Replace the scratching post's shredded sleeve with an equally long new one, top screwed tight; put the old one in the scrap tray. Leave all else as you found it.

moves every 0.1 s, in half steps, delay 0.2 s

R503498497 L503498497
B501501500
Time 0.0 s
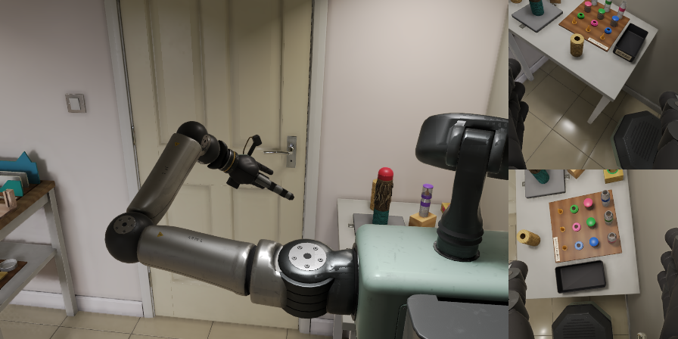C523 R672617529501582557598509485126t500425645i523574647m500574647r477574647e622541431 L514631533577557527539491408126t500576645i523426647m500426647r477426647e440617443

B505505501
R501500498 L501498498 B510510503
B516516505
B521521506
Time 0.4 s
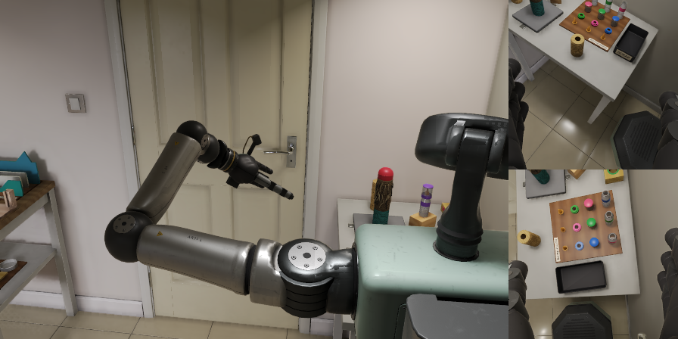C523 R671616531501582557598509485126t500425645i523574647m500574647r477574647e620541433 L512631534577557528539491408126t500576645i523426647m500426647r477426647e438617445

B526526507
B530530508
B533533509
B536537511
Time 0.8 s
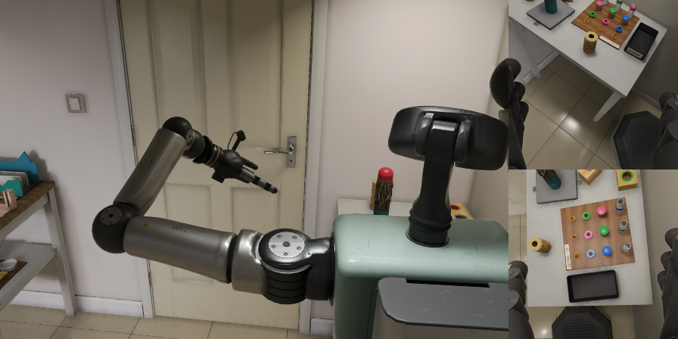C523 R657617546500582557599509487126t500425645i523574647m500574647r477574647e609541446 L499631546577557529541491409126t500576645i523426647m500426647r477426647e427617455

B540541512
B543544512
B545546513
B548548514
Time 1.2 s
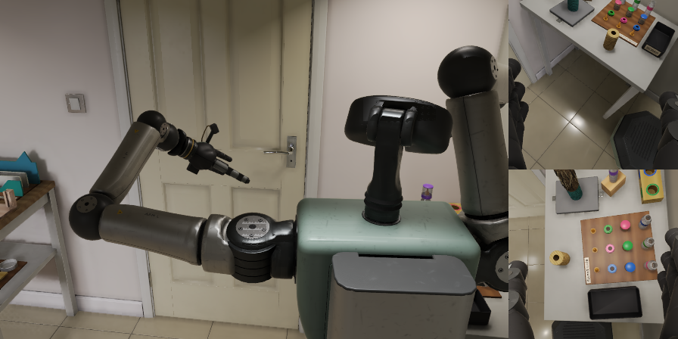C523 R637617567498582557599509491126t500425645i523574647m500574647r477574647e592541466 L478631562576557532544491411126t500576645i523426647m500426647r477426647e410617468

B549549514
B549550514
B549550514
B550551514
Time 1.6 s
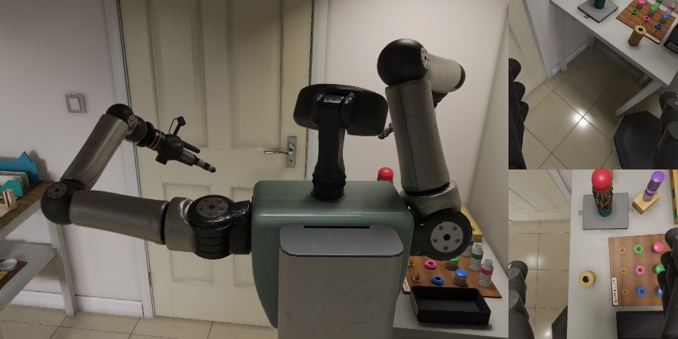C523 R609617593496582557599509495126t500425645i523574647m500574647r477574647e569541490 L451632581574557535548491413126t500576645i523426647m500426647r477426647e387617484

B550550514
B549550514
B546547513
B545545513
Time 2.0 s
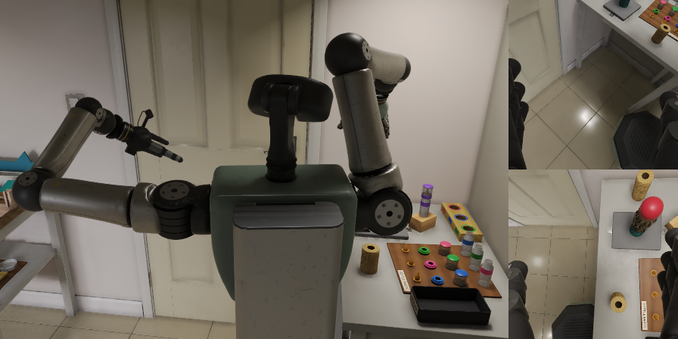C523 R581617618493582557600509499126t500425645i523574647m500574647r477574647e546541513 L424632599573557538552491415126t500576645i523426647m500426647r477426647e364617499

B542542512
B538539511
B535536510
B531531509
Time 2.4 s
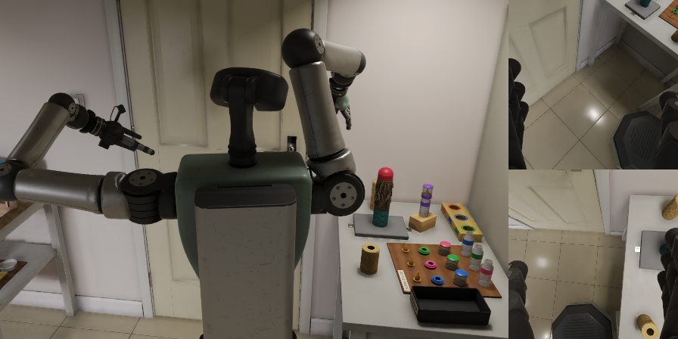C523 R556617638491582556600509503126t500425645i523574647m500574647r477574647e525541532 L400631614571557541555491417126t500576645i523426647m500426647r477426647e343617512

B527527508
B523523506
B518518505
B513513504
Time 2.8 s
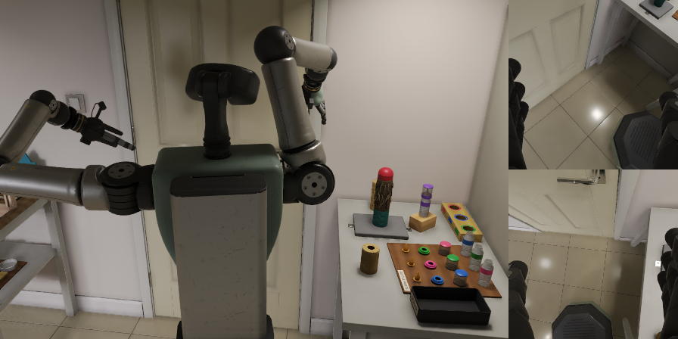C523 R539617651490582556599509505126t500425645i523574647m500574647r477574647e510541544 L383631623570557543557491418126t500576645i523426647m500426647r477426647e330617519

B508508502
hold
hold
R508500496499502502500
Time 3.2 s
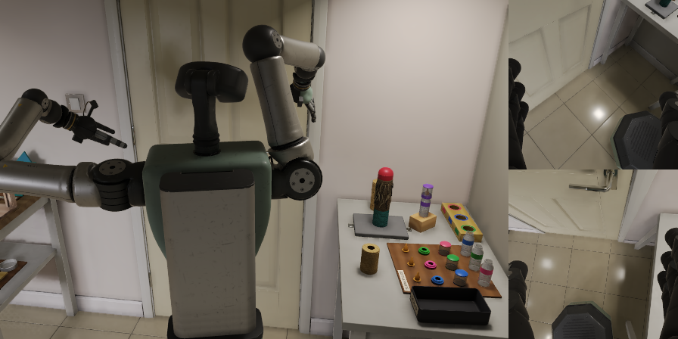C523 R534617655489582556599509506126t500425645i523574647m500574647r477574647e506541548 L378631625570557543557491419126t500576645i523426647m500426647r477426647e325617522

R514504496497514509500t500503500i500496500m500496500r500496500e494508519
R523508500492530518500t500507500i500493500m500493500r500493500e487514533
R542516500485552531500t500510500i500490500m500490500r500490500e497516547
R561522495480572542500t500511500i500490500m500490500r500490500e507518559
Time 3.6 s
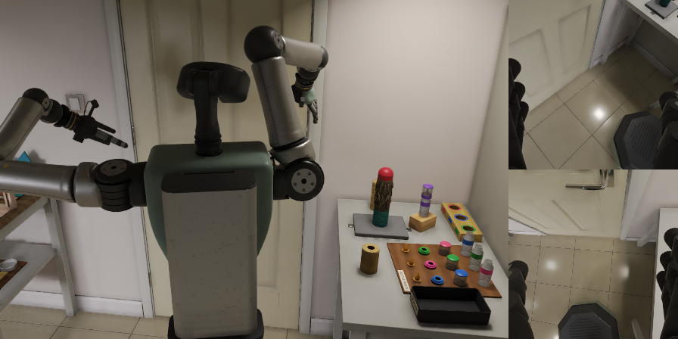C523 R537617654490583555599516495124t500428645i523570647m500570647r477570647e505542551 L379631625570557543558491419126t500576645i523426647m500426647r477426647e325617522

R574524494478582547500t500509500i500490500m500490500r500490500e519518563
R577524492478588547500t500507499i500489499m500489499r500489499e531516559
R575524492478590545500t500506499i500489499m500489499r500489499e541512546
R572526493479592544500t500506500i500490500m500490500r500490500e547510541
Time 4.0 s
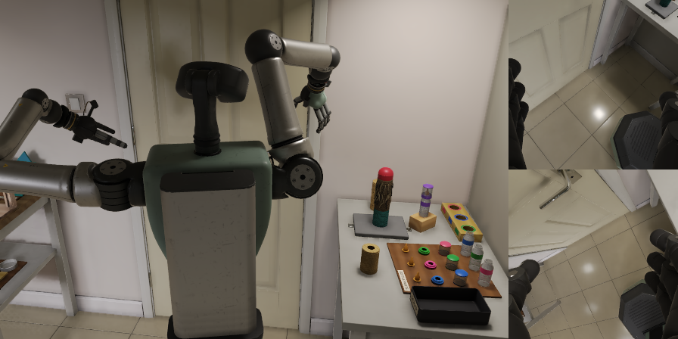C523 R551623654491588546568539438101t500439646i523557647m500557647r477557647e508546563 L379631625570557543558491419126t500576645i523426647m500426647r477426647e325617522

R572526493480592540500t500507500i500496500m500496500r500496500e552510539
R574524494479592537500t500508499i500496500m500496500r500496500e550516540
R574526494478592533500t500503500i500499500m500499500r500499500e555516536
R573526495479592531500t500507500i500493500m500493500r500493500
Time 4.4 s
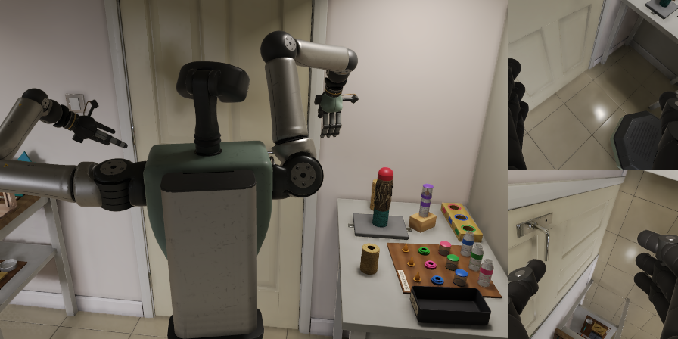C523 R566628652493592537500538407086t500445645i523549646m500549646r477549646e519548571 L378631625570557543558491419126t500576645i523426647m500426647r477426647e325617522

R573524495481592530500t500499500i500499500m500499500r500499500
R575524492483594526500t500503500
R573526491482594523500t500503500
R572526495482594521500t500503500
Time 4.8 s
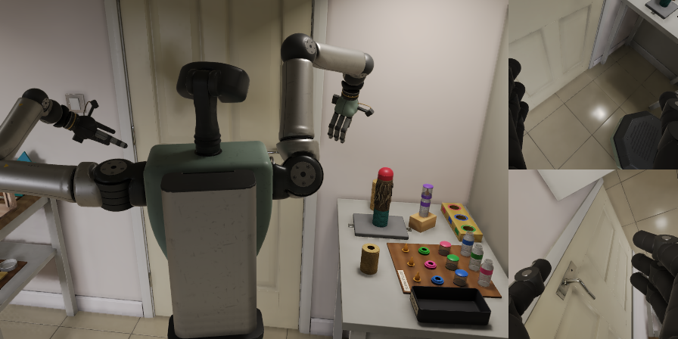C523 R582634651495596527433517428080t500448645i523546646m500546646r477546646e534550575 L379631625570557543558491419126t500576645i523426647m500426647r477426647e325617522

R572526495482594517500
R572526495482592515500
R572526495485592514500
R572524493484594509500
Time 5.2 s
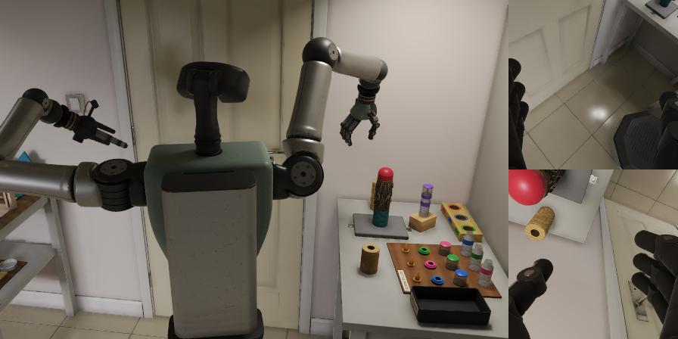C523 R598640650497599517401499488078t500451645i523547646m500547646r477547646e549553577 L379631625570557543558491419126t500576645i523426647m500426647r477426647e325617522

R572524493485594507500
R570524494485592506500
R565524495487586502500
R559522495487578500500
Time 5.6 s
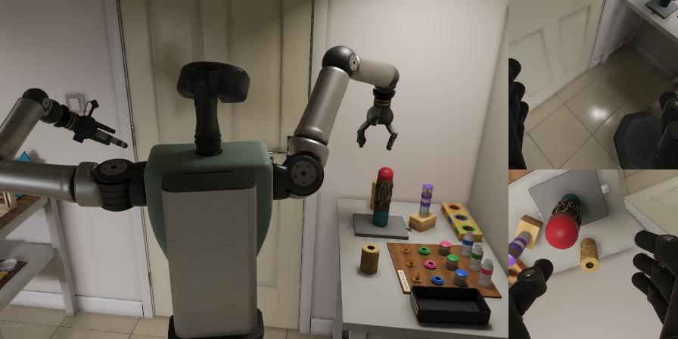C523 R614646649498600507417495555078t500451645i523547646m500547646r477547646e563560578 L379631625570557543558491419126t500576645i523426647m500426647r477426647e325617522

R542516495492556499500
R525508496496534499500
R510500495498516499500
hold
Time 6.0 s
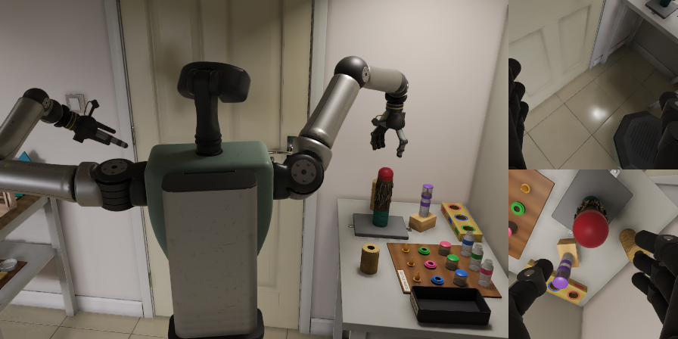C523 R623650649500600500449500586078t500451645i523547646m500547646r477547646e569566580 L379631625570557543558491419126t500576645i523426647m500426647r477426647e325617522

hold
hold
hold
R501500498
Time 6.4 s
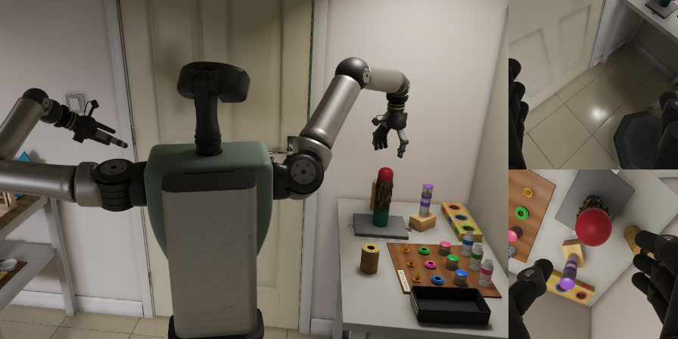C523 R624650648500600500450500587078t500451645i523547646m500547646r477547646e570566580 L379631625570557543558491419126t500576645i523426647m500426647r477426647e325617522

R499508497500506500500
R498520495500516500500
R494538494500528500500
R492558493500540500500
R494568494500536500500t500503500i500496500m500496500r500496500
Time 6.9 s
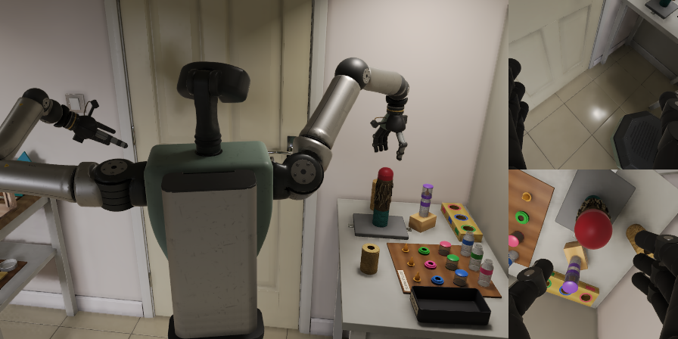C523 R623654648500600500461500592078t500451645i523547646m500547646r477547646e570567581 L379631625570557543558491419126t500576645i523426647m500426647r477426647e325617522

R498568495500518500500t500507500i500493500m500493500r500493500
R499558497t500510500i500489500m500489500r500489500e501524522
R499540497t500510500i500488500m500488500r500488500e497520520
R499526497t500509500i500488500m500488500r500488500e497516514
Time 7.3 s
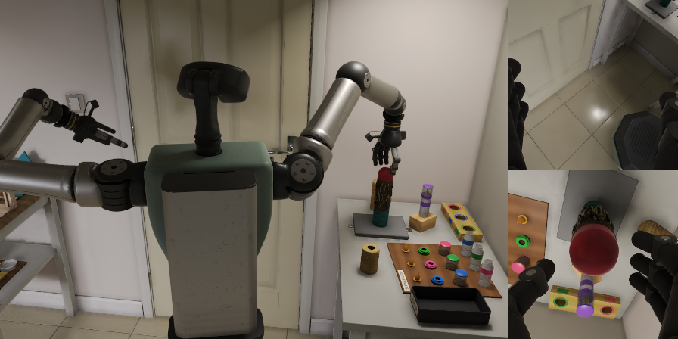C523 R622669648500600500477500597067t500456645i523541646m500541646r477541646e571571584 L379631625570557543558491419126t500576645i523426647m500426647r477426647e325617522

R499518497t500510500i500488500m500488500r500488500e501512511
R501510496t500511500i500495500m500501500r500495500e499510508
R502504494t500503500i500495500r500495500
Rt500506498m500495499
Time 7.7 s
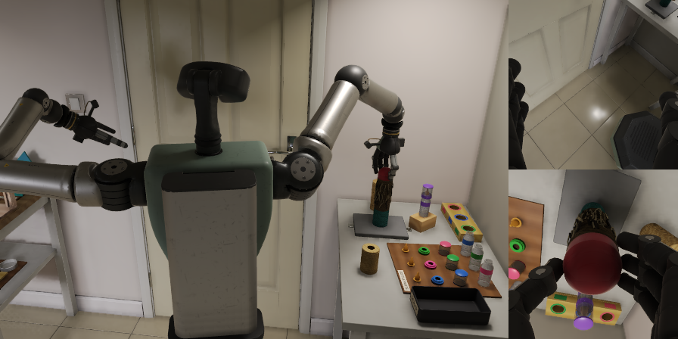C523 R622673648500600500477500597051t500465645i523528646m500533647r477528646e571573586 L379631625570557543558491419126t500576645i523426647m500426647r477426647e325617522

Rt500518495i500490498m500483497r500491498
Rt500531488i500484495m500476494r500485495
R501500498500474500500t500534487i500483495m500475494r500484495
R503498499500426500500t500535486i500482495m500474494r500483495
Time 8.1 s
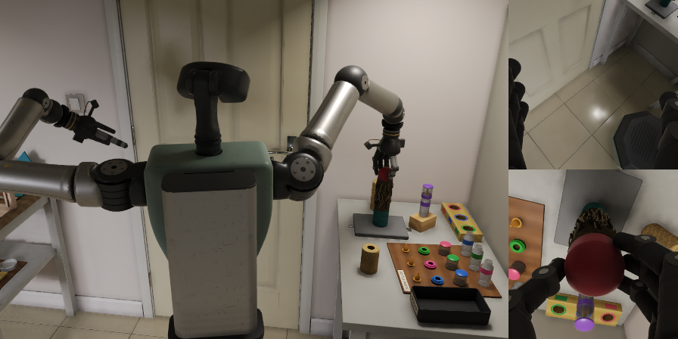C523 R622674647500600500477500597049t500467645i523525646m500534646r477525646e570573586 L379631625570557543558491419126t500576645i523426647m500426647r477426647e325617522

R502498501500392500500i500483495
R502498501503382499500m500474493
R502498501503382499500
R502498501500382500500
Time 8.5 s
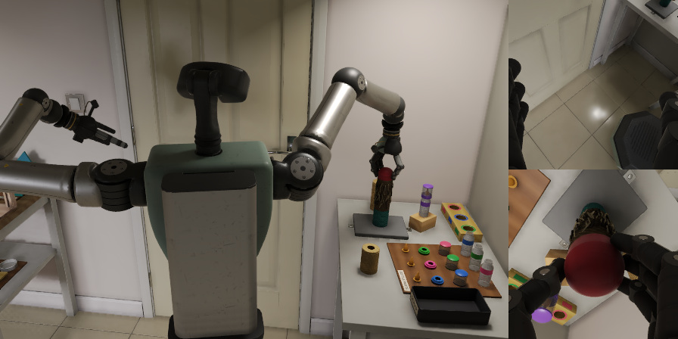C523 R622674648500600500419500559048t500468644i523524646m500533647r477524646e568576590 L379631625570557543558491419126t500576645i523426647m500426647r477426647e325617522

R502498501500382500500
R502498501500382500500
R502498501501380498500
R502496501503380499500
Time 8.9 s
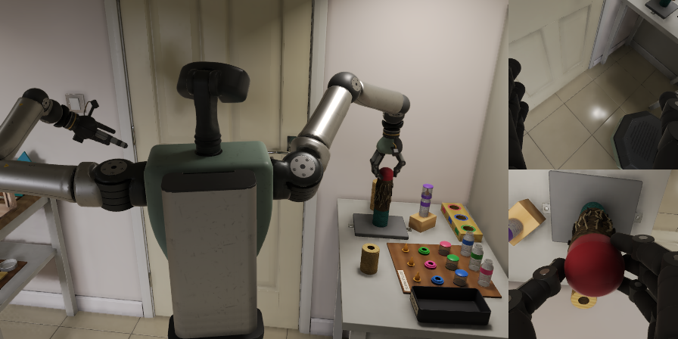C523 R622674648499600500403499474048t500468644i523525646m500534647r477525646e567581594 L379631625570557543558491419126t500576645i523426647m500426647r477426647e325617522

R500496500502380501500
R500498500500382500500
R500496500500384500500
R500496500502386501500e501522509
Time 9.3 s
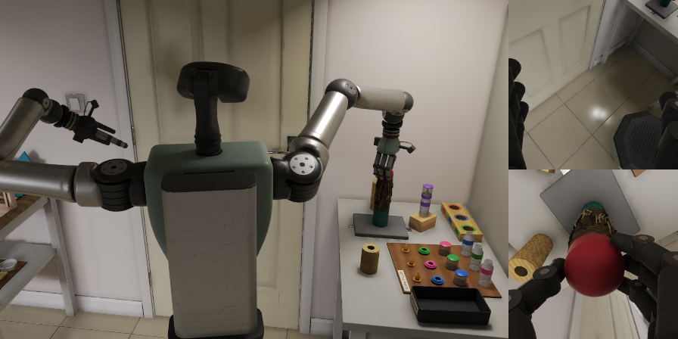C523 R622674648500600499461499408048t500468644i523524646m500533647r477525646e566587598 L379631625570557543558491419126t500576645i523426647m500426647r477426647e325617522

R500496500502386501500e499508504
R501496498503386499500e497498501
R501496498502386501500e500502500
R501496498502388501500e503502499
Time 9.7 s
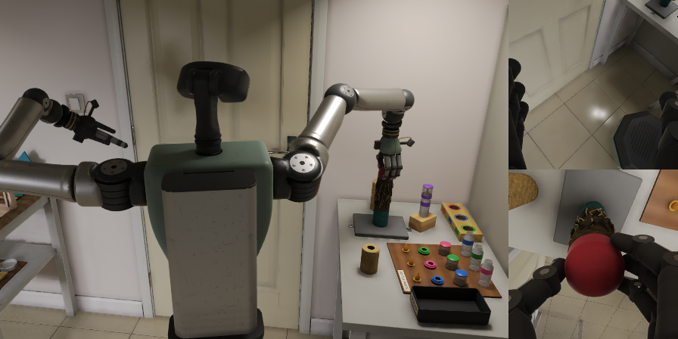C523 R622674648500600500545500411048t500468644i523524646m500533646r477525646e565589600 L379631625570557543558491419126t500576645i523426647m500426647r477426647e325617522

R501496498502388501500e500500500
R501496498502386501500e500502500
R501496498502386501500e503500499
R501496496502386501500e503498497
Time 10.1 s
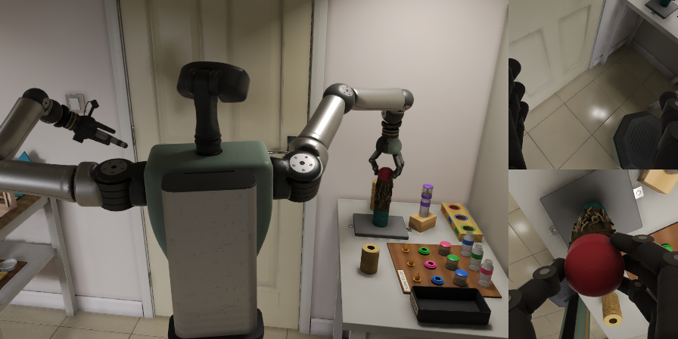C523 R621673648500600500597500474048t500468644i523524646m500533646r477524646e564590600 L379631625570557543558491419126t500576645i523426647m500426647r477426647e325617522

R501496496502388501500e505498498
R501496496500388500500e507502498
R503496497500386500500t500529490i500487496m500479495r500487496e507502498
R503496497500386500500t500511498i500495499m500492499r500495499e510502497
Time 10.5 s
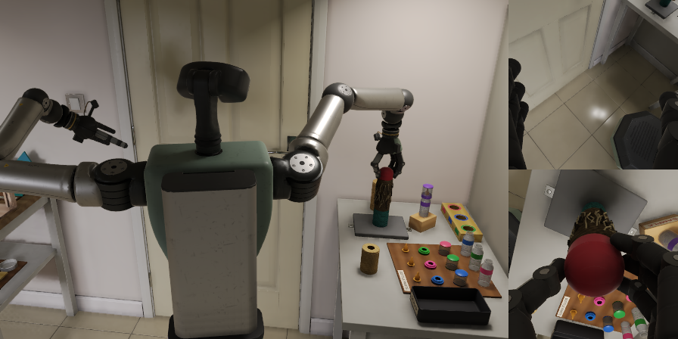C523 R621673648500600500583500556048t500468644i523524646m500533646r477524646e564589600 L379631625570557543558491419126t500576645i523426647m500426647r477426647e325617522

R503496497500390500500t500499500i500501500m500501500r500501500
R503498497500424500500
Ri500501500m500501500r500501500
R501498496499494502500t500501500i500501500m500501500r500501500
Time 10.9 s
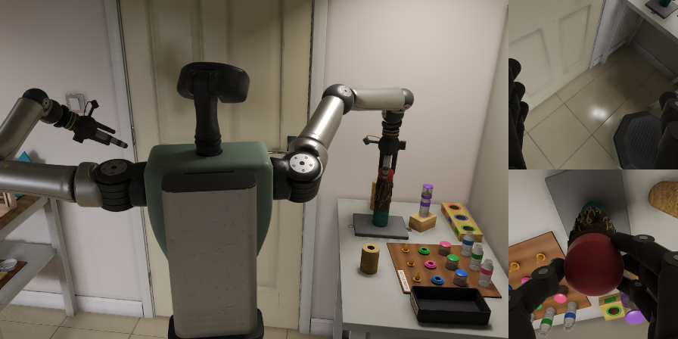C523 R622673648500600500523500597052t500465645i523525646m500535647r477525646e564591601 L379631625570557543558491419126t500576645i523426647m500426647r477426647e325617522

Rt500499500i500503500m500503500r500503500
Rt500497500i500504500m500505500r500505500
Ri500504500m500504500
R501498498500504500500t500499500i500502500m500499500r500501500e501494496
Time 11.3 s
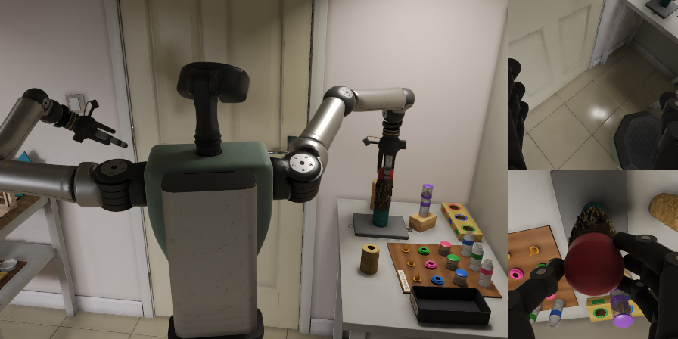C523 R622673648499600500520500598056t500464645i523528646m500537647r477528646e565591600 L379631625570557543558491419126t500576645i523426647m500426647r477426647e325617522

R499498497500542500500t500497500i500505500m500501500r500504500e498474489
R497498497500588500500t500494500i500510500m500504500r500510500
R495498496500612500500t500495500m500504500
R496498499500614500500t500497500m500502500
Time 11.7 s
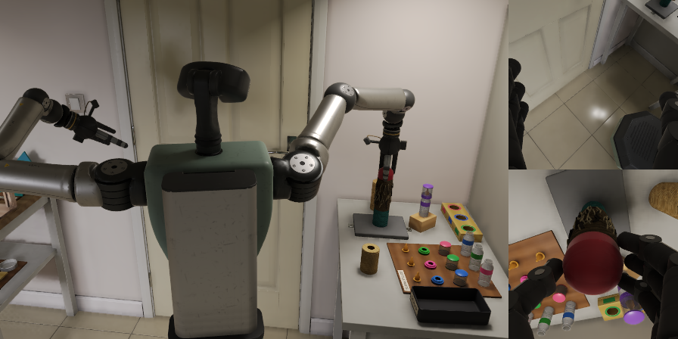C523 R622673648499600500551501586061t500461645i523534646m500539647r477533646e565587598 L379631625570557543557491419126t500576645i523426647m500426647r477426647e325617522

R498500499500614500500m500499500
R500500500500616500500
R500498500500618500500
R500498500498618499500
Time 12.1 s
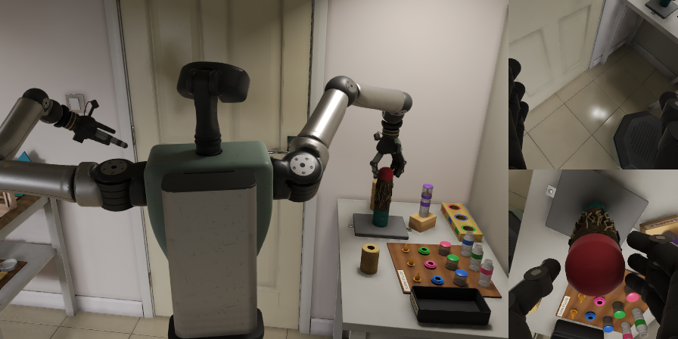C523 R621673648499600500599501517065t500458645i523540646m500541647r477540646e565582595 L379631625570557543558491419126t500576645i523426647m500426647r477426647e325617522

R501498498498618499500e509476480
R500500500501618498500
R500498500500620500500
R503498499500618500500
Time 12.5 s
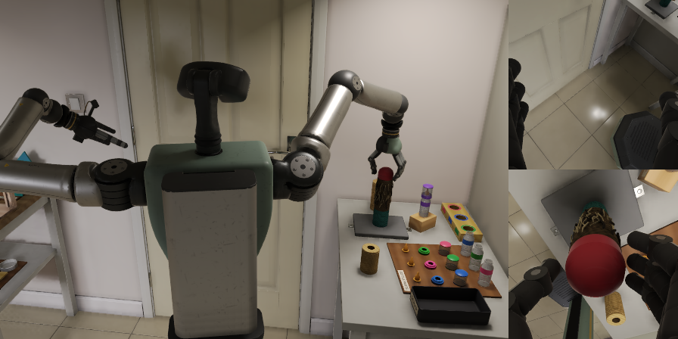C523 R621673648500600500574500433064t500458645i523540646m500541647r477540646e567576591 L379631625570557543557491419126t500576645i523426647m500426647r477426647e325617522

R503498499500620500500
R503500499498620499500
R501498498498618499500
R501498496498618499500
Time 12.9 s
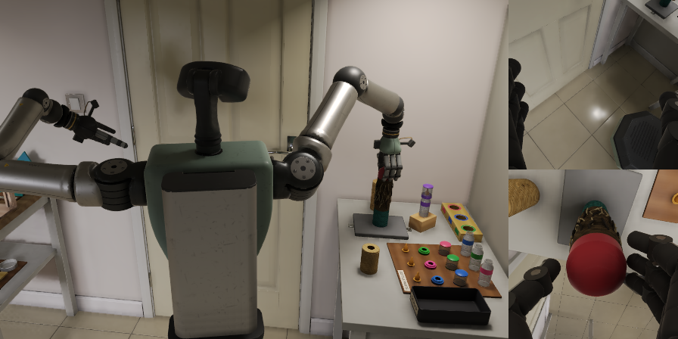C523 R622673648499600500493500400064t500458645i523540646m500541647r477540646e571574587 L379631625570557543558491419126t500576645i523426647m500426647r477426647e325617522

R501498496500620500500
R501500496500618500500
R501498496498616499500
R501498496498620499500
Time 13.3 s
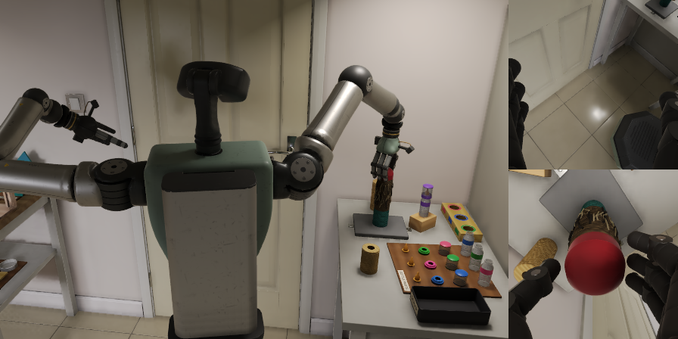C523 R622673648499600500418500442064t500458645i523540646m500541647r477540646e573573584 L379631625570557543558491419126t500576645i523426647m500426647r477426647e325617522

R501498496500618500500
R499500496500620500500t500501500i500499500r500499500
R500500494498618499500t500504500i500496500m500496500r500496500
R499498496498618499500t500508500i500492500m500492500r500492500
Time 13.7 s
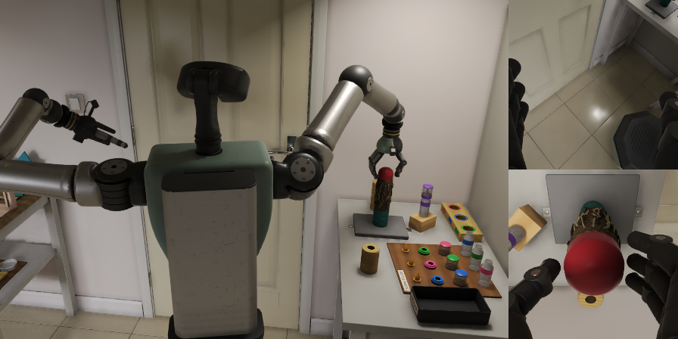C523 R622673648500600500404500528064t500458645i523540646m500541647r477540646e573573584 L379631625570557543558491419126t500576645i523426647m500426647r477426647e325617522

R501498498500548500500t500511500i500490500m500489500r500490500e490506509
R501498498502452501500t500502500i500499500m500499500r500499500
R501498498502396501500t500511498i500495499m500495499r500495499
R501498498500382500500t500523493i500489498m500487497r500489498
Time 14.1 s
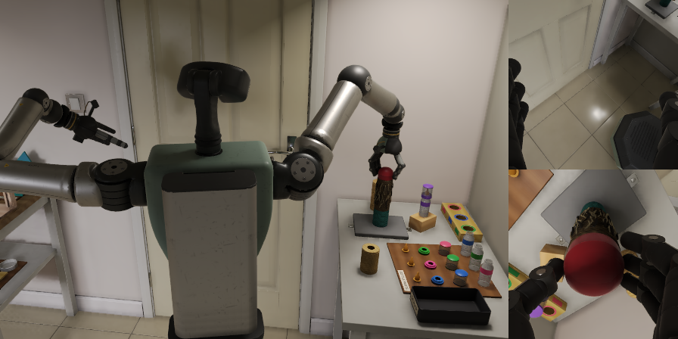C523 R622673648500600500417500555052t500465645i523532646m500535647r477532646e571573585 L379631625570557543558491419126t500576645i523426647m500426647r477426647e325617522

R500498500500380500500t500535487i500482496m500479495r500482496
R500498500500380500500m500478495
R498496499502382501500t500534486i500484496m500473493r500485496
R498496499502382501500t500533487i500485496
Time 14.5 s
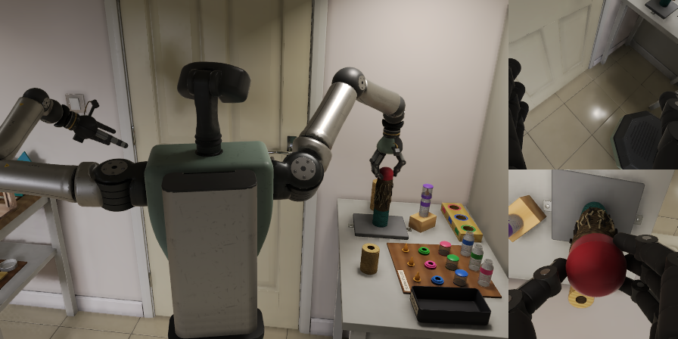C523 R623673648500600500405500469049t500469644i523527645m500536647r477526645e568576590 L379631625570557543558491419126t500576645i523426647m500426647r477426647e325617522

R496496499500380500500t500532488i500486497m500474494r500486497
R496496499501382498500t500531489i500487497r500487497
R499496497502380501500t500530489m500475494r500488497
R499496497502382501500t500529490i500488497
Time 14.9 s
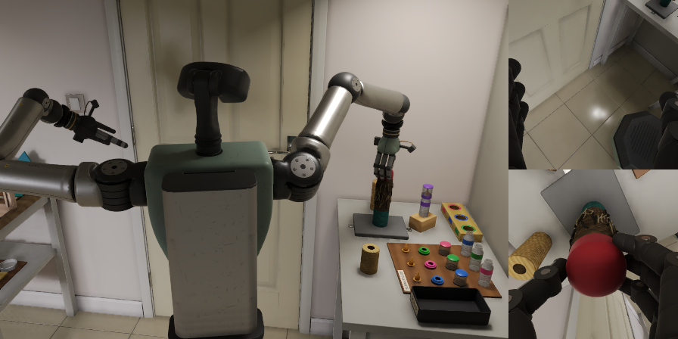C523 R622673648500600499465500406049t500469644i523526646m500536647r477526646e566581594 L379631625570557543558491419126t500576645i523426647m500426647r477426647e325617522

R499496497502382501500m500476495r500489497
R499496497502382501500
R499496496502382501500
R499496496503386499500t500528490i500489497e496516511
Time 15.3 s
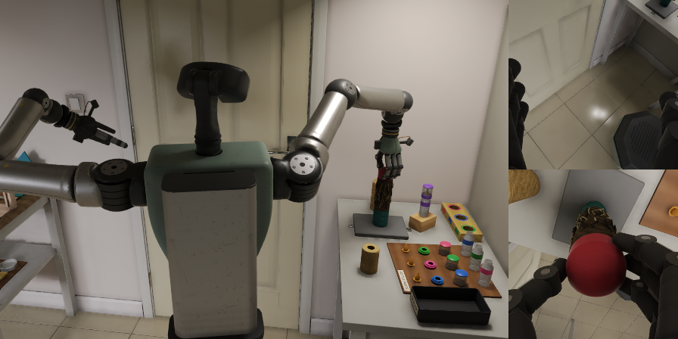C523 R621673648499600500551500414049t500469644i523526646m500535647r477526646e565587598 L379631625570557543558491419126t500576645i523426647m500426647r477426647e325617522

R501496496502388501500m500477495e499504502
R501496496502388501500e505500498
R501496496502388501500e503502499
R501496496502386501500e505500498
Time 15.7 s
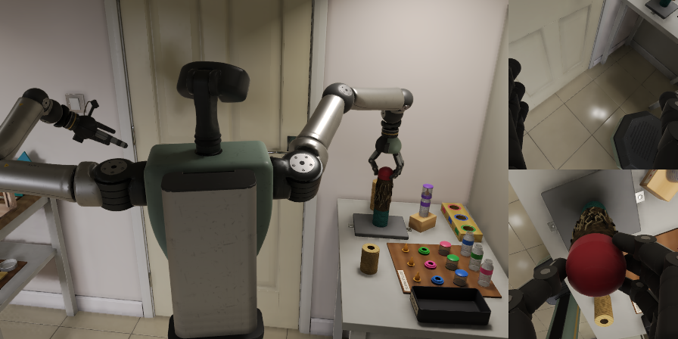C523 R621673648500600500598500483049t500469644i523526646m500535647r477526646e564589600 L379631625570557543558491419126t500576645i523426647m500426647r477426647e325617522

R503496497500386500500e505500498
R503496497500388500500e508498496
R503496497502388501500t500517496i500493499m500486498r500494499e507500498
R503496499502386501500t500503500i500499500m500498500r500499500e509502499
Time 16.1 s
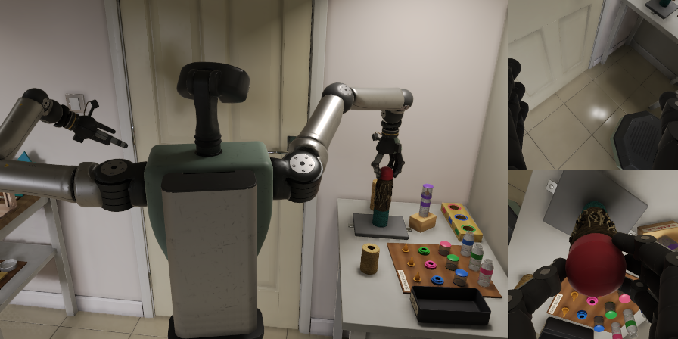C523 R621673647500600500578500563049t500469644i523526646m500535647r477526646e564589600 L379631625570557543558491419126t500576645i523426647m500426647r477426647e325617522

R503496499500398500500t500499500i500501500m500501500r500501500
R503498499500444500500
R501498498i500501500m500501500r500501500
Rt500501500i500502500m500501500r500502500
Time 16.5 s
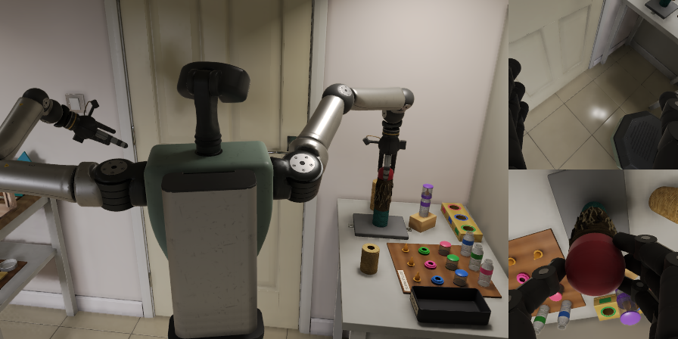C523 R622673647500600500521500598053t500465645i523527646m500536647r477527646e564590600 L379631625570557543558491419126t500576645i523426647m500426647r477426647e325617522

R501498496500500500500t500498499i500504500m500504500r500504500
hold
Rm500502500
R501500498500516500500e504492495
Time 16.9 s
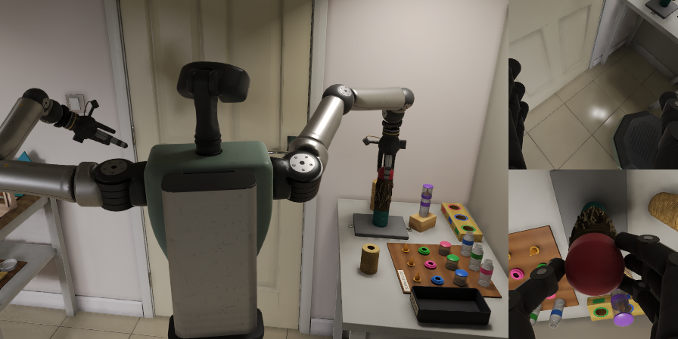C523 R622673647500600500520500598057t500464644i523530646m500539647r477530646e564590600 L379631625570557543558491419126t500576645i523426647m500426647r477426647e325617522

R498500499500560500500t500496500i500507500m500504499r500508500e505474487
R496498499500600500500t500495501i500509501m500504500r500509501
R497498497500612500500m500502500
R499498497500612500500m500499500
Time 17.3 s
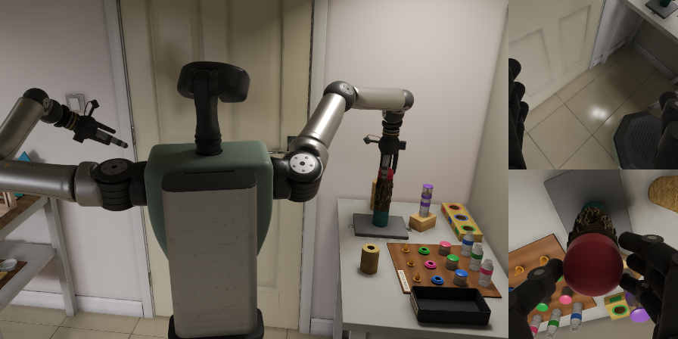C523 R622673648500600500558500581063t500461644i523535646m500542647r477536646e565586598 L379631625570557543558491419126t500576645i523426647m500426647r477426647e325617522

R498498499500616500500i500502500m500498500r500502500
R497498501500618500500m500498500
R500500500500618500500t500499500
R500498500500620500500
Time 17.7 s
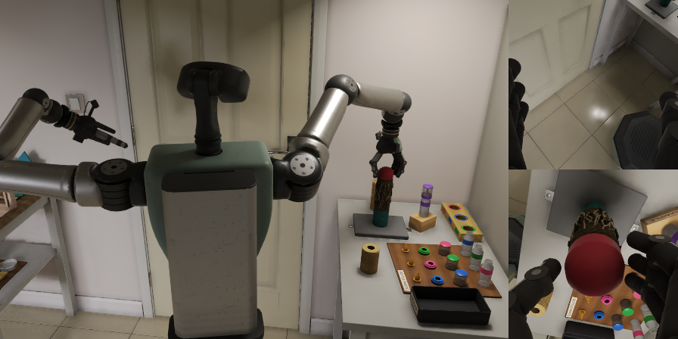C523 R621673648500600500600500508065t500459645i523540647m500541647r477540647e565581595 L379631625570557543558491419126t500576645i523426647m500426647r477426647e325617522

R500498500500618500500
R501498498500618500500e512480479
R503500499500618500500
R501498498498616499500
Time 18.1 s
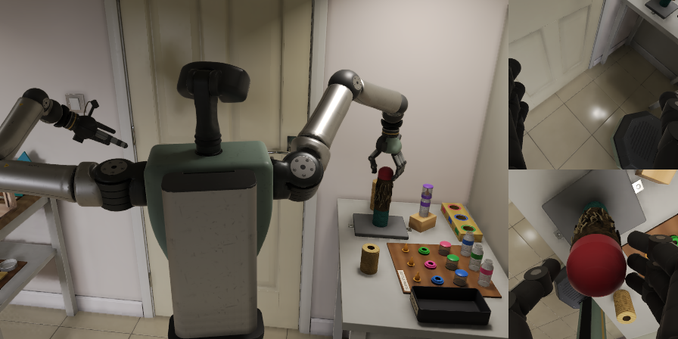C523 R621673648499600500567501426065t500458645i523540647m500541647r477540647e568576590 L379631625570557543558491419126t500576645i523426647m500426647r477426647e325617522

R503498499498616499500
R503498499500620500500
R501500496500618500500
R501498496498618499500
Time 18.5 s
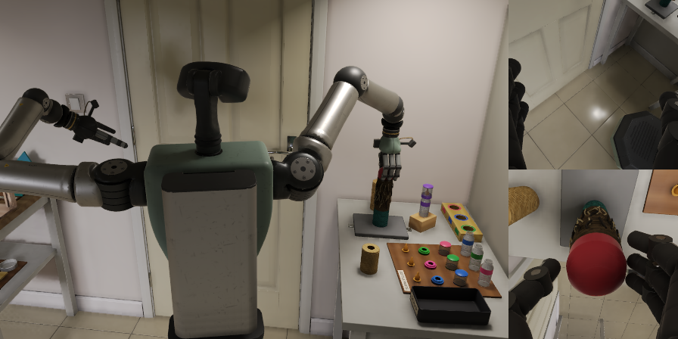C523 R622673648499600500485500401065t500458645i523540647m500541647r477540647e571574586 L379631625570557543558491419126t500576645i523426647m500426647r477426647e325617522

R501498496498620499500
R503498497498620499500
R501500496498618499500
R501500496500616500500
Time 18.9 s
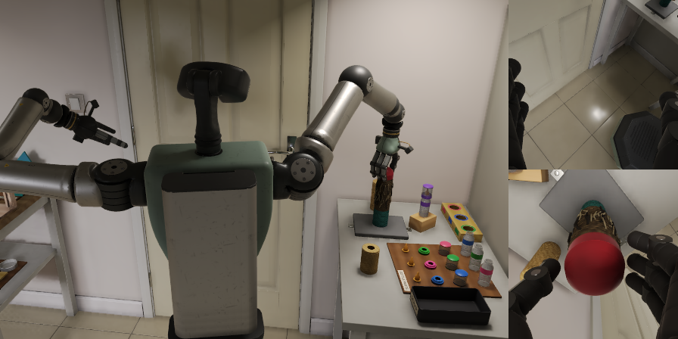C523 R622673648499600500413499451065t500458645i523540647m500541647r477540647e573573584 L379631625570557543558491419126t500576645i523426647m500426647r477426647e325617522

R501498496500618500500
R499498496500618500500t500502500i500498500m500498500r500498500
R499498496498618499500t500506500i500494500m500494500r500494500
R499498496498596499500t500509500i500491500m500491500r500491500e492504510
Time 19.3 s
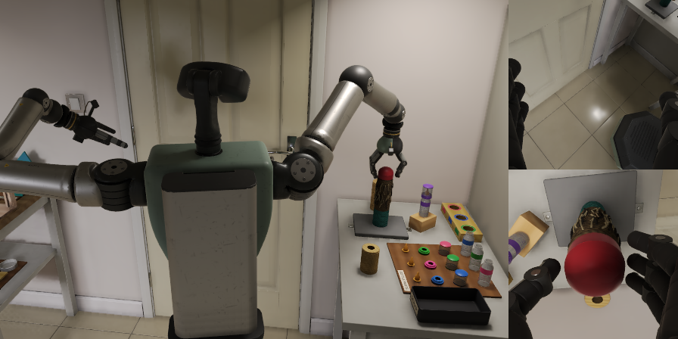C523 R622673648500600500407500537064t500458645i523540647m500541647r477540647e573573583 L379631625570557543558491419126t500576645i523426647m500426647r477426647e325617522

R499498497500510500500t500511500i500489500m500489500r500489500
R501498498502426501500t500505500i500498500m500498500r500498500
R503498499502388501500t500515496i500494498m500493498r500494498
R500498500500380500500t500527491i500489497m500485496r500489497
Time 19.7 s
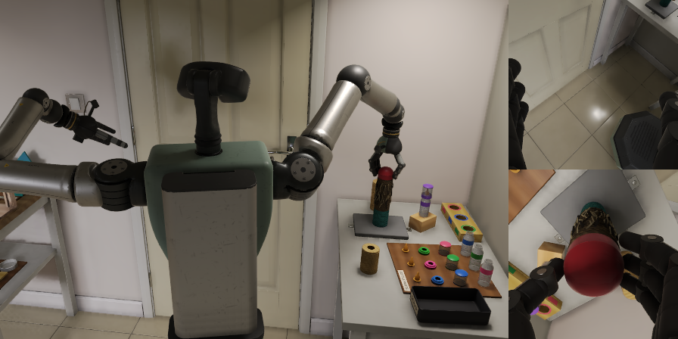C523 R622673648500600500413500549052t500465645i523531647m500535647r477531647e571573585 L379631625570557543558491419126t500576645i523426647m500426647r477426647e325617522

R500498500500382500500t500533487i500485496m500480495r500485496
R497498501502380501500m500478495
R498496499502380501500t500534486i500484496m500473493r500485496
R496496499500382500500t500533487m500473494
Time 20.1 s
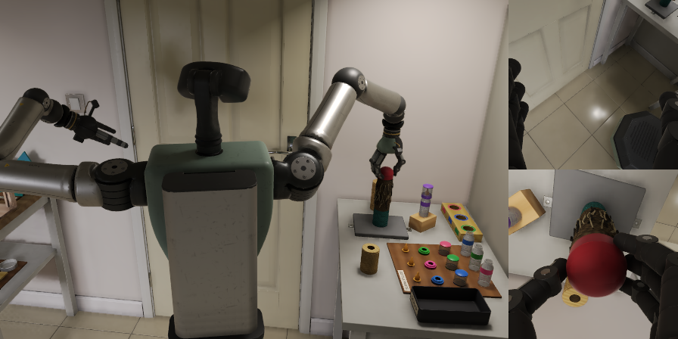C523 R623673648500600500408500461049t500469644i523527645m500536646r477527645e568576590 L379631625570557543558491419126t500576645i523426647m500426647r477426647e325617522

R496496499501382498500r500486497
R499496497503382499500t500532488i500486497
R499496497502382501500
R499496497502382501500t500530489i500487497m500475494r500487497
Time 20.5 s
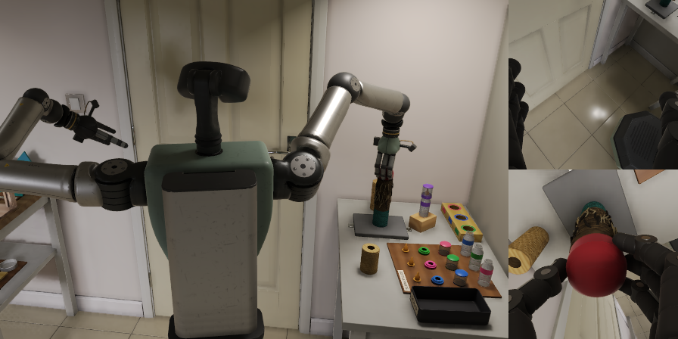C523 R622673648500600500473500404049t500469644i523526645m500536647r477526645e566581595 L379631625570557543558491419126t500576645i523426647m500426647r477426647e325617522

R499496497502380501500r500488497
R499496496502380501500t500529490i500488497m500476495
R499496496502386501500r500489497
R501496496502388501500e498514506
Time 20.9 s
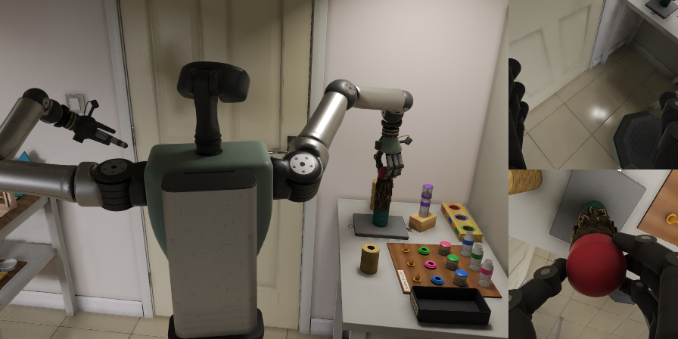C523 R621673648500600499559500419049t500469644i523526646m500535647r477526646e565588599 L379631625570557543558491419126t500576645i523426647m500426647r477426647e325617522

R501496496502386501500e500502500
R501496496502386501500e501498498
R501496496502388501500t500528490i500489497m500477495e503496497
R501496496502386501500e504500499
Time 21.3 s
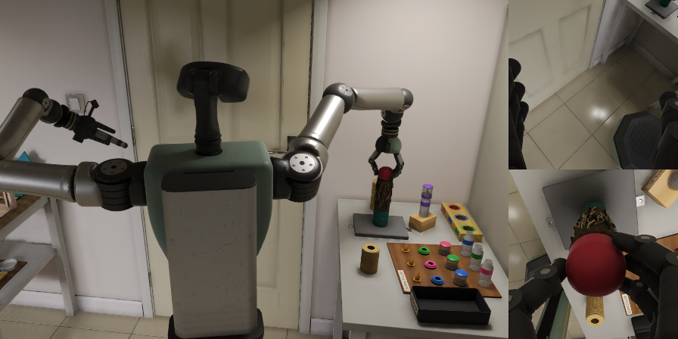C523 R621673648500600499600500491049t500469644i523526646m500535647r477526645e564589600 L379631625570557543558491419126t500576645i523426647m500426647r477426647e325617522

R503496497502386501500e507502498
R503496497500386500500t500526492i500490498m500480496r500491498e508498496
R503496499500386500500t500512497i500496499m500491499r500496499e510500497
R503496499499388502500t500500499i500501500m500501500r500501500
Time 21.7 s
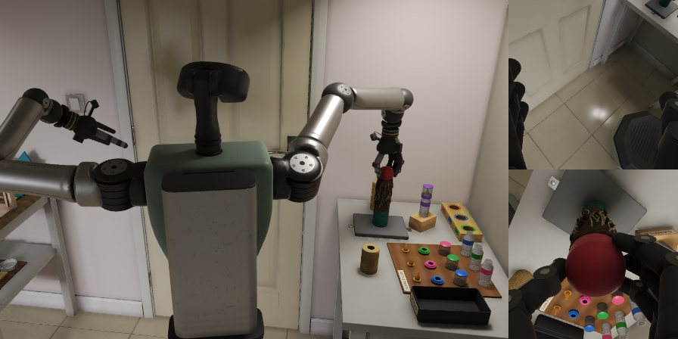C523 R621673647500600500571500570049t500468644i523526646m500535647r477526645e564589600 L379631625570557543558491419126t500576645i523426647m500426647r477426647e325617522

R503496499501416503500t500499500e509512499
R501498498500464500500i500501500m500501500r500501500
R501498496500492500500t500501500i500501500m500501500r500501500
R501498496t500500499i500502500m500502500r500503500
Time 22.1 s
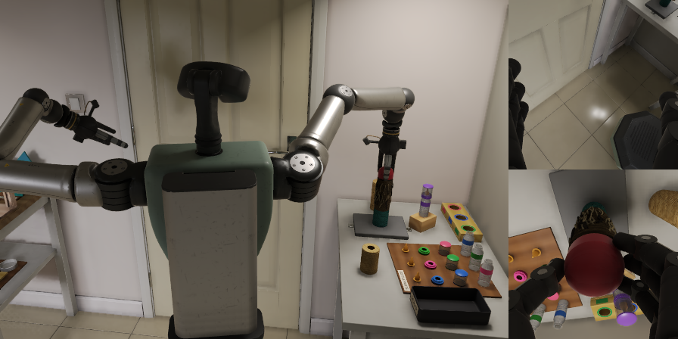C523 R622673648500600500521500598054t500465645i523527646m500536647r477527646e564590600 L379631625570557543558491419126t500576645i523426647m500426647r477426647e325617522

Rt500499500i500504500m500504500r500504500
Rt500498500m500503500
Ri500502500m500501500
R499498496m500499500
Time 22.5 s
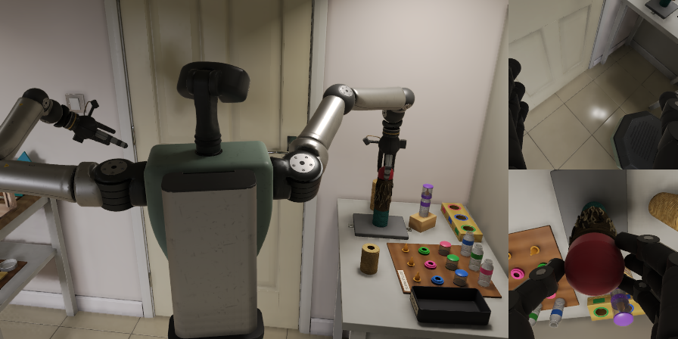C523 R622673647500600500520500598057t500464644i523530646m500539647r477530646e565590600 L379631625570557543558491419126t500576645i523426647m500426647r477426647e325617522

Ri500501500m500498500r500501500
Ri500504501m500497500r500504501
R499498497m500497500
Rr500504501
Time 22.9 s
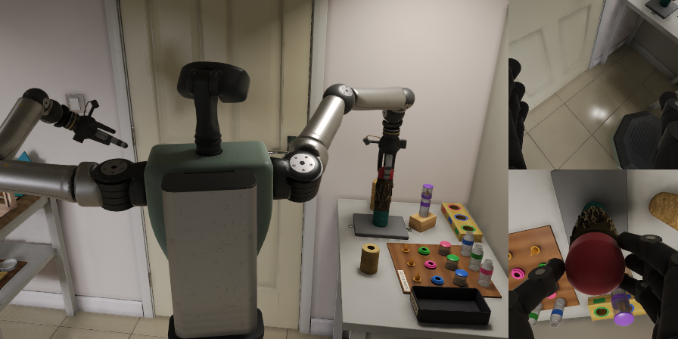C523 R622672647500600500521500598057t500463645i523532646m500538647r477531646e565590600 L379631625570557543558491419126t500576645i523426647m500426647r477426647e325617522

R499498497500512500500t500498500i500504500m500500499r500504500
R499500497500554500500t500495500i500506500m500504500r500506500e499478489
R499500497500596500500
R497496497500614500500m500503500
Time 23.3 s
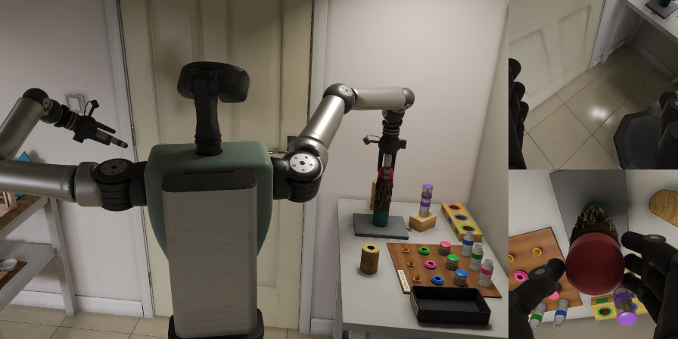C523 R622673647500600500537500593058t500462645i523536647m500537646r477537647e564588599 L379631625570557543558491419126t500576645i523426647m500426647r477426647e325617522

R499498497500614500500
R497498501500616500500
R499500502500618500500
R500498500500618500500
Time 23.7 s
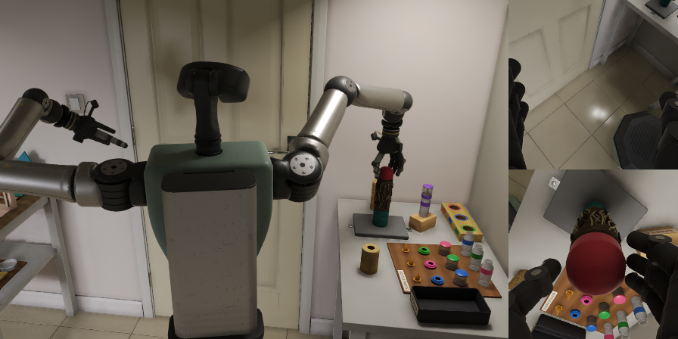C523 R621672648499600500595501531064t500459645i523540647m500540647r477540647e565582596 L379631625570557543558491419126t500576645i523426647m500426647r477426647e325617522

R501498498500618500500
R501498498498618499500e509478480
R500500500498618499500
R500498500500618500500
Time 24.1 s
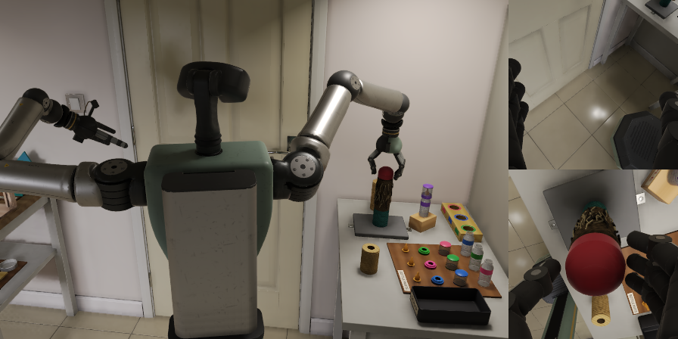C523 R621673648499600500584500445064t500459645i523540647m500540647r477540647e567577591 L379631625570557543558491419126t500576645i523426647m500426647r477426647e325617522

R503498499501618498500
R503498499499620497500
R501500498498620499500
R501500498500618500500
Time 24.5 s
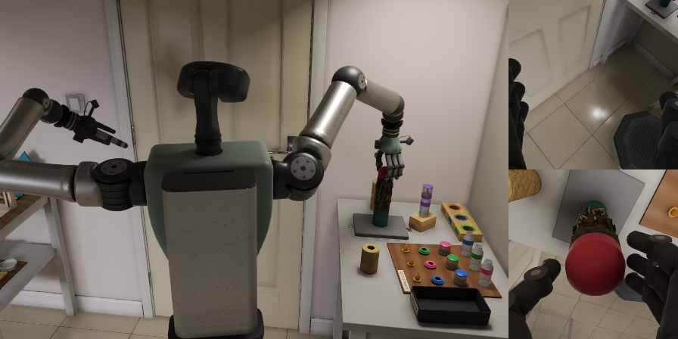C523 R622672648500600500509500400064t500459645i523540647m500540647r477540647e569573587 L379631625570557543558491419126t500576645i523426647m500426647r477426647e325617522

R503498499500618500500
R503498497500620500500
R501498496500618500500
R502498494498620499500
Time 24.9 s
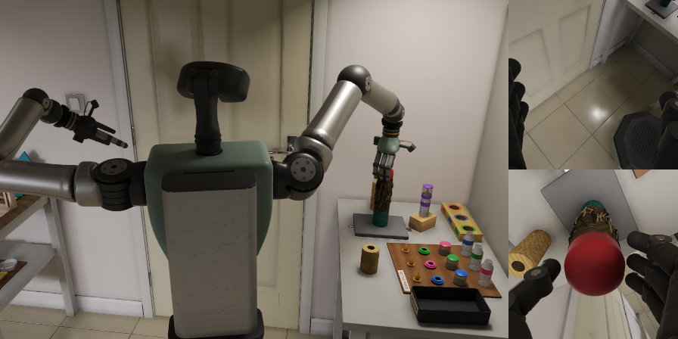C523 R622672648500600500428500430064t500459645i523540647m500540647r477540647e573572584 L379631625570557543558491419126t500576645i523426647m500426647r477426647e325617522

R501498496498618499500
R499498496500620500500
R499500496500618500500t500502500i500498500m500498500r500498500
R499498496500620500500t500505500i500495500m500495500r500495500
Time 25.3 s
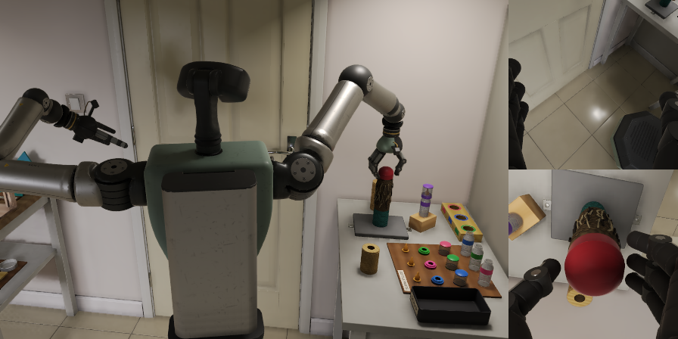C523 R622672648500600500401500513064t500459645i523540647m500540647r477540647e573572583 L379631625570557543558491419126t500576645i523426647m500426647r477426647e325617522

R499498496500602500500t500509500i500491500m500491500r500491500e493504508
R501498498500520500500t500511500i500489500m500489500r500489500
R501498498500430500500t500504500i500498500m500498500r500498500
R503498499500388500500t500514497i500495499m500493499r500495499
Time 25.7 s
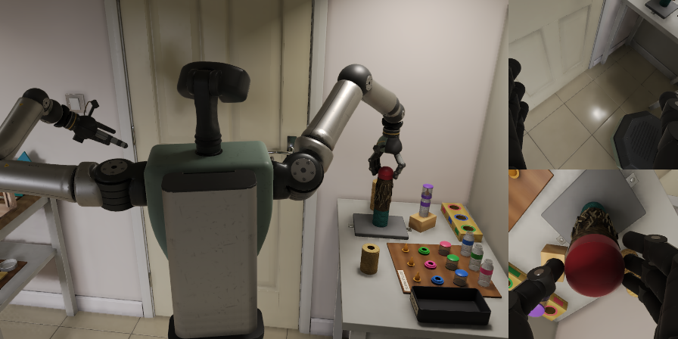C523 R622672647500600500424500566052t500465645i523532647m500535647r477532647e572572584 L379631625570557543558491419126t500576645i523426647m500426647r477426647e325617522

R503498499500382500500t500526492i500490497m500485497r500490497
R500498500502380501500t500533487i500485496m500480495r500485496
R497498501502380501500m500478495
R496496499500382500500t500534486i500485496m500473493r500484496
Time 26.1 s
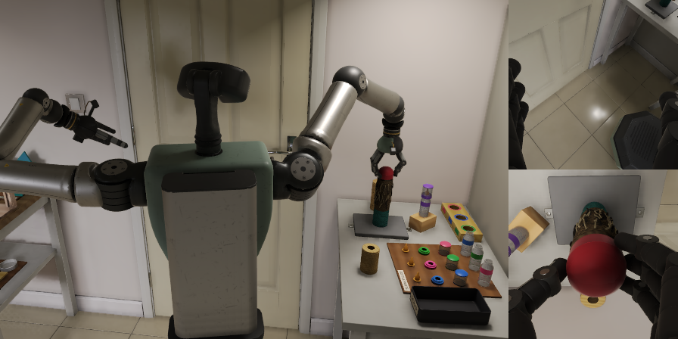C523 R623673648500600500401500484049t500469644i523527645m500536647r477527645e569575588 L379631625570557543558491419126t500576645i523426647m500426647r477426647e325617522

R496496499500382500500t500532487
R496496499500382500500t500532488i500486497m500473494r500485497
R497496497503382499500t500531489i500487497m500474494r500486497
R497496497502382501500t500530489i500488497r500487497
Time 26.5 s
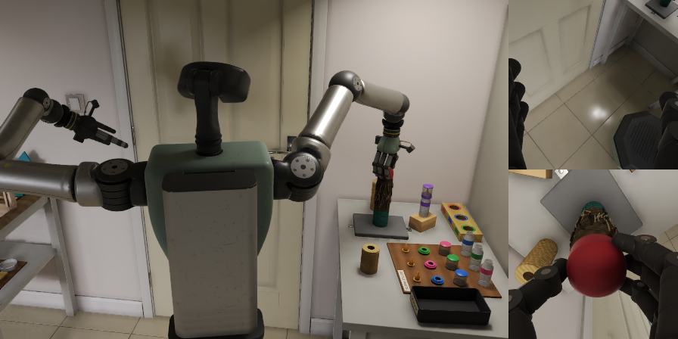C523 R622673648500600499451499413049t500470644i523526645m500536647r477527645e567580593 L379631625570557543558491419126t500576645i523426647m500426647r477426647e325617522

R497496497500382500500t500529489i500489497m500475494
R498496495502382501500t500529490m500476495r500489497
R498496495502382501500t500528490i500490498m500477495
R498496495502384501500
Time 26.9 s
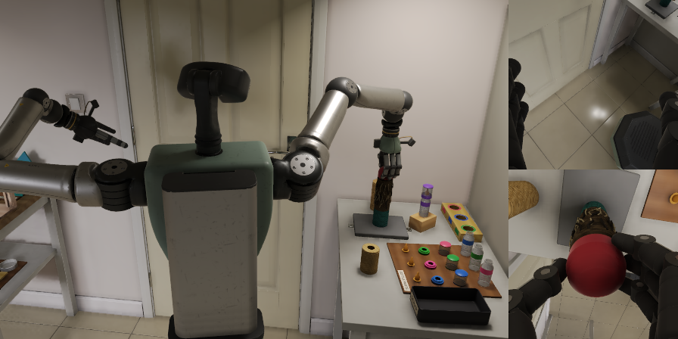C523 R622673648500600500537500407049t500469644i523525646m500535647r477526646e565585597 L379631625570557543558491419126t500576645i523426647m500426647r477426647e325617522

R498496495502386501500t500527491i500491498e497514508
R500496494502388501500e500500500
R500496494502388501500e503500499
R500496494500386500500e503502499
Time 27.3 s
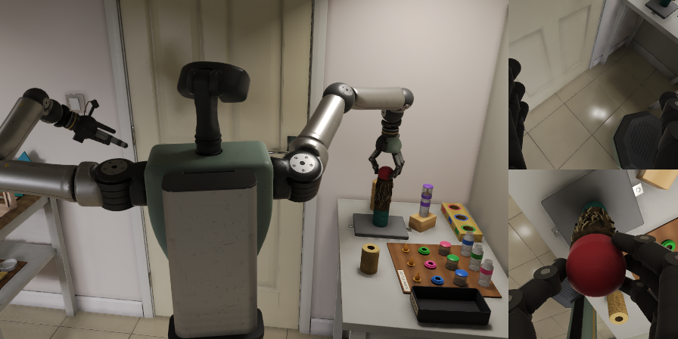C523 R621673648500600500595500468049t500469644i523525646m500535647r477526646e564589600 L379631625570557543558491419126t500576645i523426647m500426647r477426647e325617522

R502496494500386500500m500478495r500490498e503500497
R502496494502388501500e504500499
R502496494502388501500t500525492i500492498m500479496r500491498e505498498
R503496497500386500500t500512497i500496499m500490499r500495499e508500496
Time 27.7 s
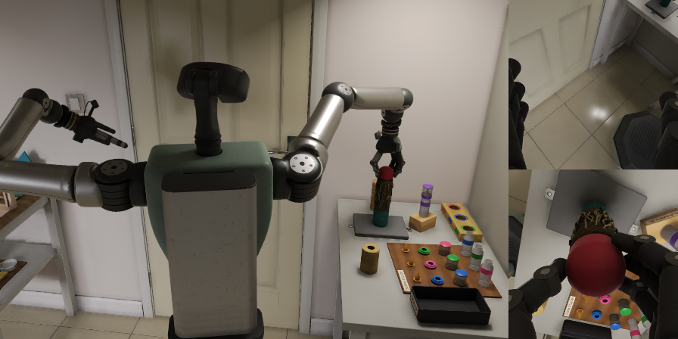C523 R621672648500600500586500551049t500469644i523526646m500535647r477526646e563588600 L379631625570557543558491419126t500576645i523426647m500426647r477426647e325617522

R503496497500386500500t500499500i500499500m500499500r500499500e508510501
R503496497500412500500i500501500m500501500r500501500
R501498496500458500500
Rt500501500i500501500m500501500r500502500
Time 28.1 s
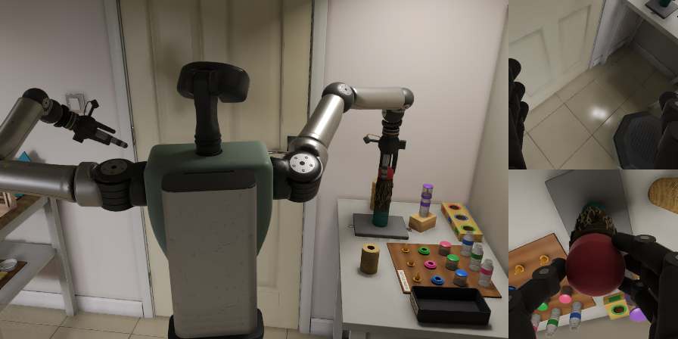C523 R622672647500600500525500597053t500466645i523526646m500536647r477527646e564589600 L379631625570557543558491419126t500576645i523426647m500426647r477426647e325617522

Rt500499500i500502500m500502500r500502500
Rt500497500i500504500m500504500r500504500
Ri500504500
Ri500504500m500502500
R501498498500526500500t500498500i500504500m500501500r500504500e505486491
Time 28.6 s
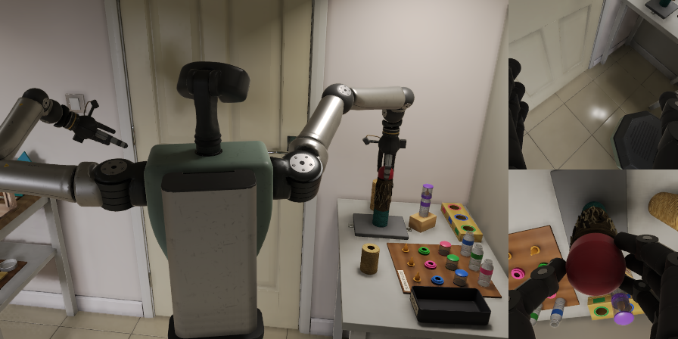C523 R622672647500600500521500598057t500465645i523529646m500539647r477530646e564590600 L379631625570557543558491419126t500576645i523426647m500426647r477426647e325617522

R499498497500574500500t500494500i500509500m500504499r500508500
R496498499500608500500t500495500r500508500
R496498499500616500500m500502499
R498500499500618500500m500499500e506470481
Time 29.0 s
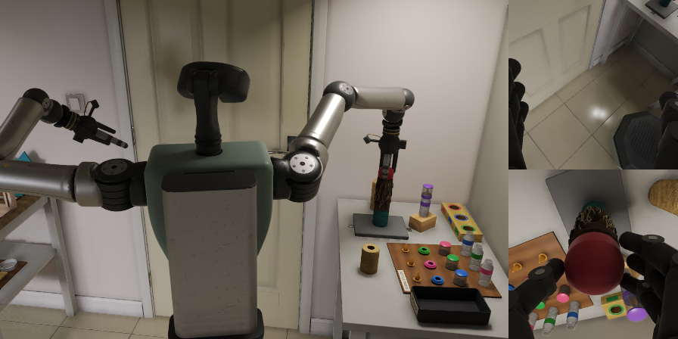C523 R622672647500600500554500584063t500461645i523536646m500542647r477535646e564586598 L379631625570557543558491419126t500576645i523426647m500426647r477426647e325617522

R500500500500618500500m500498500
R498498499500618500500m500497500
R500498500500620500500
R500498500500620500500
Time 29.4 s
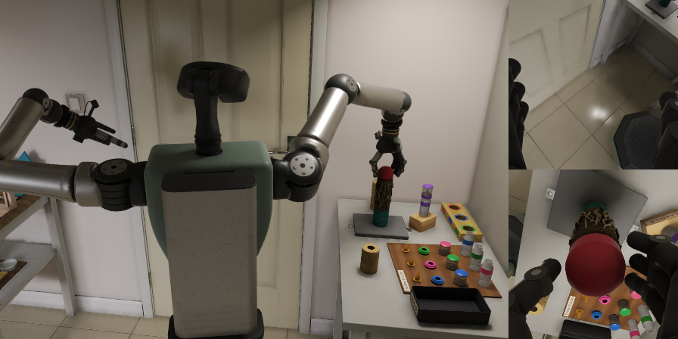C523 R621672648500600500599500510066t500459645i523540646m500542646r477539646e565579594 L379631625570557543558491419126t500576645i523426647m500426647r477426647e325617522

R500498500500618500500
R501498498500618500500
R503498499500620500500
R503498499498618499500
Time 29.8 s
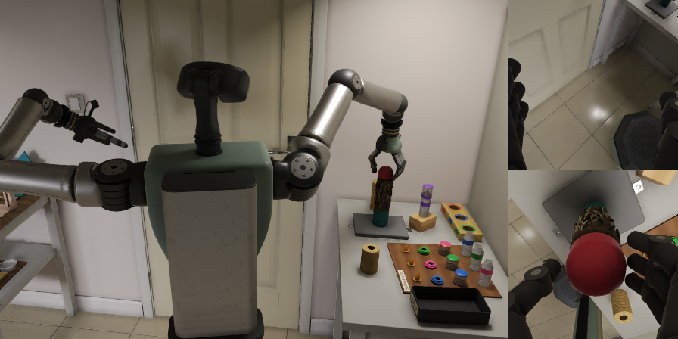C523 R621672648499600500569501428064t500459645i523540646m500541646r477539646e568575590 L379631625570557543558491419126t500576645i523426647m500426647r477426647e325617522

R503500499498618499500e517492481
R501500498500616500500
R501498498500618500500
R503498497498618499500
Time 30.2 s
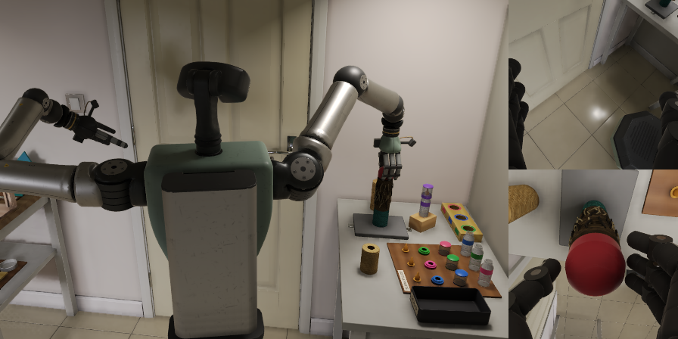C523 R622672648499600500487500401064t500459645i523540646m500540646r477539646e572573585 L379631625570557543558491419126t500576645i523426647m500426647r477426647e325617522

R503498497498620499500
R501498496498620499500
R501498496498618499500
R499498496500616500500
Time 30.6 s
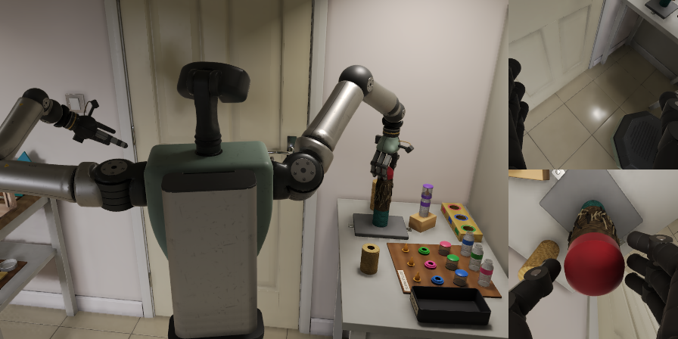C523 R622672648500600500414500449064t500459645i523540646m500540646r477539646e573573584 L379631625570557543558491419126t500576645i523426647m500426647r477426647e325617522

R499498496500620500500
R499498496500620500500t500504500i500497500m500496500r500497500
R499500496500620500500t500507500i500493500m500493500r500493500
R501498496500566500500t500510500i500490500m500490500r500490500e492504512
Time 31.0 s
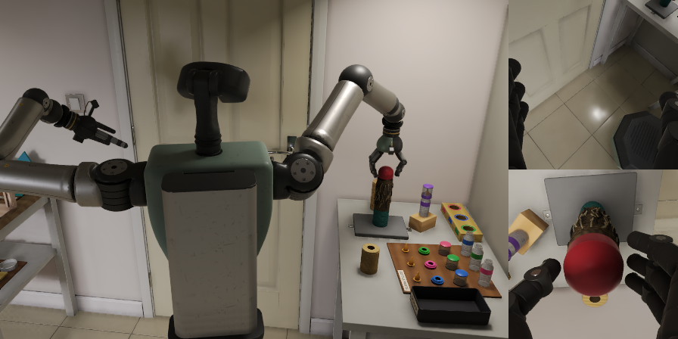C523 R622672648500600500406500534064t500459645i523540646m500540646r477539646e573572583 L379631625570557543558491419126t500576645i523426647m500426647r477426647e325617522

R501498498500470500500t500503500i500498500m500498500r500498500
R501498498500404500500t500508499i500497500m500496500r500497500
R501498498500382500500t500520494i500492498m500489498r500492498
R501498498500380500500t500533488i500484497m500481496r500484497
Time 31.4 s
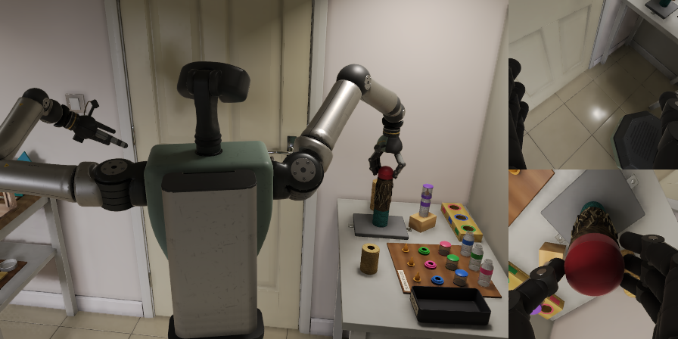C523 R622672648500600500414500550053t500465645i523533646m500536646r477533646e570573586 L379631625570557543558491419126t500576645i523426647m500426647r477426647e325617522

R500498500502382501500t500533488i500485497m500479496r500485497
R498498499502382501500t500534487i500485497m500474494r500485497
R496496499500380500500m500473494
R496496499500380500500r500485496
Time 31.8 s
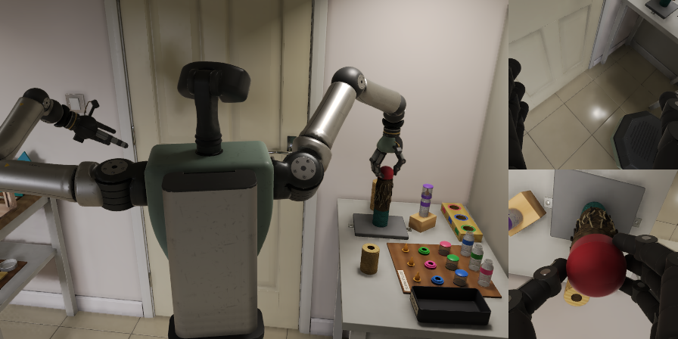C523 R623672648500600500407500464049t500469644i523526645m500536646r477527645e568576590 L379631625570557543558491419126t500576645i523426647m500426647r477426647e325617522

R496498499503380499500t500532487i500488497m500474494r500486496
R497498497503380499500t500531488i500489497m500475494r500487496
R497498497500382500500t500530489r500487497
R497498497500382500500r500488497
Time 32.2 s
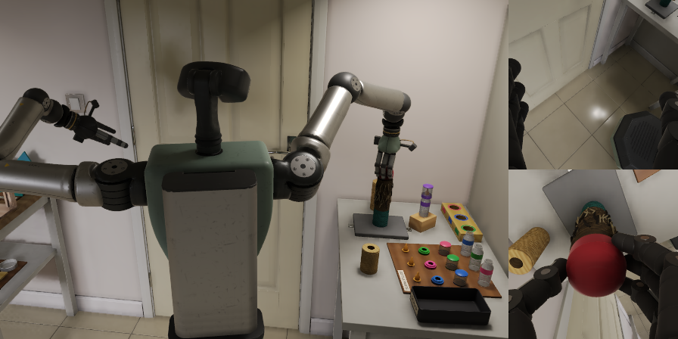C523 R622672648500600500471500404049t500469644i523525645m500535646r477526645e566581595 L379631625570557543558491419126t500576645i523426647m500426647r477426647e325617522

R498496495502382501500t500529490m500476495
R498496495502384501500i500490498
R499498496502384501500e501518509
R500496494502386501500t500533487i500488497m500474494r500486496e502504501
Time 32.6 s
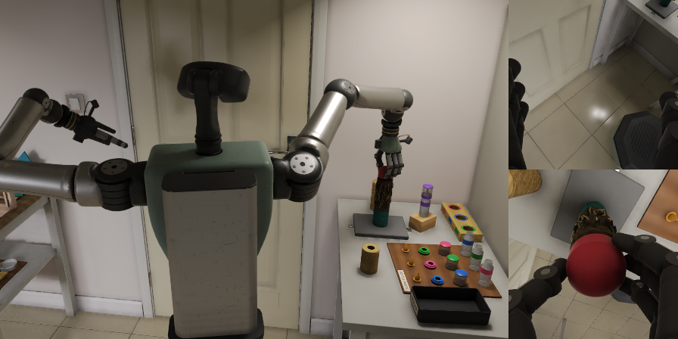C523 R621672648500600500557500418049t500469644i523525645m500535647r477526646e564588599 L379631625570557543558491419126t500576645i523426647m500426647r477426647e325617522

R500496494502388501500t500534486i500487496e503500499
R500496494500386500500e503498499
R502494494500386500500r500485496e505498498
R501496496502388501500e507500498
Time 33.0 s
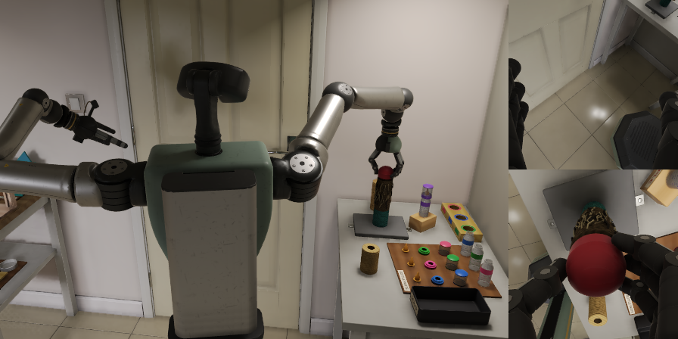C523 R621672648500600500599500489049t500469644i523525645m500535647r477526645e564588599 L379631625570557543558491419126t500576645i523426647m500426647r477426647e325617522

R501496496502388501500e507502498
R502496494500386500500e505500498
R501496496500386500500e506504500
R501496496500394500500
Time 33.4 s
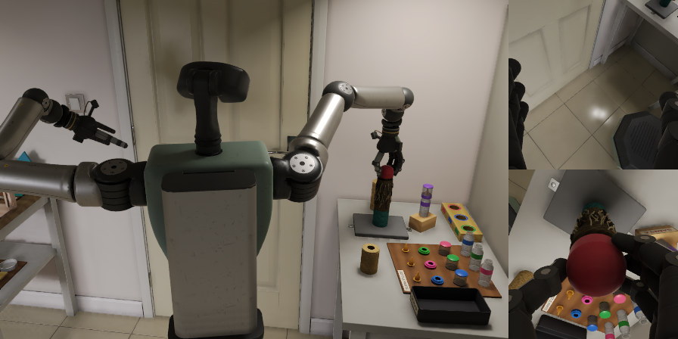C523 R621671647500600500573500568049t500469644i523525645m500535647r477526646e564587599 L379631625570557543558491419126t500576645i523426647m500426647r477426647e325617522

R501498496500432500500
R501498498
hold
hold
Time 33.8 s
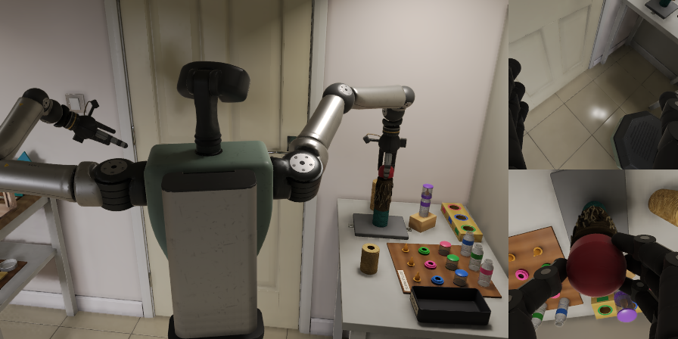C523 R622671647500600500521500598049t500469644i523525645m500536647r477526646e565590600 L379631625570557543558491419126t500576645i523426647m500426647r477426647e325617522

R501482498500500500500e504484489
R498468493500502500500e501470484
R488466475500512500500e475462492
R474478453500524500500e444468509
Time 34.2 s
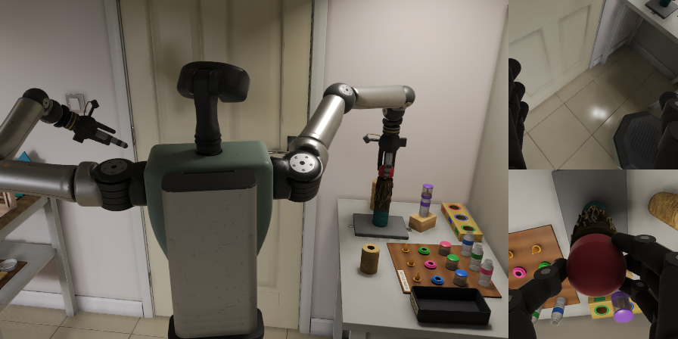C523 R622669647500600500521500598049t500469644i523525645m500536647r477526646e565586598 L379631625570557543558491419126t500576645i523426647m500426647r477426647e325617522

R461498430500530500500t500533487m500473493
R449520413500532500500
R447538406500536500500
R449552407500540500500
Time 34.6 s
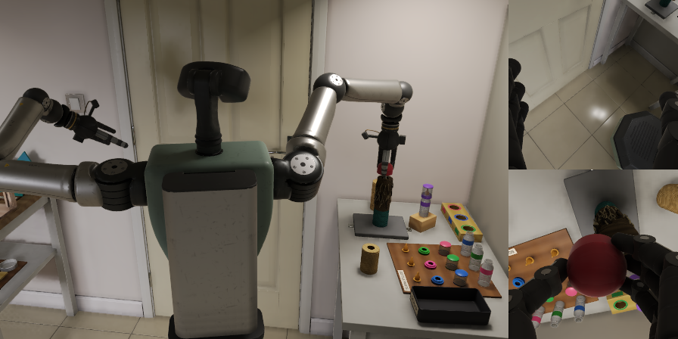C523 R615667636500600500538500593048t500470644i523525645m500535647r477527646e548580601 L379631625570557543558491419126t500576645i523426647m500426647r477426647e325617522

R456572418497544501500e446520517
R464588433497548501500e469528517
R474602451499548502500
R484612467500544500500
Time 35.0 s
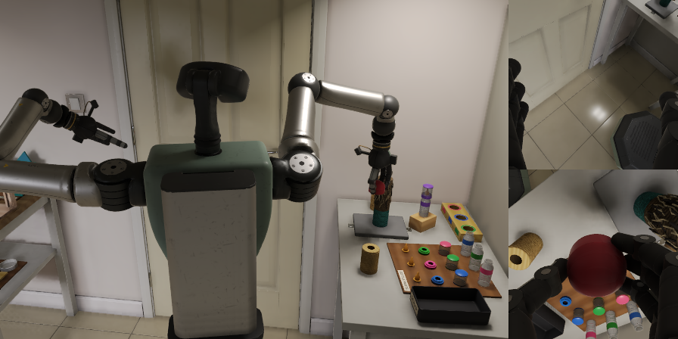C523 R605680617500600500565500576048t500470644i523525645m500535647r477527646e536584605 L379631625570557543558491419126t500576645i523426647m500426647r477426647e325617522

R493616483500542500500
R498616493500538500500e525562519
R501610498500528500500e526560515
R501598498500516500500e523562512
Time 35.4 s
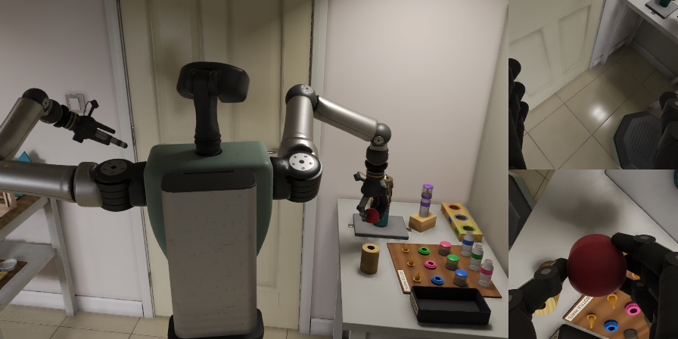C523 R602705611500600500586500551048t500470644i523525645m500535647r477527646e539597610 L379631625570557543558491419126t500576645i523426647m500426647r477426647e325617522

R501576498500508500500e518550508
R500550500e513536505
R501530498
R501518498
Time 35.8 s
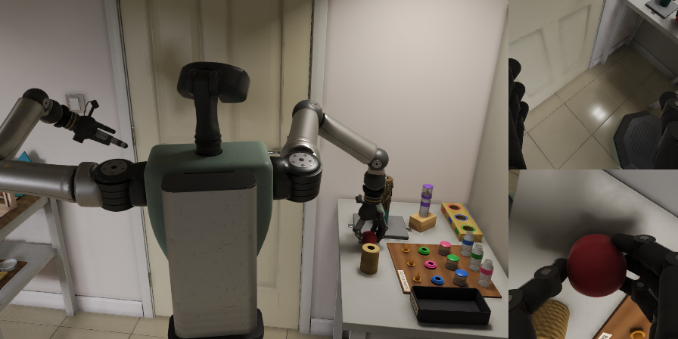C523 R602724611499600500591501540048t500470644i523525645m500535647r477527646e543608612 L379631625570557543558491419126t500576645i523426647m500426647r477426647e325617522

R500508500
hold
hold
R501500498t500527491i500490497m500478495r500487496
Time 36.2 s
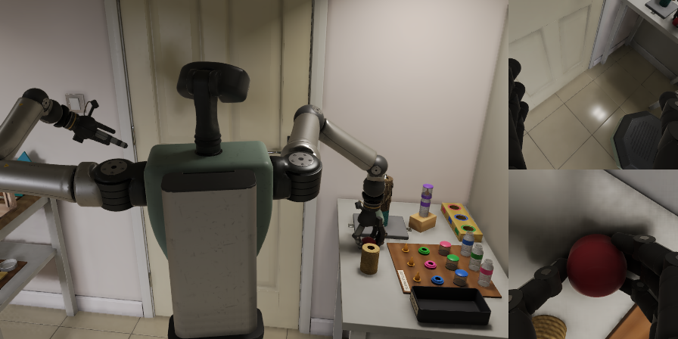C523 R602728611500600500591500541048t500470644i523525645m500535647r477527646e544610612 L379631625570557543558491419126t500576645i523426647m500426647r477426647e325617522

Rt500511498i500496499m500491499r500495499
Rt500499500i500501500m500500501r500501500
Rm500501500
Ri500501500m500501500r500501500
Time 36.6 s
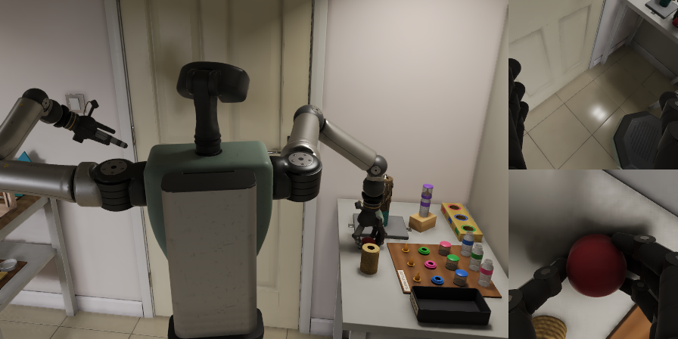C523 R602728612500600500591500541050t500468644i523526645m500536647r477527646e543610612 L379631625570557543558491419126t500576645i523426647m500426647r477426647e325617522

Rt500500499i500501500r500501500
Rt500499500i500503500m500502500r500503500
Rt500497500i500504500m500504500r500504500
Ri500504500r500504500
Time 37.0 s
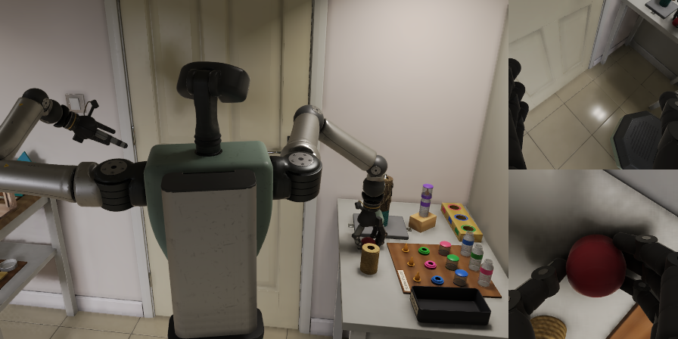C523 R602728611500600500591500541054t500466644i523527645m500538647r477529646e544610612 L379631625570557543558491419126t500576645i523426647m500426647r477426647e325617522

Ri500502500m500501500r500502500
R501496498i500504500r500503500
R501482498t500495501i500508501m500502500r500506501
R501460498t500492501i500511501m500506500r500510501
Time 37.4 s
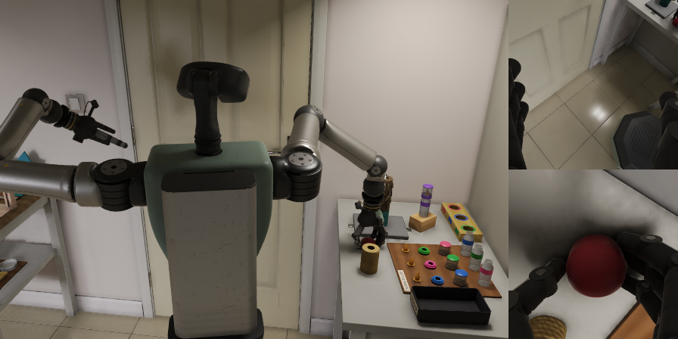C523 R602728611500600500591500541058t500464644i523531645m500540647r477533646e544610612 L379631625570557543558491419126t500576645i523426647m500426647r477426647e325617522

R499426497503506499500t500489501i500513501m500510500r500512501
R501396498505514498500t500490500i500510500r500510500e473424487
R503384503511530493500m500504500e470410477
R507382511518548491500i500503500m500500499
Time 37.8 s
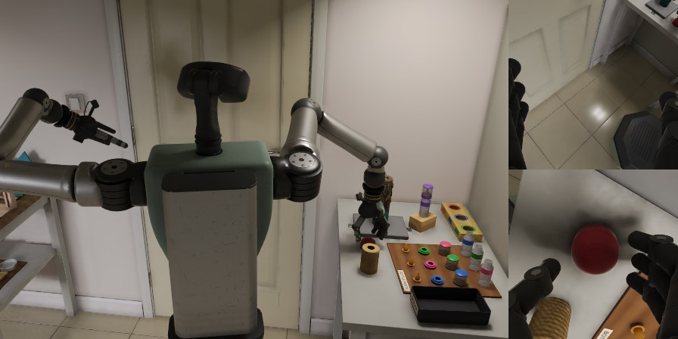C523 R602713612501600502593498536075t500455645i523544647m500548647r477544647e540599611 L379631625570557543558491419126t500576645i523426647m500426647r477426647e325617522

R515386524522556493500m500498499
R526394541522556493500
R535404558523554495500m500499500e488438468
R542414569524552498500e500448470
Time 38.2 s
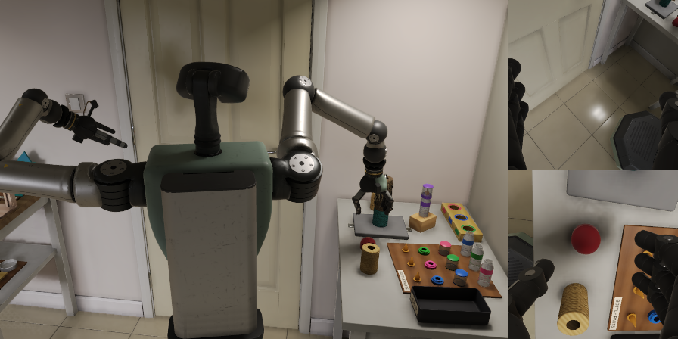C523 R605688617511598515599490497078t500452645i523547647m500547646r477547647e533581604 L379631625570557543558491419126t500576645i523426647m500426647r477426647e325617522

R546424575523550500500e508462475
R549430580525548500500e511472480
R544438576525542500500e514480484
R538444568523538501500e515484486
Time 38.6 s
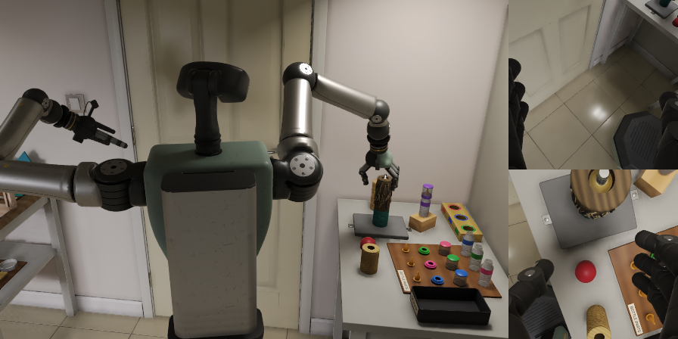C523 R614671634520594526591493459078t500452645i523547647m500547646r477547647e534572598 L379631625570557543558491419126t500576645i523426647m500426647r477426647e325617522

R526462547516526501500
R516476527511516499500
R508490509506508500500
R504496501
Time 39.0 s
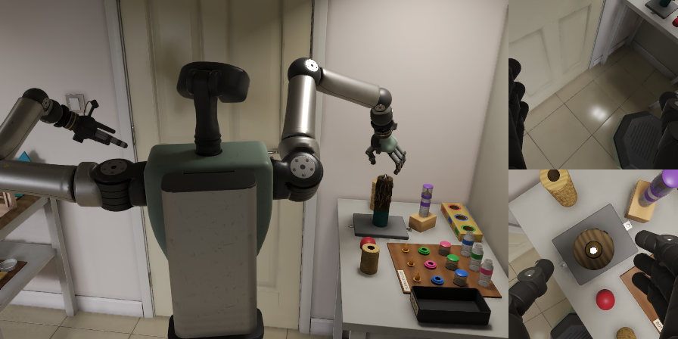C523 R620662646525591533580500440078t500452645i523547647m500547646r477547647e537569596 L379631625570557543558491419126t500576645i523426647m500426647r477426647e325617522

R503500499500500500500
R501500498
R501502498
R501514498
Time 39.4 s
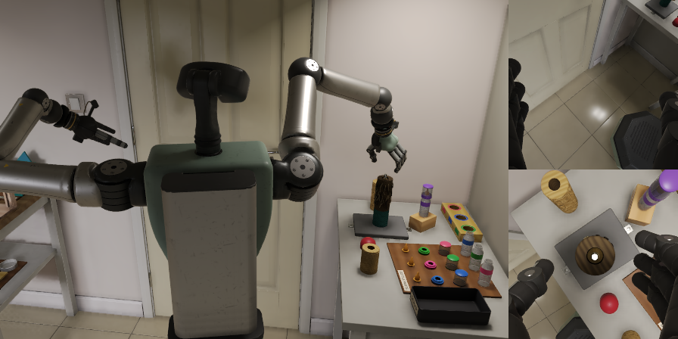C523 R621662646526591534579500439078t500452645i523547647m500547646r477547647e537569596 L379631625570557543558491419126t500576645i523426647m500426647r477426647e325617522

R502530501
R503552503
R504570506t500501500i500499500m500498500r500499500
R506574502t500505500i500495500m500495500r500495500e516538522
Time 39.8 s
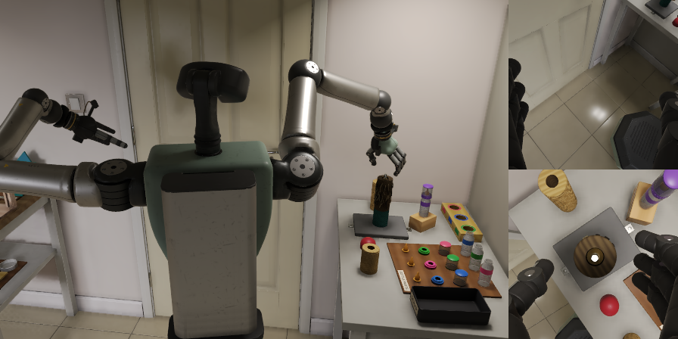C523 R621668647525591534579500439078t500452645i523547647m500547646r477547647e538573598 L379631625570557543558491419126t500576645i523426647m500426647r477426647e325617522

R503568499t500508500i500492500m500492500r500492500e514534520
R501552498t500511500i500489500m500489500r500489500e509530516
R501536496t500510500i500488500m500488500r500488500e506524513
R501524498t500511500i500488500m500488500r500488500e504516508
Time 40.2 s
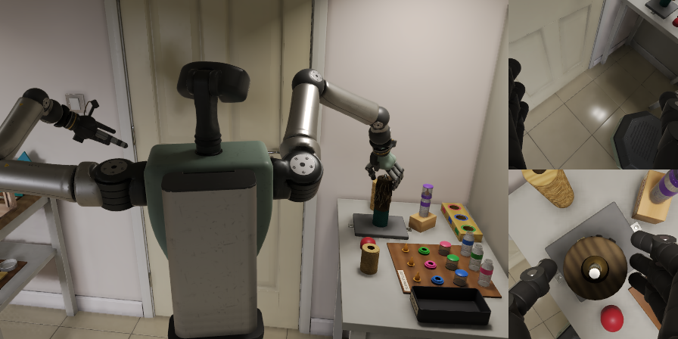C523 R621683648525591534579500439065t500458645i523540647m500540647r477540647e541580603 L379631625570557543558491419126t500576645i523426647m500426647r477426647e325617522

R499516497t500502500i500499500m500499500r500499500
R499508497t500513498i500496499m500494499r500496499
Rt500525492i500491497m500486497r500490497
R501500498t500533488i500485496m500480495r500484496
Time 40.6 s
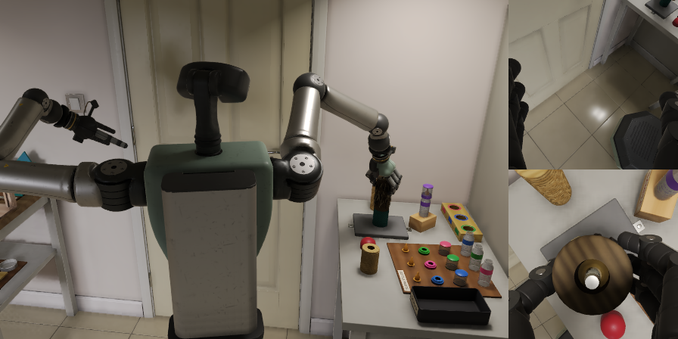C523 R621687648525591534579500439054t500464645i523532647m500536647r477533647e542582604 L379631625570557543558491419126t500576645i523426647m500426647r477426647e325617522

Rm500479495r500484496
R501498496t500534487i500485497m500473494r500479495
R501482496i500486497
R501462496
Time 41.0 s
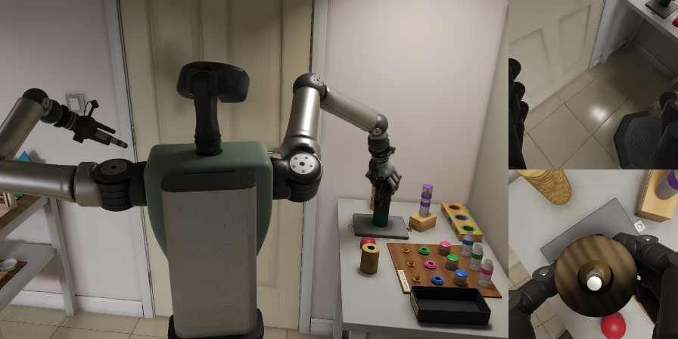C523 R621687648526591534580500439050t500468644i523527645m500536646r477532646e542582604 L379631625570557543558491419126t500576645i523426647m500426647r477426647e325617522

R501430496
R499406496
R499396496e488448468
R501396498e490450467
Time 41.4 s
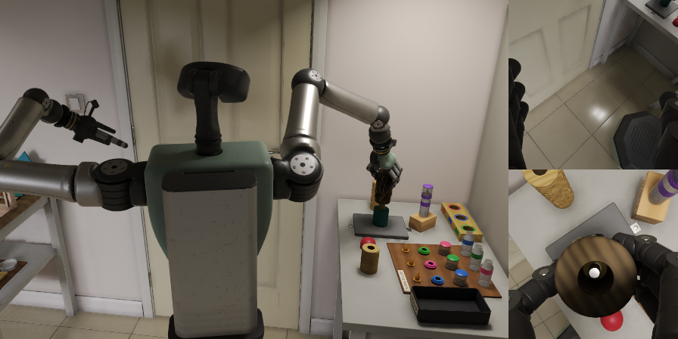C523 R621674648526591534579500439050t500468644i523526645m500536647r477531646e539576600 L379631625570557543558491419126t500576645i523426647m500426647r477426647e325617522

R503398499e492454468
R501404496e492460468
R503424486500504500500e493468472
R505448472499508502500
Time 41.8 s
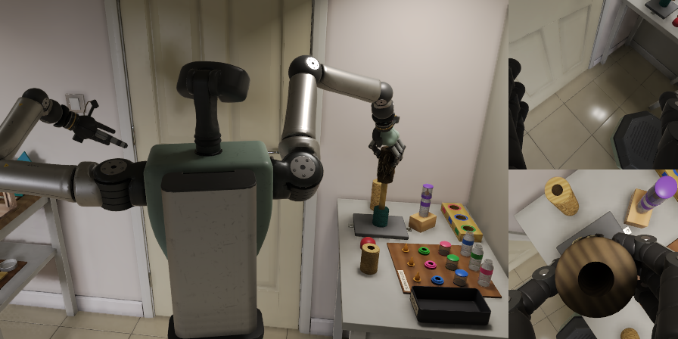C523 R621652647526591534579500439050t500468644i523526645m500536647r477531646e537565592 L379631625570557543558491419126t500576645i523426647m500426647r477426647e325617522

R512480441499516502500
R516508408499522504500
R517526394497522503500
R519536388497520501500e501496496
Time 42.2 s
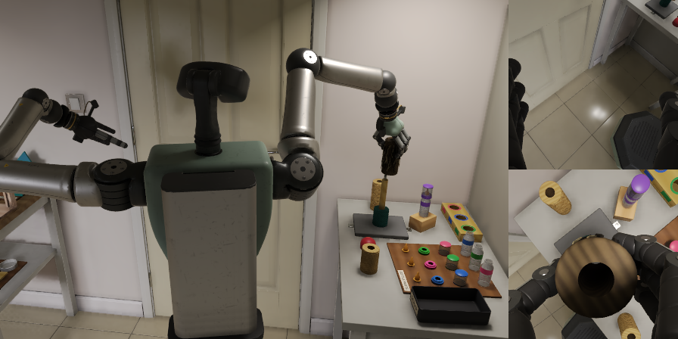C523 R623647635528591530572501431050t500468644i523526645m500536647r477531646e535561589 L379631625570557543558491419126t500576645i523426647m500426647r477426647e325617522

R521540389497520501500e508496494
R519540388499524504500e513500498
R519540388499524502500e518504502
R518540390497524501500e523504501
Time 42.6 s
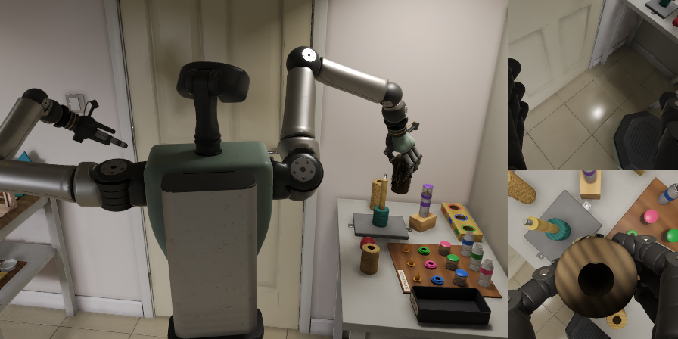C523 R628655611531592524560501420050t500468644i523526645m500536647r477531646e536560587 L379631625570557543558491419126t500576645i523426647m500426647r477426647e325617522

R518540390497524501500e530504500
R518540390498524499500e536506500
R519542388498526499500e545508498
R518540392500524500500e550510496
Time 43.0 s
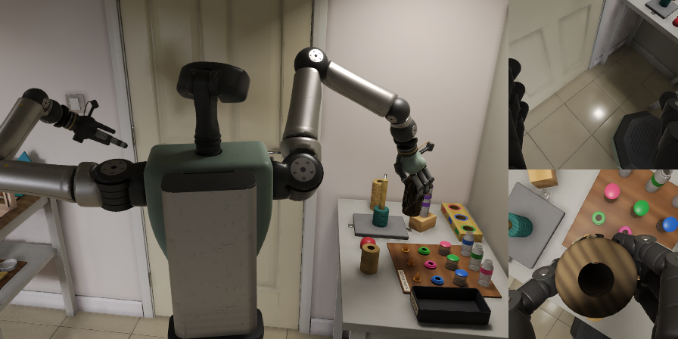C523 R632664587535592517544500410050t500468644i523526645m500536647r477531646e543561587 L379631625570557543558491419126t500576645i523426647m500426647r477426647e325617522

R518540390500524500500e558512492
R518540390498524499500e563512488
R518540390499524497500e567514483
R518540390501524498500e573518478
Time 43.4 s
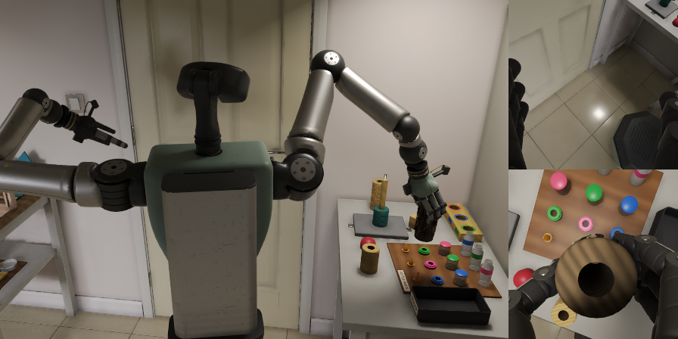C523 R636673563537592510527500404050t500468644i523526645m500536647r477531646e556563585 L379631625570557543557491419126t500576645i523426647m500426647r477426647e325617522

R518540390501522498500e578522469
R518540392499518497500e581522460
R515538400499516497500m500473492
R514532414501516498500
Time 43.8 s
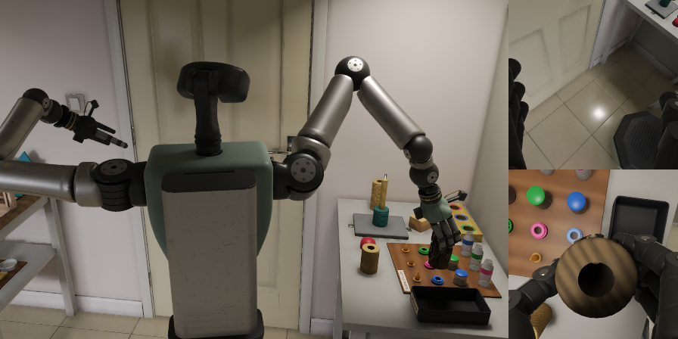C523 R640682539540591504511500401050t500468644i523526645m500536647r477531646e574567577 L379631625570557543557491419126t500576645i523426647m500426647r477426647e325617522

R510522440501516498500
R505512466499516497500
R501504484499510497500
hold
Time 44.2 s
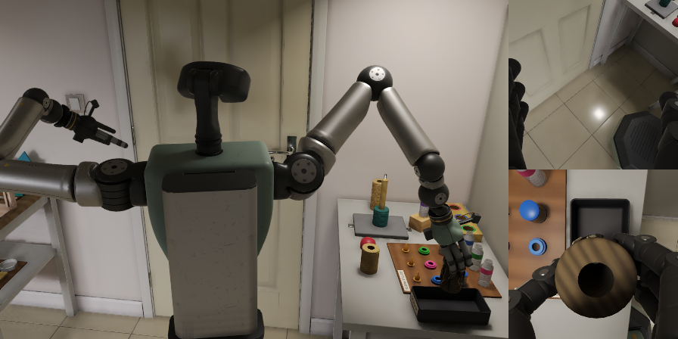C523 R643687525542591500499500400050t500468644i523526645m500535647r477531646e584571572 L379631625570557543558491419126t500576645i523426647m500426647r477426647e325617522

R499498497
hold
R501500498
R500514500
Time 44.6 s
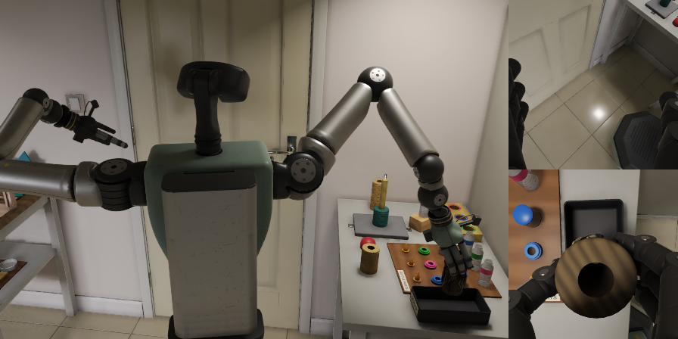C523 R642688525542591499498500400050t500468644i523526645m500535647r477531646e584572572 L379631625570557543558491419126t500576645i523426647m500426647r477426647e325617522

R502534501
R503556499
R501572498e539536484
R501568498
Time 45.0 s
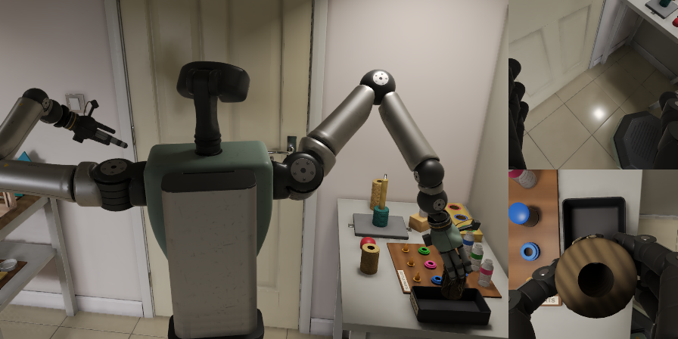C523 R643695525542591499498500400050t500468644i523526645m500535647r477531646e588576571 L379631625570557543558491419126t500576645i523426647m500426647r477426647e325617522

R500550500
R498532499
R498520499
hold
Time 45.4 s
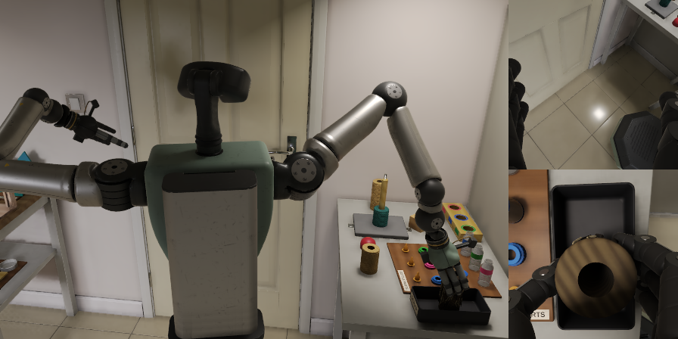C523 R643707525542591499498500400050t500468644i523526645m500535647r477531646e595582569 L379631625570557543558491419126t500576645i523426647m500426647r477426647e325617522

R497506497
hold
hold
R501500498500500500500
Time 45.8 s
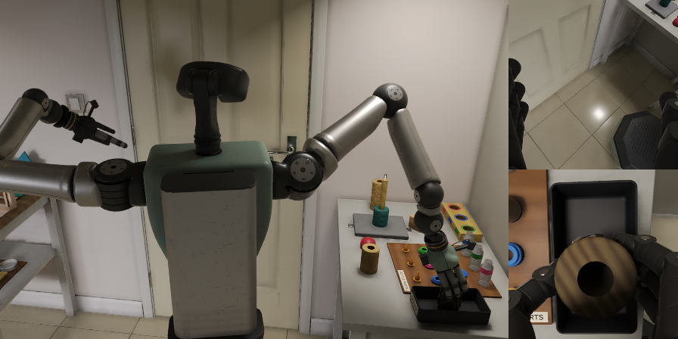C523 R643707525543590499498500400050t500468644i523526645m500535647r477531646e595583569 L379631625570557543558491419126t500576645i523426647m500426647r477426647e325617522

R501500498
hold
hold
hold
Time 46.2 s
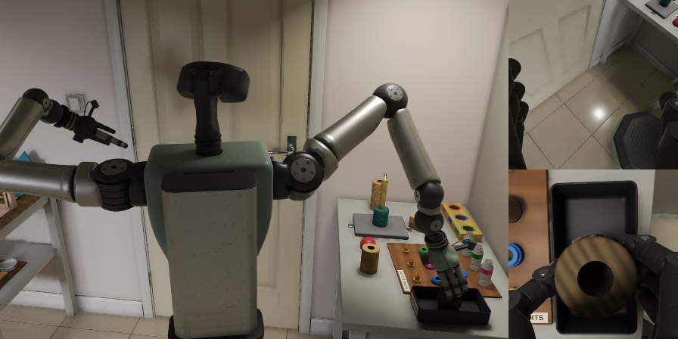C523 R643707525543590499498499400050t500468644i523526645m500535647r477531646e595583569 L379631625570557543558491419126t500576645i523426647m500426647r477426647e325617522

R501500498
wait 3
Rt500527491i500490497m500478495r500484497
Rt500511498i500496499m500491499r500494499
Rt500499500i500501500m500501500r500501500
hold
Ri500501500m500501500r500501500
Rt500500499i500501500
R499498497t500499500i500502500m500501500r500501500
R497484497502500501500t500495500i500507500m500505500r500505500
R497466497t500491501i500515501m500509500r500510501
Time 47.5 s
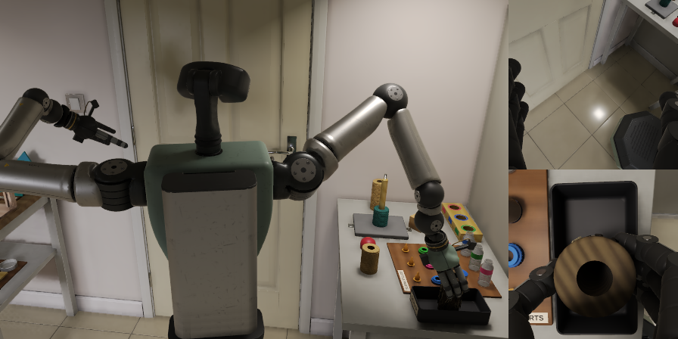C523 R643707525543590499498499400056t500464644i523528646m500538647r477533646e595583569 L379631625570557543558491419126t500576645i523426647m500426647r477426647e325617522

R498436499t500488501i500516501m500511500r500513501
R499410502i500513501
R502408520499494502500m500504500e440446520
R506424544501486503500m500501500
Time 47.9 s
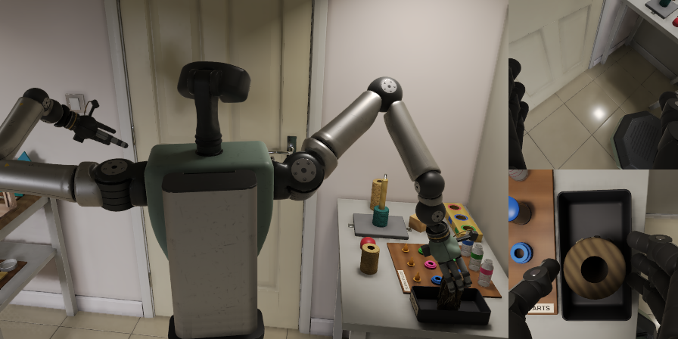C523 R643694526542591499498500400075t500455645i523543647m500548647r477545647e588575572 L379631625570557543558491419126t500576645i523426647m500426647r477426647e325617522

R511444573501482503500m500499500
R515460600499480504500
R516474615499480504500i500501500
R516484620499482502500m500499500e450496534
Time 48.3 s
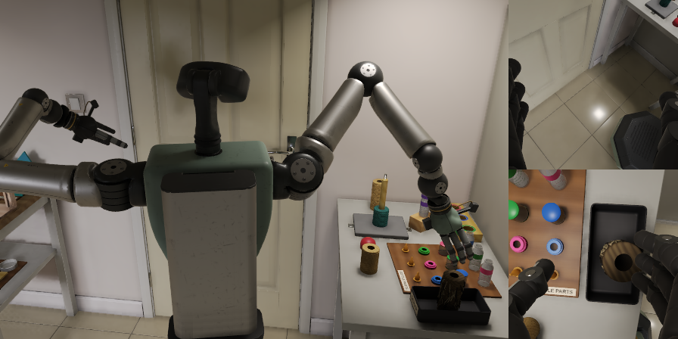C523 R645681541540591504511500401078t500452645i523546647m500548647r477547647e574568578 L379631625570557543558491419126t500576645i523426647m500426647r477426647e325617522

R517488618502482501500e459498528
R516488615502482501500e466502526
R513488616501480503500e469504523
R511488618501480503500e472506520
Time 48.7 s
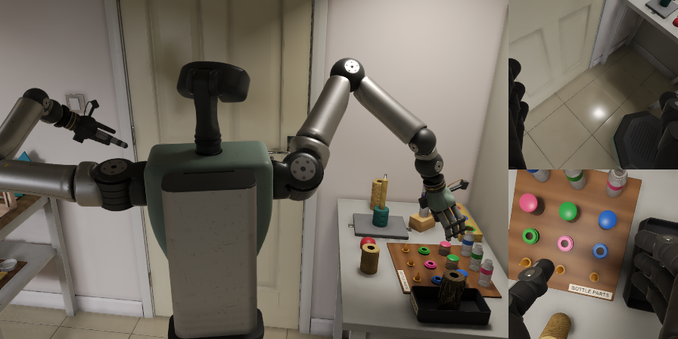C523 R648678568538592509524500403078t500452645i523547647m500548647r477547647e565568585 L379631625570557543558491419126t500576645i523426647m500426647r477426647e325617522

R506488618500480500500e474508521
R502488619500480500500e476508519
R496488617502480501500
R494486618502480501500
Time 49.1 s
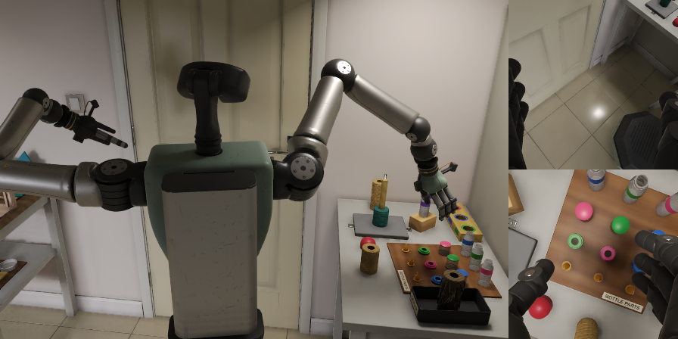C523 R649676594535592514538500408078t500452645i523547647m500548647r477547647e560569589 L379631625570557543558491419126t500576645i523426647m500426647r477426647e325617522

R490486615503480499500
R486488616503480499500e489512515
R479488618503480499500e491512514
R475488616503480499500e490516516
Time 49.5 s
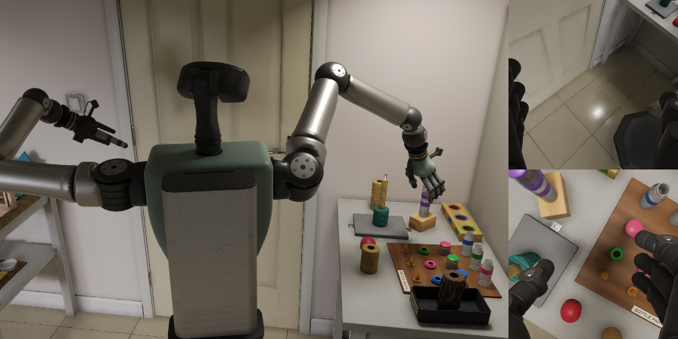C523 R646674621533592520552500414078t500452645i523547647m500548647r477547647e556572593 L379631625570557543558491419126t500576645i523426647m500426647r477426647e325617522

R472488613503482499500e492520516
R470486614503482499500e495520515
R468488612503480499500
R466488611503480499500
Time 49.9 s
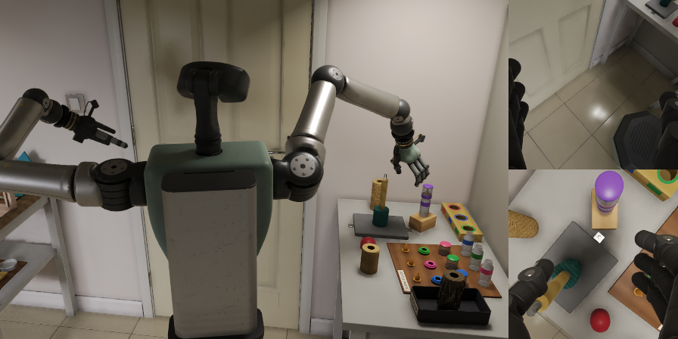C523 R640671647530592526564501423078t500452645i523547647m500548647r477547647e554576597 L379631625570557543558491419126t500576645i523426647m500426647r477426647e325617522

R464494612503480499500
R465500610503480497500
R470516595503482497500
R475532578503482497500
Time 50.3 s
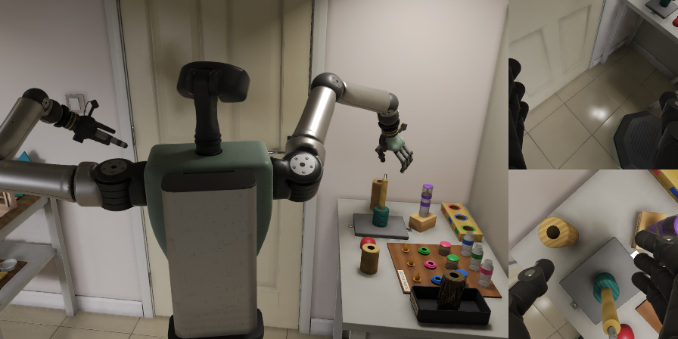C523 R632670672527591531574501433078t500452645i523547647m500548647r477547647e556584601 L379631625570557543558491419126t500576645i523426647m500426647r477426647e325617522

R484552554505480498500
R490566535505480498500
R497558516503486497500
R499538504503492499500
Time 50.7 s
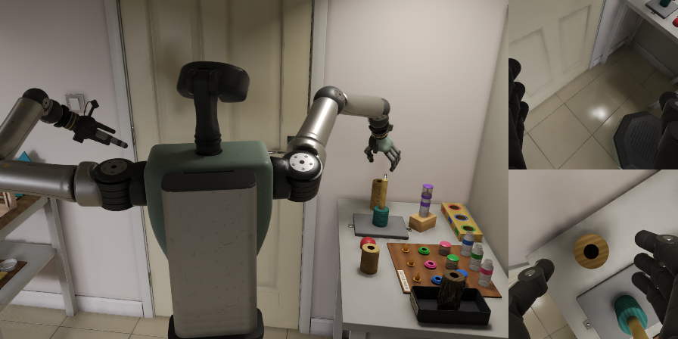C523 R627681686524590536583500445078t500452645i523547647m500548647r477547647e559596605 L379631625570557543558491419126t500576645i523426647m500426647r477426647e325617522

R499518497
hold
hold
hold
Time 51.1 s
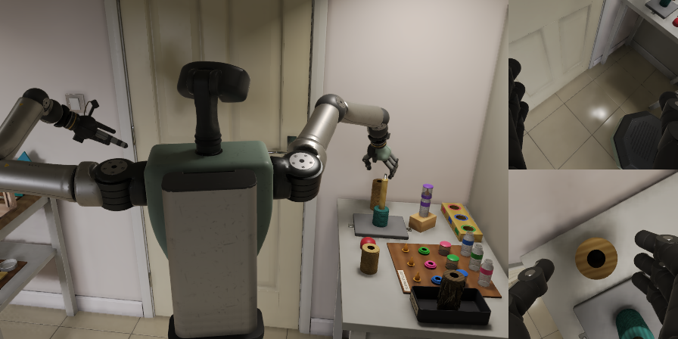C523 R627687687523589538585500448078t500452645i523547647m500548647r477547647e559599606 L379631625570557543558491419126t500576645i523426647m500426647r477426647e325617522

R502520501
R503544503t500501500i500499500m500499500r500499500
R503566503t500505500i500495500m500495500r500496500e507562511
R504574501t500508500i500492500m500492500r500492500e507572511
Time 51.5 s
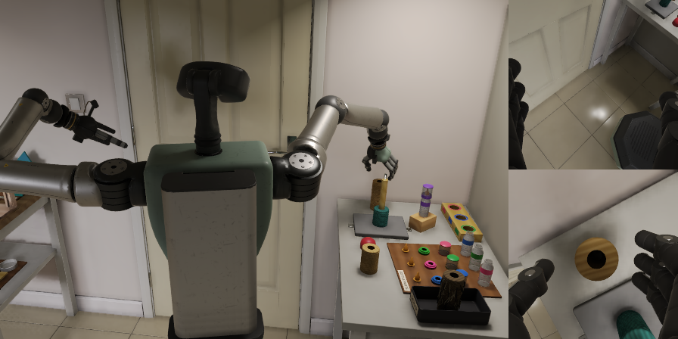C523 R627691687523590538585500447078t500452645i523547647m500547647r477547647e560603606 L379631625570557543558491419126t500576645i523426647m500426647r477426647e325617522

R503570499t500511500i500489500m500489500r500489500e506562506
R501550498t500510500i500488500m500489500r500489500e505550504
R499534497t500510500i500488500m500488500r500489500
R499520497t500510500i500495500m500495500r500495500
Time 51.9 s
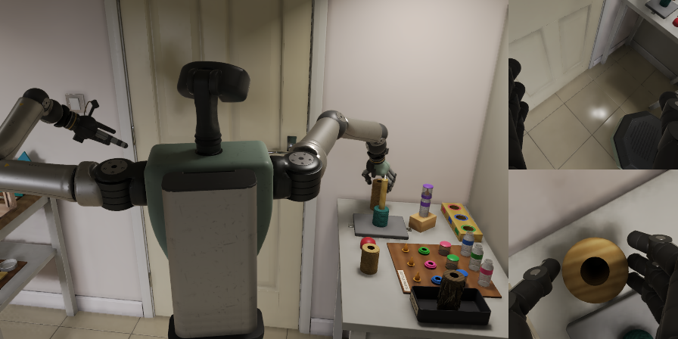C523 R628706688523590538585500447059t500461645i523536647m500537647r477537647e562616608 L379631625570557543558491419126t500576645i523426647m500426647r477426647e325617522

R499510497t500500499i500495500m500501500r500494500
Rt500506499i500497499m500495499r500496499
Rt500520494i500490497m500486497r500489497
Rt500533488i500484495m500479495r500483495
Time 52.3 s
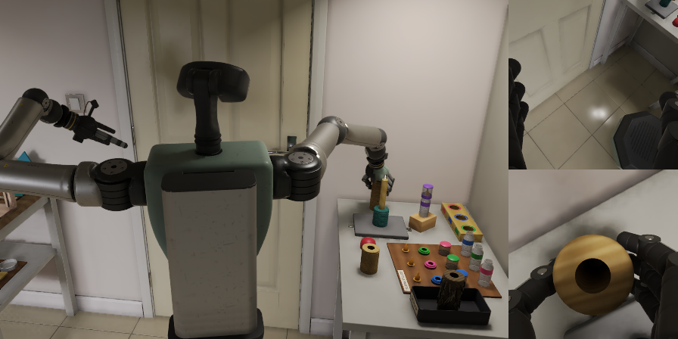C523 R628709688523589538585500447054t500464645i523529647m500536647r477531647e562618608 L379631625570557543558491419126t500576645i523426647m500426647r477426647e325617522

R501496496t500536486i500484496m500478495r500482495
R499478496t500536486i500484496m500476494r500481495
R499456497r500480495
R499426497
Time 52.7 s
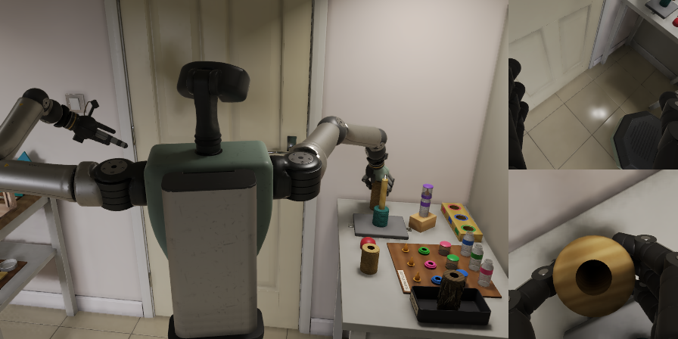C523 R628708687523590538585500447050t500467644i523526646m500534647r477530646e561617608 L379631625570557543558491419126t500576645i523426647m500426647r477426647e325617522

R499404496
R499392496
R499394496500502500500
R499396491500504500500
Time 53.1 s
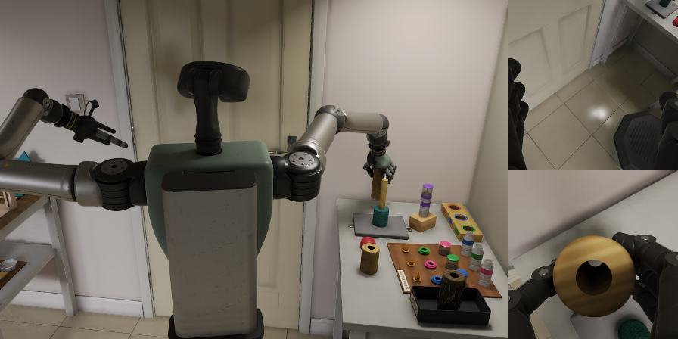C523 R628689687523589538585500448050t500467644i523526646m500534647r477530647e559606607 L379631625570557543558491419126t500576645i523426647m500426647r477426647e325617522

R498396482500504500500e491434484
R494400468500504500500
R491404453500504500500
R489412433500504500500
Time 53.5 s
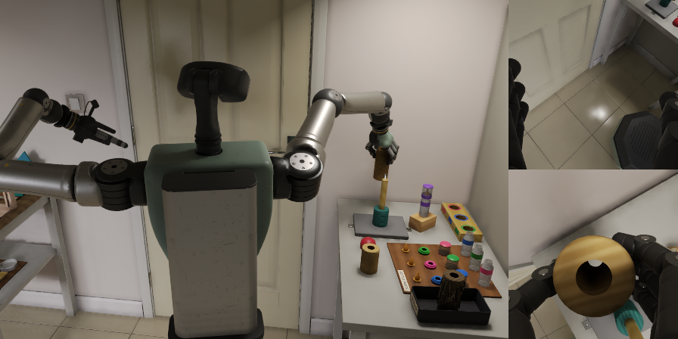C523 R627667684524589538584500445050t500467644i523526646m500534647r477530647e555591604 L379631625570557543558491419126t500576645i523426647m500426647r477426647e325617522

R487420415497504501500
R484432399497504501500
R484446393500504500500e439442475
R484466399500504500500e446456478
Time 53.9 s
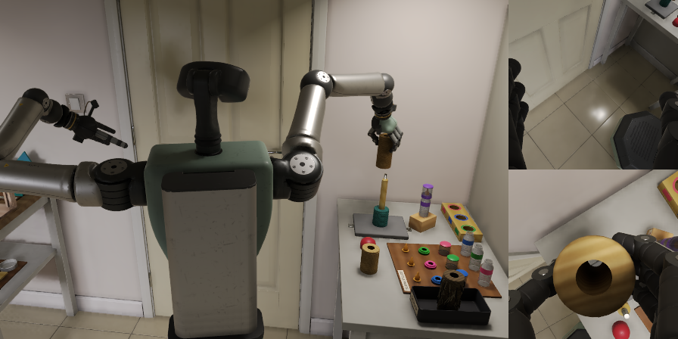C523 R625650667525589537582500443050t500467644i523526646m500534647r477530647e543576600 L379631625570557543558491419126t500576645i523426647m500426647r477426647e325617522

R486482411500504500500e457472483
R492504442497504501500
R497516472497504501500
R502516488
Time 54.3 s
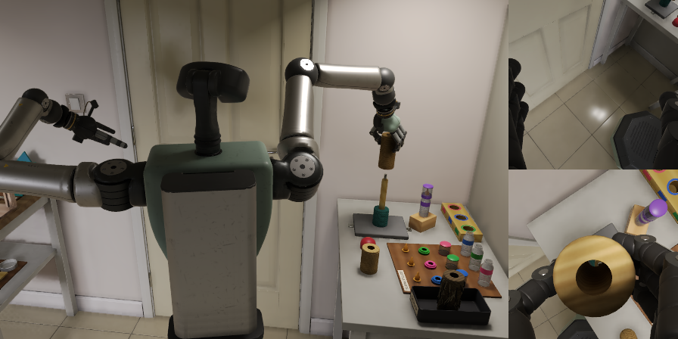C523 R621645649527589537580500440050t500467644i523526646m500534647r477530647e534569596 L379631625570557543558491419126t500576645i523426647m500426647r477426647e325617522

hold
hold
hold
hold
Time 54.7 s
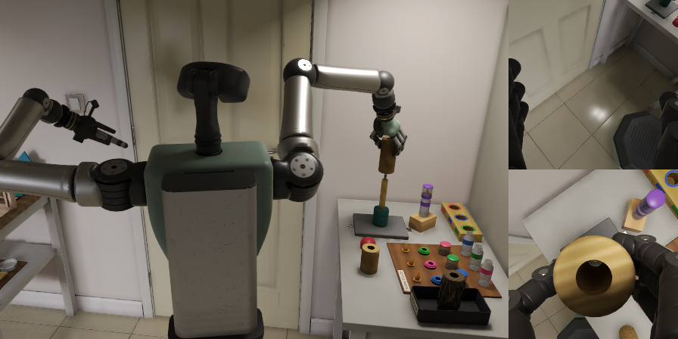C523 R622648648527590535579500439050t500467644i523526646m500534647r477530647e533570596 L379631625570557543558491419126t500576645i523426647m500426647r477426647e325617522

hold
hold
hold
R503498499
hold
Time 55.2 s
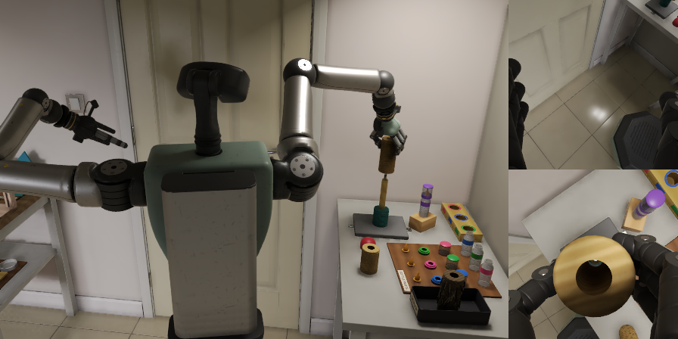C523 R622647648527590535579500439050t500467644i523526646m500534647r477530647e533570596 L379631625570557543558491419126t500576645i523426647m500426647r477426647e325617522

hold
hold
R499512496
R499526496
R499536497
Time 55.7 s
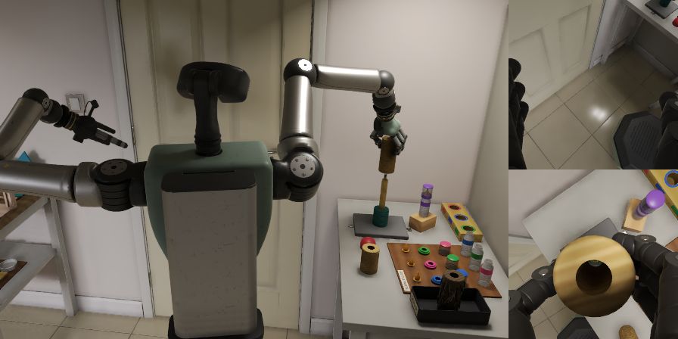C523 R622648648527590536579500439050t500467644i523526646m500534647r477530647e533570597 L379631625570557543558491419126t500576645i523426647m500426647r477426647e325617522

R501542498
R501548498
R501556498
R501570498e506532521
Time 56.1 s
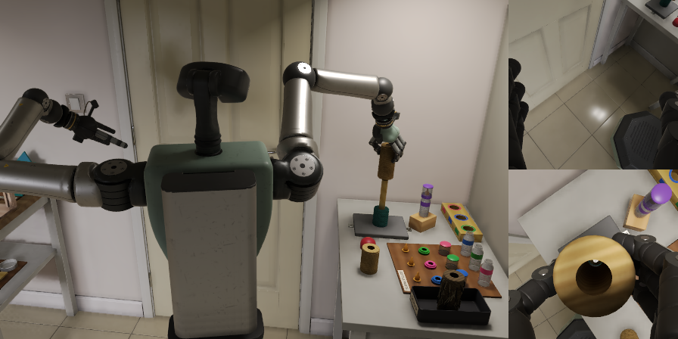C523 R621656648527590535579500439050t500467644i523526646m500534647r477530647e534575600 L379631625570557543558491419126t500576645i523426647m500426647r477426647e325617522

R501584498e509540524
R501588498e509546524
R501584498e509548522
R501562498e507538517
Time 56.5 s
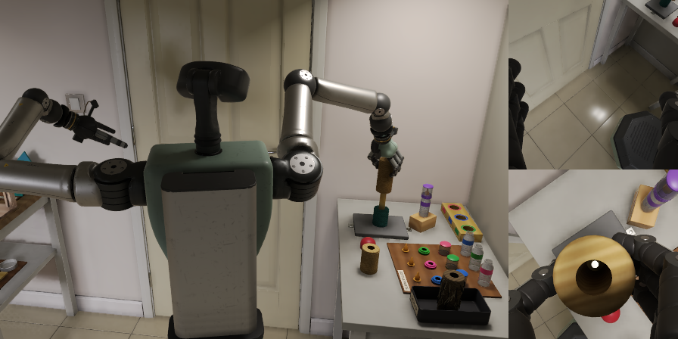C523 R621673648527590535580500439050t500467644i523526646m500534647r477530647e535583605 L379631625570557543558491419126t500576645i523426647m500426647r477426647e325617522

R501542498e504528512
R499526497e502516507
R499518497
hold
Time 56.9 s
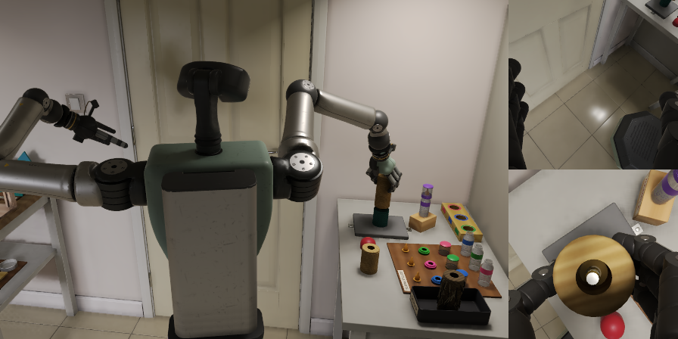C523 R621686648527590535579500439050t500467644i523526646m500534647r477530647e537589608 L379631625570557543558491419126t500576645i523426647m500426647r477426647e325617522

hold
hold
hold
R503500499
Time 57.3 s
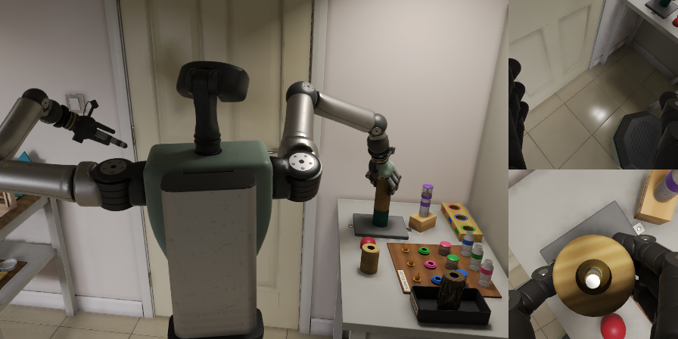C523 R621687648527589535580500439050t500467644i523526646m500534647r477530646e537590608 L379631625570557543558491419126t500576645i523426647m500426647r477426647e325617522

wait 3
Rt500522494i500490497m500485497r500488497
Rt500504500i500498500m500497500r500498500
Rt500499500i500501500m500501500r500501500
hold
Rt500500499i500501500m500501500r500501500
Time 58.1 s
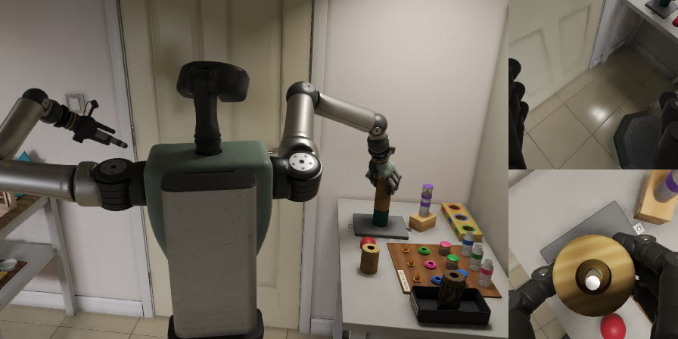C523 R621687648527590535579500439052t500466645i523526646m500535647r477530647e537590608 L379631625570557543558491419126t500576645i523426647m500426647r477426647e325617522

Ri500501500m500501500r500501500
Rt500498500i500503500m500503500r500503500
hold
R501494498t500497500i500503500r500503500
R501478496t500494500i500508500m500505500r500507500
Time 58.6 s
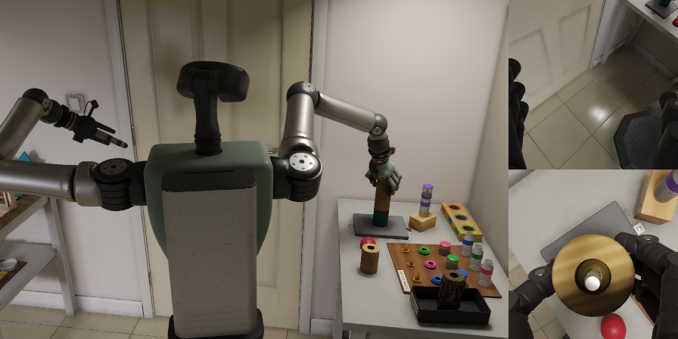C523 R621687648527590535579500439057t500463644i523529646m500538647r477533647e537590608 L379631625570557543558491419126t500576645i523426647m500426647r477426647e325617522

R501456496t500491500i500513500m500508500r500510500
R501428498t500489501i500515501m500511500r500512500
R499418496500498500500t500492501m500507500
R495430490498494499500i500506500m500503500
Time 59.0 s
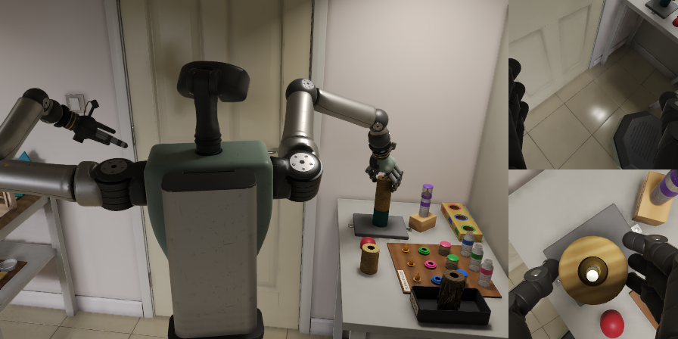C523 R621678648527590535579500439071t500456644i523541646m500545647r477542647e535585606 L379631625570557543558491419126t500576645i523426647m500426647r477426647e325617522

R489460477490486499500m500499500e492474487
R479490457480470497500e491490495
R468514434473456497500i500501500
R460534419475454500500
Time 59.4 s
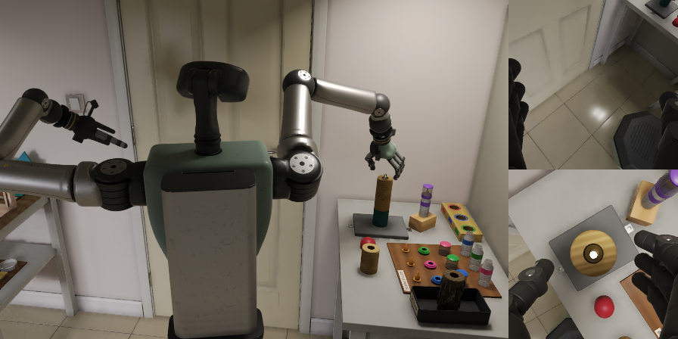C523 R618669643524592532586495450078t500452645i523546647m500548647r477547647e533579603 L379631625570557543558491419126t500576645i523426647m500426647r477426647e325617522

R456546413476456502500
R455556415474454502500
R459568421473446504500e496538518
R464580431472440507500e512548521
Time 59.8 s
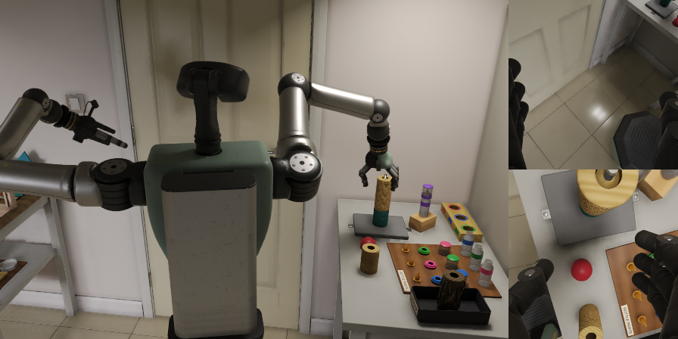C523 R609678624515597520598488484078t500451645i523547647m500547647r477547647e529584606 L379631625570557543558491419126t500576645i523426647m500426647r477426647e325617522

R474588447473440510500e519560524
R486584468478446509500e525564521
R494574481482454509500e526558517
R497550490489470507500
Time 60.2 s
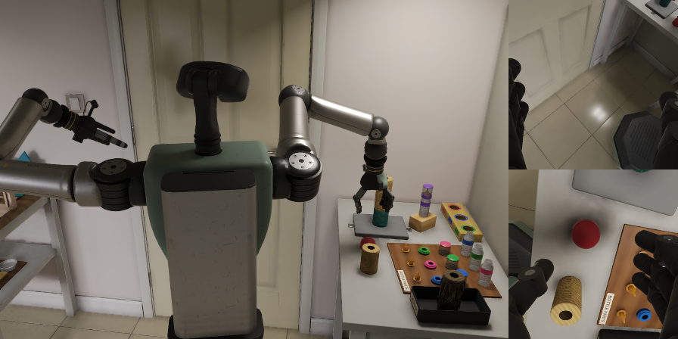C523 R602697613504600505596495529078t500451645i523547647m500547647r477547647e532596610 L379631625570557543558491419126t500576645i523426647m500426647r477426647e325617522

R499530496494484504500
hold
hold
hold
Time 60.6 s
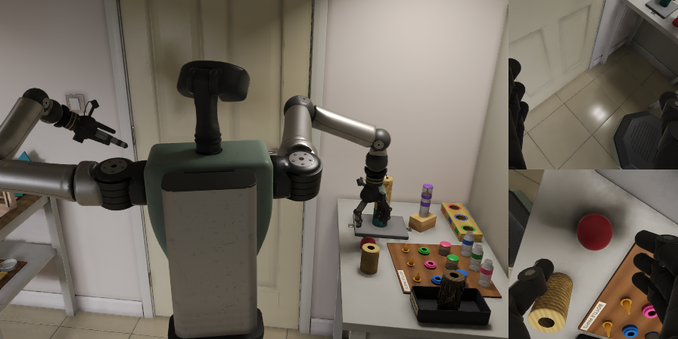C523 R602704611500600500590500543078t500451645i523547647m500547647r477547647e535602612 L379631625570557543558491419126t500576645i523426647m500426647r477426647e325616522

hold
R502522501
R503548499t500501500i500498500m500499500r500498500
R503572499t500505500i500495500m500495500r500495500
R501582498t500508500i500492500m500492500r500491500
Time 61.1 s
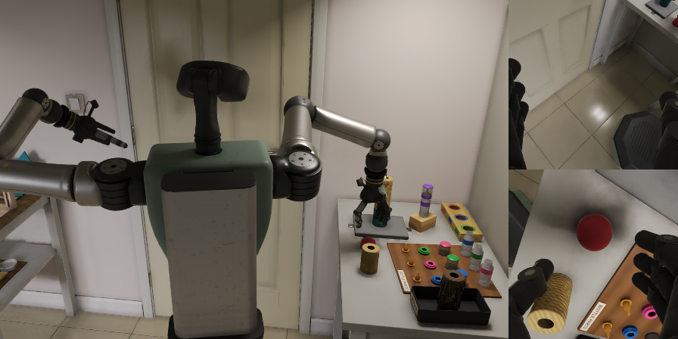C523 R602708612500600500590500543078t500451645i523547647m500547647r477547647e536606612 L379631625570557543558491419126t500576645i523426647m500426647r477426647e325616522

R501574498t500511500i500489500m500489500r500489500
R501556498i500488500m500488500r500488500e515532501
R501536498t500510500i500488500m500488500r500488500
R501522498t500510500i500495500m500495500r500495500
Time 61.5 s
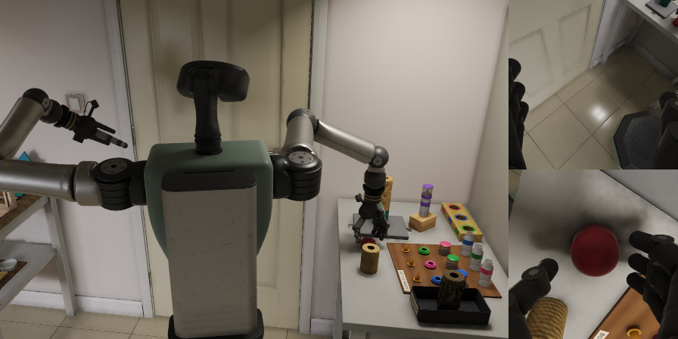C523 R602724612500600500590500543062t500459645i523538647m500539647r477538647e539616614 L379631625570557543558491419126t500576645i523426647m500426647r477426647e325616522

R501510498t500500499i500495500m500502500r500495500
Rt500506498i500497499m500495499r500497499
Rt500519495i500490498m500486497r500490498
Rt500532489i500485496m500479495r500485496
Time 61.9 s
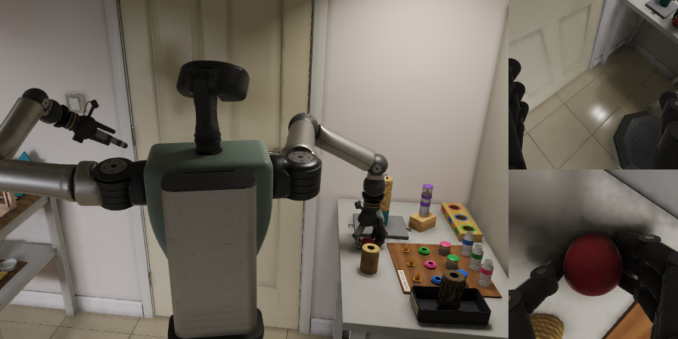C523 R602728612500600500590500543053t500464645i523530647m500535647r477530647e540617614 L379631625570557543558491419126t500576645i523426647m500426647r477426647e325616521

R501496498t500534487i500485495m500477494r500484495
R501480498t500534487i500486496m500473493r500483495
R501458498t500531488i500487496m500474493
R501428498500496500500t500529490i500489497m500474494r500484496
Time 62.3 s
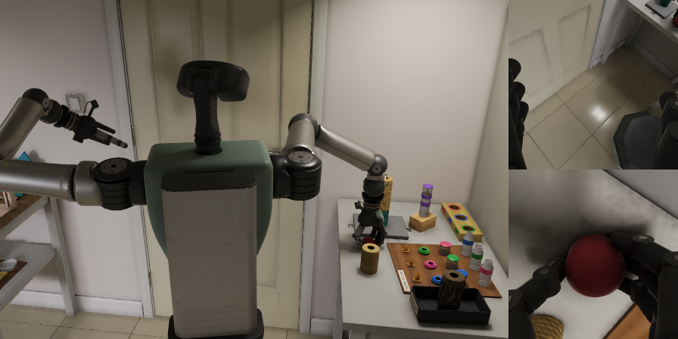C523 R602727612500600500590500543048t500468644i523524645m500534647r477526646e539616614 L379631625570557543558491419126t500576645i523426647m500426647r477426647e325616522

R501404498500492500500t500528490m500475494r500485496
R501394498500486500500t500527491i500490498m500476494r500486496
R503394499499480502500e491422484
R505398504499476502500t500526492i500491498e500412477
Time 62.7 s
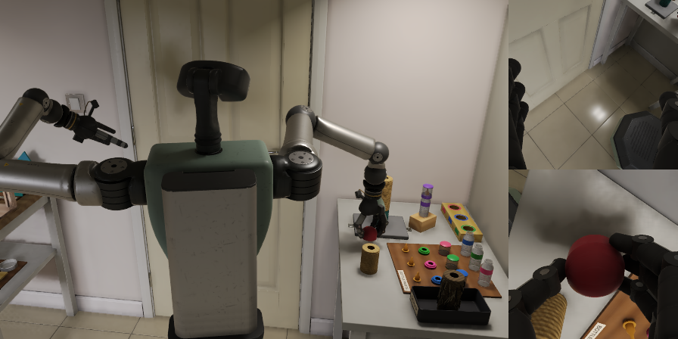C523 R602711612500600500588500547048t500468644i523524645m500534647r477526646e535606613 L379631625570557543558491419126t500576645i523426647m500426647r477426647e325616521

R511400512500474500500m500477494r500487496e500426477
R518402523500472500500t500525493m500477495e505432474
R523406537500470500500e517432470
R532414555500468500500e533448471
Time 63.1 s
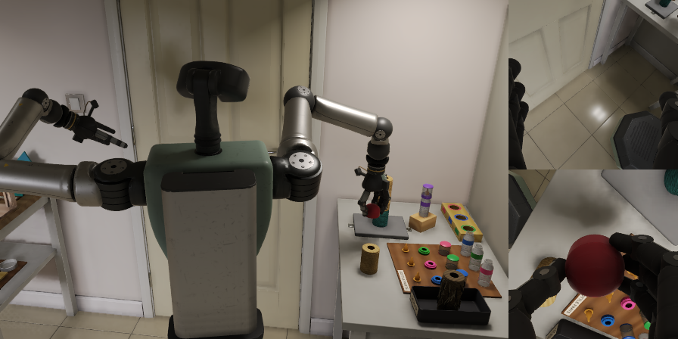C523 R603688614500600500578500562048t500468644i523524646m500534647r477526646e535588607 L379631625570557543558491419126t500576645i523426647m500426647r477426647e325616522

R541422571500466500500i500492498m500478495r500488497e553454467
R549438586500468500500t500525493e574470470
R553454592500472500500m500479495e591494476
R552472590500474500500t500524493i500493498r500489497
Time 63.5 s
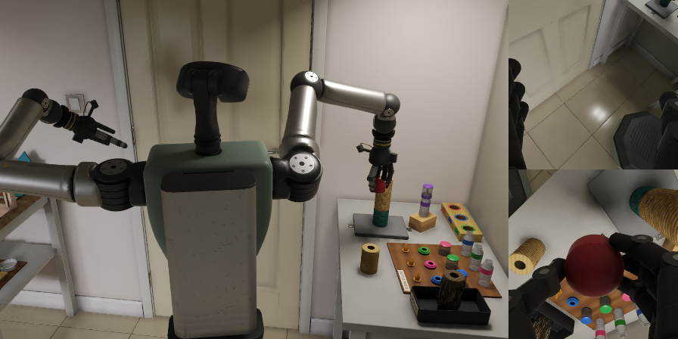C523 R610670628500600500561500580048t500467644i523523646m500533647r477525646e546578600 L379631625570557543558491419126t500576645i523426647m500426647r477426647e325617522

R545486579502474501500
R529502550503476499500
R513512523503480499500
R501510509
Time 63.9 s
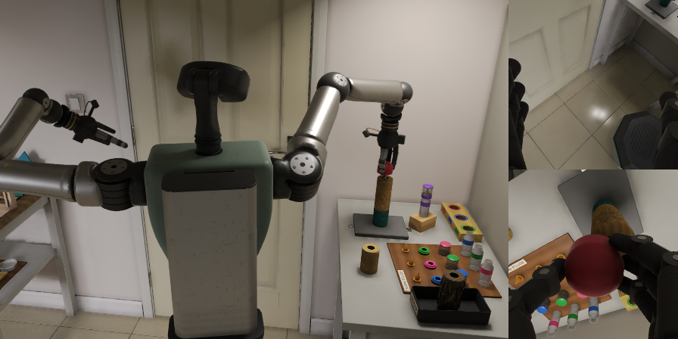C523 R621665646499600499544501590048t500467644i523523646m500533647r477525646e564583597 L379631625570557543558491419126t500576645i523426647m500426647r477426647e325617522

hold
hold
hold
hold
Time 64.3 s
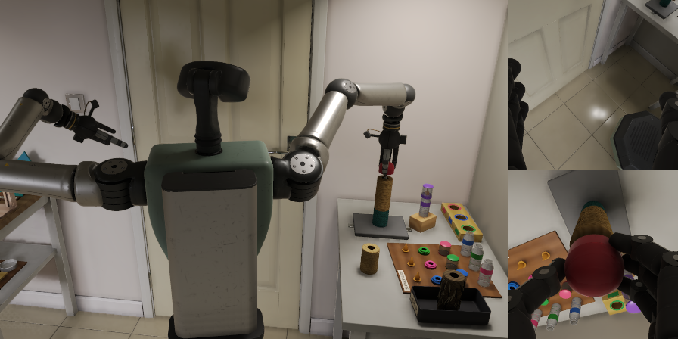C523 R621667648500600500538500593048t500467644i523523646m500533647r477525646e565585597 L379631625570557543558491419126t500576645i523426647m500426647r477426647e325617522

R501498498
hold
R499502496
R500506494500498500500
R499508496
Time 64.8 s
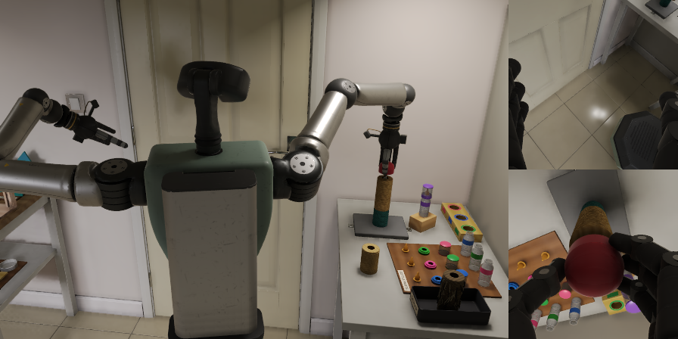C523 R622668648500600500538500593048t500467644i523523646m500533647r477525646e565585597 L379631625570557543558491419126t500576645i523426647m500426647r477426647e325617522

R499508497
R499508497
R499508496
R501506496
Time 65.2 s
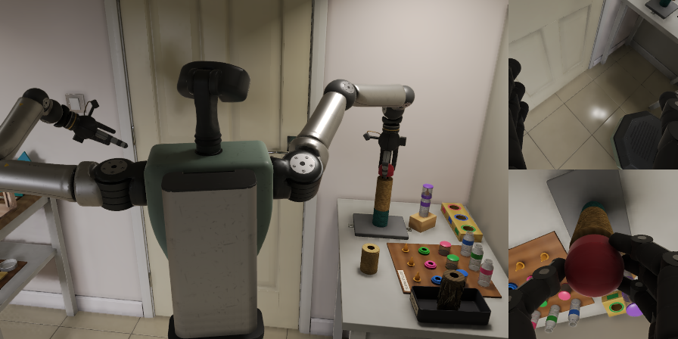C523 R621670648500600500537500593048t500467644i523523646m500533647r477525646e565586598 L379631625570557543558491419126t500576645i523426647m500426647r477426647e325617522

R501506498
R499508497
R499506497
hold
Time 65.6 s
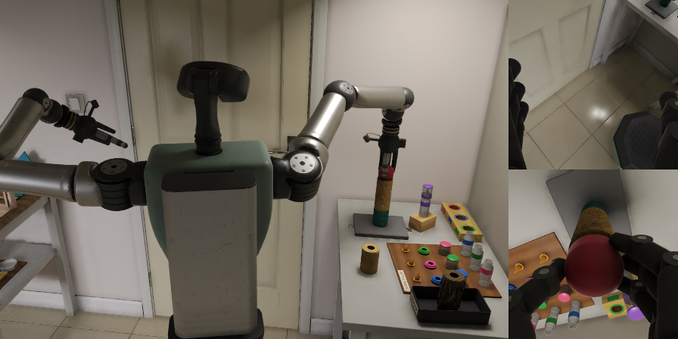C523 R621672648500600500537500593048t500467644i523523646m500533647r477525646e564587599 L379631625570557543558491419126t500576645i523426647m500426647r477426647e325617522

R501500498
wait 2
R501500496500550500500
R501500496500600500500
R501500496499620502500e507470479
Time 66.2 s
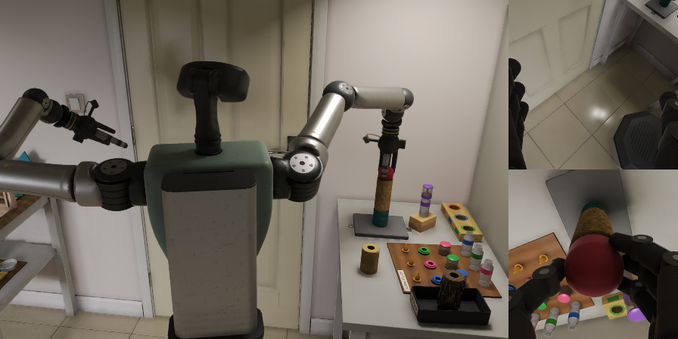C523 R621672648500600500541500591048t500467644i523523646m500533647r477525646e564587599 L379631625570557543558491419126t500576645i523426647m500426647r477426647e325617522

R499500496499618502500
R499500497500620500500
R499502497498620499500
R499502497499620502500
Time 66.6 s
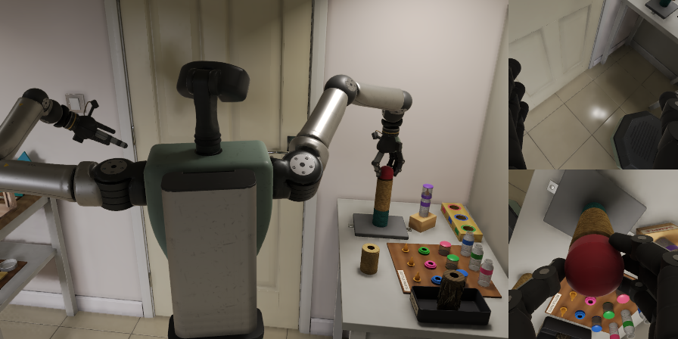C523 R621672648500600500596500526048t500467644i523523646m500533647r477525646e565580595 L379631625570557543558491419126t500576645i523426647m500426647r477426647e325617522

R499502497499618502500
R499502497500620500500e514480477
R499502497500618500500
R498502499500618500500
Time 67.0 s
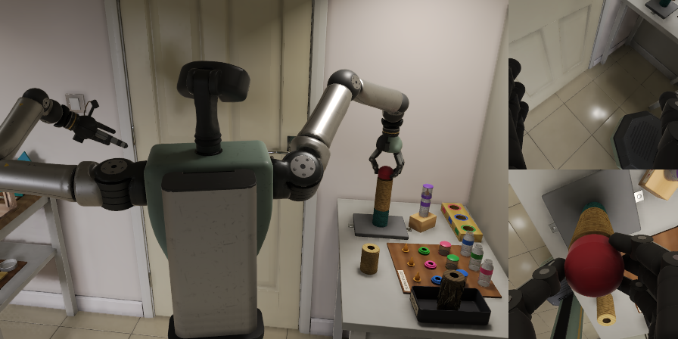C523 R622672648500600500580500440048t500467644i523523646m500533647r477525646e567575590 L379631625570557543558491419126t500576645i523426647m500426647r477426647e325617522

R498502499499618502500
R498502499499618502500
R500502500500618500500
R500502500500618500500
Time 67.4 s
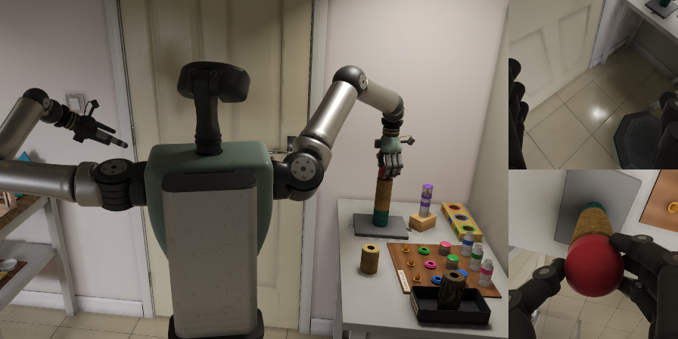C523 R622672648500600500503500400048t500467644i523523646m500533647r477525646e571573586 L379631625570557543557491419126t500576645i523426647m500426647r477426647e325617522

R500502500500618500500
R500502500500618500500
R501502498500618500500
R501502498500618500500
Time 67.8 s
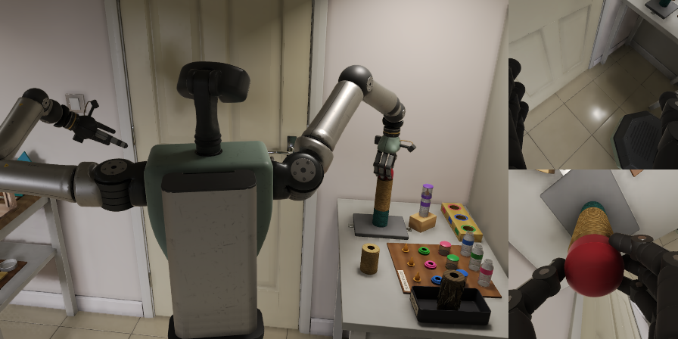C523 R622672648499600500424499435048t500467644i523523646m500533647r477525646e573573584 L379631625570557543558491419126t500576645i523426647m500426647r477426647e325617522

R501502498500618500500
R501502498500620500500
R501502498500618500500
R501502498498618499500
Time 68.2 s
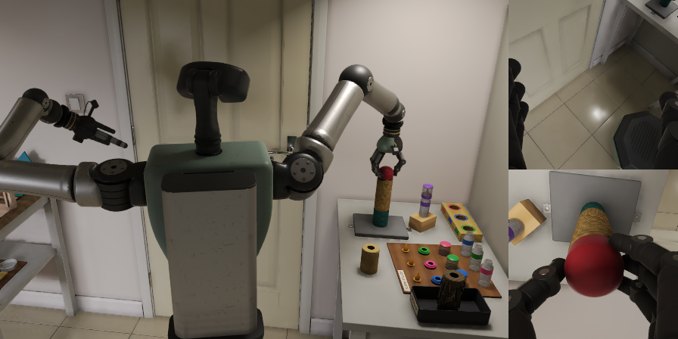C523 R622672647500600500402500519048t500467644i523523646m500533647r477525646e573572583 L379631625570557543558491419126t500576645i523426647m500426647r477426647e325617522

R501502498498618499500t500518496i500494499m500484497r500491498
R501502498500618500500t500506499i500498499m500494499r500497499
R501502498500610500500t500499500i500501500m500501500r500501500
R501502496500570500500
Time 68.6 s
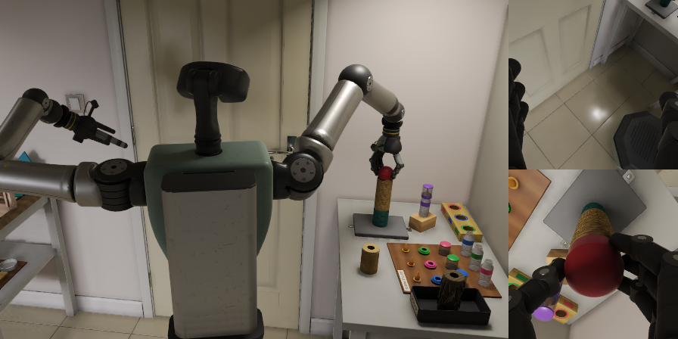C523 R622672647500600500454500589049t500467645i523523646m500533647r477525646e573572583 L379631625570557543558491419126t500576645i523426647m500426647r477426647e325617522

R501502496500524500500t500499500i500501500m500501500r500501500
Ri500501500
Rt500497500i500503500m500502500r500502500
Rt500496500i500505500m500504500r500504500
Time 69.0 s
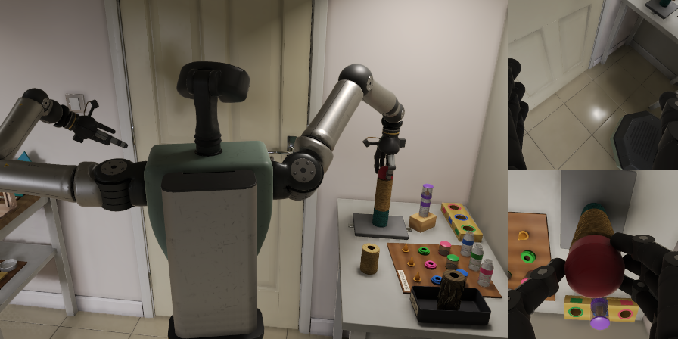C523 R622672647500600500494500600053t500465645i523525646m500536647r477528646e573572583 L379631625570557543558491419126t500576645i523426647m500426647r477426647e325617522

Rm500504500
R501498498500492500500t500499500m500501500r500501500
R503498499502450501500t500497500i500507500m500503500r500506500
R503498499502406501500t500495500i500510501m500504500r500509501
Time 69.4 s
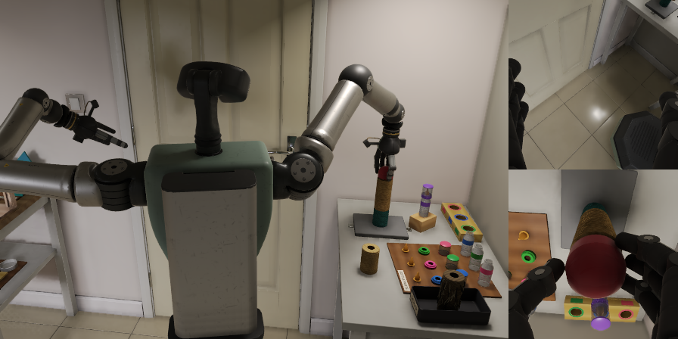C523 R622673647500600500492500600059t500462645i523530646m500539647r477531646e573572583 L379631625570557543558491419126t500576645i523426647m500426647r477426647e325617522

R503498499501384498500t500496500m500503500
R500498500501380498500m500501499
R500498500500382500500i500503500m500499500r500502500e484520528
R503498499500382500500
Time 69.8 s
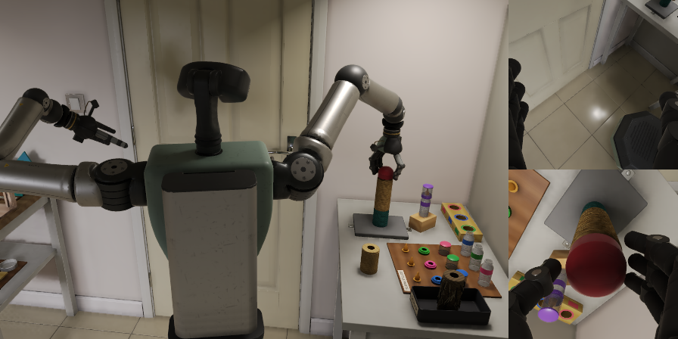C523 R622673647500600500423500564065t500459645i523539647m500542647r477539647e570573587 L379631625570557543558491419126t500576645i523426647m500426647r477426647e325617522

R500498500502382501500m500499500
R500498500502380501500
R500498500500382500500
R500498500500382500500
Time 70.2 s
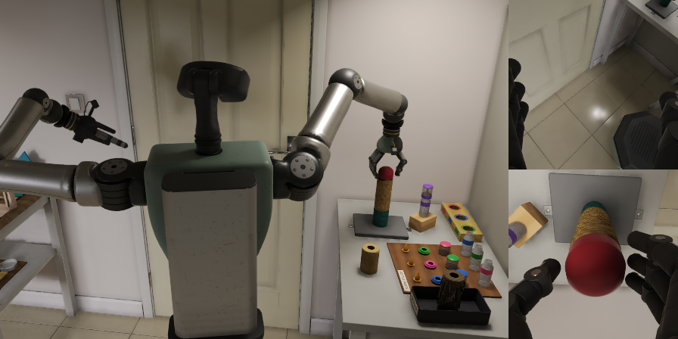C523 R622672648500600500402500479064t500459645i523540647m500541647r477540647e567577592 L379631625570557543558491419126t500576645i523426647m500426647r477426647e325617522

R498498499500382500500
R499498497500382500500
R499498497500380500500
R499498497500382500500
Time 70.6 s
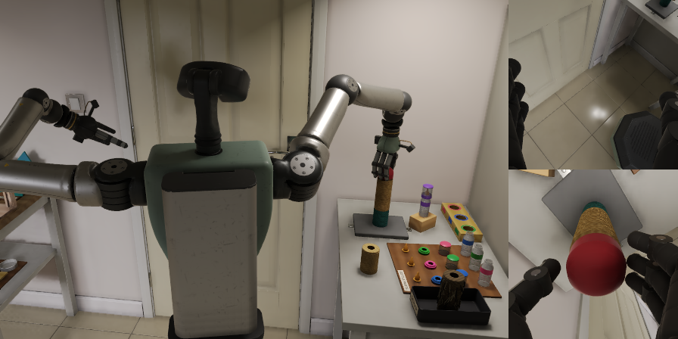C523 R622672648500600500455500411064t500459645i523540647m500540646r477540647e565583596 L379631625570557543558491419126t500576645i523426647m500426647r477426647e325617522

R497498497499384502500
R497500497499386502500e504518506
R499500496502386501500e501506503
R499498496502388501500e499502502
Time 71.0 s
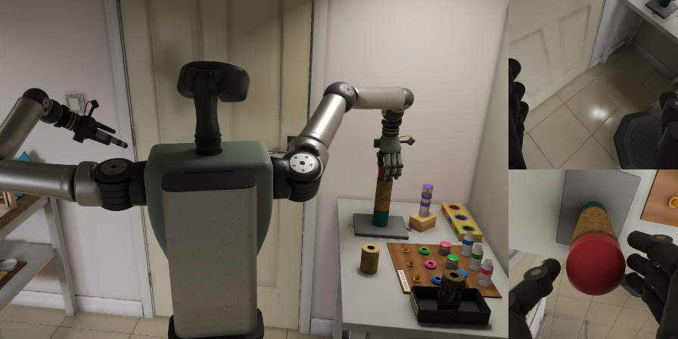C523 R622672648500600499540499408064t500459645i523540647m500540646r477540647e565589599 L379631625570557543558491419126t500576645i523426647m500426647r477426647e325617522

R498498495500388500500e502502501
R498498495500386500500e500500500
R499498496500386500500e500500500
R501498496500388500500t500501500e503498499
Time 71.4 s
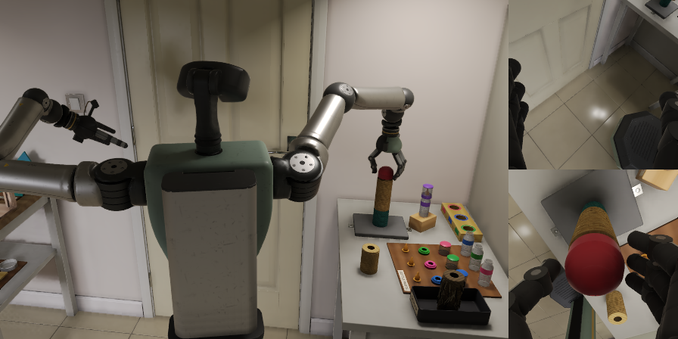C523 R621672648500600500596500470064t500459645i523540647m500540646r477540647e564589600 L379631625570557543558491419126t500576645i523426647m500426647r477426647e325617522

R501498496502388501500t500504500i500496500m500496500r500496500e503500499
R502498494502386501500t500507500i500493500m500493500r500493500
R499500496500438500500t500510500i500490500m500490500r500490500
R498500499500532500500t500501500i500499500m500499500r500499500
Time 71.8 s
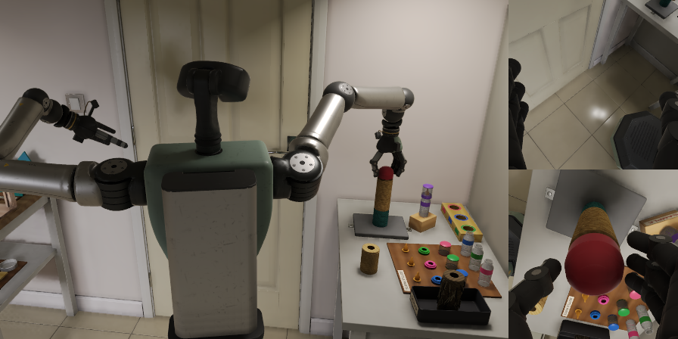C523 R622672647500600500585500552059t500461645i523537647m500538646r477537647e564589600 L379631625570557543558491419126t500576645i523426647m500426647r477426647e325617522

R498498499500596500500t500509498i500496499m500496499r500496499
R499498497500616500500t500521494i500491498m500489498r500491498e505472485
R501498498500620500500t500534488i500483496m500481496r500483496
R501498498500620500500t500533488i500485497m500479496r500485497
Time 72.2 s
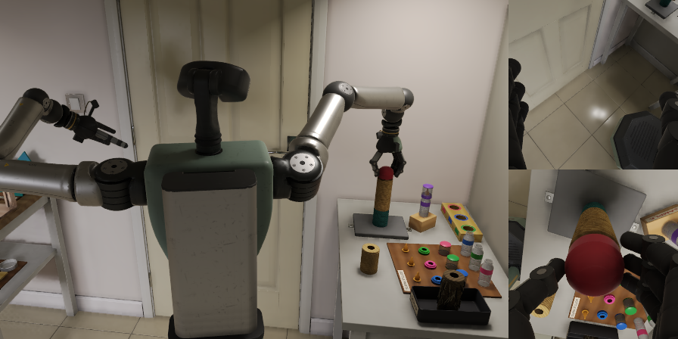C523 R621672648500600500600500504051t500467644i523531646m500536646r477531646e564586598 L379631625570557543558491419126t500576645i523426647m500426647r477426647e325617522

R503498497500620500500t500534486i500486497m500473494r500484496
R503498497500618500500m500472494
R503498497500618500500t500533487m500473494
R501498496499620502500t500532487i500489497e514478477
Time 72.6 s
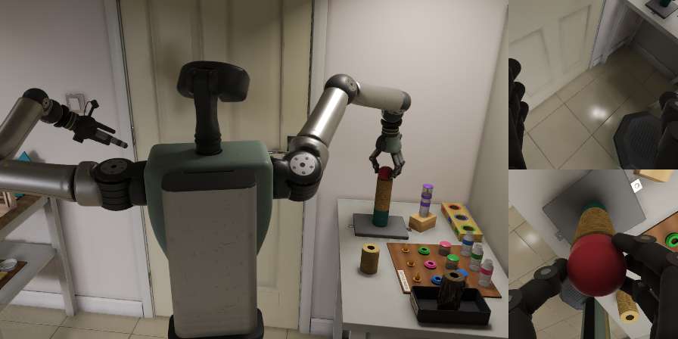C523 R621672649500600500565500424049t500469644i523525645m500536646r477527646e565580595 L379631625570557543558491419126t500576645i523426647m500426647r477426647e325617522

R501498496499620502500t500532488m500474494r500486496
R499500496500618500500
R499500496500620500500t500530489m500475495r500486497
R499500496500618500500i500490498
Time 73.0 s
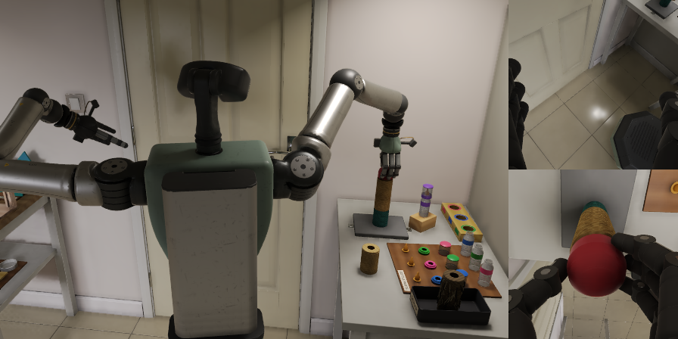C523 R622672648500600500481500402049t500469644i523525645m500536647r477527646e568575590 L379631625570557543558491419126t500576645i523426647m500426647r477426647e325616522

R499500496500618500500r500487497
R498500495500620500500
R497500497500618500500
R497500497500618500500t500529490m500476495
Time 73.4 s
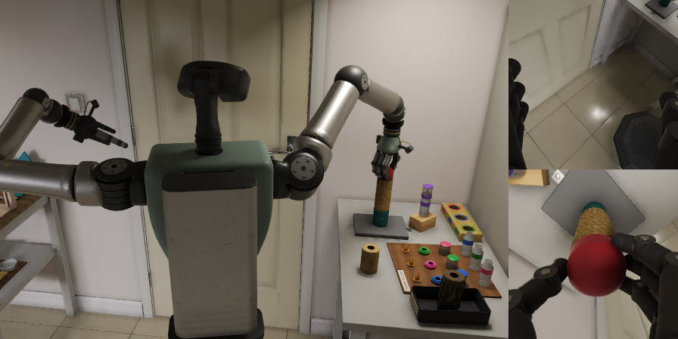C523 R623672648500600500411500454049t500469644i523525645m500536647r477527646e571573586 L379631625570557543557491419126t500576645i523426647m500426647r477426647e325616522

R497500497500618500500
R496500499500618500500
R496500499500618500500
R498500499500618500500t500528491i500491498r500488497
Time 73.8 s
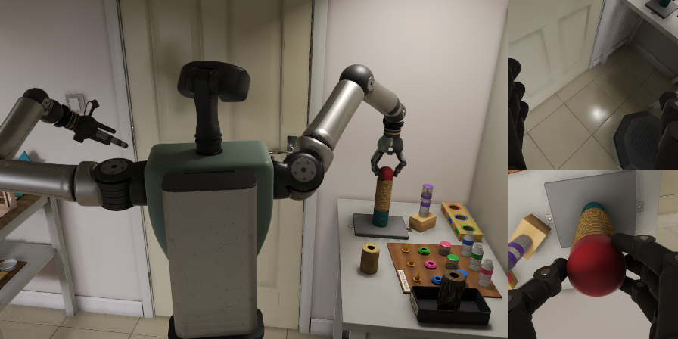C523 R622672647500600500409500541049t500469644i523525646m500536647r477527646e573572583 L379631625570557543558491419126t500576645i523426647m500426647r477426647e325616522

R498500499500620500500t500515496i500496499m500488498r500494498
R498500499500618500500t500501500i500499500m500500501r500499500
R498500499500592500500t500499500i500501500m500501500r500501500
R500500500500544500500
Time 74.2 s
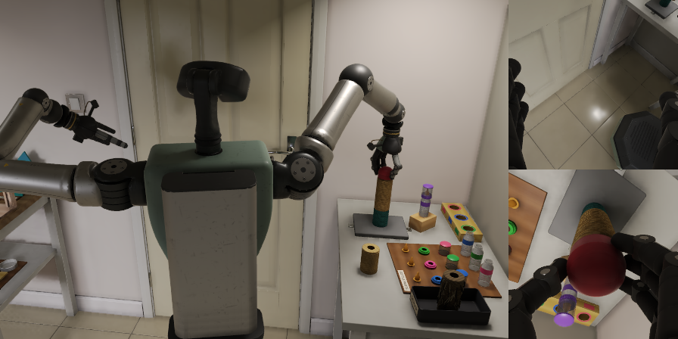C523 R622672647500600500475500597051t500468644i523525646m500536647r477528646e573572583 L379631625570557543558491419126t500576645i523426647m500426647r477426647e325616522

Rt500500499i500502500m500501500r500501500
Ri500502500m500501500r500501500
Rt500498500i500504500m500504500r500504500
Rt500498500m500503500r500503500
R501498498500474500500t500497500i500503500m500503500r500503500
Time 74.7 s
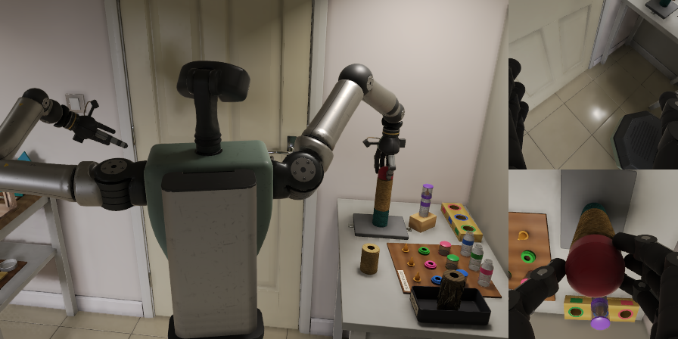C523 R622672647500600500494500600055t500466644i523527646m500538647r477529646e573572583 L379631625570557543558491419126t500576645i523426647m500426647r477426647e325616522

R503498499500426500500t500493500i500510500m500505499r500508500
R503498499500392500500t500494501i500510501m500504500r500508501
R503500499500384500500m500502500
R503498499502380501500m500499500r500504500e483518526
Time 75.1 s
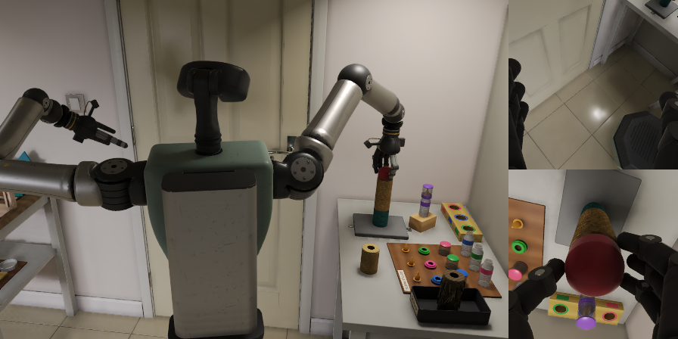C523 R622672647500600500459500591063t500462644i523534646m500542647r477535646e571572585 L379631625570557543558491419126t500576645i523426647m500426647r477426647e325616522

R501498498502380501500m500498500
R501498498502380501500i500501500m500497500
R501500498500382500500
R500498500500382500500
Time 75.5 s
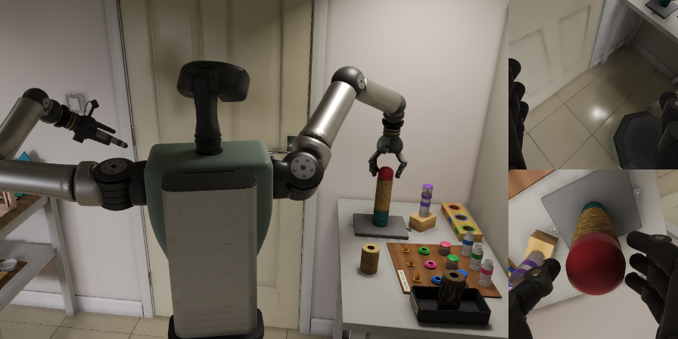C523 R622672648500600500403500524067t500458645i523539647m500542647r477540647e568576590 L379631625570557543558491419126t500576645i523426647m500426647r477426647e325616522

R499498502502382501500
R500498500502382501500
R499498497500384500500
R499498497500382500500
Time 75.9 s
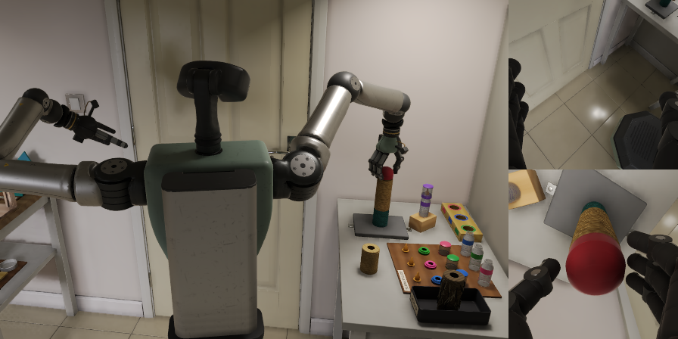C523 R622672648500600500421500439065t500458645i523540647m500541647r477540646e566581595 L379631625570557543558491419126t500576645i523426647m500426647r477426647e325616522

R499500497502382501500
R499500497502384501500
R497498497500384500500e501524511
R497498497500386500500e499508504
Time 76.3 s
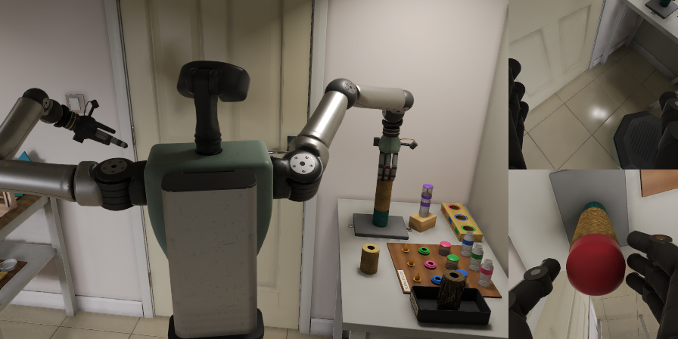C523 R622673648500600500498500400065t500458645i523540647m500541647r477540646e565588599 L379631625570557543558491419126t500576645i523426647m500426647r477426647e325616522

R497498497500386500500e500500500
R498498495500386500500e499504502
R499498496502386501500e500502500
R499498496502388501500e502502501
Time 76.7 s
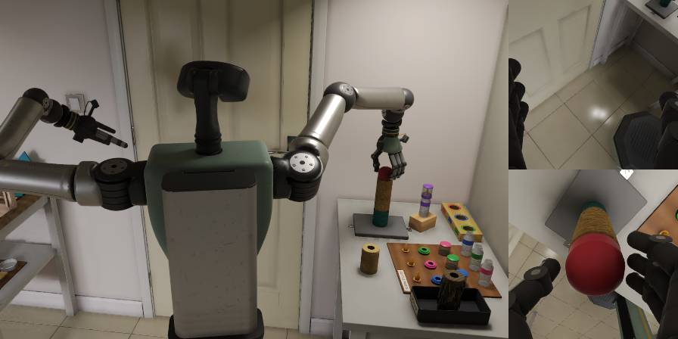C523 R621672648500600500574500433065t500458645i523540647m500541647r477540646e564589599 L379631625570557543558491419126t500576645i523426647m500426647r477426647e325617522

R499500496500386500500e501504503
R501500496500386500500t500502500i500498500m500498500r500498500e502504501
R501498496500386500500t500506500i500494500m500494500r500494500e503500499
R502498494500402500500t500509500i500491500m500491500r500491500
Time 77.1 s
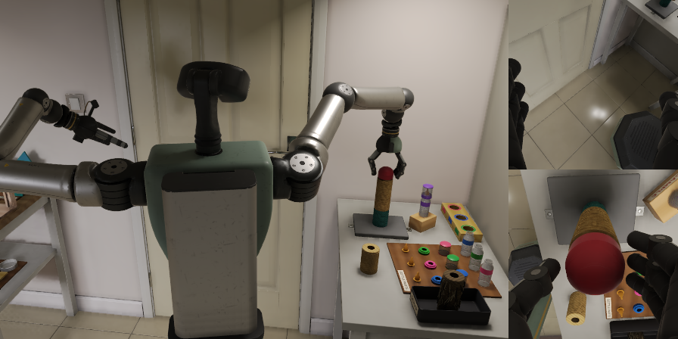C523 R621673648500600500599500512065t500458645i523540647m500541647r477540646e564589600 L379631625570557543558491419126t500576645i523426647m500426647r477426647e325616522

R499498496500484500500t500511500i500489500m500489500r500489500
R500500500500570500500t500504500i500498500m500498500r500498500
R498500499500610500500t500513497i500495499m500493499r500495499
R499498497500618500500t500526491i500490497m500486496r500490497
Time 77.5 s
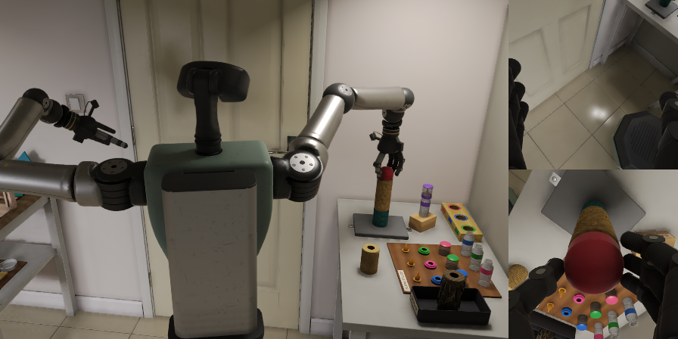C523 R621672648500600500589500546051t500465645i523531647m500535647r477531647e565588599 L379631625570557543558491419126t500576645i523426647m500426647r477426647e325617522

R500498500500620500500t500533487i500485496m500481495r500485496
R503498499500620500500t500530488m500479495
R503496499500620500500t500533487i500484496m500474494r500484497
R503498499500620500500t500532488
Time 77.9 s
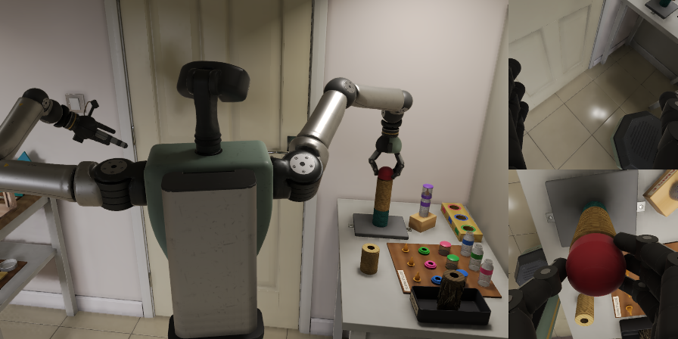C523 R621673648499600500592500460048t500469644i523527645m500535647r477528645e565583596 L379631625570557543558491419126t500576645i523426647m500426647r477426647e325617522

R503498499500618500500t500531488i500485496m500475494r500485497
R503498497500618500500t500530489i500486497r500487497e512476477
R503498497500618500500t500529490i500487497m500477495
R501498496500618500500t500528490i500488497r500488497
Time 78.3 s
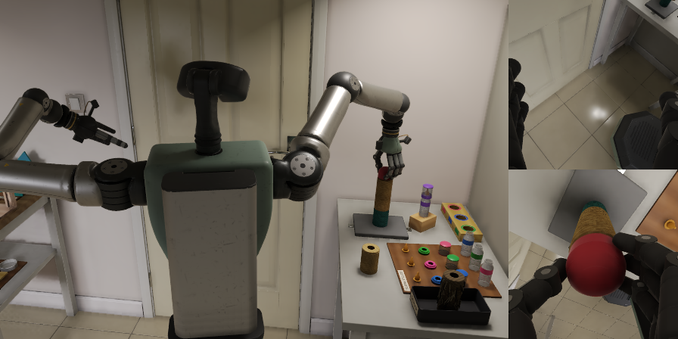C523 R622673648500600500525500403048t500469644i523526645m500535647r477527646e567577591 L379631625570557543558491419126t500576645i523426647m500426647r477426647e325617522

R501498496500620500500t500527491m500478495
R501498496500618500500r500489497
R499498496498620499500t500526491i500489497
R499498496498620499500m500479495
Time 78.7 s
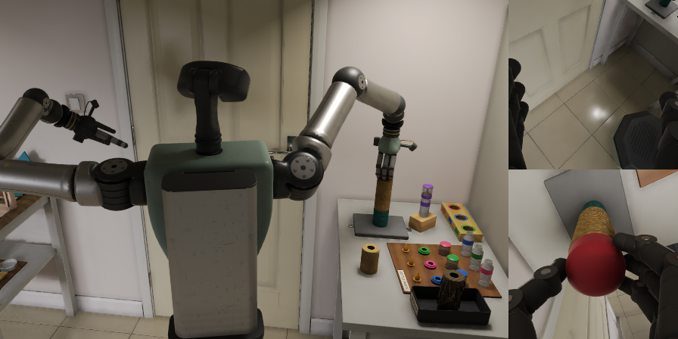C523 R622673648499600500440500420048t500469644i523526646m500535647r477527646e570574587 L379631625570557543558491419126t500576645i523426647m500426647r477426647e325617522

R499498496500618500500
R499498496500618500500
R499498496498618499500
R497498497498618499500
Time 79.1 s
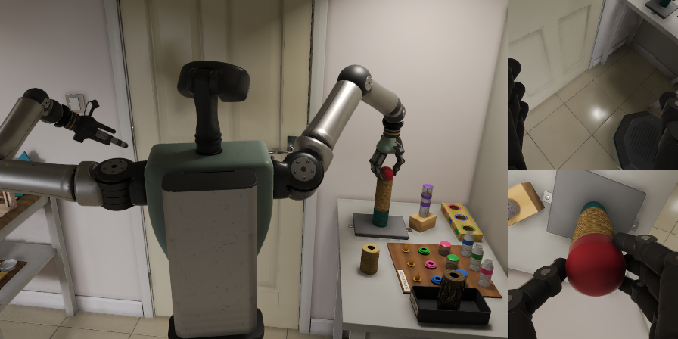C523 R623673648500600500400500497048t500469644i523526646m500535647r477527646e574572583 L379631625570557543558491419126t500576645i523426647m500426647r477426647e325617522

R497498497500618500500
R497498497500618500500t500520494i500492498m500484497r500492498
R497498497499618502500t500507499i500497500m500494500r500497500
R497498497500610500500t500499500i500501500m500501500r500501500
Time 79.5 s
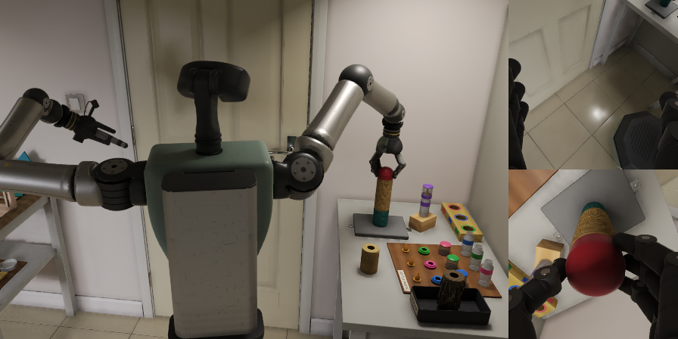C523 R622673647500600500435500576048t500469644i523526646m500535647r477527646e573572583 L379631625570557543558491419126t500576645i523426647m500426647r477426647e325617522

R499498497500570500500
Ri500501500m500501500r500501500
R501498498500504500500t500500499i500501500m500501500r500501500
Rt500498500i500503500m500503500r500503500
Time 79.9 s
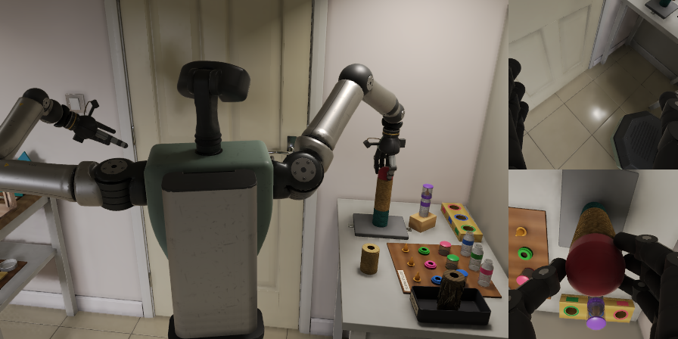C523 R622673647500600500494500600052t500467644i523528646m500536647r477528646e573572583 L379631625570557543558491419126t500576645i523426647m500426647r477426647e325617522

Rt500497500i500504500m500503500r500504500
R499498497500492500500t500498500i500502500m500501500r500502500
R501498498500450500500t500496500i500506500m500504500r500506500
R503500499500404500500t500494500i500509500m500505499r500508500
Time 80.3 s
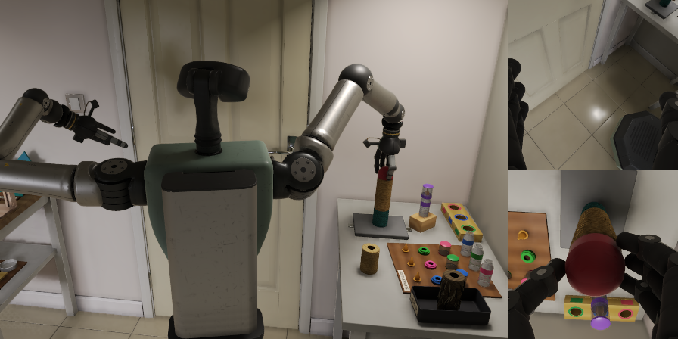C523 R622673647500600500492500600056t500465644i523531646m500539647r477532646e573572583 L379631625570557543558491419126t500576645i523426647m500426647r477426647e325617522

R503500499502386501500m500504500
R501498498502382501500m500501500e483516526
R501498498500382500500m500499500r500503501
R500498500500382500500t500498501m500498500
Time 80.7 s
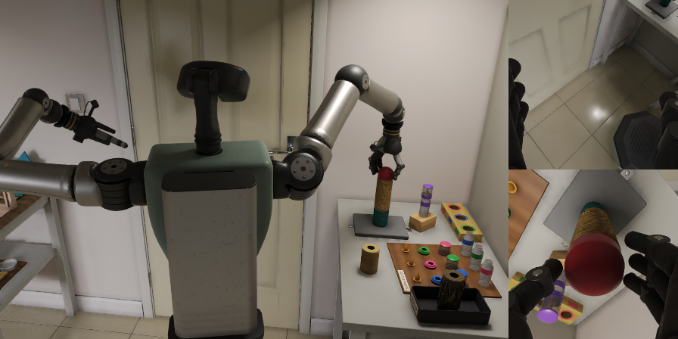C523 R622673647500600500423500564065t500460644i523539646m500543647r477539646e569573587 L379631625570557543558491419126t500576645i523426647m500426647r477426647e325617522

R502498501502380501500
R503498499502380501500
R501498498500382500500m500499500
R498498499500384500500
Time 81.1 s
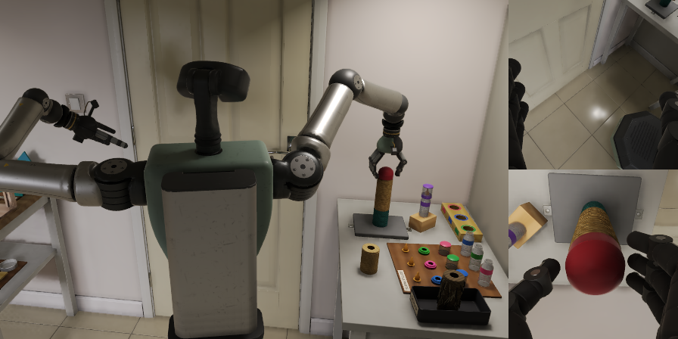C523 R622673648500600500402500479066t500458645i523540646m500541647r477541647e567578592 L379631625570557543558491419126t500576645i523426647m500426647r477426647e325617522

R498500499502382501500
R498500499502380501500
R499498497500382500500
R499498497500382500500
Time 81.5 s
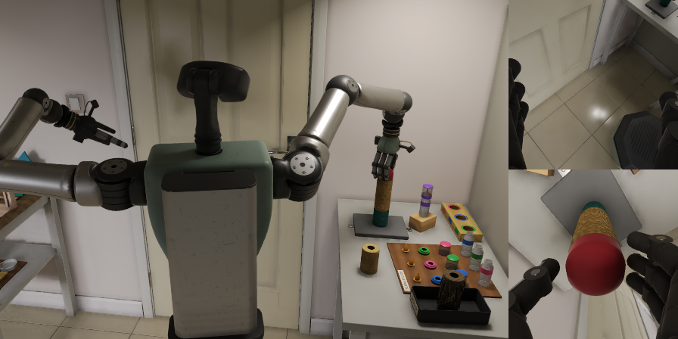C523 R622673648500600500455500411066t500458645i523540646m500541647r477541647e566584597 L379631625570557543558491419126t500576645i523426647m500426647r477426647e325617522

R499498497500386500500
R497498497500386500500e499518508
R497500497502386501500e499504502
R498498495502388501500e504500501
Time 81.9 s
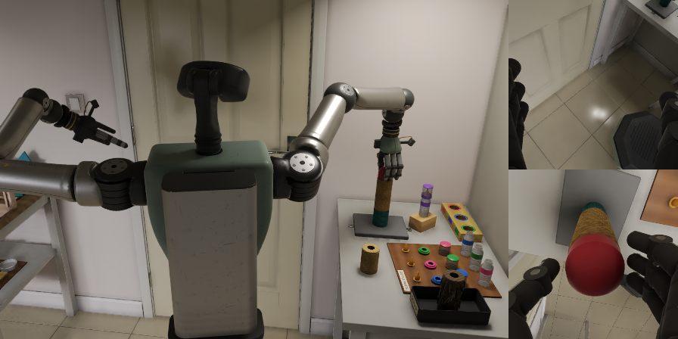C523 R622673648500600500541500409066t500458645i523540646m500541647r477541647e565589600 L379631625570557543558491419126t500576645i523426647m500426647r477426647e325617522

R499498496500386500500e502500501
R499498496500386500500e503500499
R499500496500388500500e500500500
R499500496500386500500e500502500
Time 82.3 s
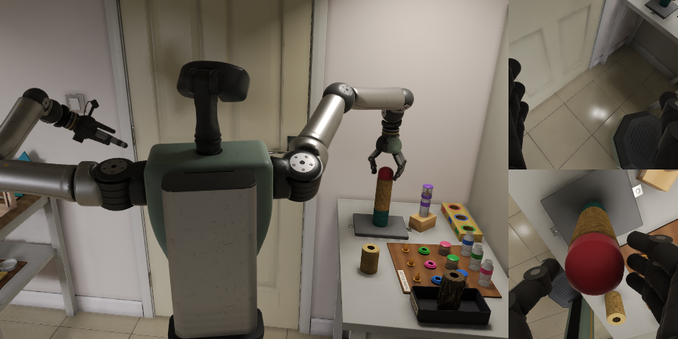C523 R621673648500600500595500470066t500458645i523540646m500541647r477541647e564589600 L379631625570557543558491419126t500576645i523426647m500426647r477426647e325617522

R499498496502388501500t500504500i500496501m500496500r500496500e503500499
R501498496502388501500t500507500i500493501m500493500r500493500
R501498496500440500500t500510500i500490501m500490500r500490500
R501500498498532499500t500504500i500499500m500498500r500498500
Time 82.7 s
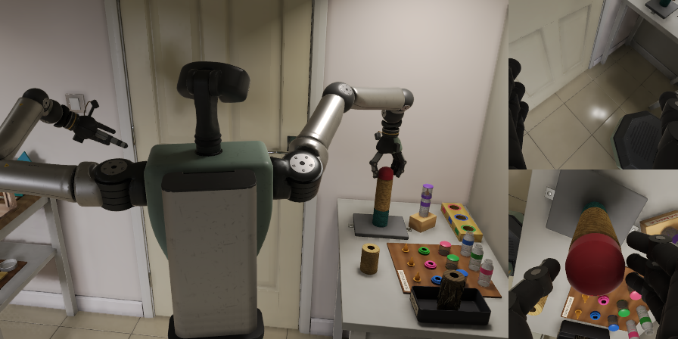C523 R621673648500600501585500553060t500460645i523537647m500538647r477538647e564589600 L379631625570557543558491419126t500576645i523426647m500426647r477426647e325617522

R501500498500596500500t500509498i500496499m500495499r500496499
R499498497500618500500t500520495i500491498m500489498r500491498
R499498497500620500500t500533488i500483496m500481496r500483496e504468482
R500498500500618500500t500532487i500484496m500480495r500484496
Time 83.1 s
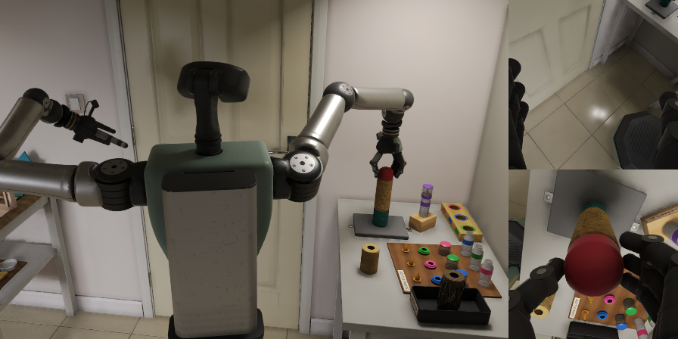C523 R621673648500600500600500504050t500467645i523530646m500535647r477531646e565587599 L379631625570557543558491419126t500576645i523426647m500426647r477426647e325617522

R503498499500620500500t500535486i500483496m500474494r500485497
R503498499500618500500t500532487i500484496
R503498499500620500500t500531488i500485496r500487497
R503498499500618500500t500529490i500487497m500476495
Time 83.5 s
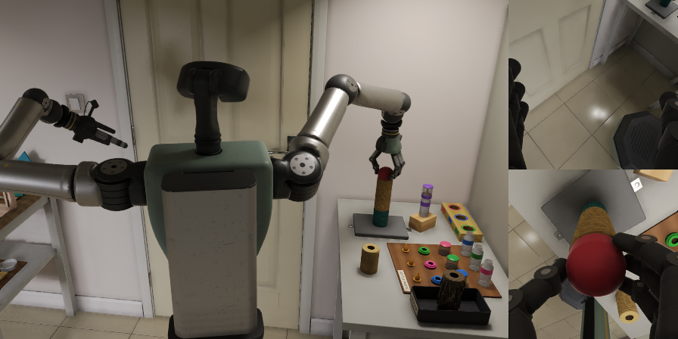C523 R621673648500600500565500424048t500469644i523526646m500535647r477526646e566580594 L379631625570557543558491419126t500576645i523426647m500426647r477426647e325617522

R503498497500618500500t500528490r500489497
R501498496500620500500t500527491i500488497m500477495
R501498496500620500500t500527491i500489497
R501498496500618500500t500526491m500478495r500490497
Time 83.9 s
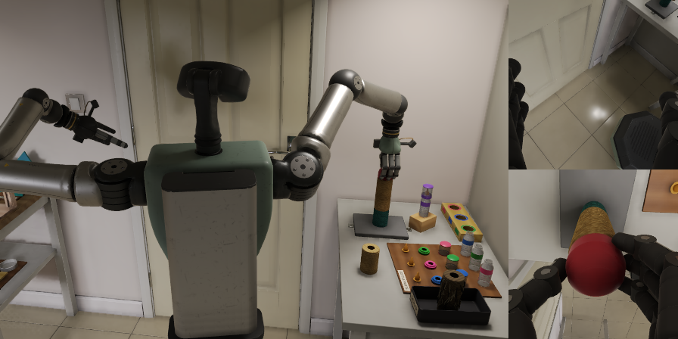C523 R622673648500600500481500402048t500469644i523526646m500535647r477526646e568576590 L379631625570557543558491419126t500576645i523426647m500426647r477426647e325617522

R501498496500618500500
R499498496500618500500
R499498496500620500500t500525492
R499498496498620499500
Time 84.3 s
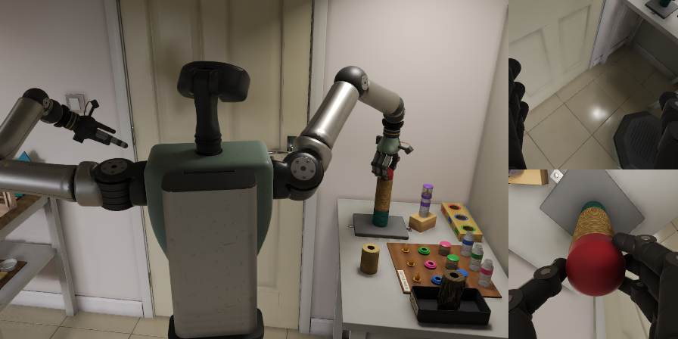C523 R622673648499600500412500453048t500469644i523526646m500535647r477526646e571573586 L379631625570557543558491419126t500576645i523426647m500426647r477426647e325617522

R499498496498618499500
R499498497500618500500
R497498497500620500500
R497498497500620500500
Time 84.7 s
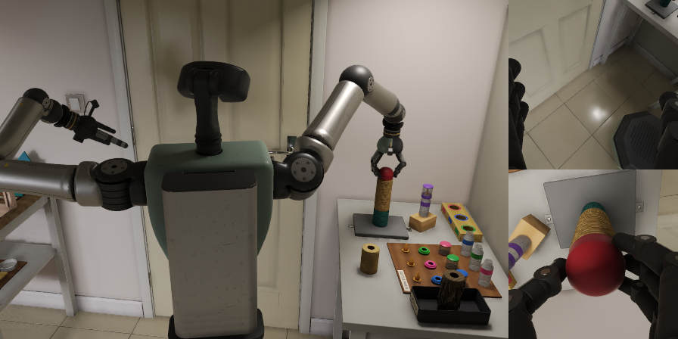C523 R622673647500600500409500540048t500469644i523526646m500535647r477526646e574572583 L379631625570557543558491419126t500576645i523426647m500426647r477426647e325617522

R497498497498618499500t500513497i500495499m500489498r500495499
R497498497500620500500t500501500i500500501m500500501r500500501
R499498497500592500500t500499500i500501500m500501500r500501500
R499498497500546500500
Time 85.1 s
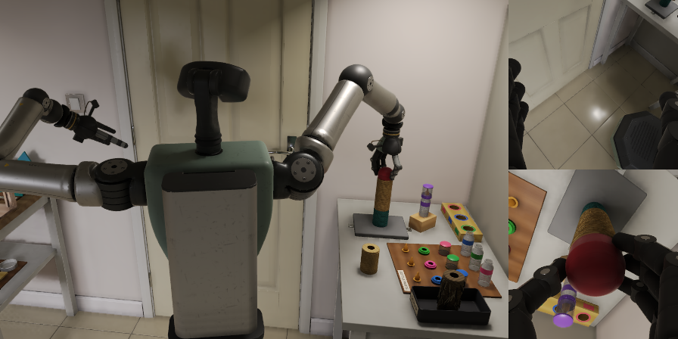C523 R622673647500600500474500597050t500468645i523526646m500535647r477527646e573572583 L379631625570557543558491419126t500576645i523426647m500426647r477426647e325617522

Rt500500499i500501499m500501499r500501499
Rt500500499i500501500m500501500r500501500
Rt500497500i500504500m500504500r500504500
Rt500497500i500505500m500503500r500504500
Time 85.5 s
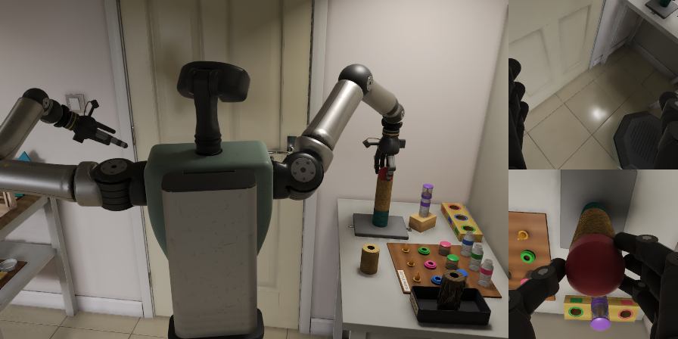C523 R622673647500600500494500600053t500466644i523528646m500537647r477529646e573572583 L379631625570557543558491419126t500576645i523426647m500426647r477426647e325617522

Rt500497500i500503500m500502500r500503500
Rt500499500i500504500m500499500r500504500
Rm500498500
Rt500500501i500503501m500497500r500503501
Rm500497500
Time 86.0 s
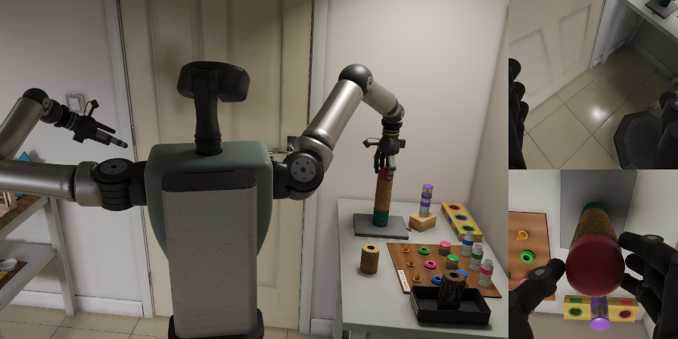C523 R622673647500600500494500600057t500463644i523533646m500538647r477534646e573572583 L379631625570557543558491419126t500576645i523426647m500426647r477426647e325617522

hold
R499498496500492500500t500498500i500502500m500500499r500502500
R501498496500450500500t500495500i500505500m500504500r500505500
R501498498500406500500
R501498498500388500500m500504500e481514525
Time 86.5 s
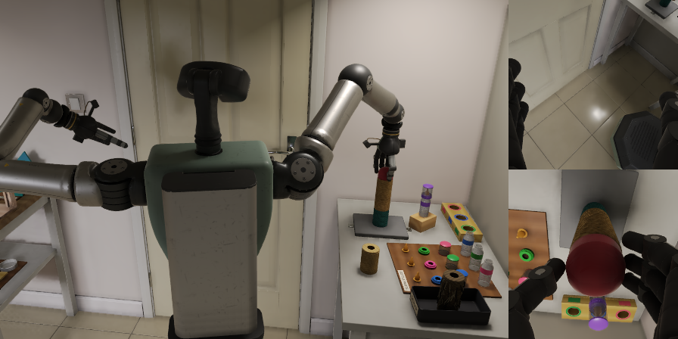C523 R622673647500600500478500597058t500462645i523536647m500538647r477537647e572572584 L379631625570557543558491419126t500576645i523426647m500426647r477426647e325617522

R502498501502382501500m500501500
R503498499502382501500
R503498499500382500500
R501500498500382500500
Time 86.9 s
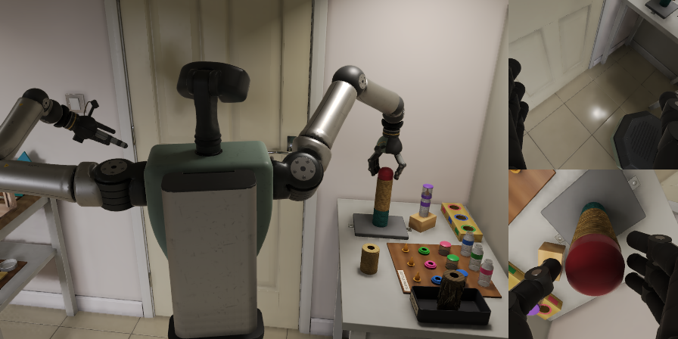C523 R622673647500600500411500545064t500459645i523540647m500541647r477540647e568574588 L379631625570557543558491419126t500576645i523426647m500426647r477426647e325617522

R500500500500382500500
R500498500500382500500
R500498500500382500500
R498498499502382501500
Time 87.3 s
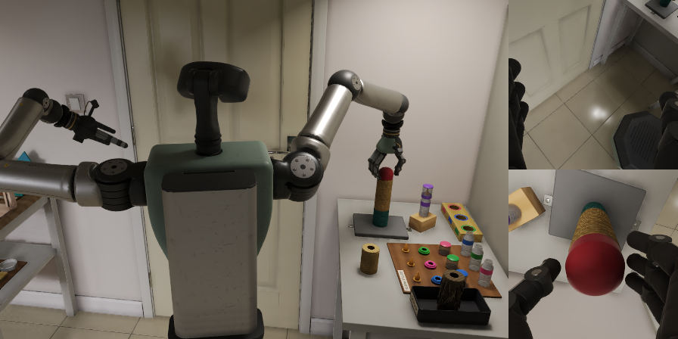C523 R622673648500600500409500459064t500459645i523540647m500540647r477540647e566579593 L379631625570557543558491419126t500576645i523426647m500426647r477426647e325617522

R499498497502382501500
R499498497500380500500
R498498499500382500500
R499500497500386500500
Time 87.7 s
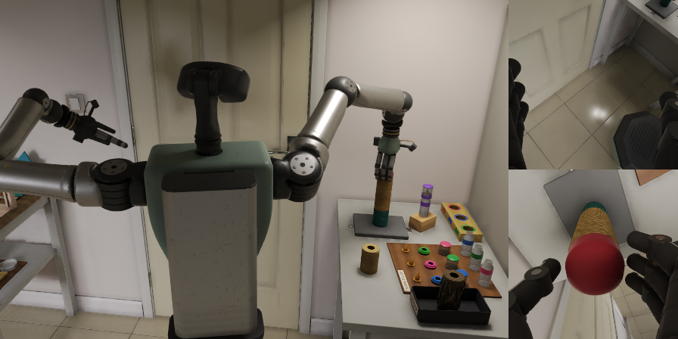C523 R622673648500600500476500403064t500459645i523540647m500540647r477540647e565585598 L379631625570557543558491419126t500576645i523426647m500426647r477426647e325617522

R498500495500386500500e502520511
R497498497499386502500e504508501
R497498497502388501500e502500501
R499498496502386501500e500500500
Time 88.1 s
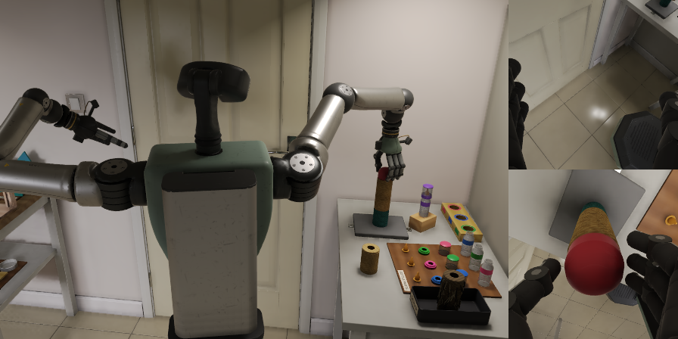C523 R621673648500600500558500419064t500459645i523540647m500540647r477540647e565589600 L379631625570557543558491419126t500576645i523426647m500426647r477426647e325617522

R499498496500388500500e502502501
R499500496500388500500e503500499
R499500496500386500500e500500500
R499498496500386500500e499504502
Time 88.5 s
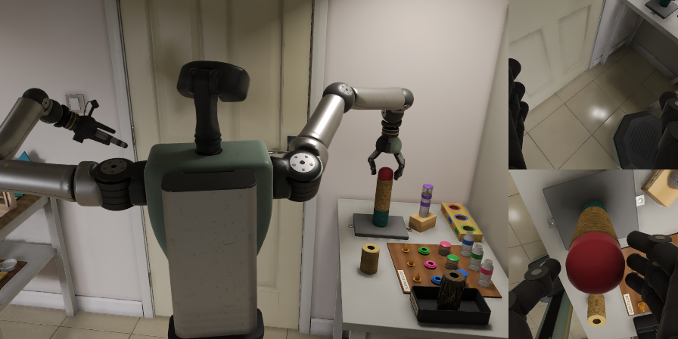C523 R621673648500600500600500490064t500459645i523540647m500540647r477540647e564589600 L379631625570557543558491419126t500576645i523426647m500426647r477426647e325617522

R502498494500388500500e502504501
R502498494502386501500t500504500i500496500m500497500r500496500e503502499
R501498496502386501500t500507500i500493500m500493500r500493500e503502499
R501498496500408500500t500510500i500490500m500490500r500490500
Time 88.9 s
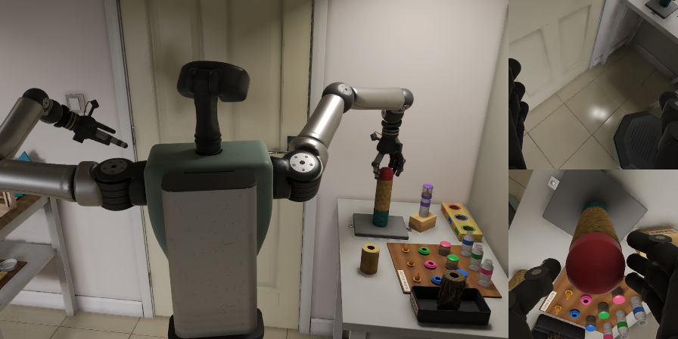C523 R621673647500600500572500569064t500459645i523539647m500540647r477539647e564589600 L379631625570557543558491419126t500576645i523426647m500426647r477426647e325617522

R501498496500454500500t500512500i500489500m500488500r500489500
R499500497500488500500t500502500i500499500m500499500r500499500
Rt500511497i500497499m500493499r500497499
R499500497t500524491i500491497m500486496r500491497
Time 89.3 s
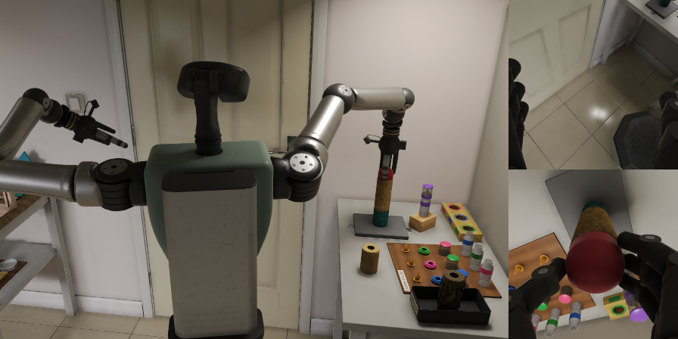C523 R622673647500600500537500593051t500467645i523530647m500535647r477529647e564590600 L379631625570557543558491419126t500576645i523426647m500426647r477426647e325617522

R499500497500520500500t500533487i500484496m500479495r500485496e504488493
R498498499500562500500
R498498499500594500500t500534486i500482495m500474494r500485496
R500498500500606500500
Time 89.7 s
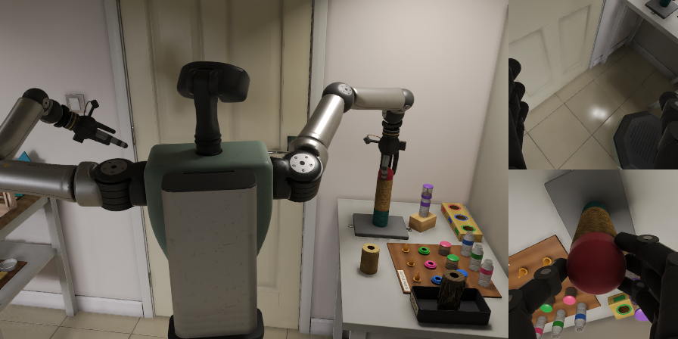C523 R621673647500600500556500583048t500470644i523528646m500535647r477526645e564587599 L379631625570557543558491419126t500576645i523426647m500426647r477426647e325617522

R500498500500608500500
R500498500500608500500i500484496e508472482
R500498500499606502500
R500498500499606502500
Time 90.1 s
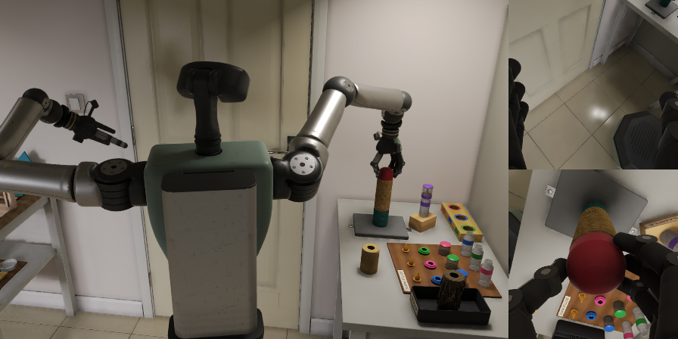C523 R621673647500600500598500517048t500469644i523527646m500535647r477526645e564582596 L379631625570557543558491419126t500576645i523426647m500426647r477426647e325617522

R502498501500606500500
R503498499500608500500
R503498499500608500500
R503498499500606500500
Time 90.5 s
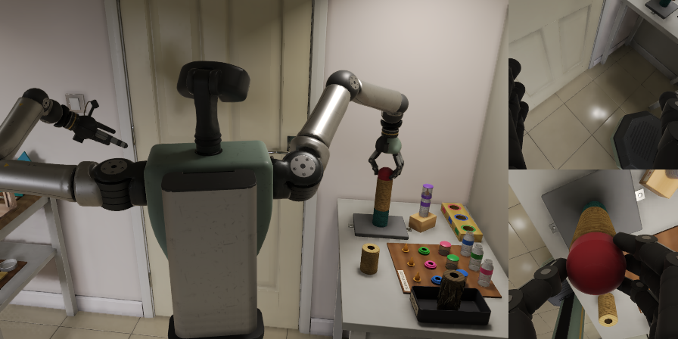C523 R621673648500600500581500441048t500469644i523527646m500535647r477526645e566577592 L379631625570557543558491419126t500576645i523426647m500426647r477426647e325617522

R503498497499606502500
R501498496499606502500
R501498496500606500500e506498494
R501498496500604500500e502502501
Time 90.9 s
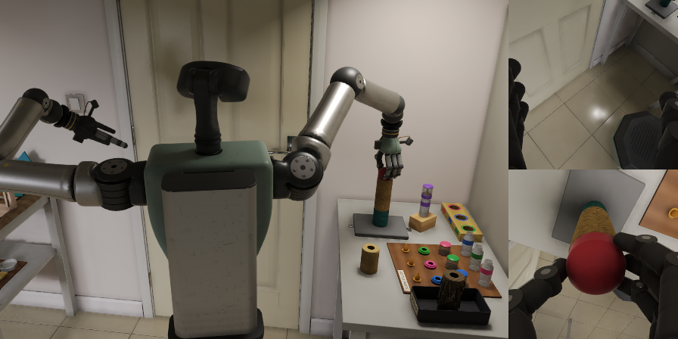C523 R622673648500600500513500401048t500469644i523527646m500535647r477526645e569574588 L379631625570557543558491419126t500576645i523426647m500426647r477426647e325617522

R502498494500606500500e501504503
R500498494500606500500
R500498494500606500500e502502501
R500500494500606500500e501506504
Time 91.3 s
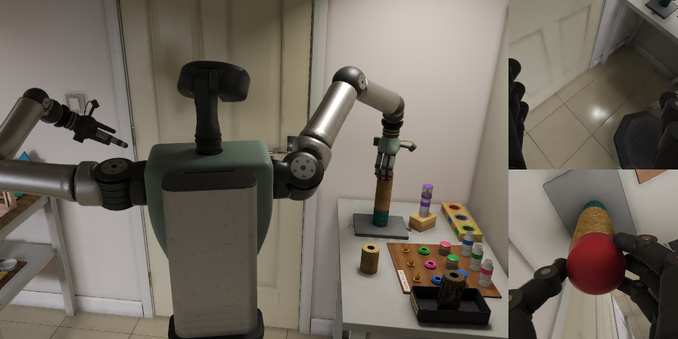C523 R622673648500600500438500422048t500469644i523527646m500535647r477526645e569574588 L379631625570557543558491419126t500576645i523426647m500426647r477426647e325617522

R500498494500598500500e499504504
R498498493500582500500
R498498495500568500500e499502504
R498498495500564500500
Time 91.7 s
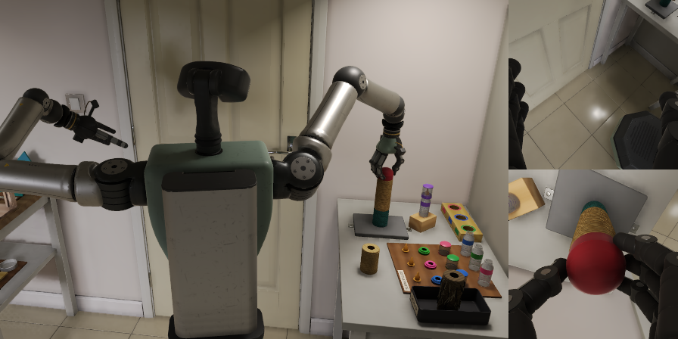C523 R622673648500600500402500482048t500469644i523527646m500535647r477526645e570574587 L379631625570557543558491419126t500576645i523426647m500426647r477426647e325617522

R498498495500562500500e501504503
R498498495500562500500
R498498495500562500500e499504504
R496498494500564500500
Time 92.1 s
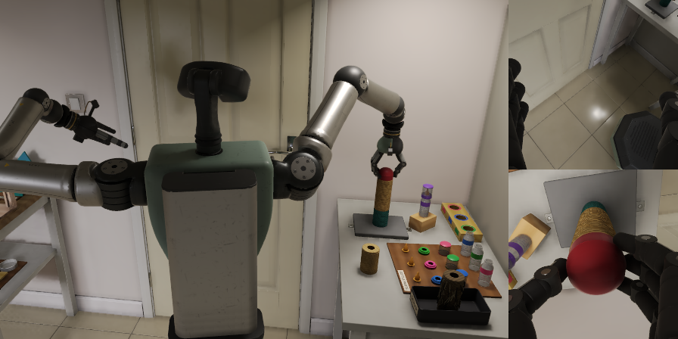C523 R623673648500600500405500530048t500469644i523527646m500535647r477526645e570574587 L379631625570557543558491419126t500576645i523426647m500426647r477426647e325617522

R495498496500562500500e499502504
R495498496499562502500
R495498496500562500500e498504506
R495498496500562500500
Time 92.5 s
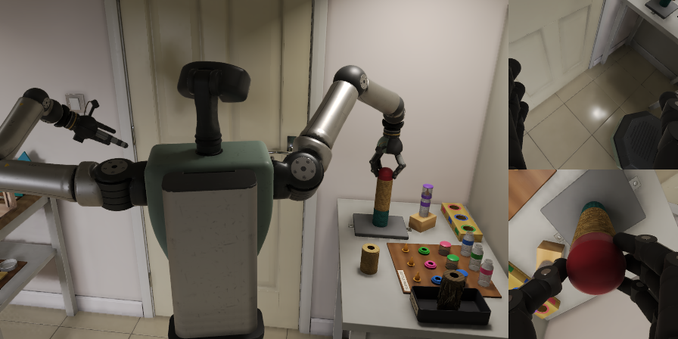C523 R622673647500600500430500571048t500469644i523527646m500535647r477526645e570573587 L379631625570557543558491419126t500576645i523426647m500426647r477426647e325617522

R495498496500562500500
R497498497500564500500
R497498497500562500500
R496498499500564500500
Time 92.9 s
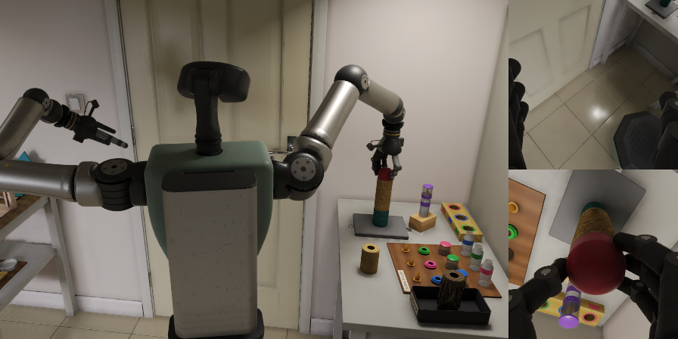C523 R622673647500600500470500595048t500470644i523527646m500535647r477526645e571572586 L379631625570557543558491419126t500576645i523426647m500426647r477426647e325617522

R496498499500564500500
R496498499500564500500e504502501
R496498499500552500500
R501498498500480500500e501504503
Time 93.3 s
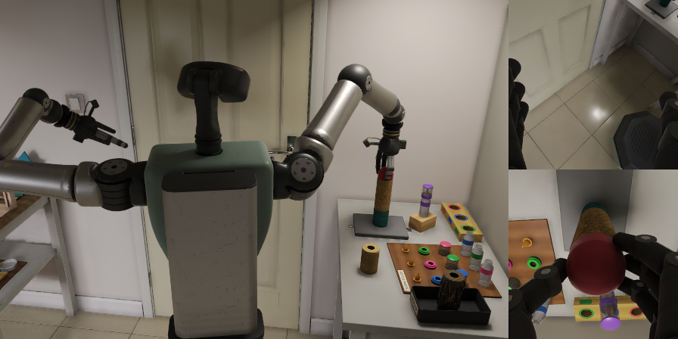C523 R622673647500600501516499599048t500470644i523526646m500535647r477527646e572572584 L379631625570557543558491419126t500576645i523426647m500426647r477426647e325617522

Ri500487496r500483495
R501498498
hold
hold
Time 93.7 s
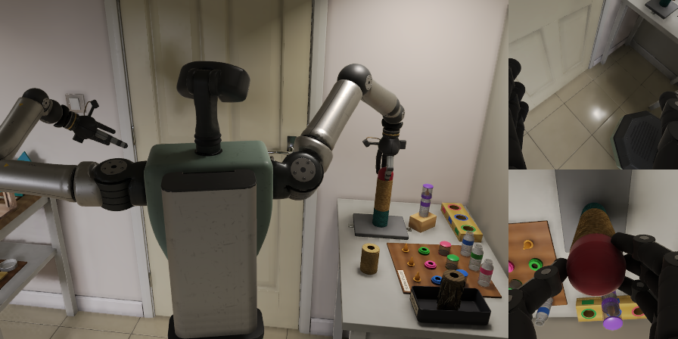C523 R622673647500600501508499600048t500470644i523525646m500535647r477526645e572572584 L379631625570557543558491419126t500576645i523426647m500426647r477426647e325617522

Rt500520494i500492498m500485497r500491498
Rt500502500i500499500m500499500r500499500
Rt500499500i500501500m500501500r500501500
hold
Rt500500499i500501500m500501500r500501500
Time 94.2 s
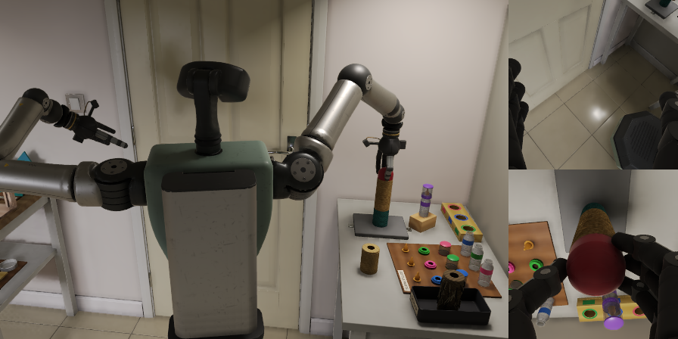C523 R622673647500600501509499600051t500468644i523526646m500536647r477528646e572572584 L379631625570557543558491419126t500576645i523426647m500426647r477426647e325617522

Rt500500499i500501500r500501500
Rt500497500i500504500m500504500r500504500
Rt500497500i500505500r500504500
Rt500497500m500503500
Ri500504500m500500499r500503500
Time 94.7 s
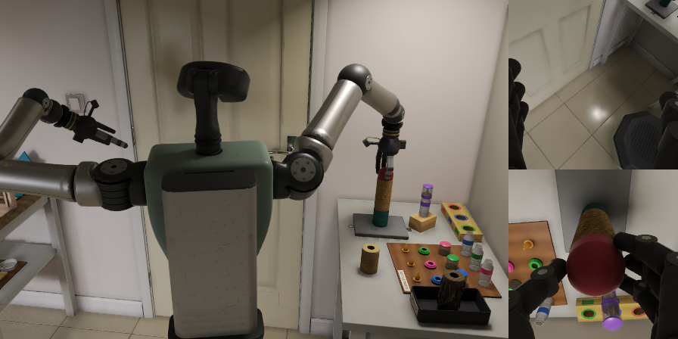C523 R622673647500600500508500600055t500466644i523529646m500538647r477530646e572572584 L379631625570557543558491419126t500576645i523426647m500426647r477426647e325617522

R499492497t500497501i500506500m500501500r500505501
R499476497t500494501i500509500m500504500r500508501
R501456498t500491501i500511501m500508501r500510501
R499436496t500489500i500512500m500510500r500512500
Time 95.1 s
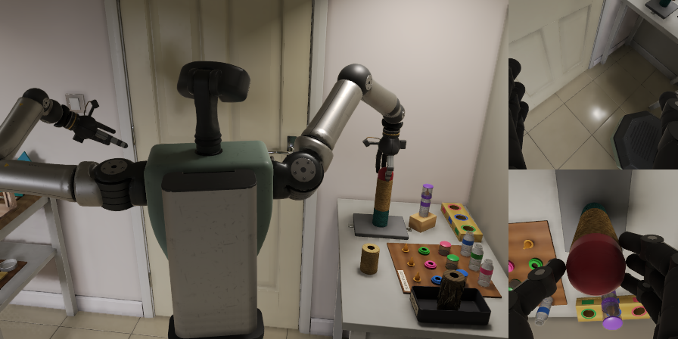C523 R622672647500600500508500600060t500463644i523534646m500540646r477535646e572571583 L379631625570557543558491419126t500576645i523426647m500426647r477426647e325617522

R495430490503496497500t500487500i500512500m500512500r500512500
R486440478510486491500t500489500i500510500r500511500
R476454460518476483500r500507500
R464464437524468474500m500501500e401420456
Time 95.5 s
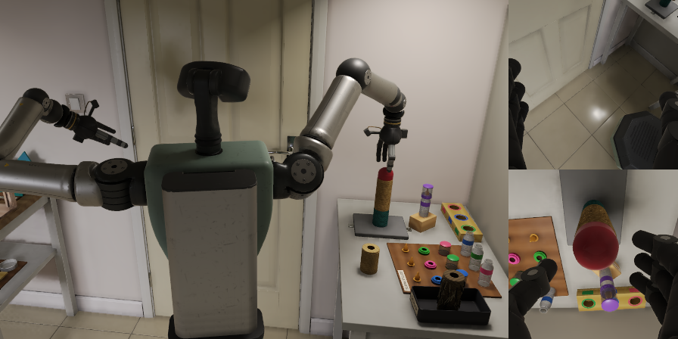C523 R621659646502600503505497600083t500451645i523548647m500552647r477548647e567562578 L379631625570557543558491419126t500576645i523426647m500426647r477426647e325617522

R457470426525466470500m500499500e373432469
R459478433522468474500e377458488
R471488450516476478500e405480499
R485494470511484485500e438492502
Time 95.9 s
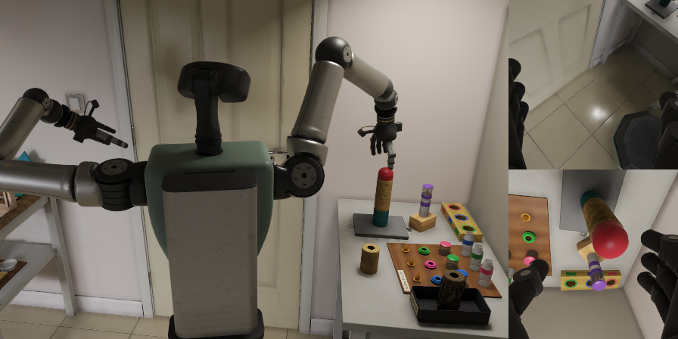C523 R614652634518596522479482596090t500446645i523552647m500554647r477553647e543548570 L379631625570557543558491419126t500576645i523426647m500426647r477426647e325617522

R494498481507492492500e465498503
hold
hold
hold
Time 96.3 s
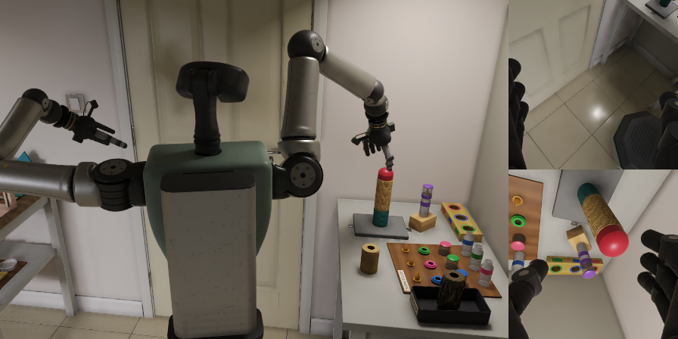C523 R610650628525592532467477592090t500446645i523552647m500554647r477553647e534546570 L379631625570557543557491419126t500576645i523426647m500426647r477426647e325617522

hold
hold
hold
R503502499500498500500
hold
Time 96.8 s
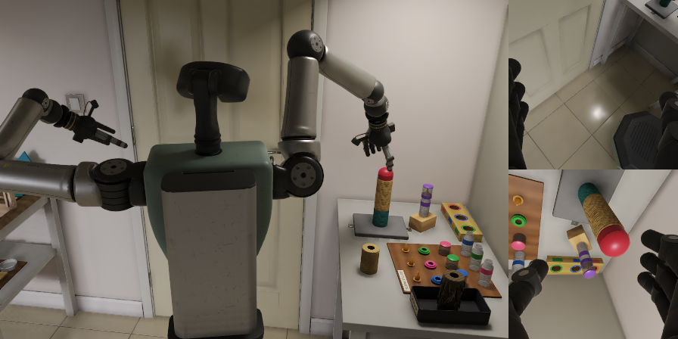C523 R610650628525592531467477592090t500446645i523552647m500554647r477553647e534546570 L379631625570557543558491419126t500576645i523426647m500426647r477426647e325617522

hold
hold
hold
hold
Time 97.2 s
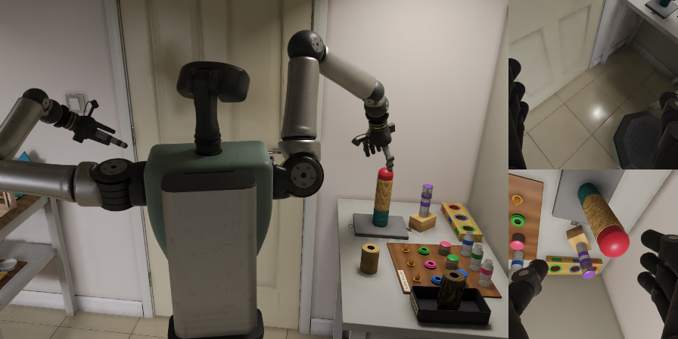C523 R610651628524592531467478592090t500446645i523552647m500554647r477553647e535547570 L379631625570557543558491419126t500576645i523426647m500426647r477426647e325617522

hold
hold
hold
hold
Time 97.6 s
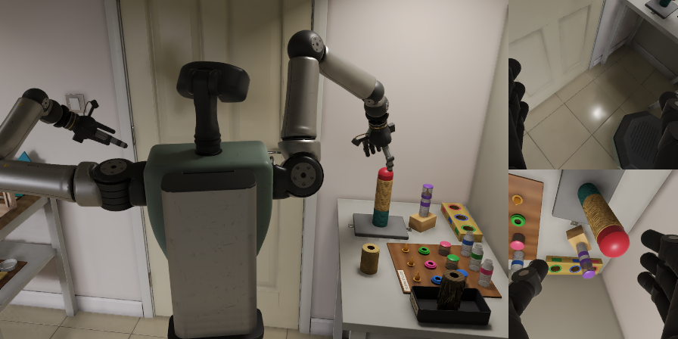C523 R610651628524592531467478592090t500446645i523552647m500554647r477553647e535547570 L379631625570557543558491419126t500576645i523426647m500426647r477426647e325617522

hold
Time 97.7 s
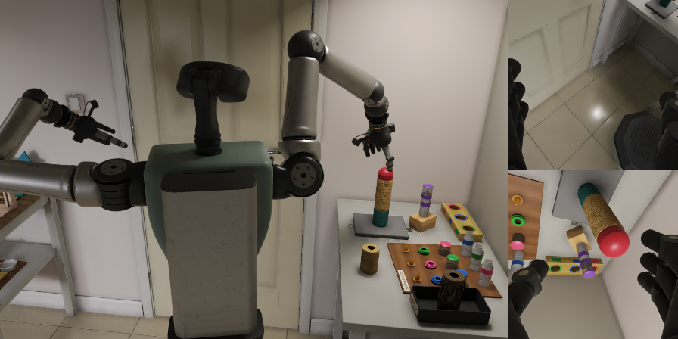C523 R610651628524592531467478592090t500446645i523552647m500554647r477553647e535547570 L379631625570557543558491419126t500576645i523426647m500426647r477426647e325617522

hold
hold
hold
hold
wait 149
done
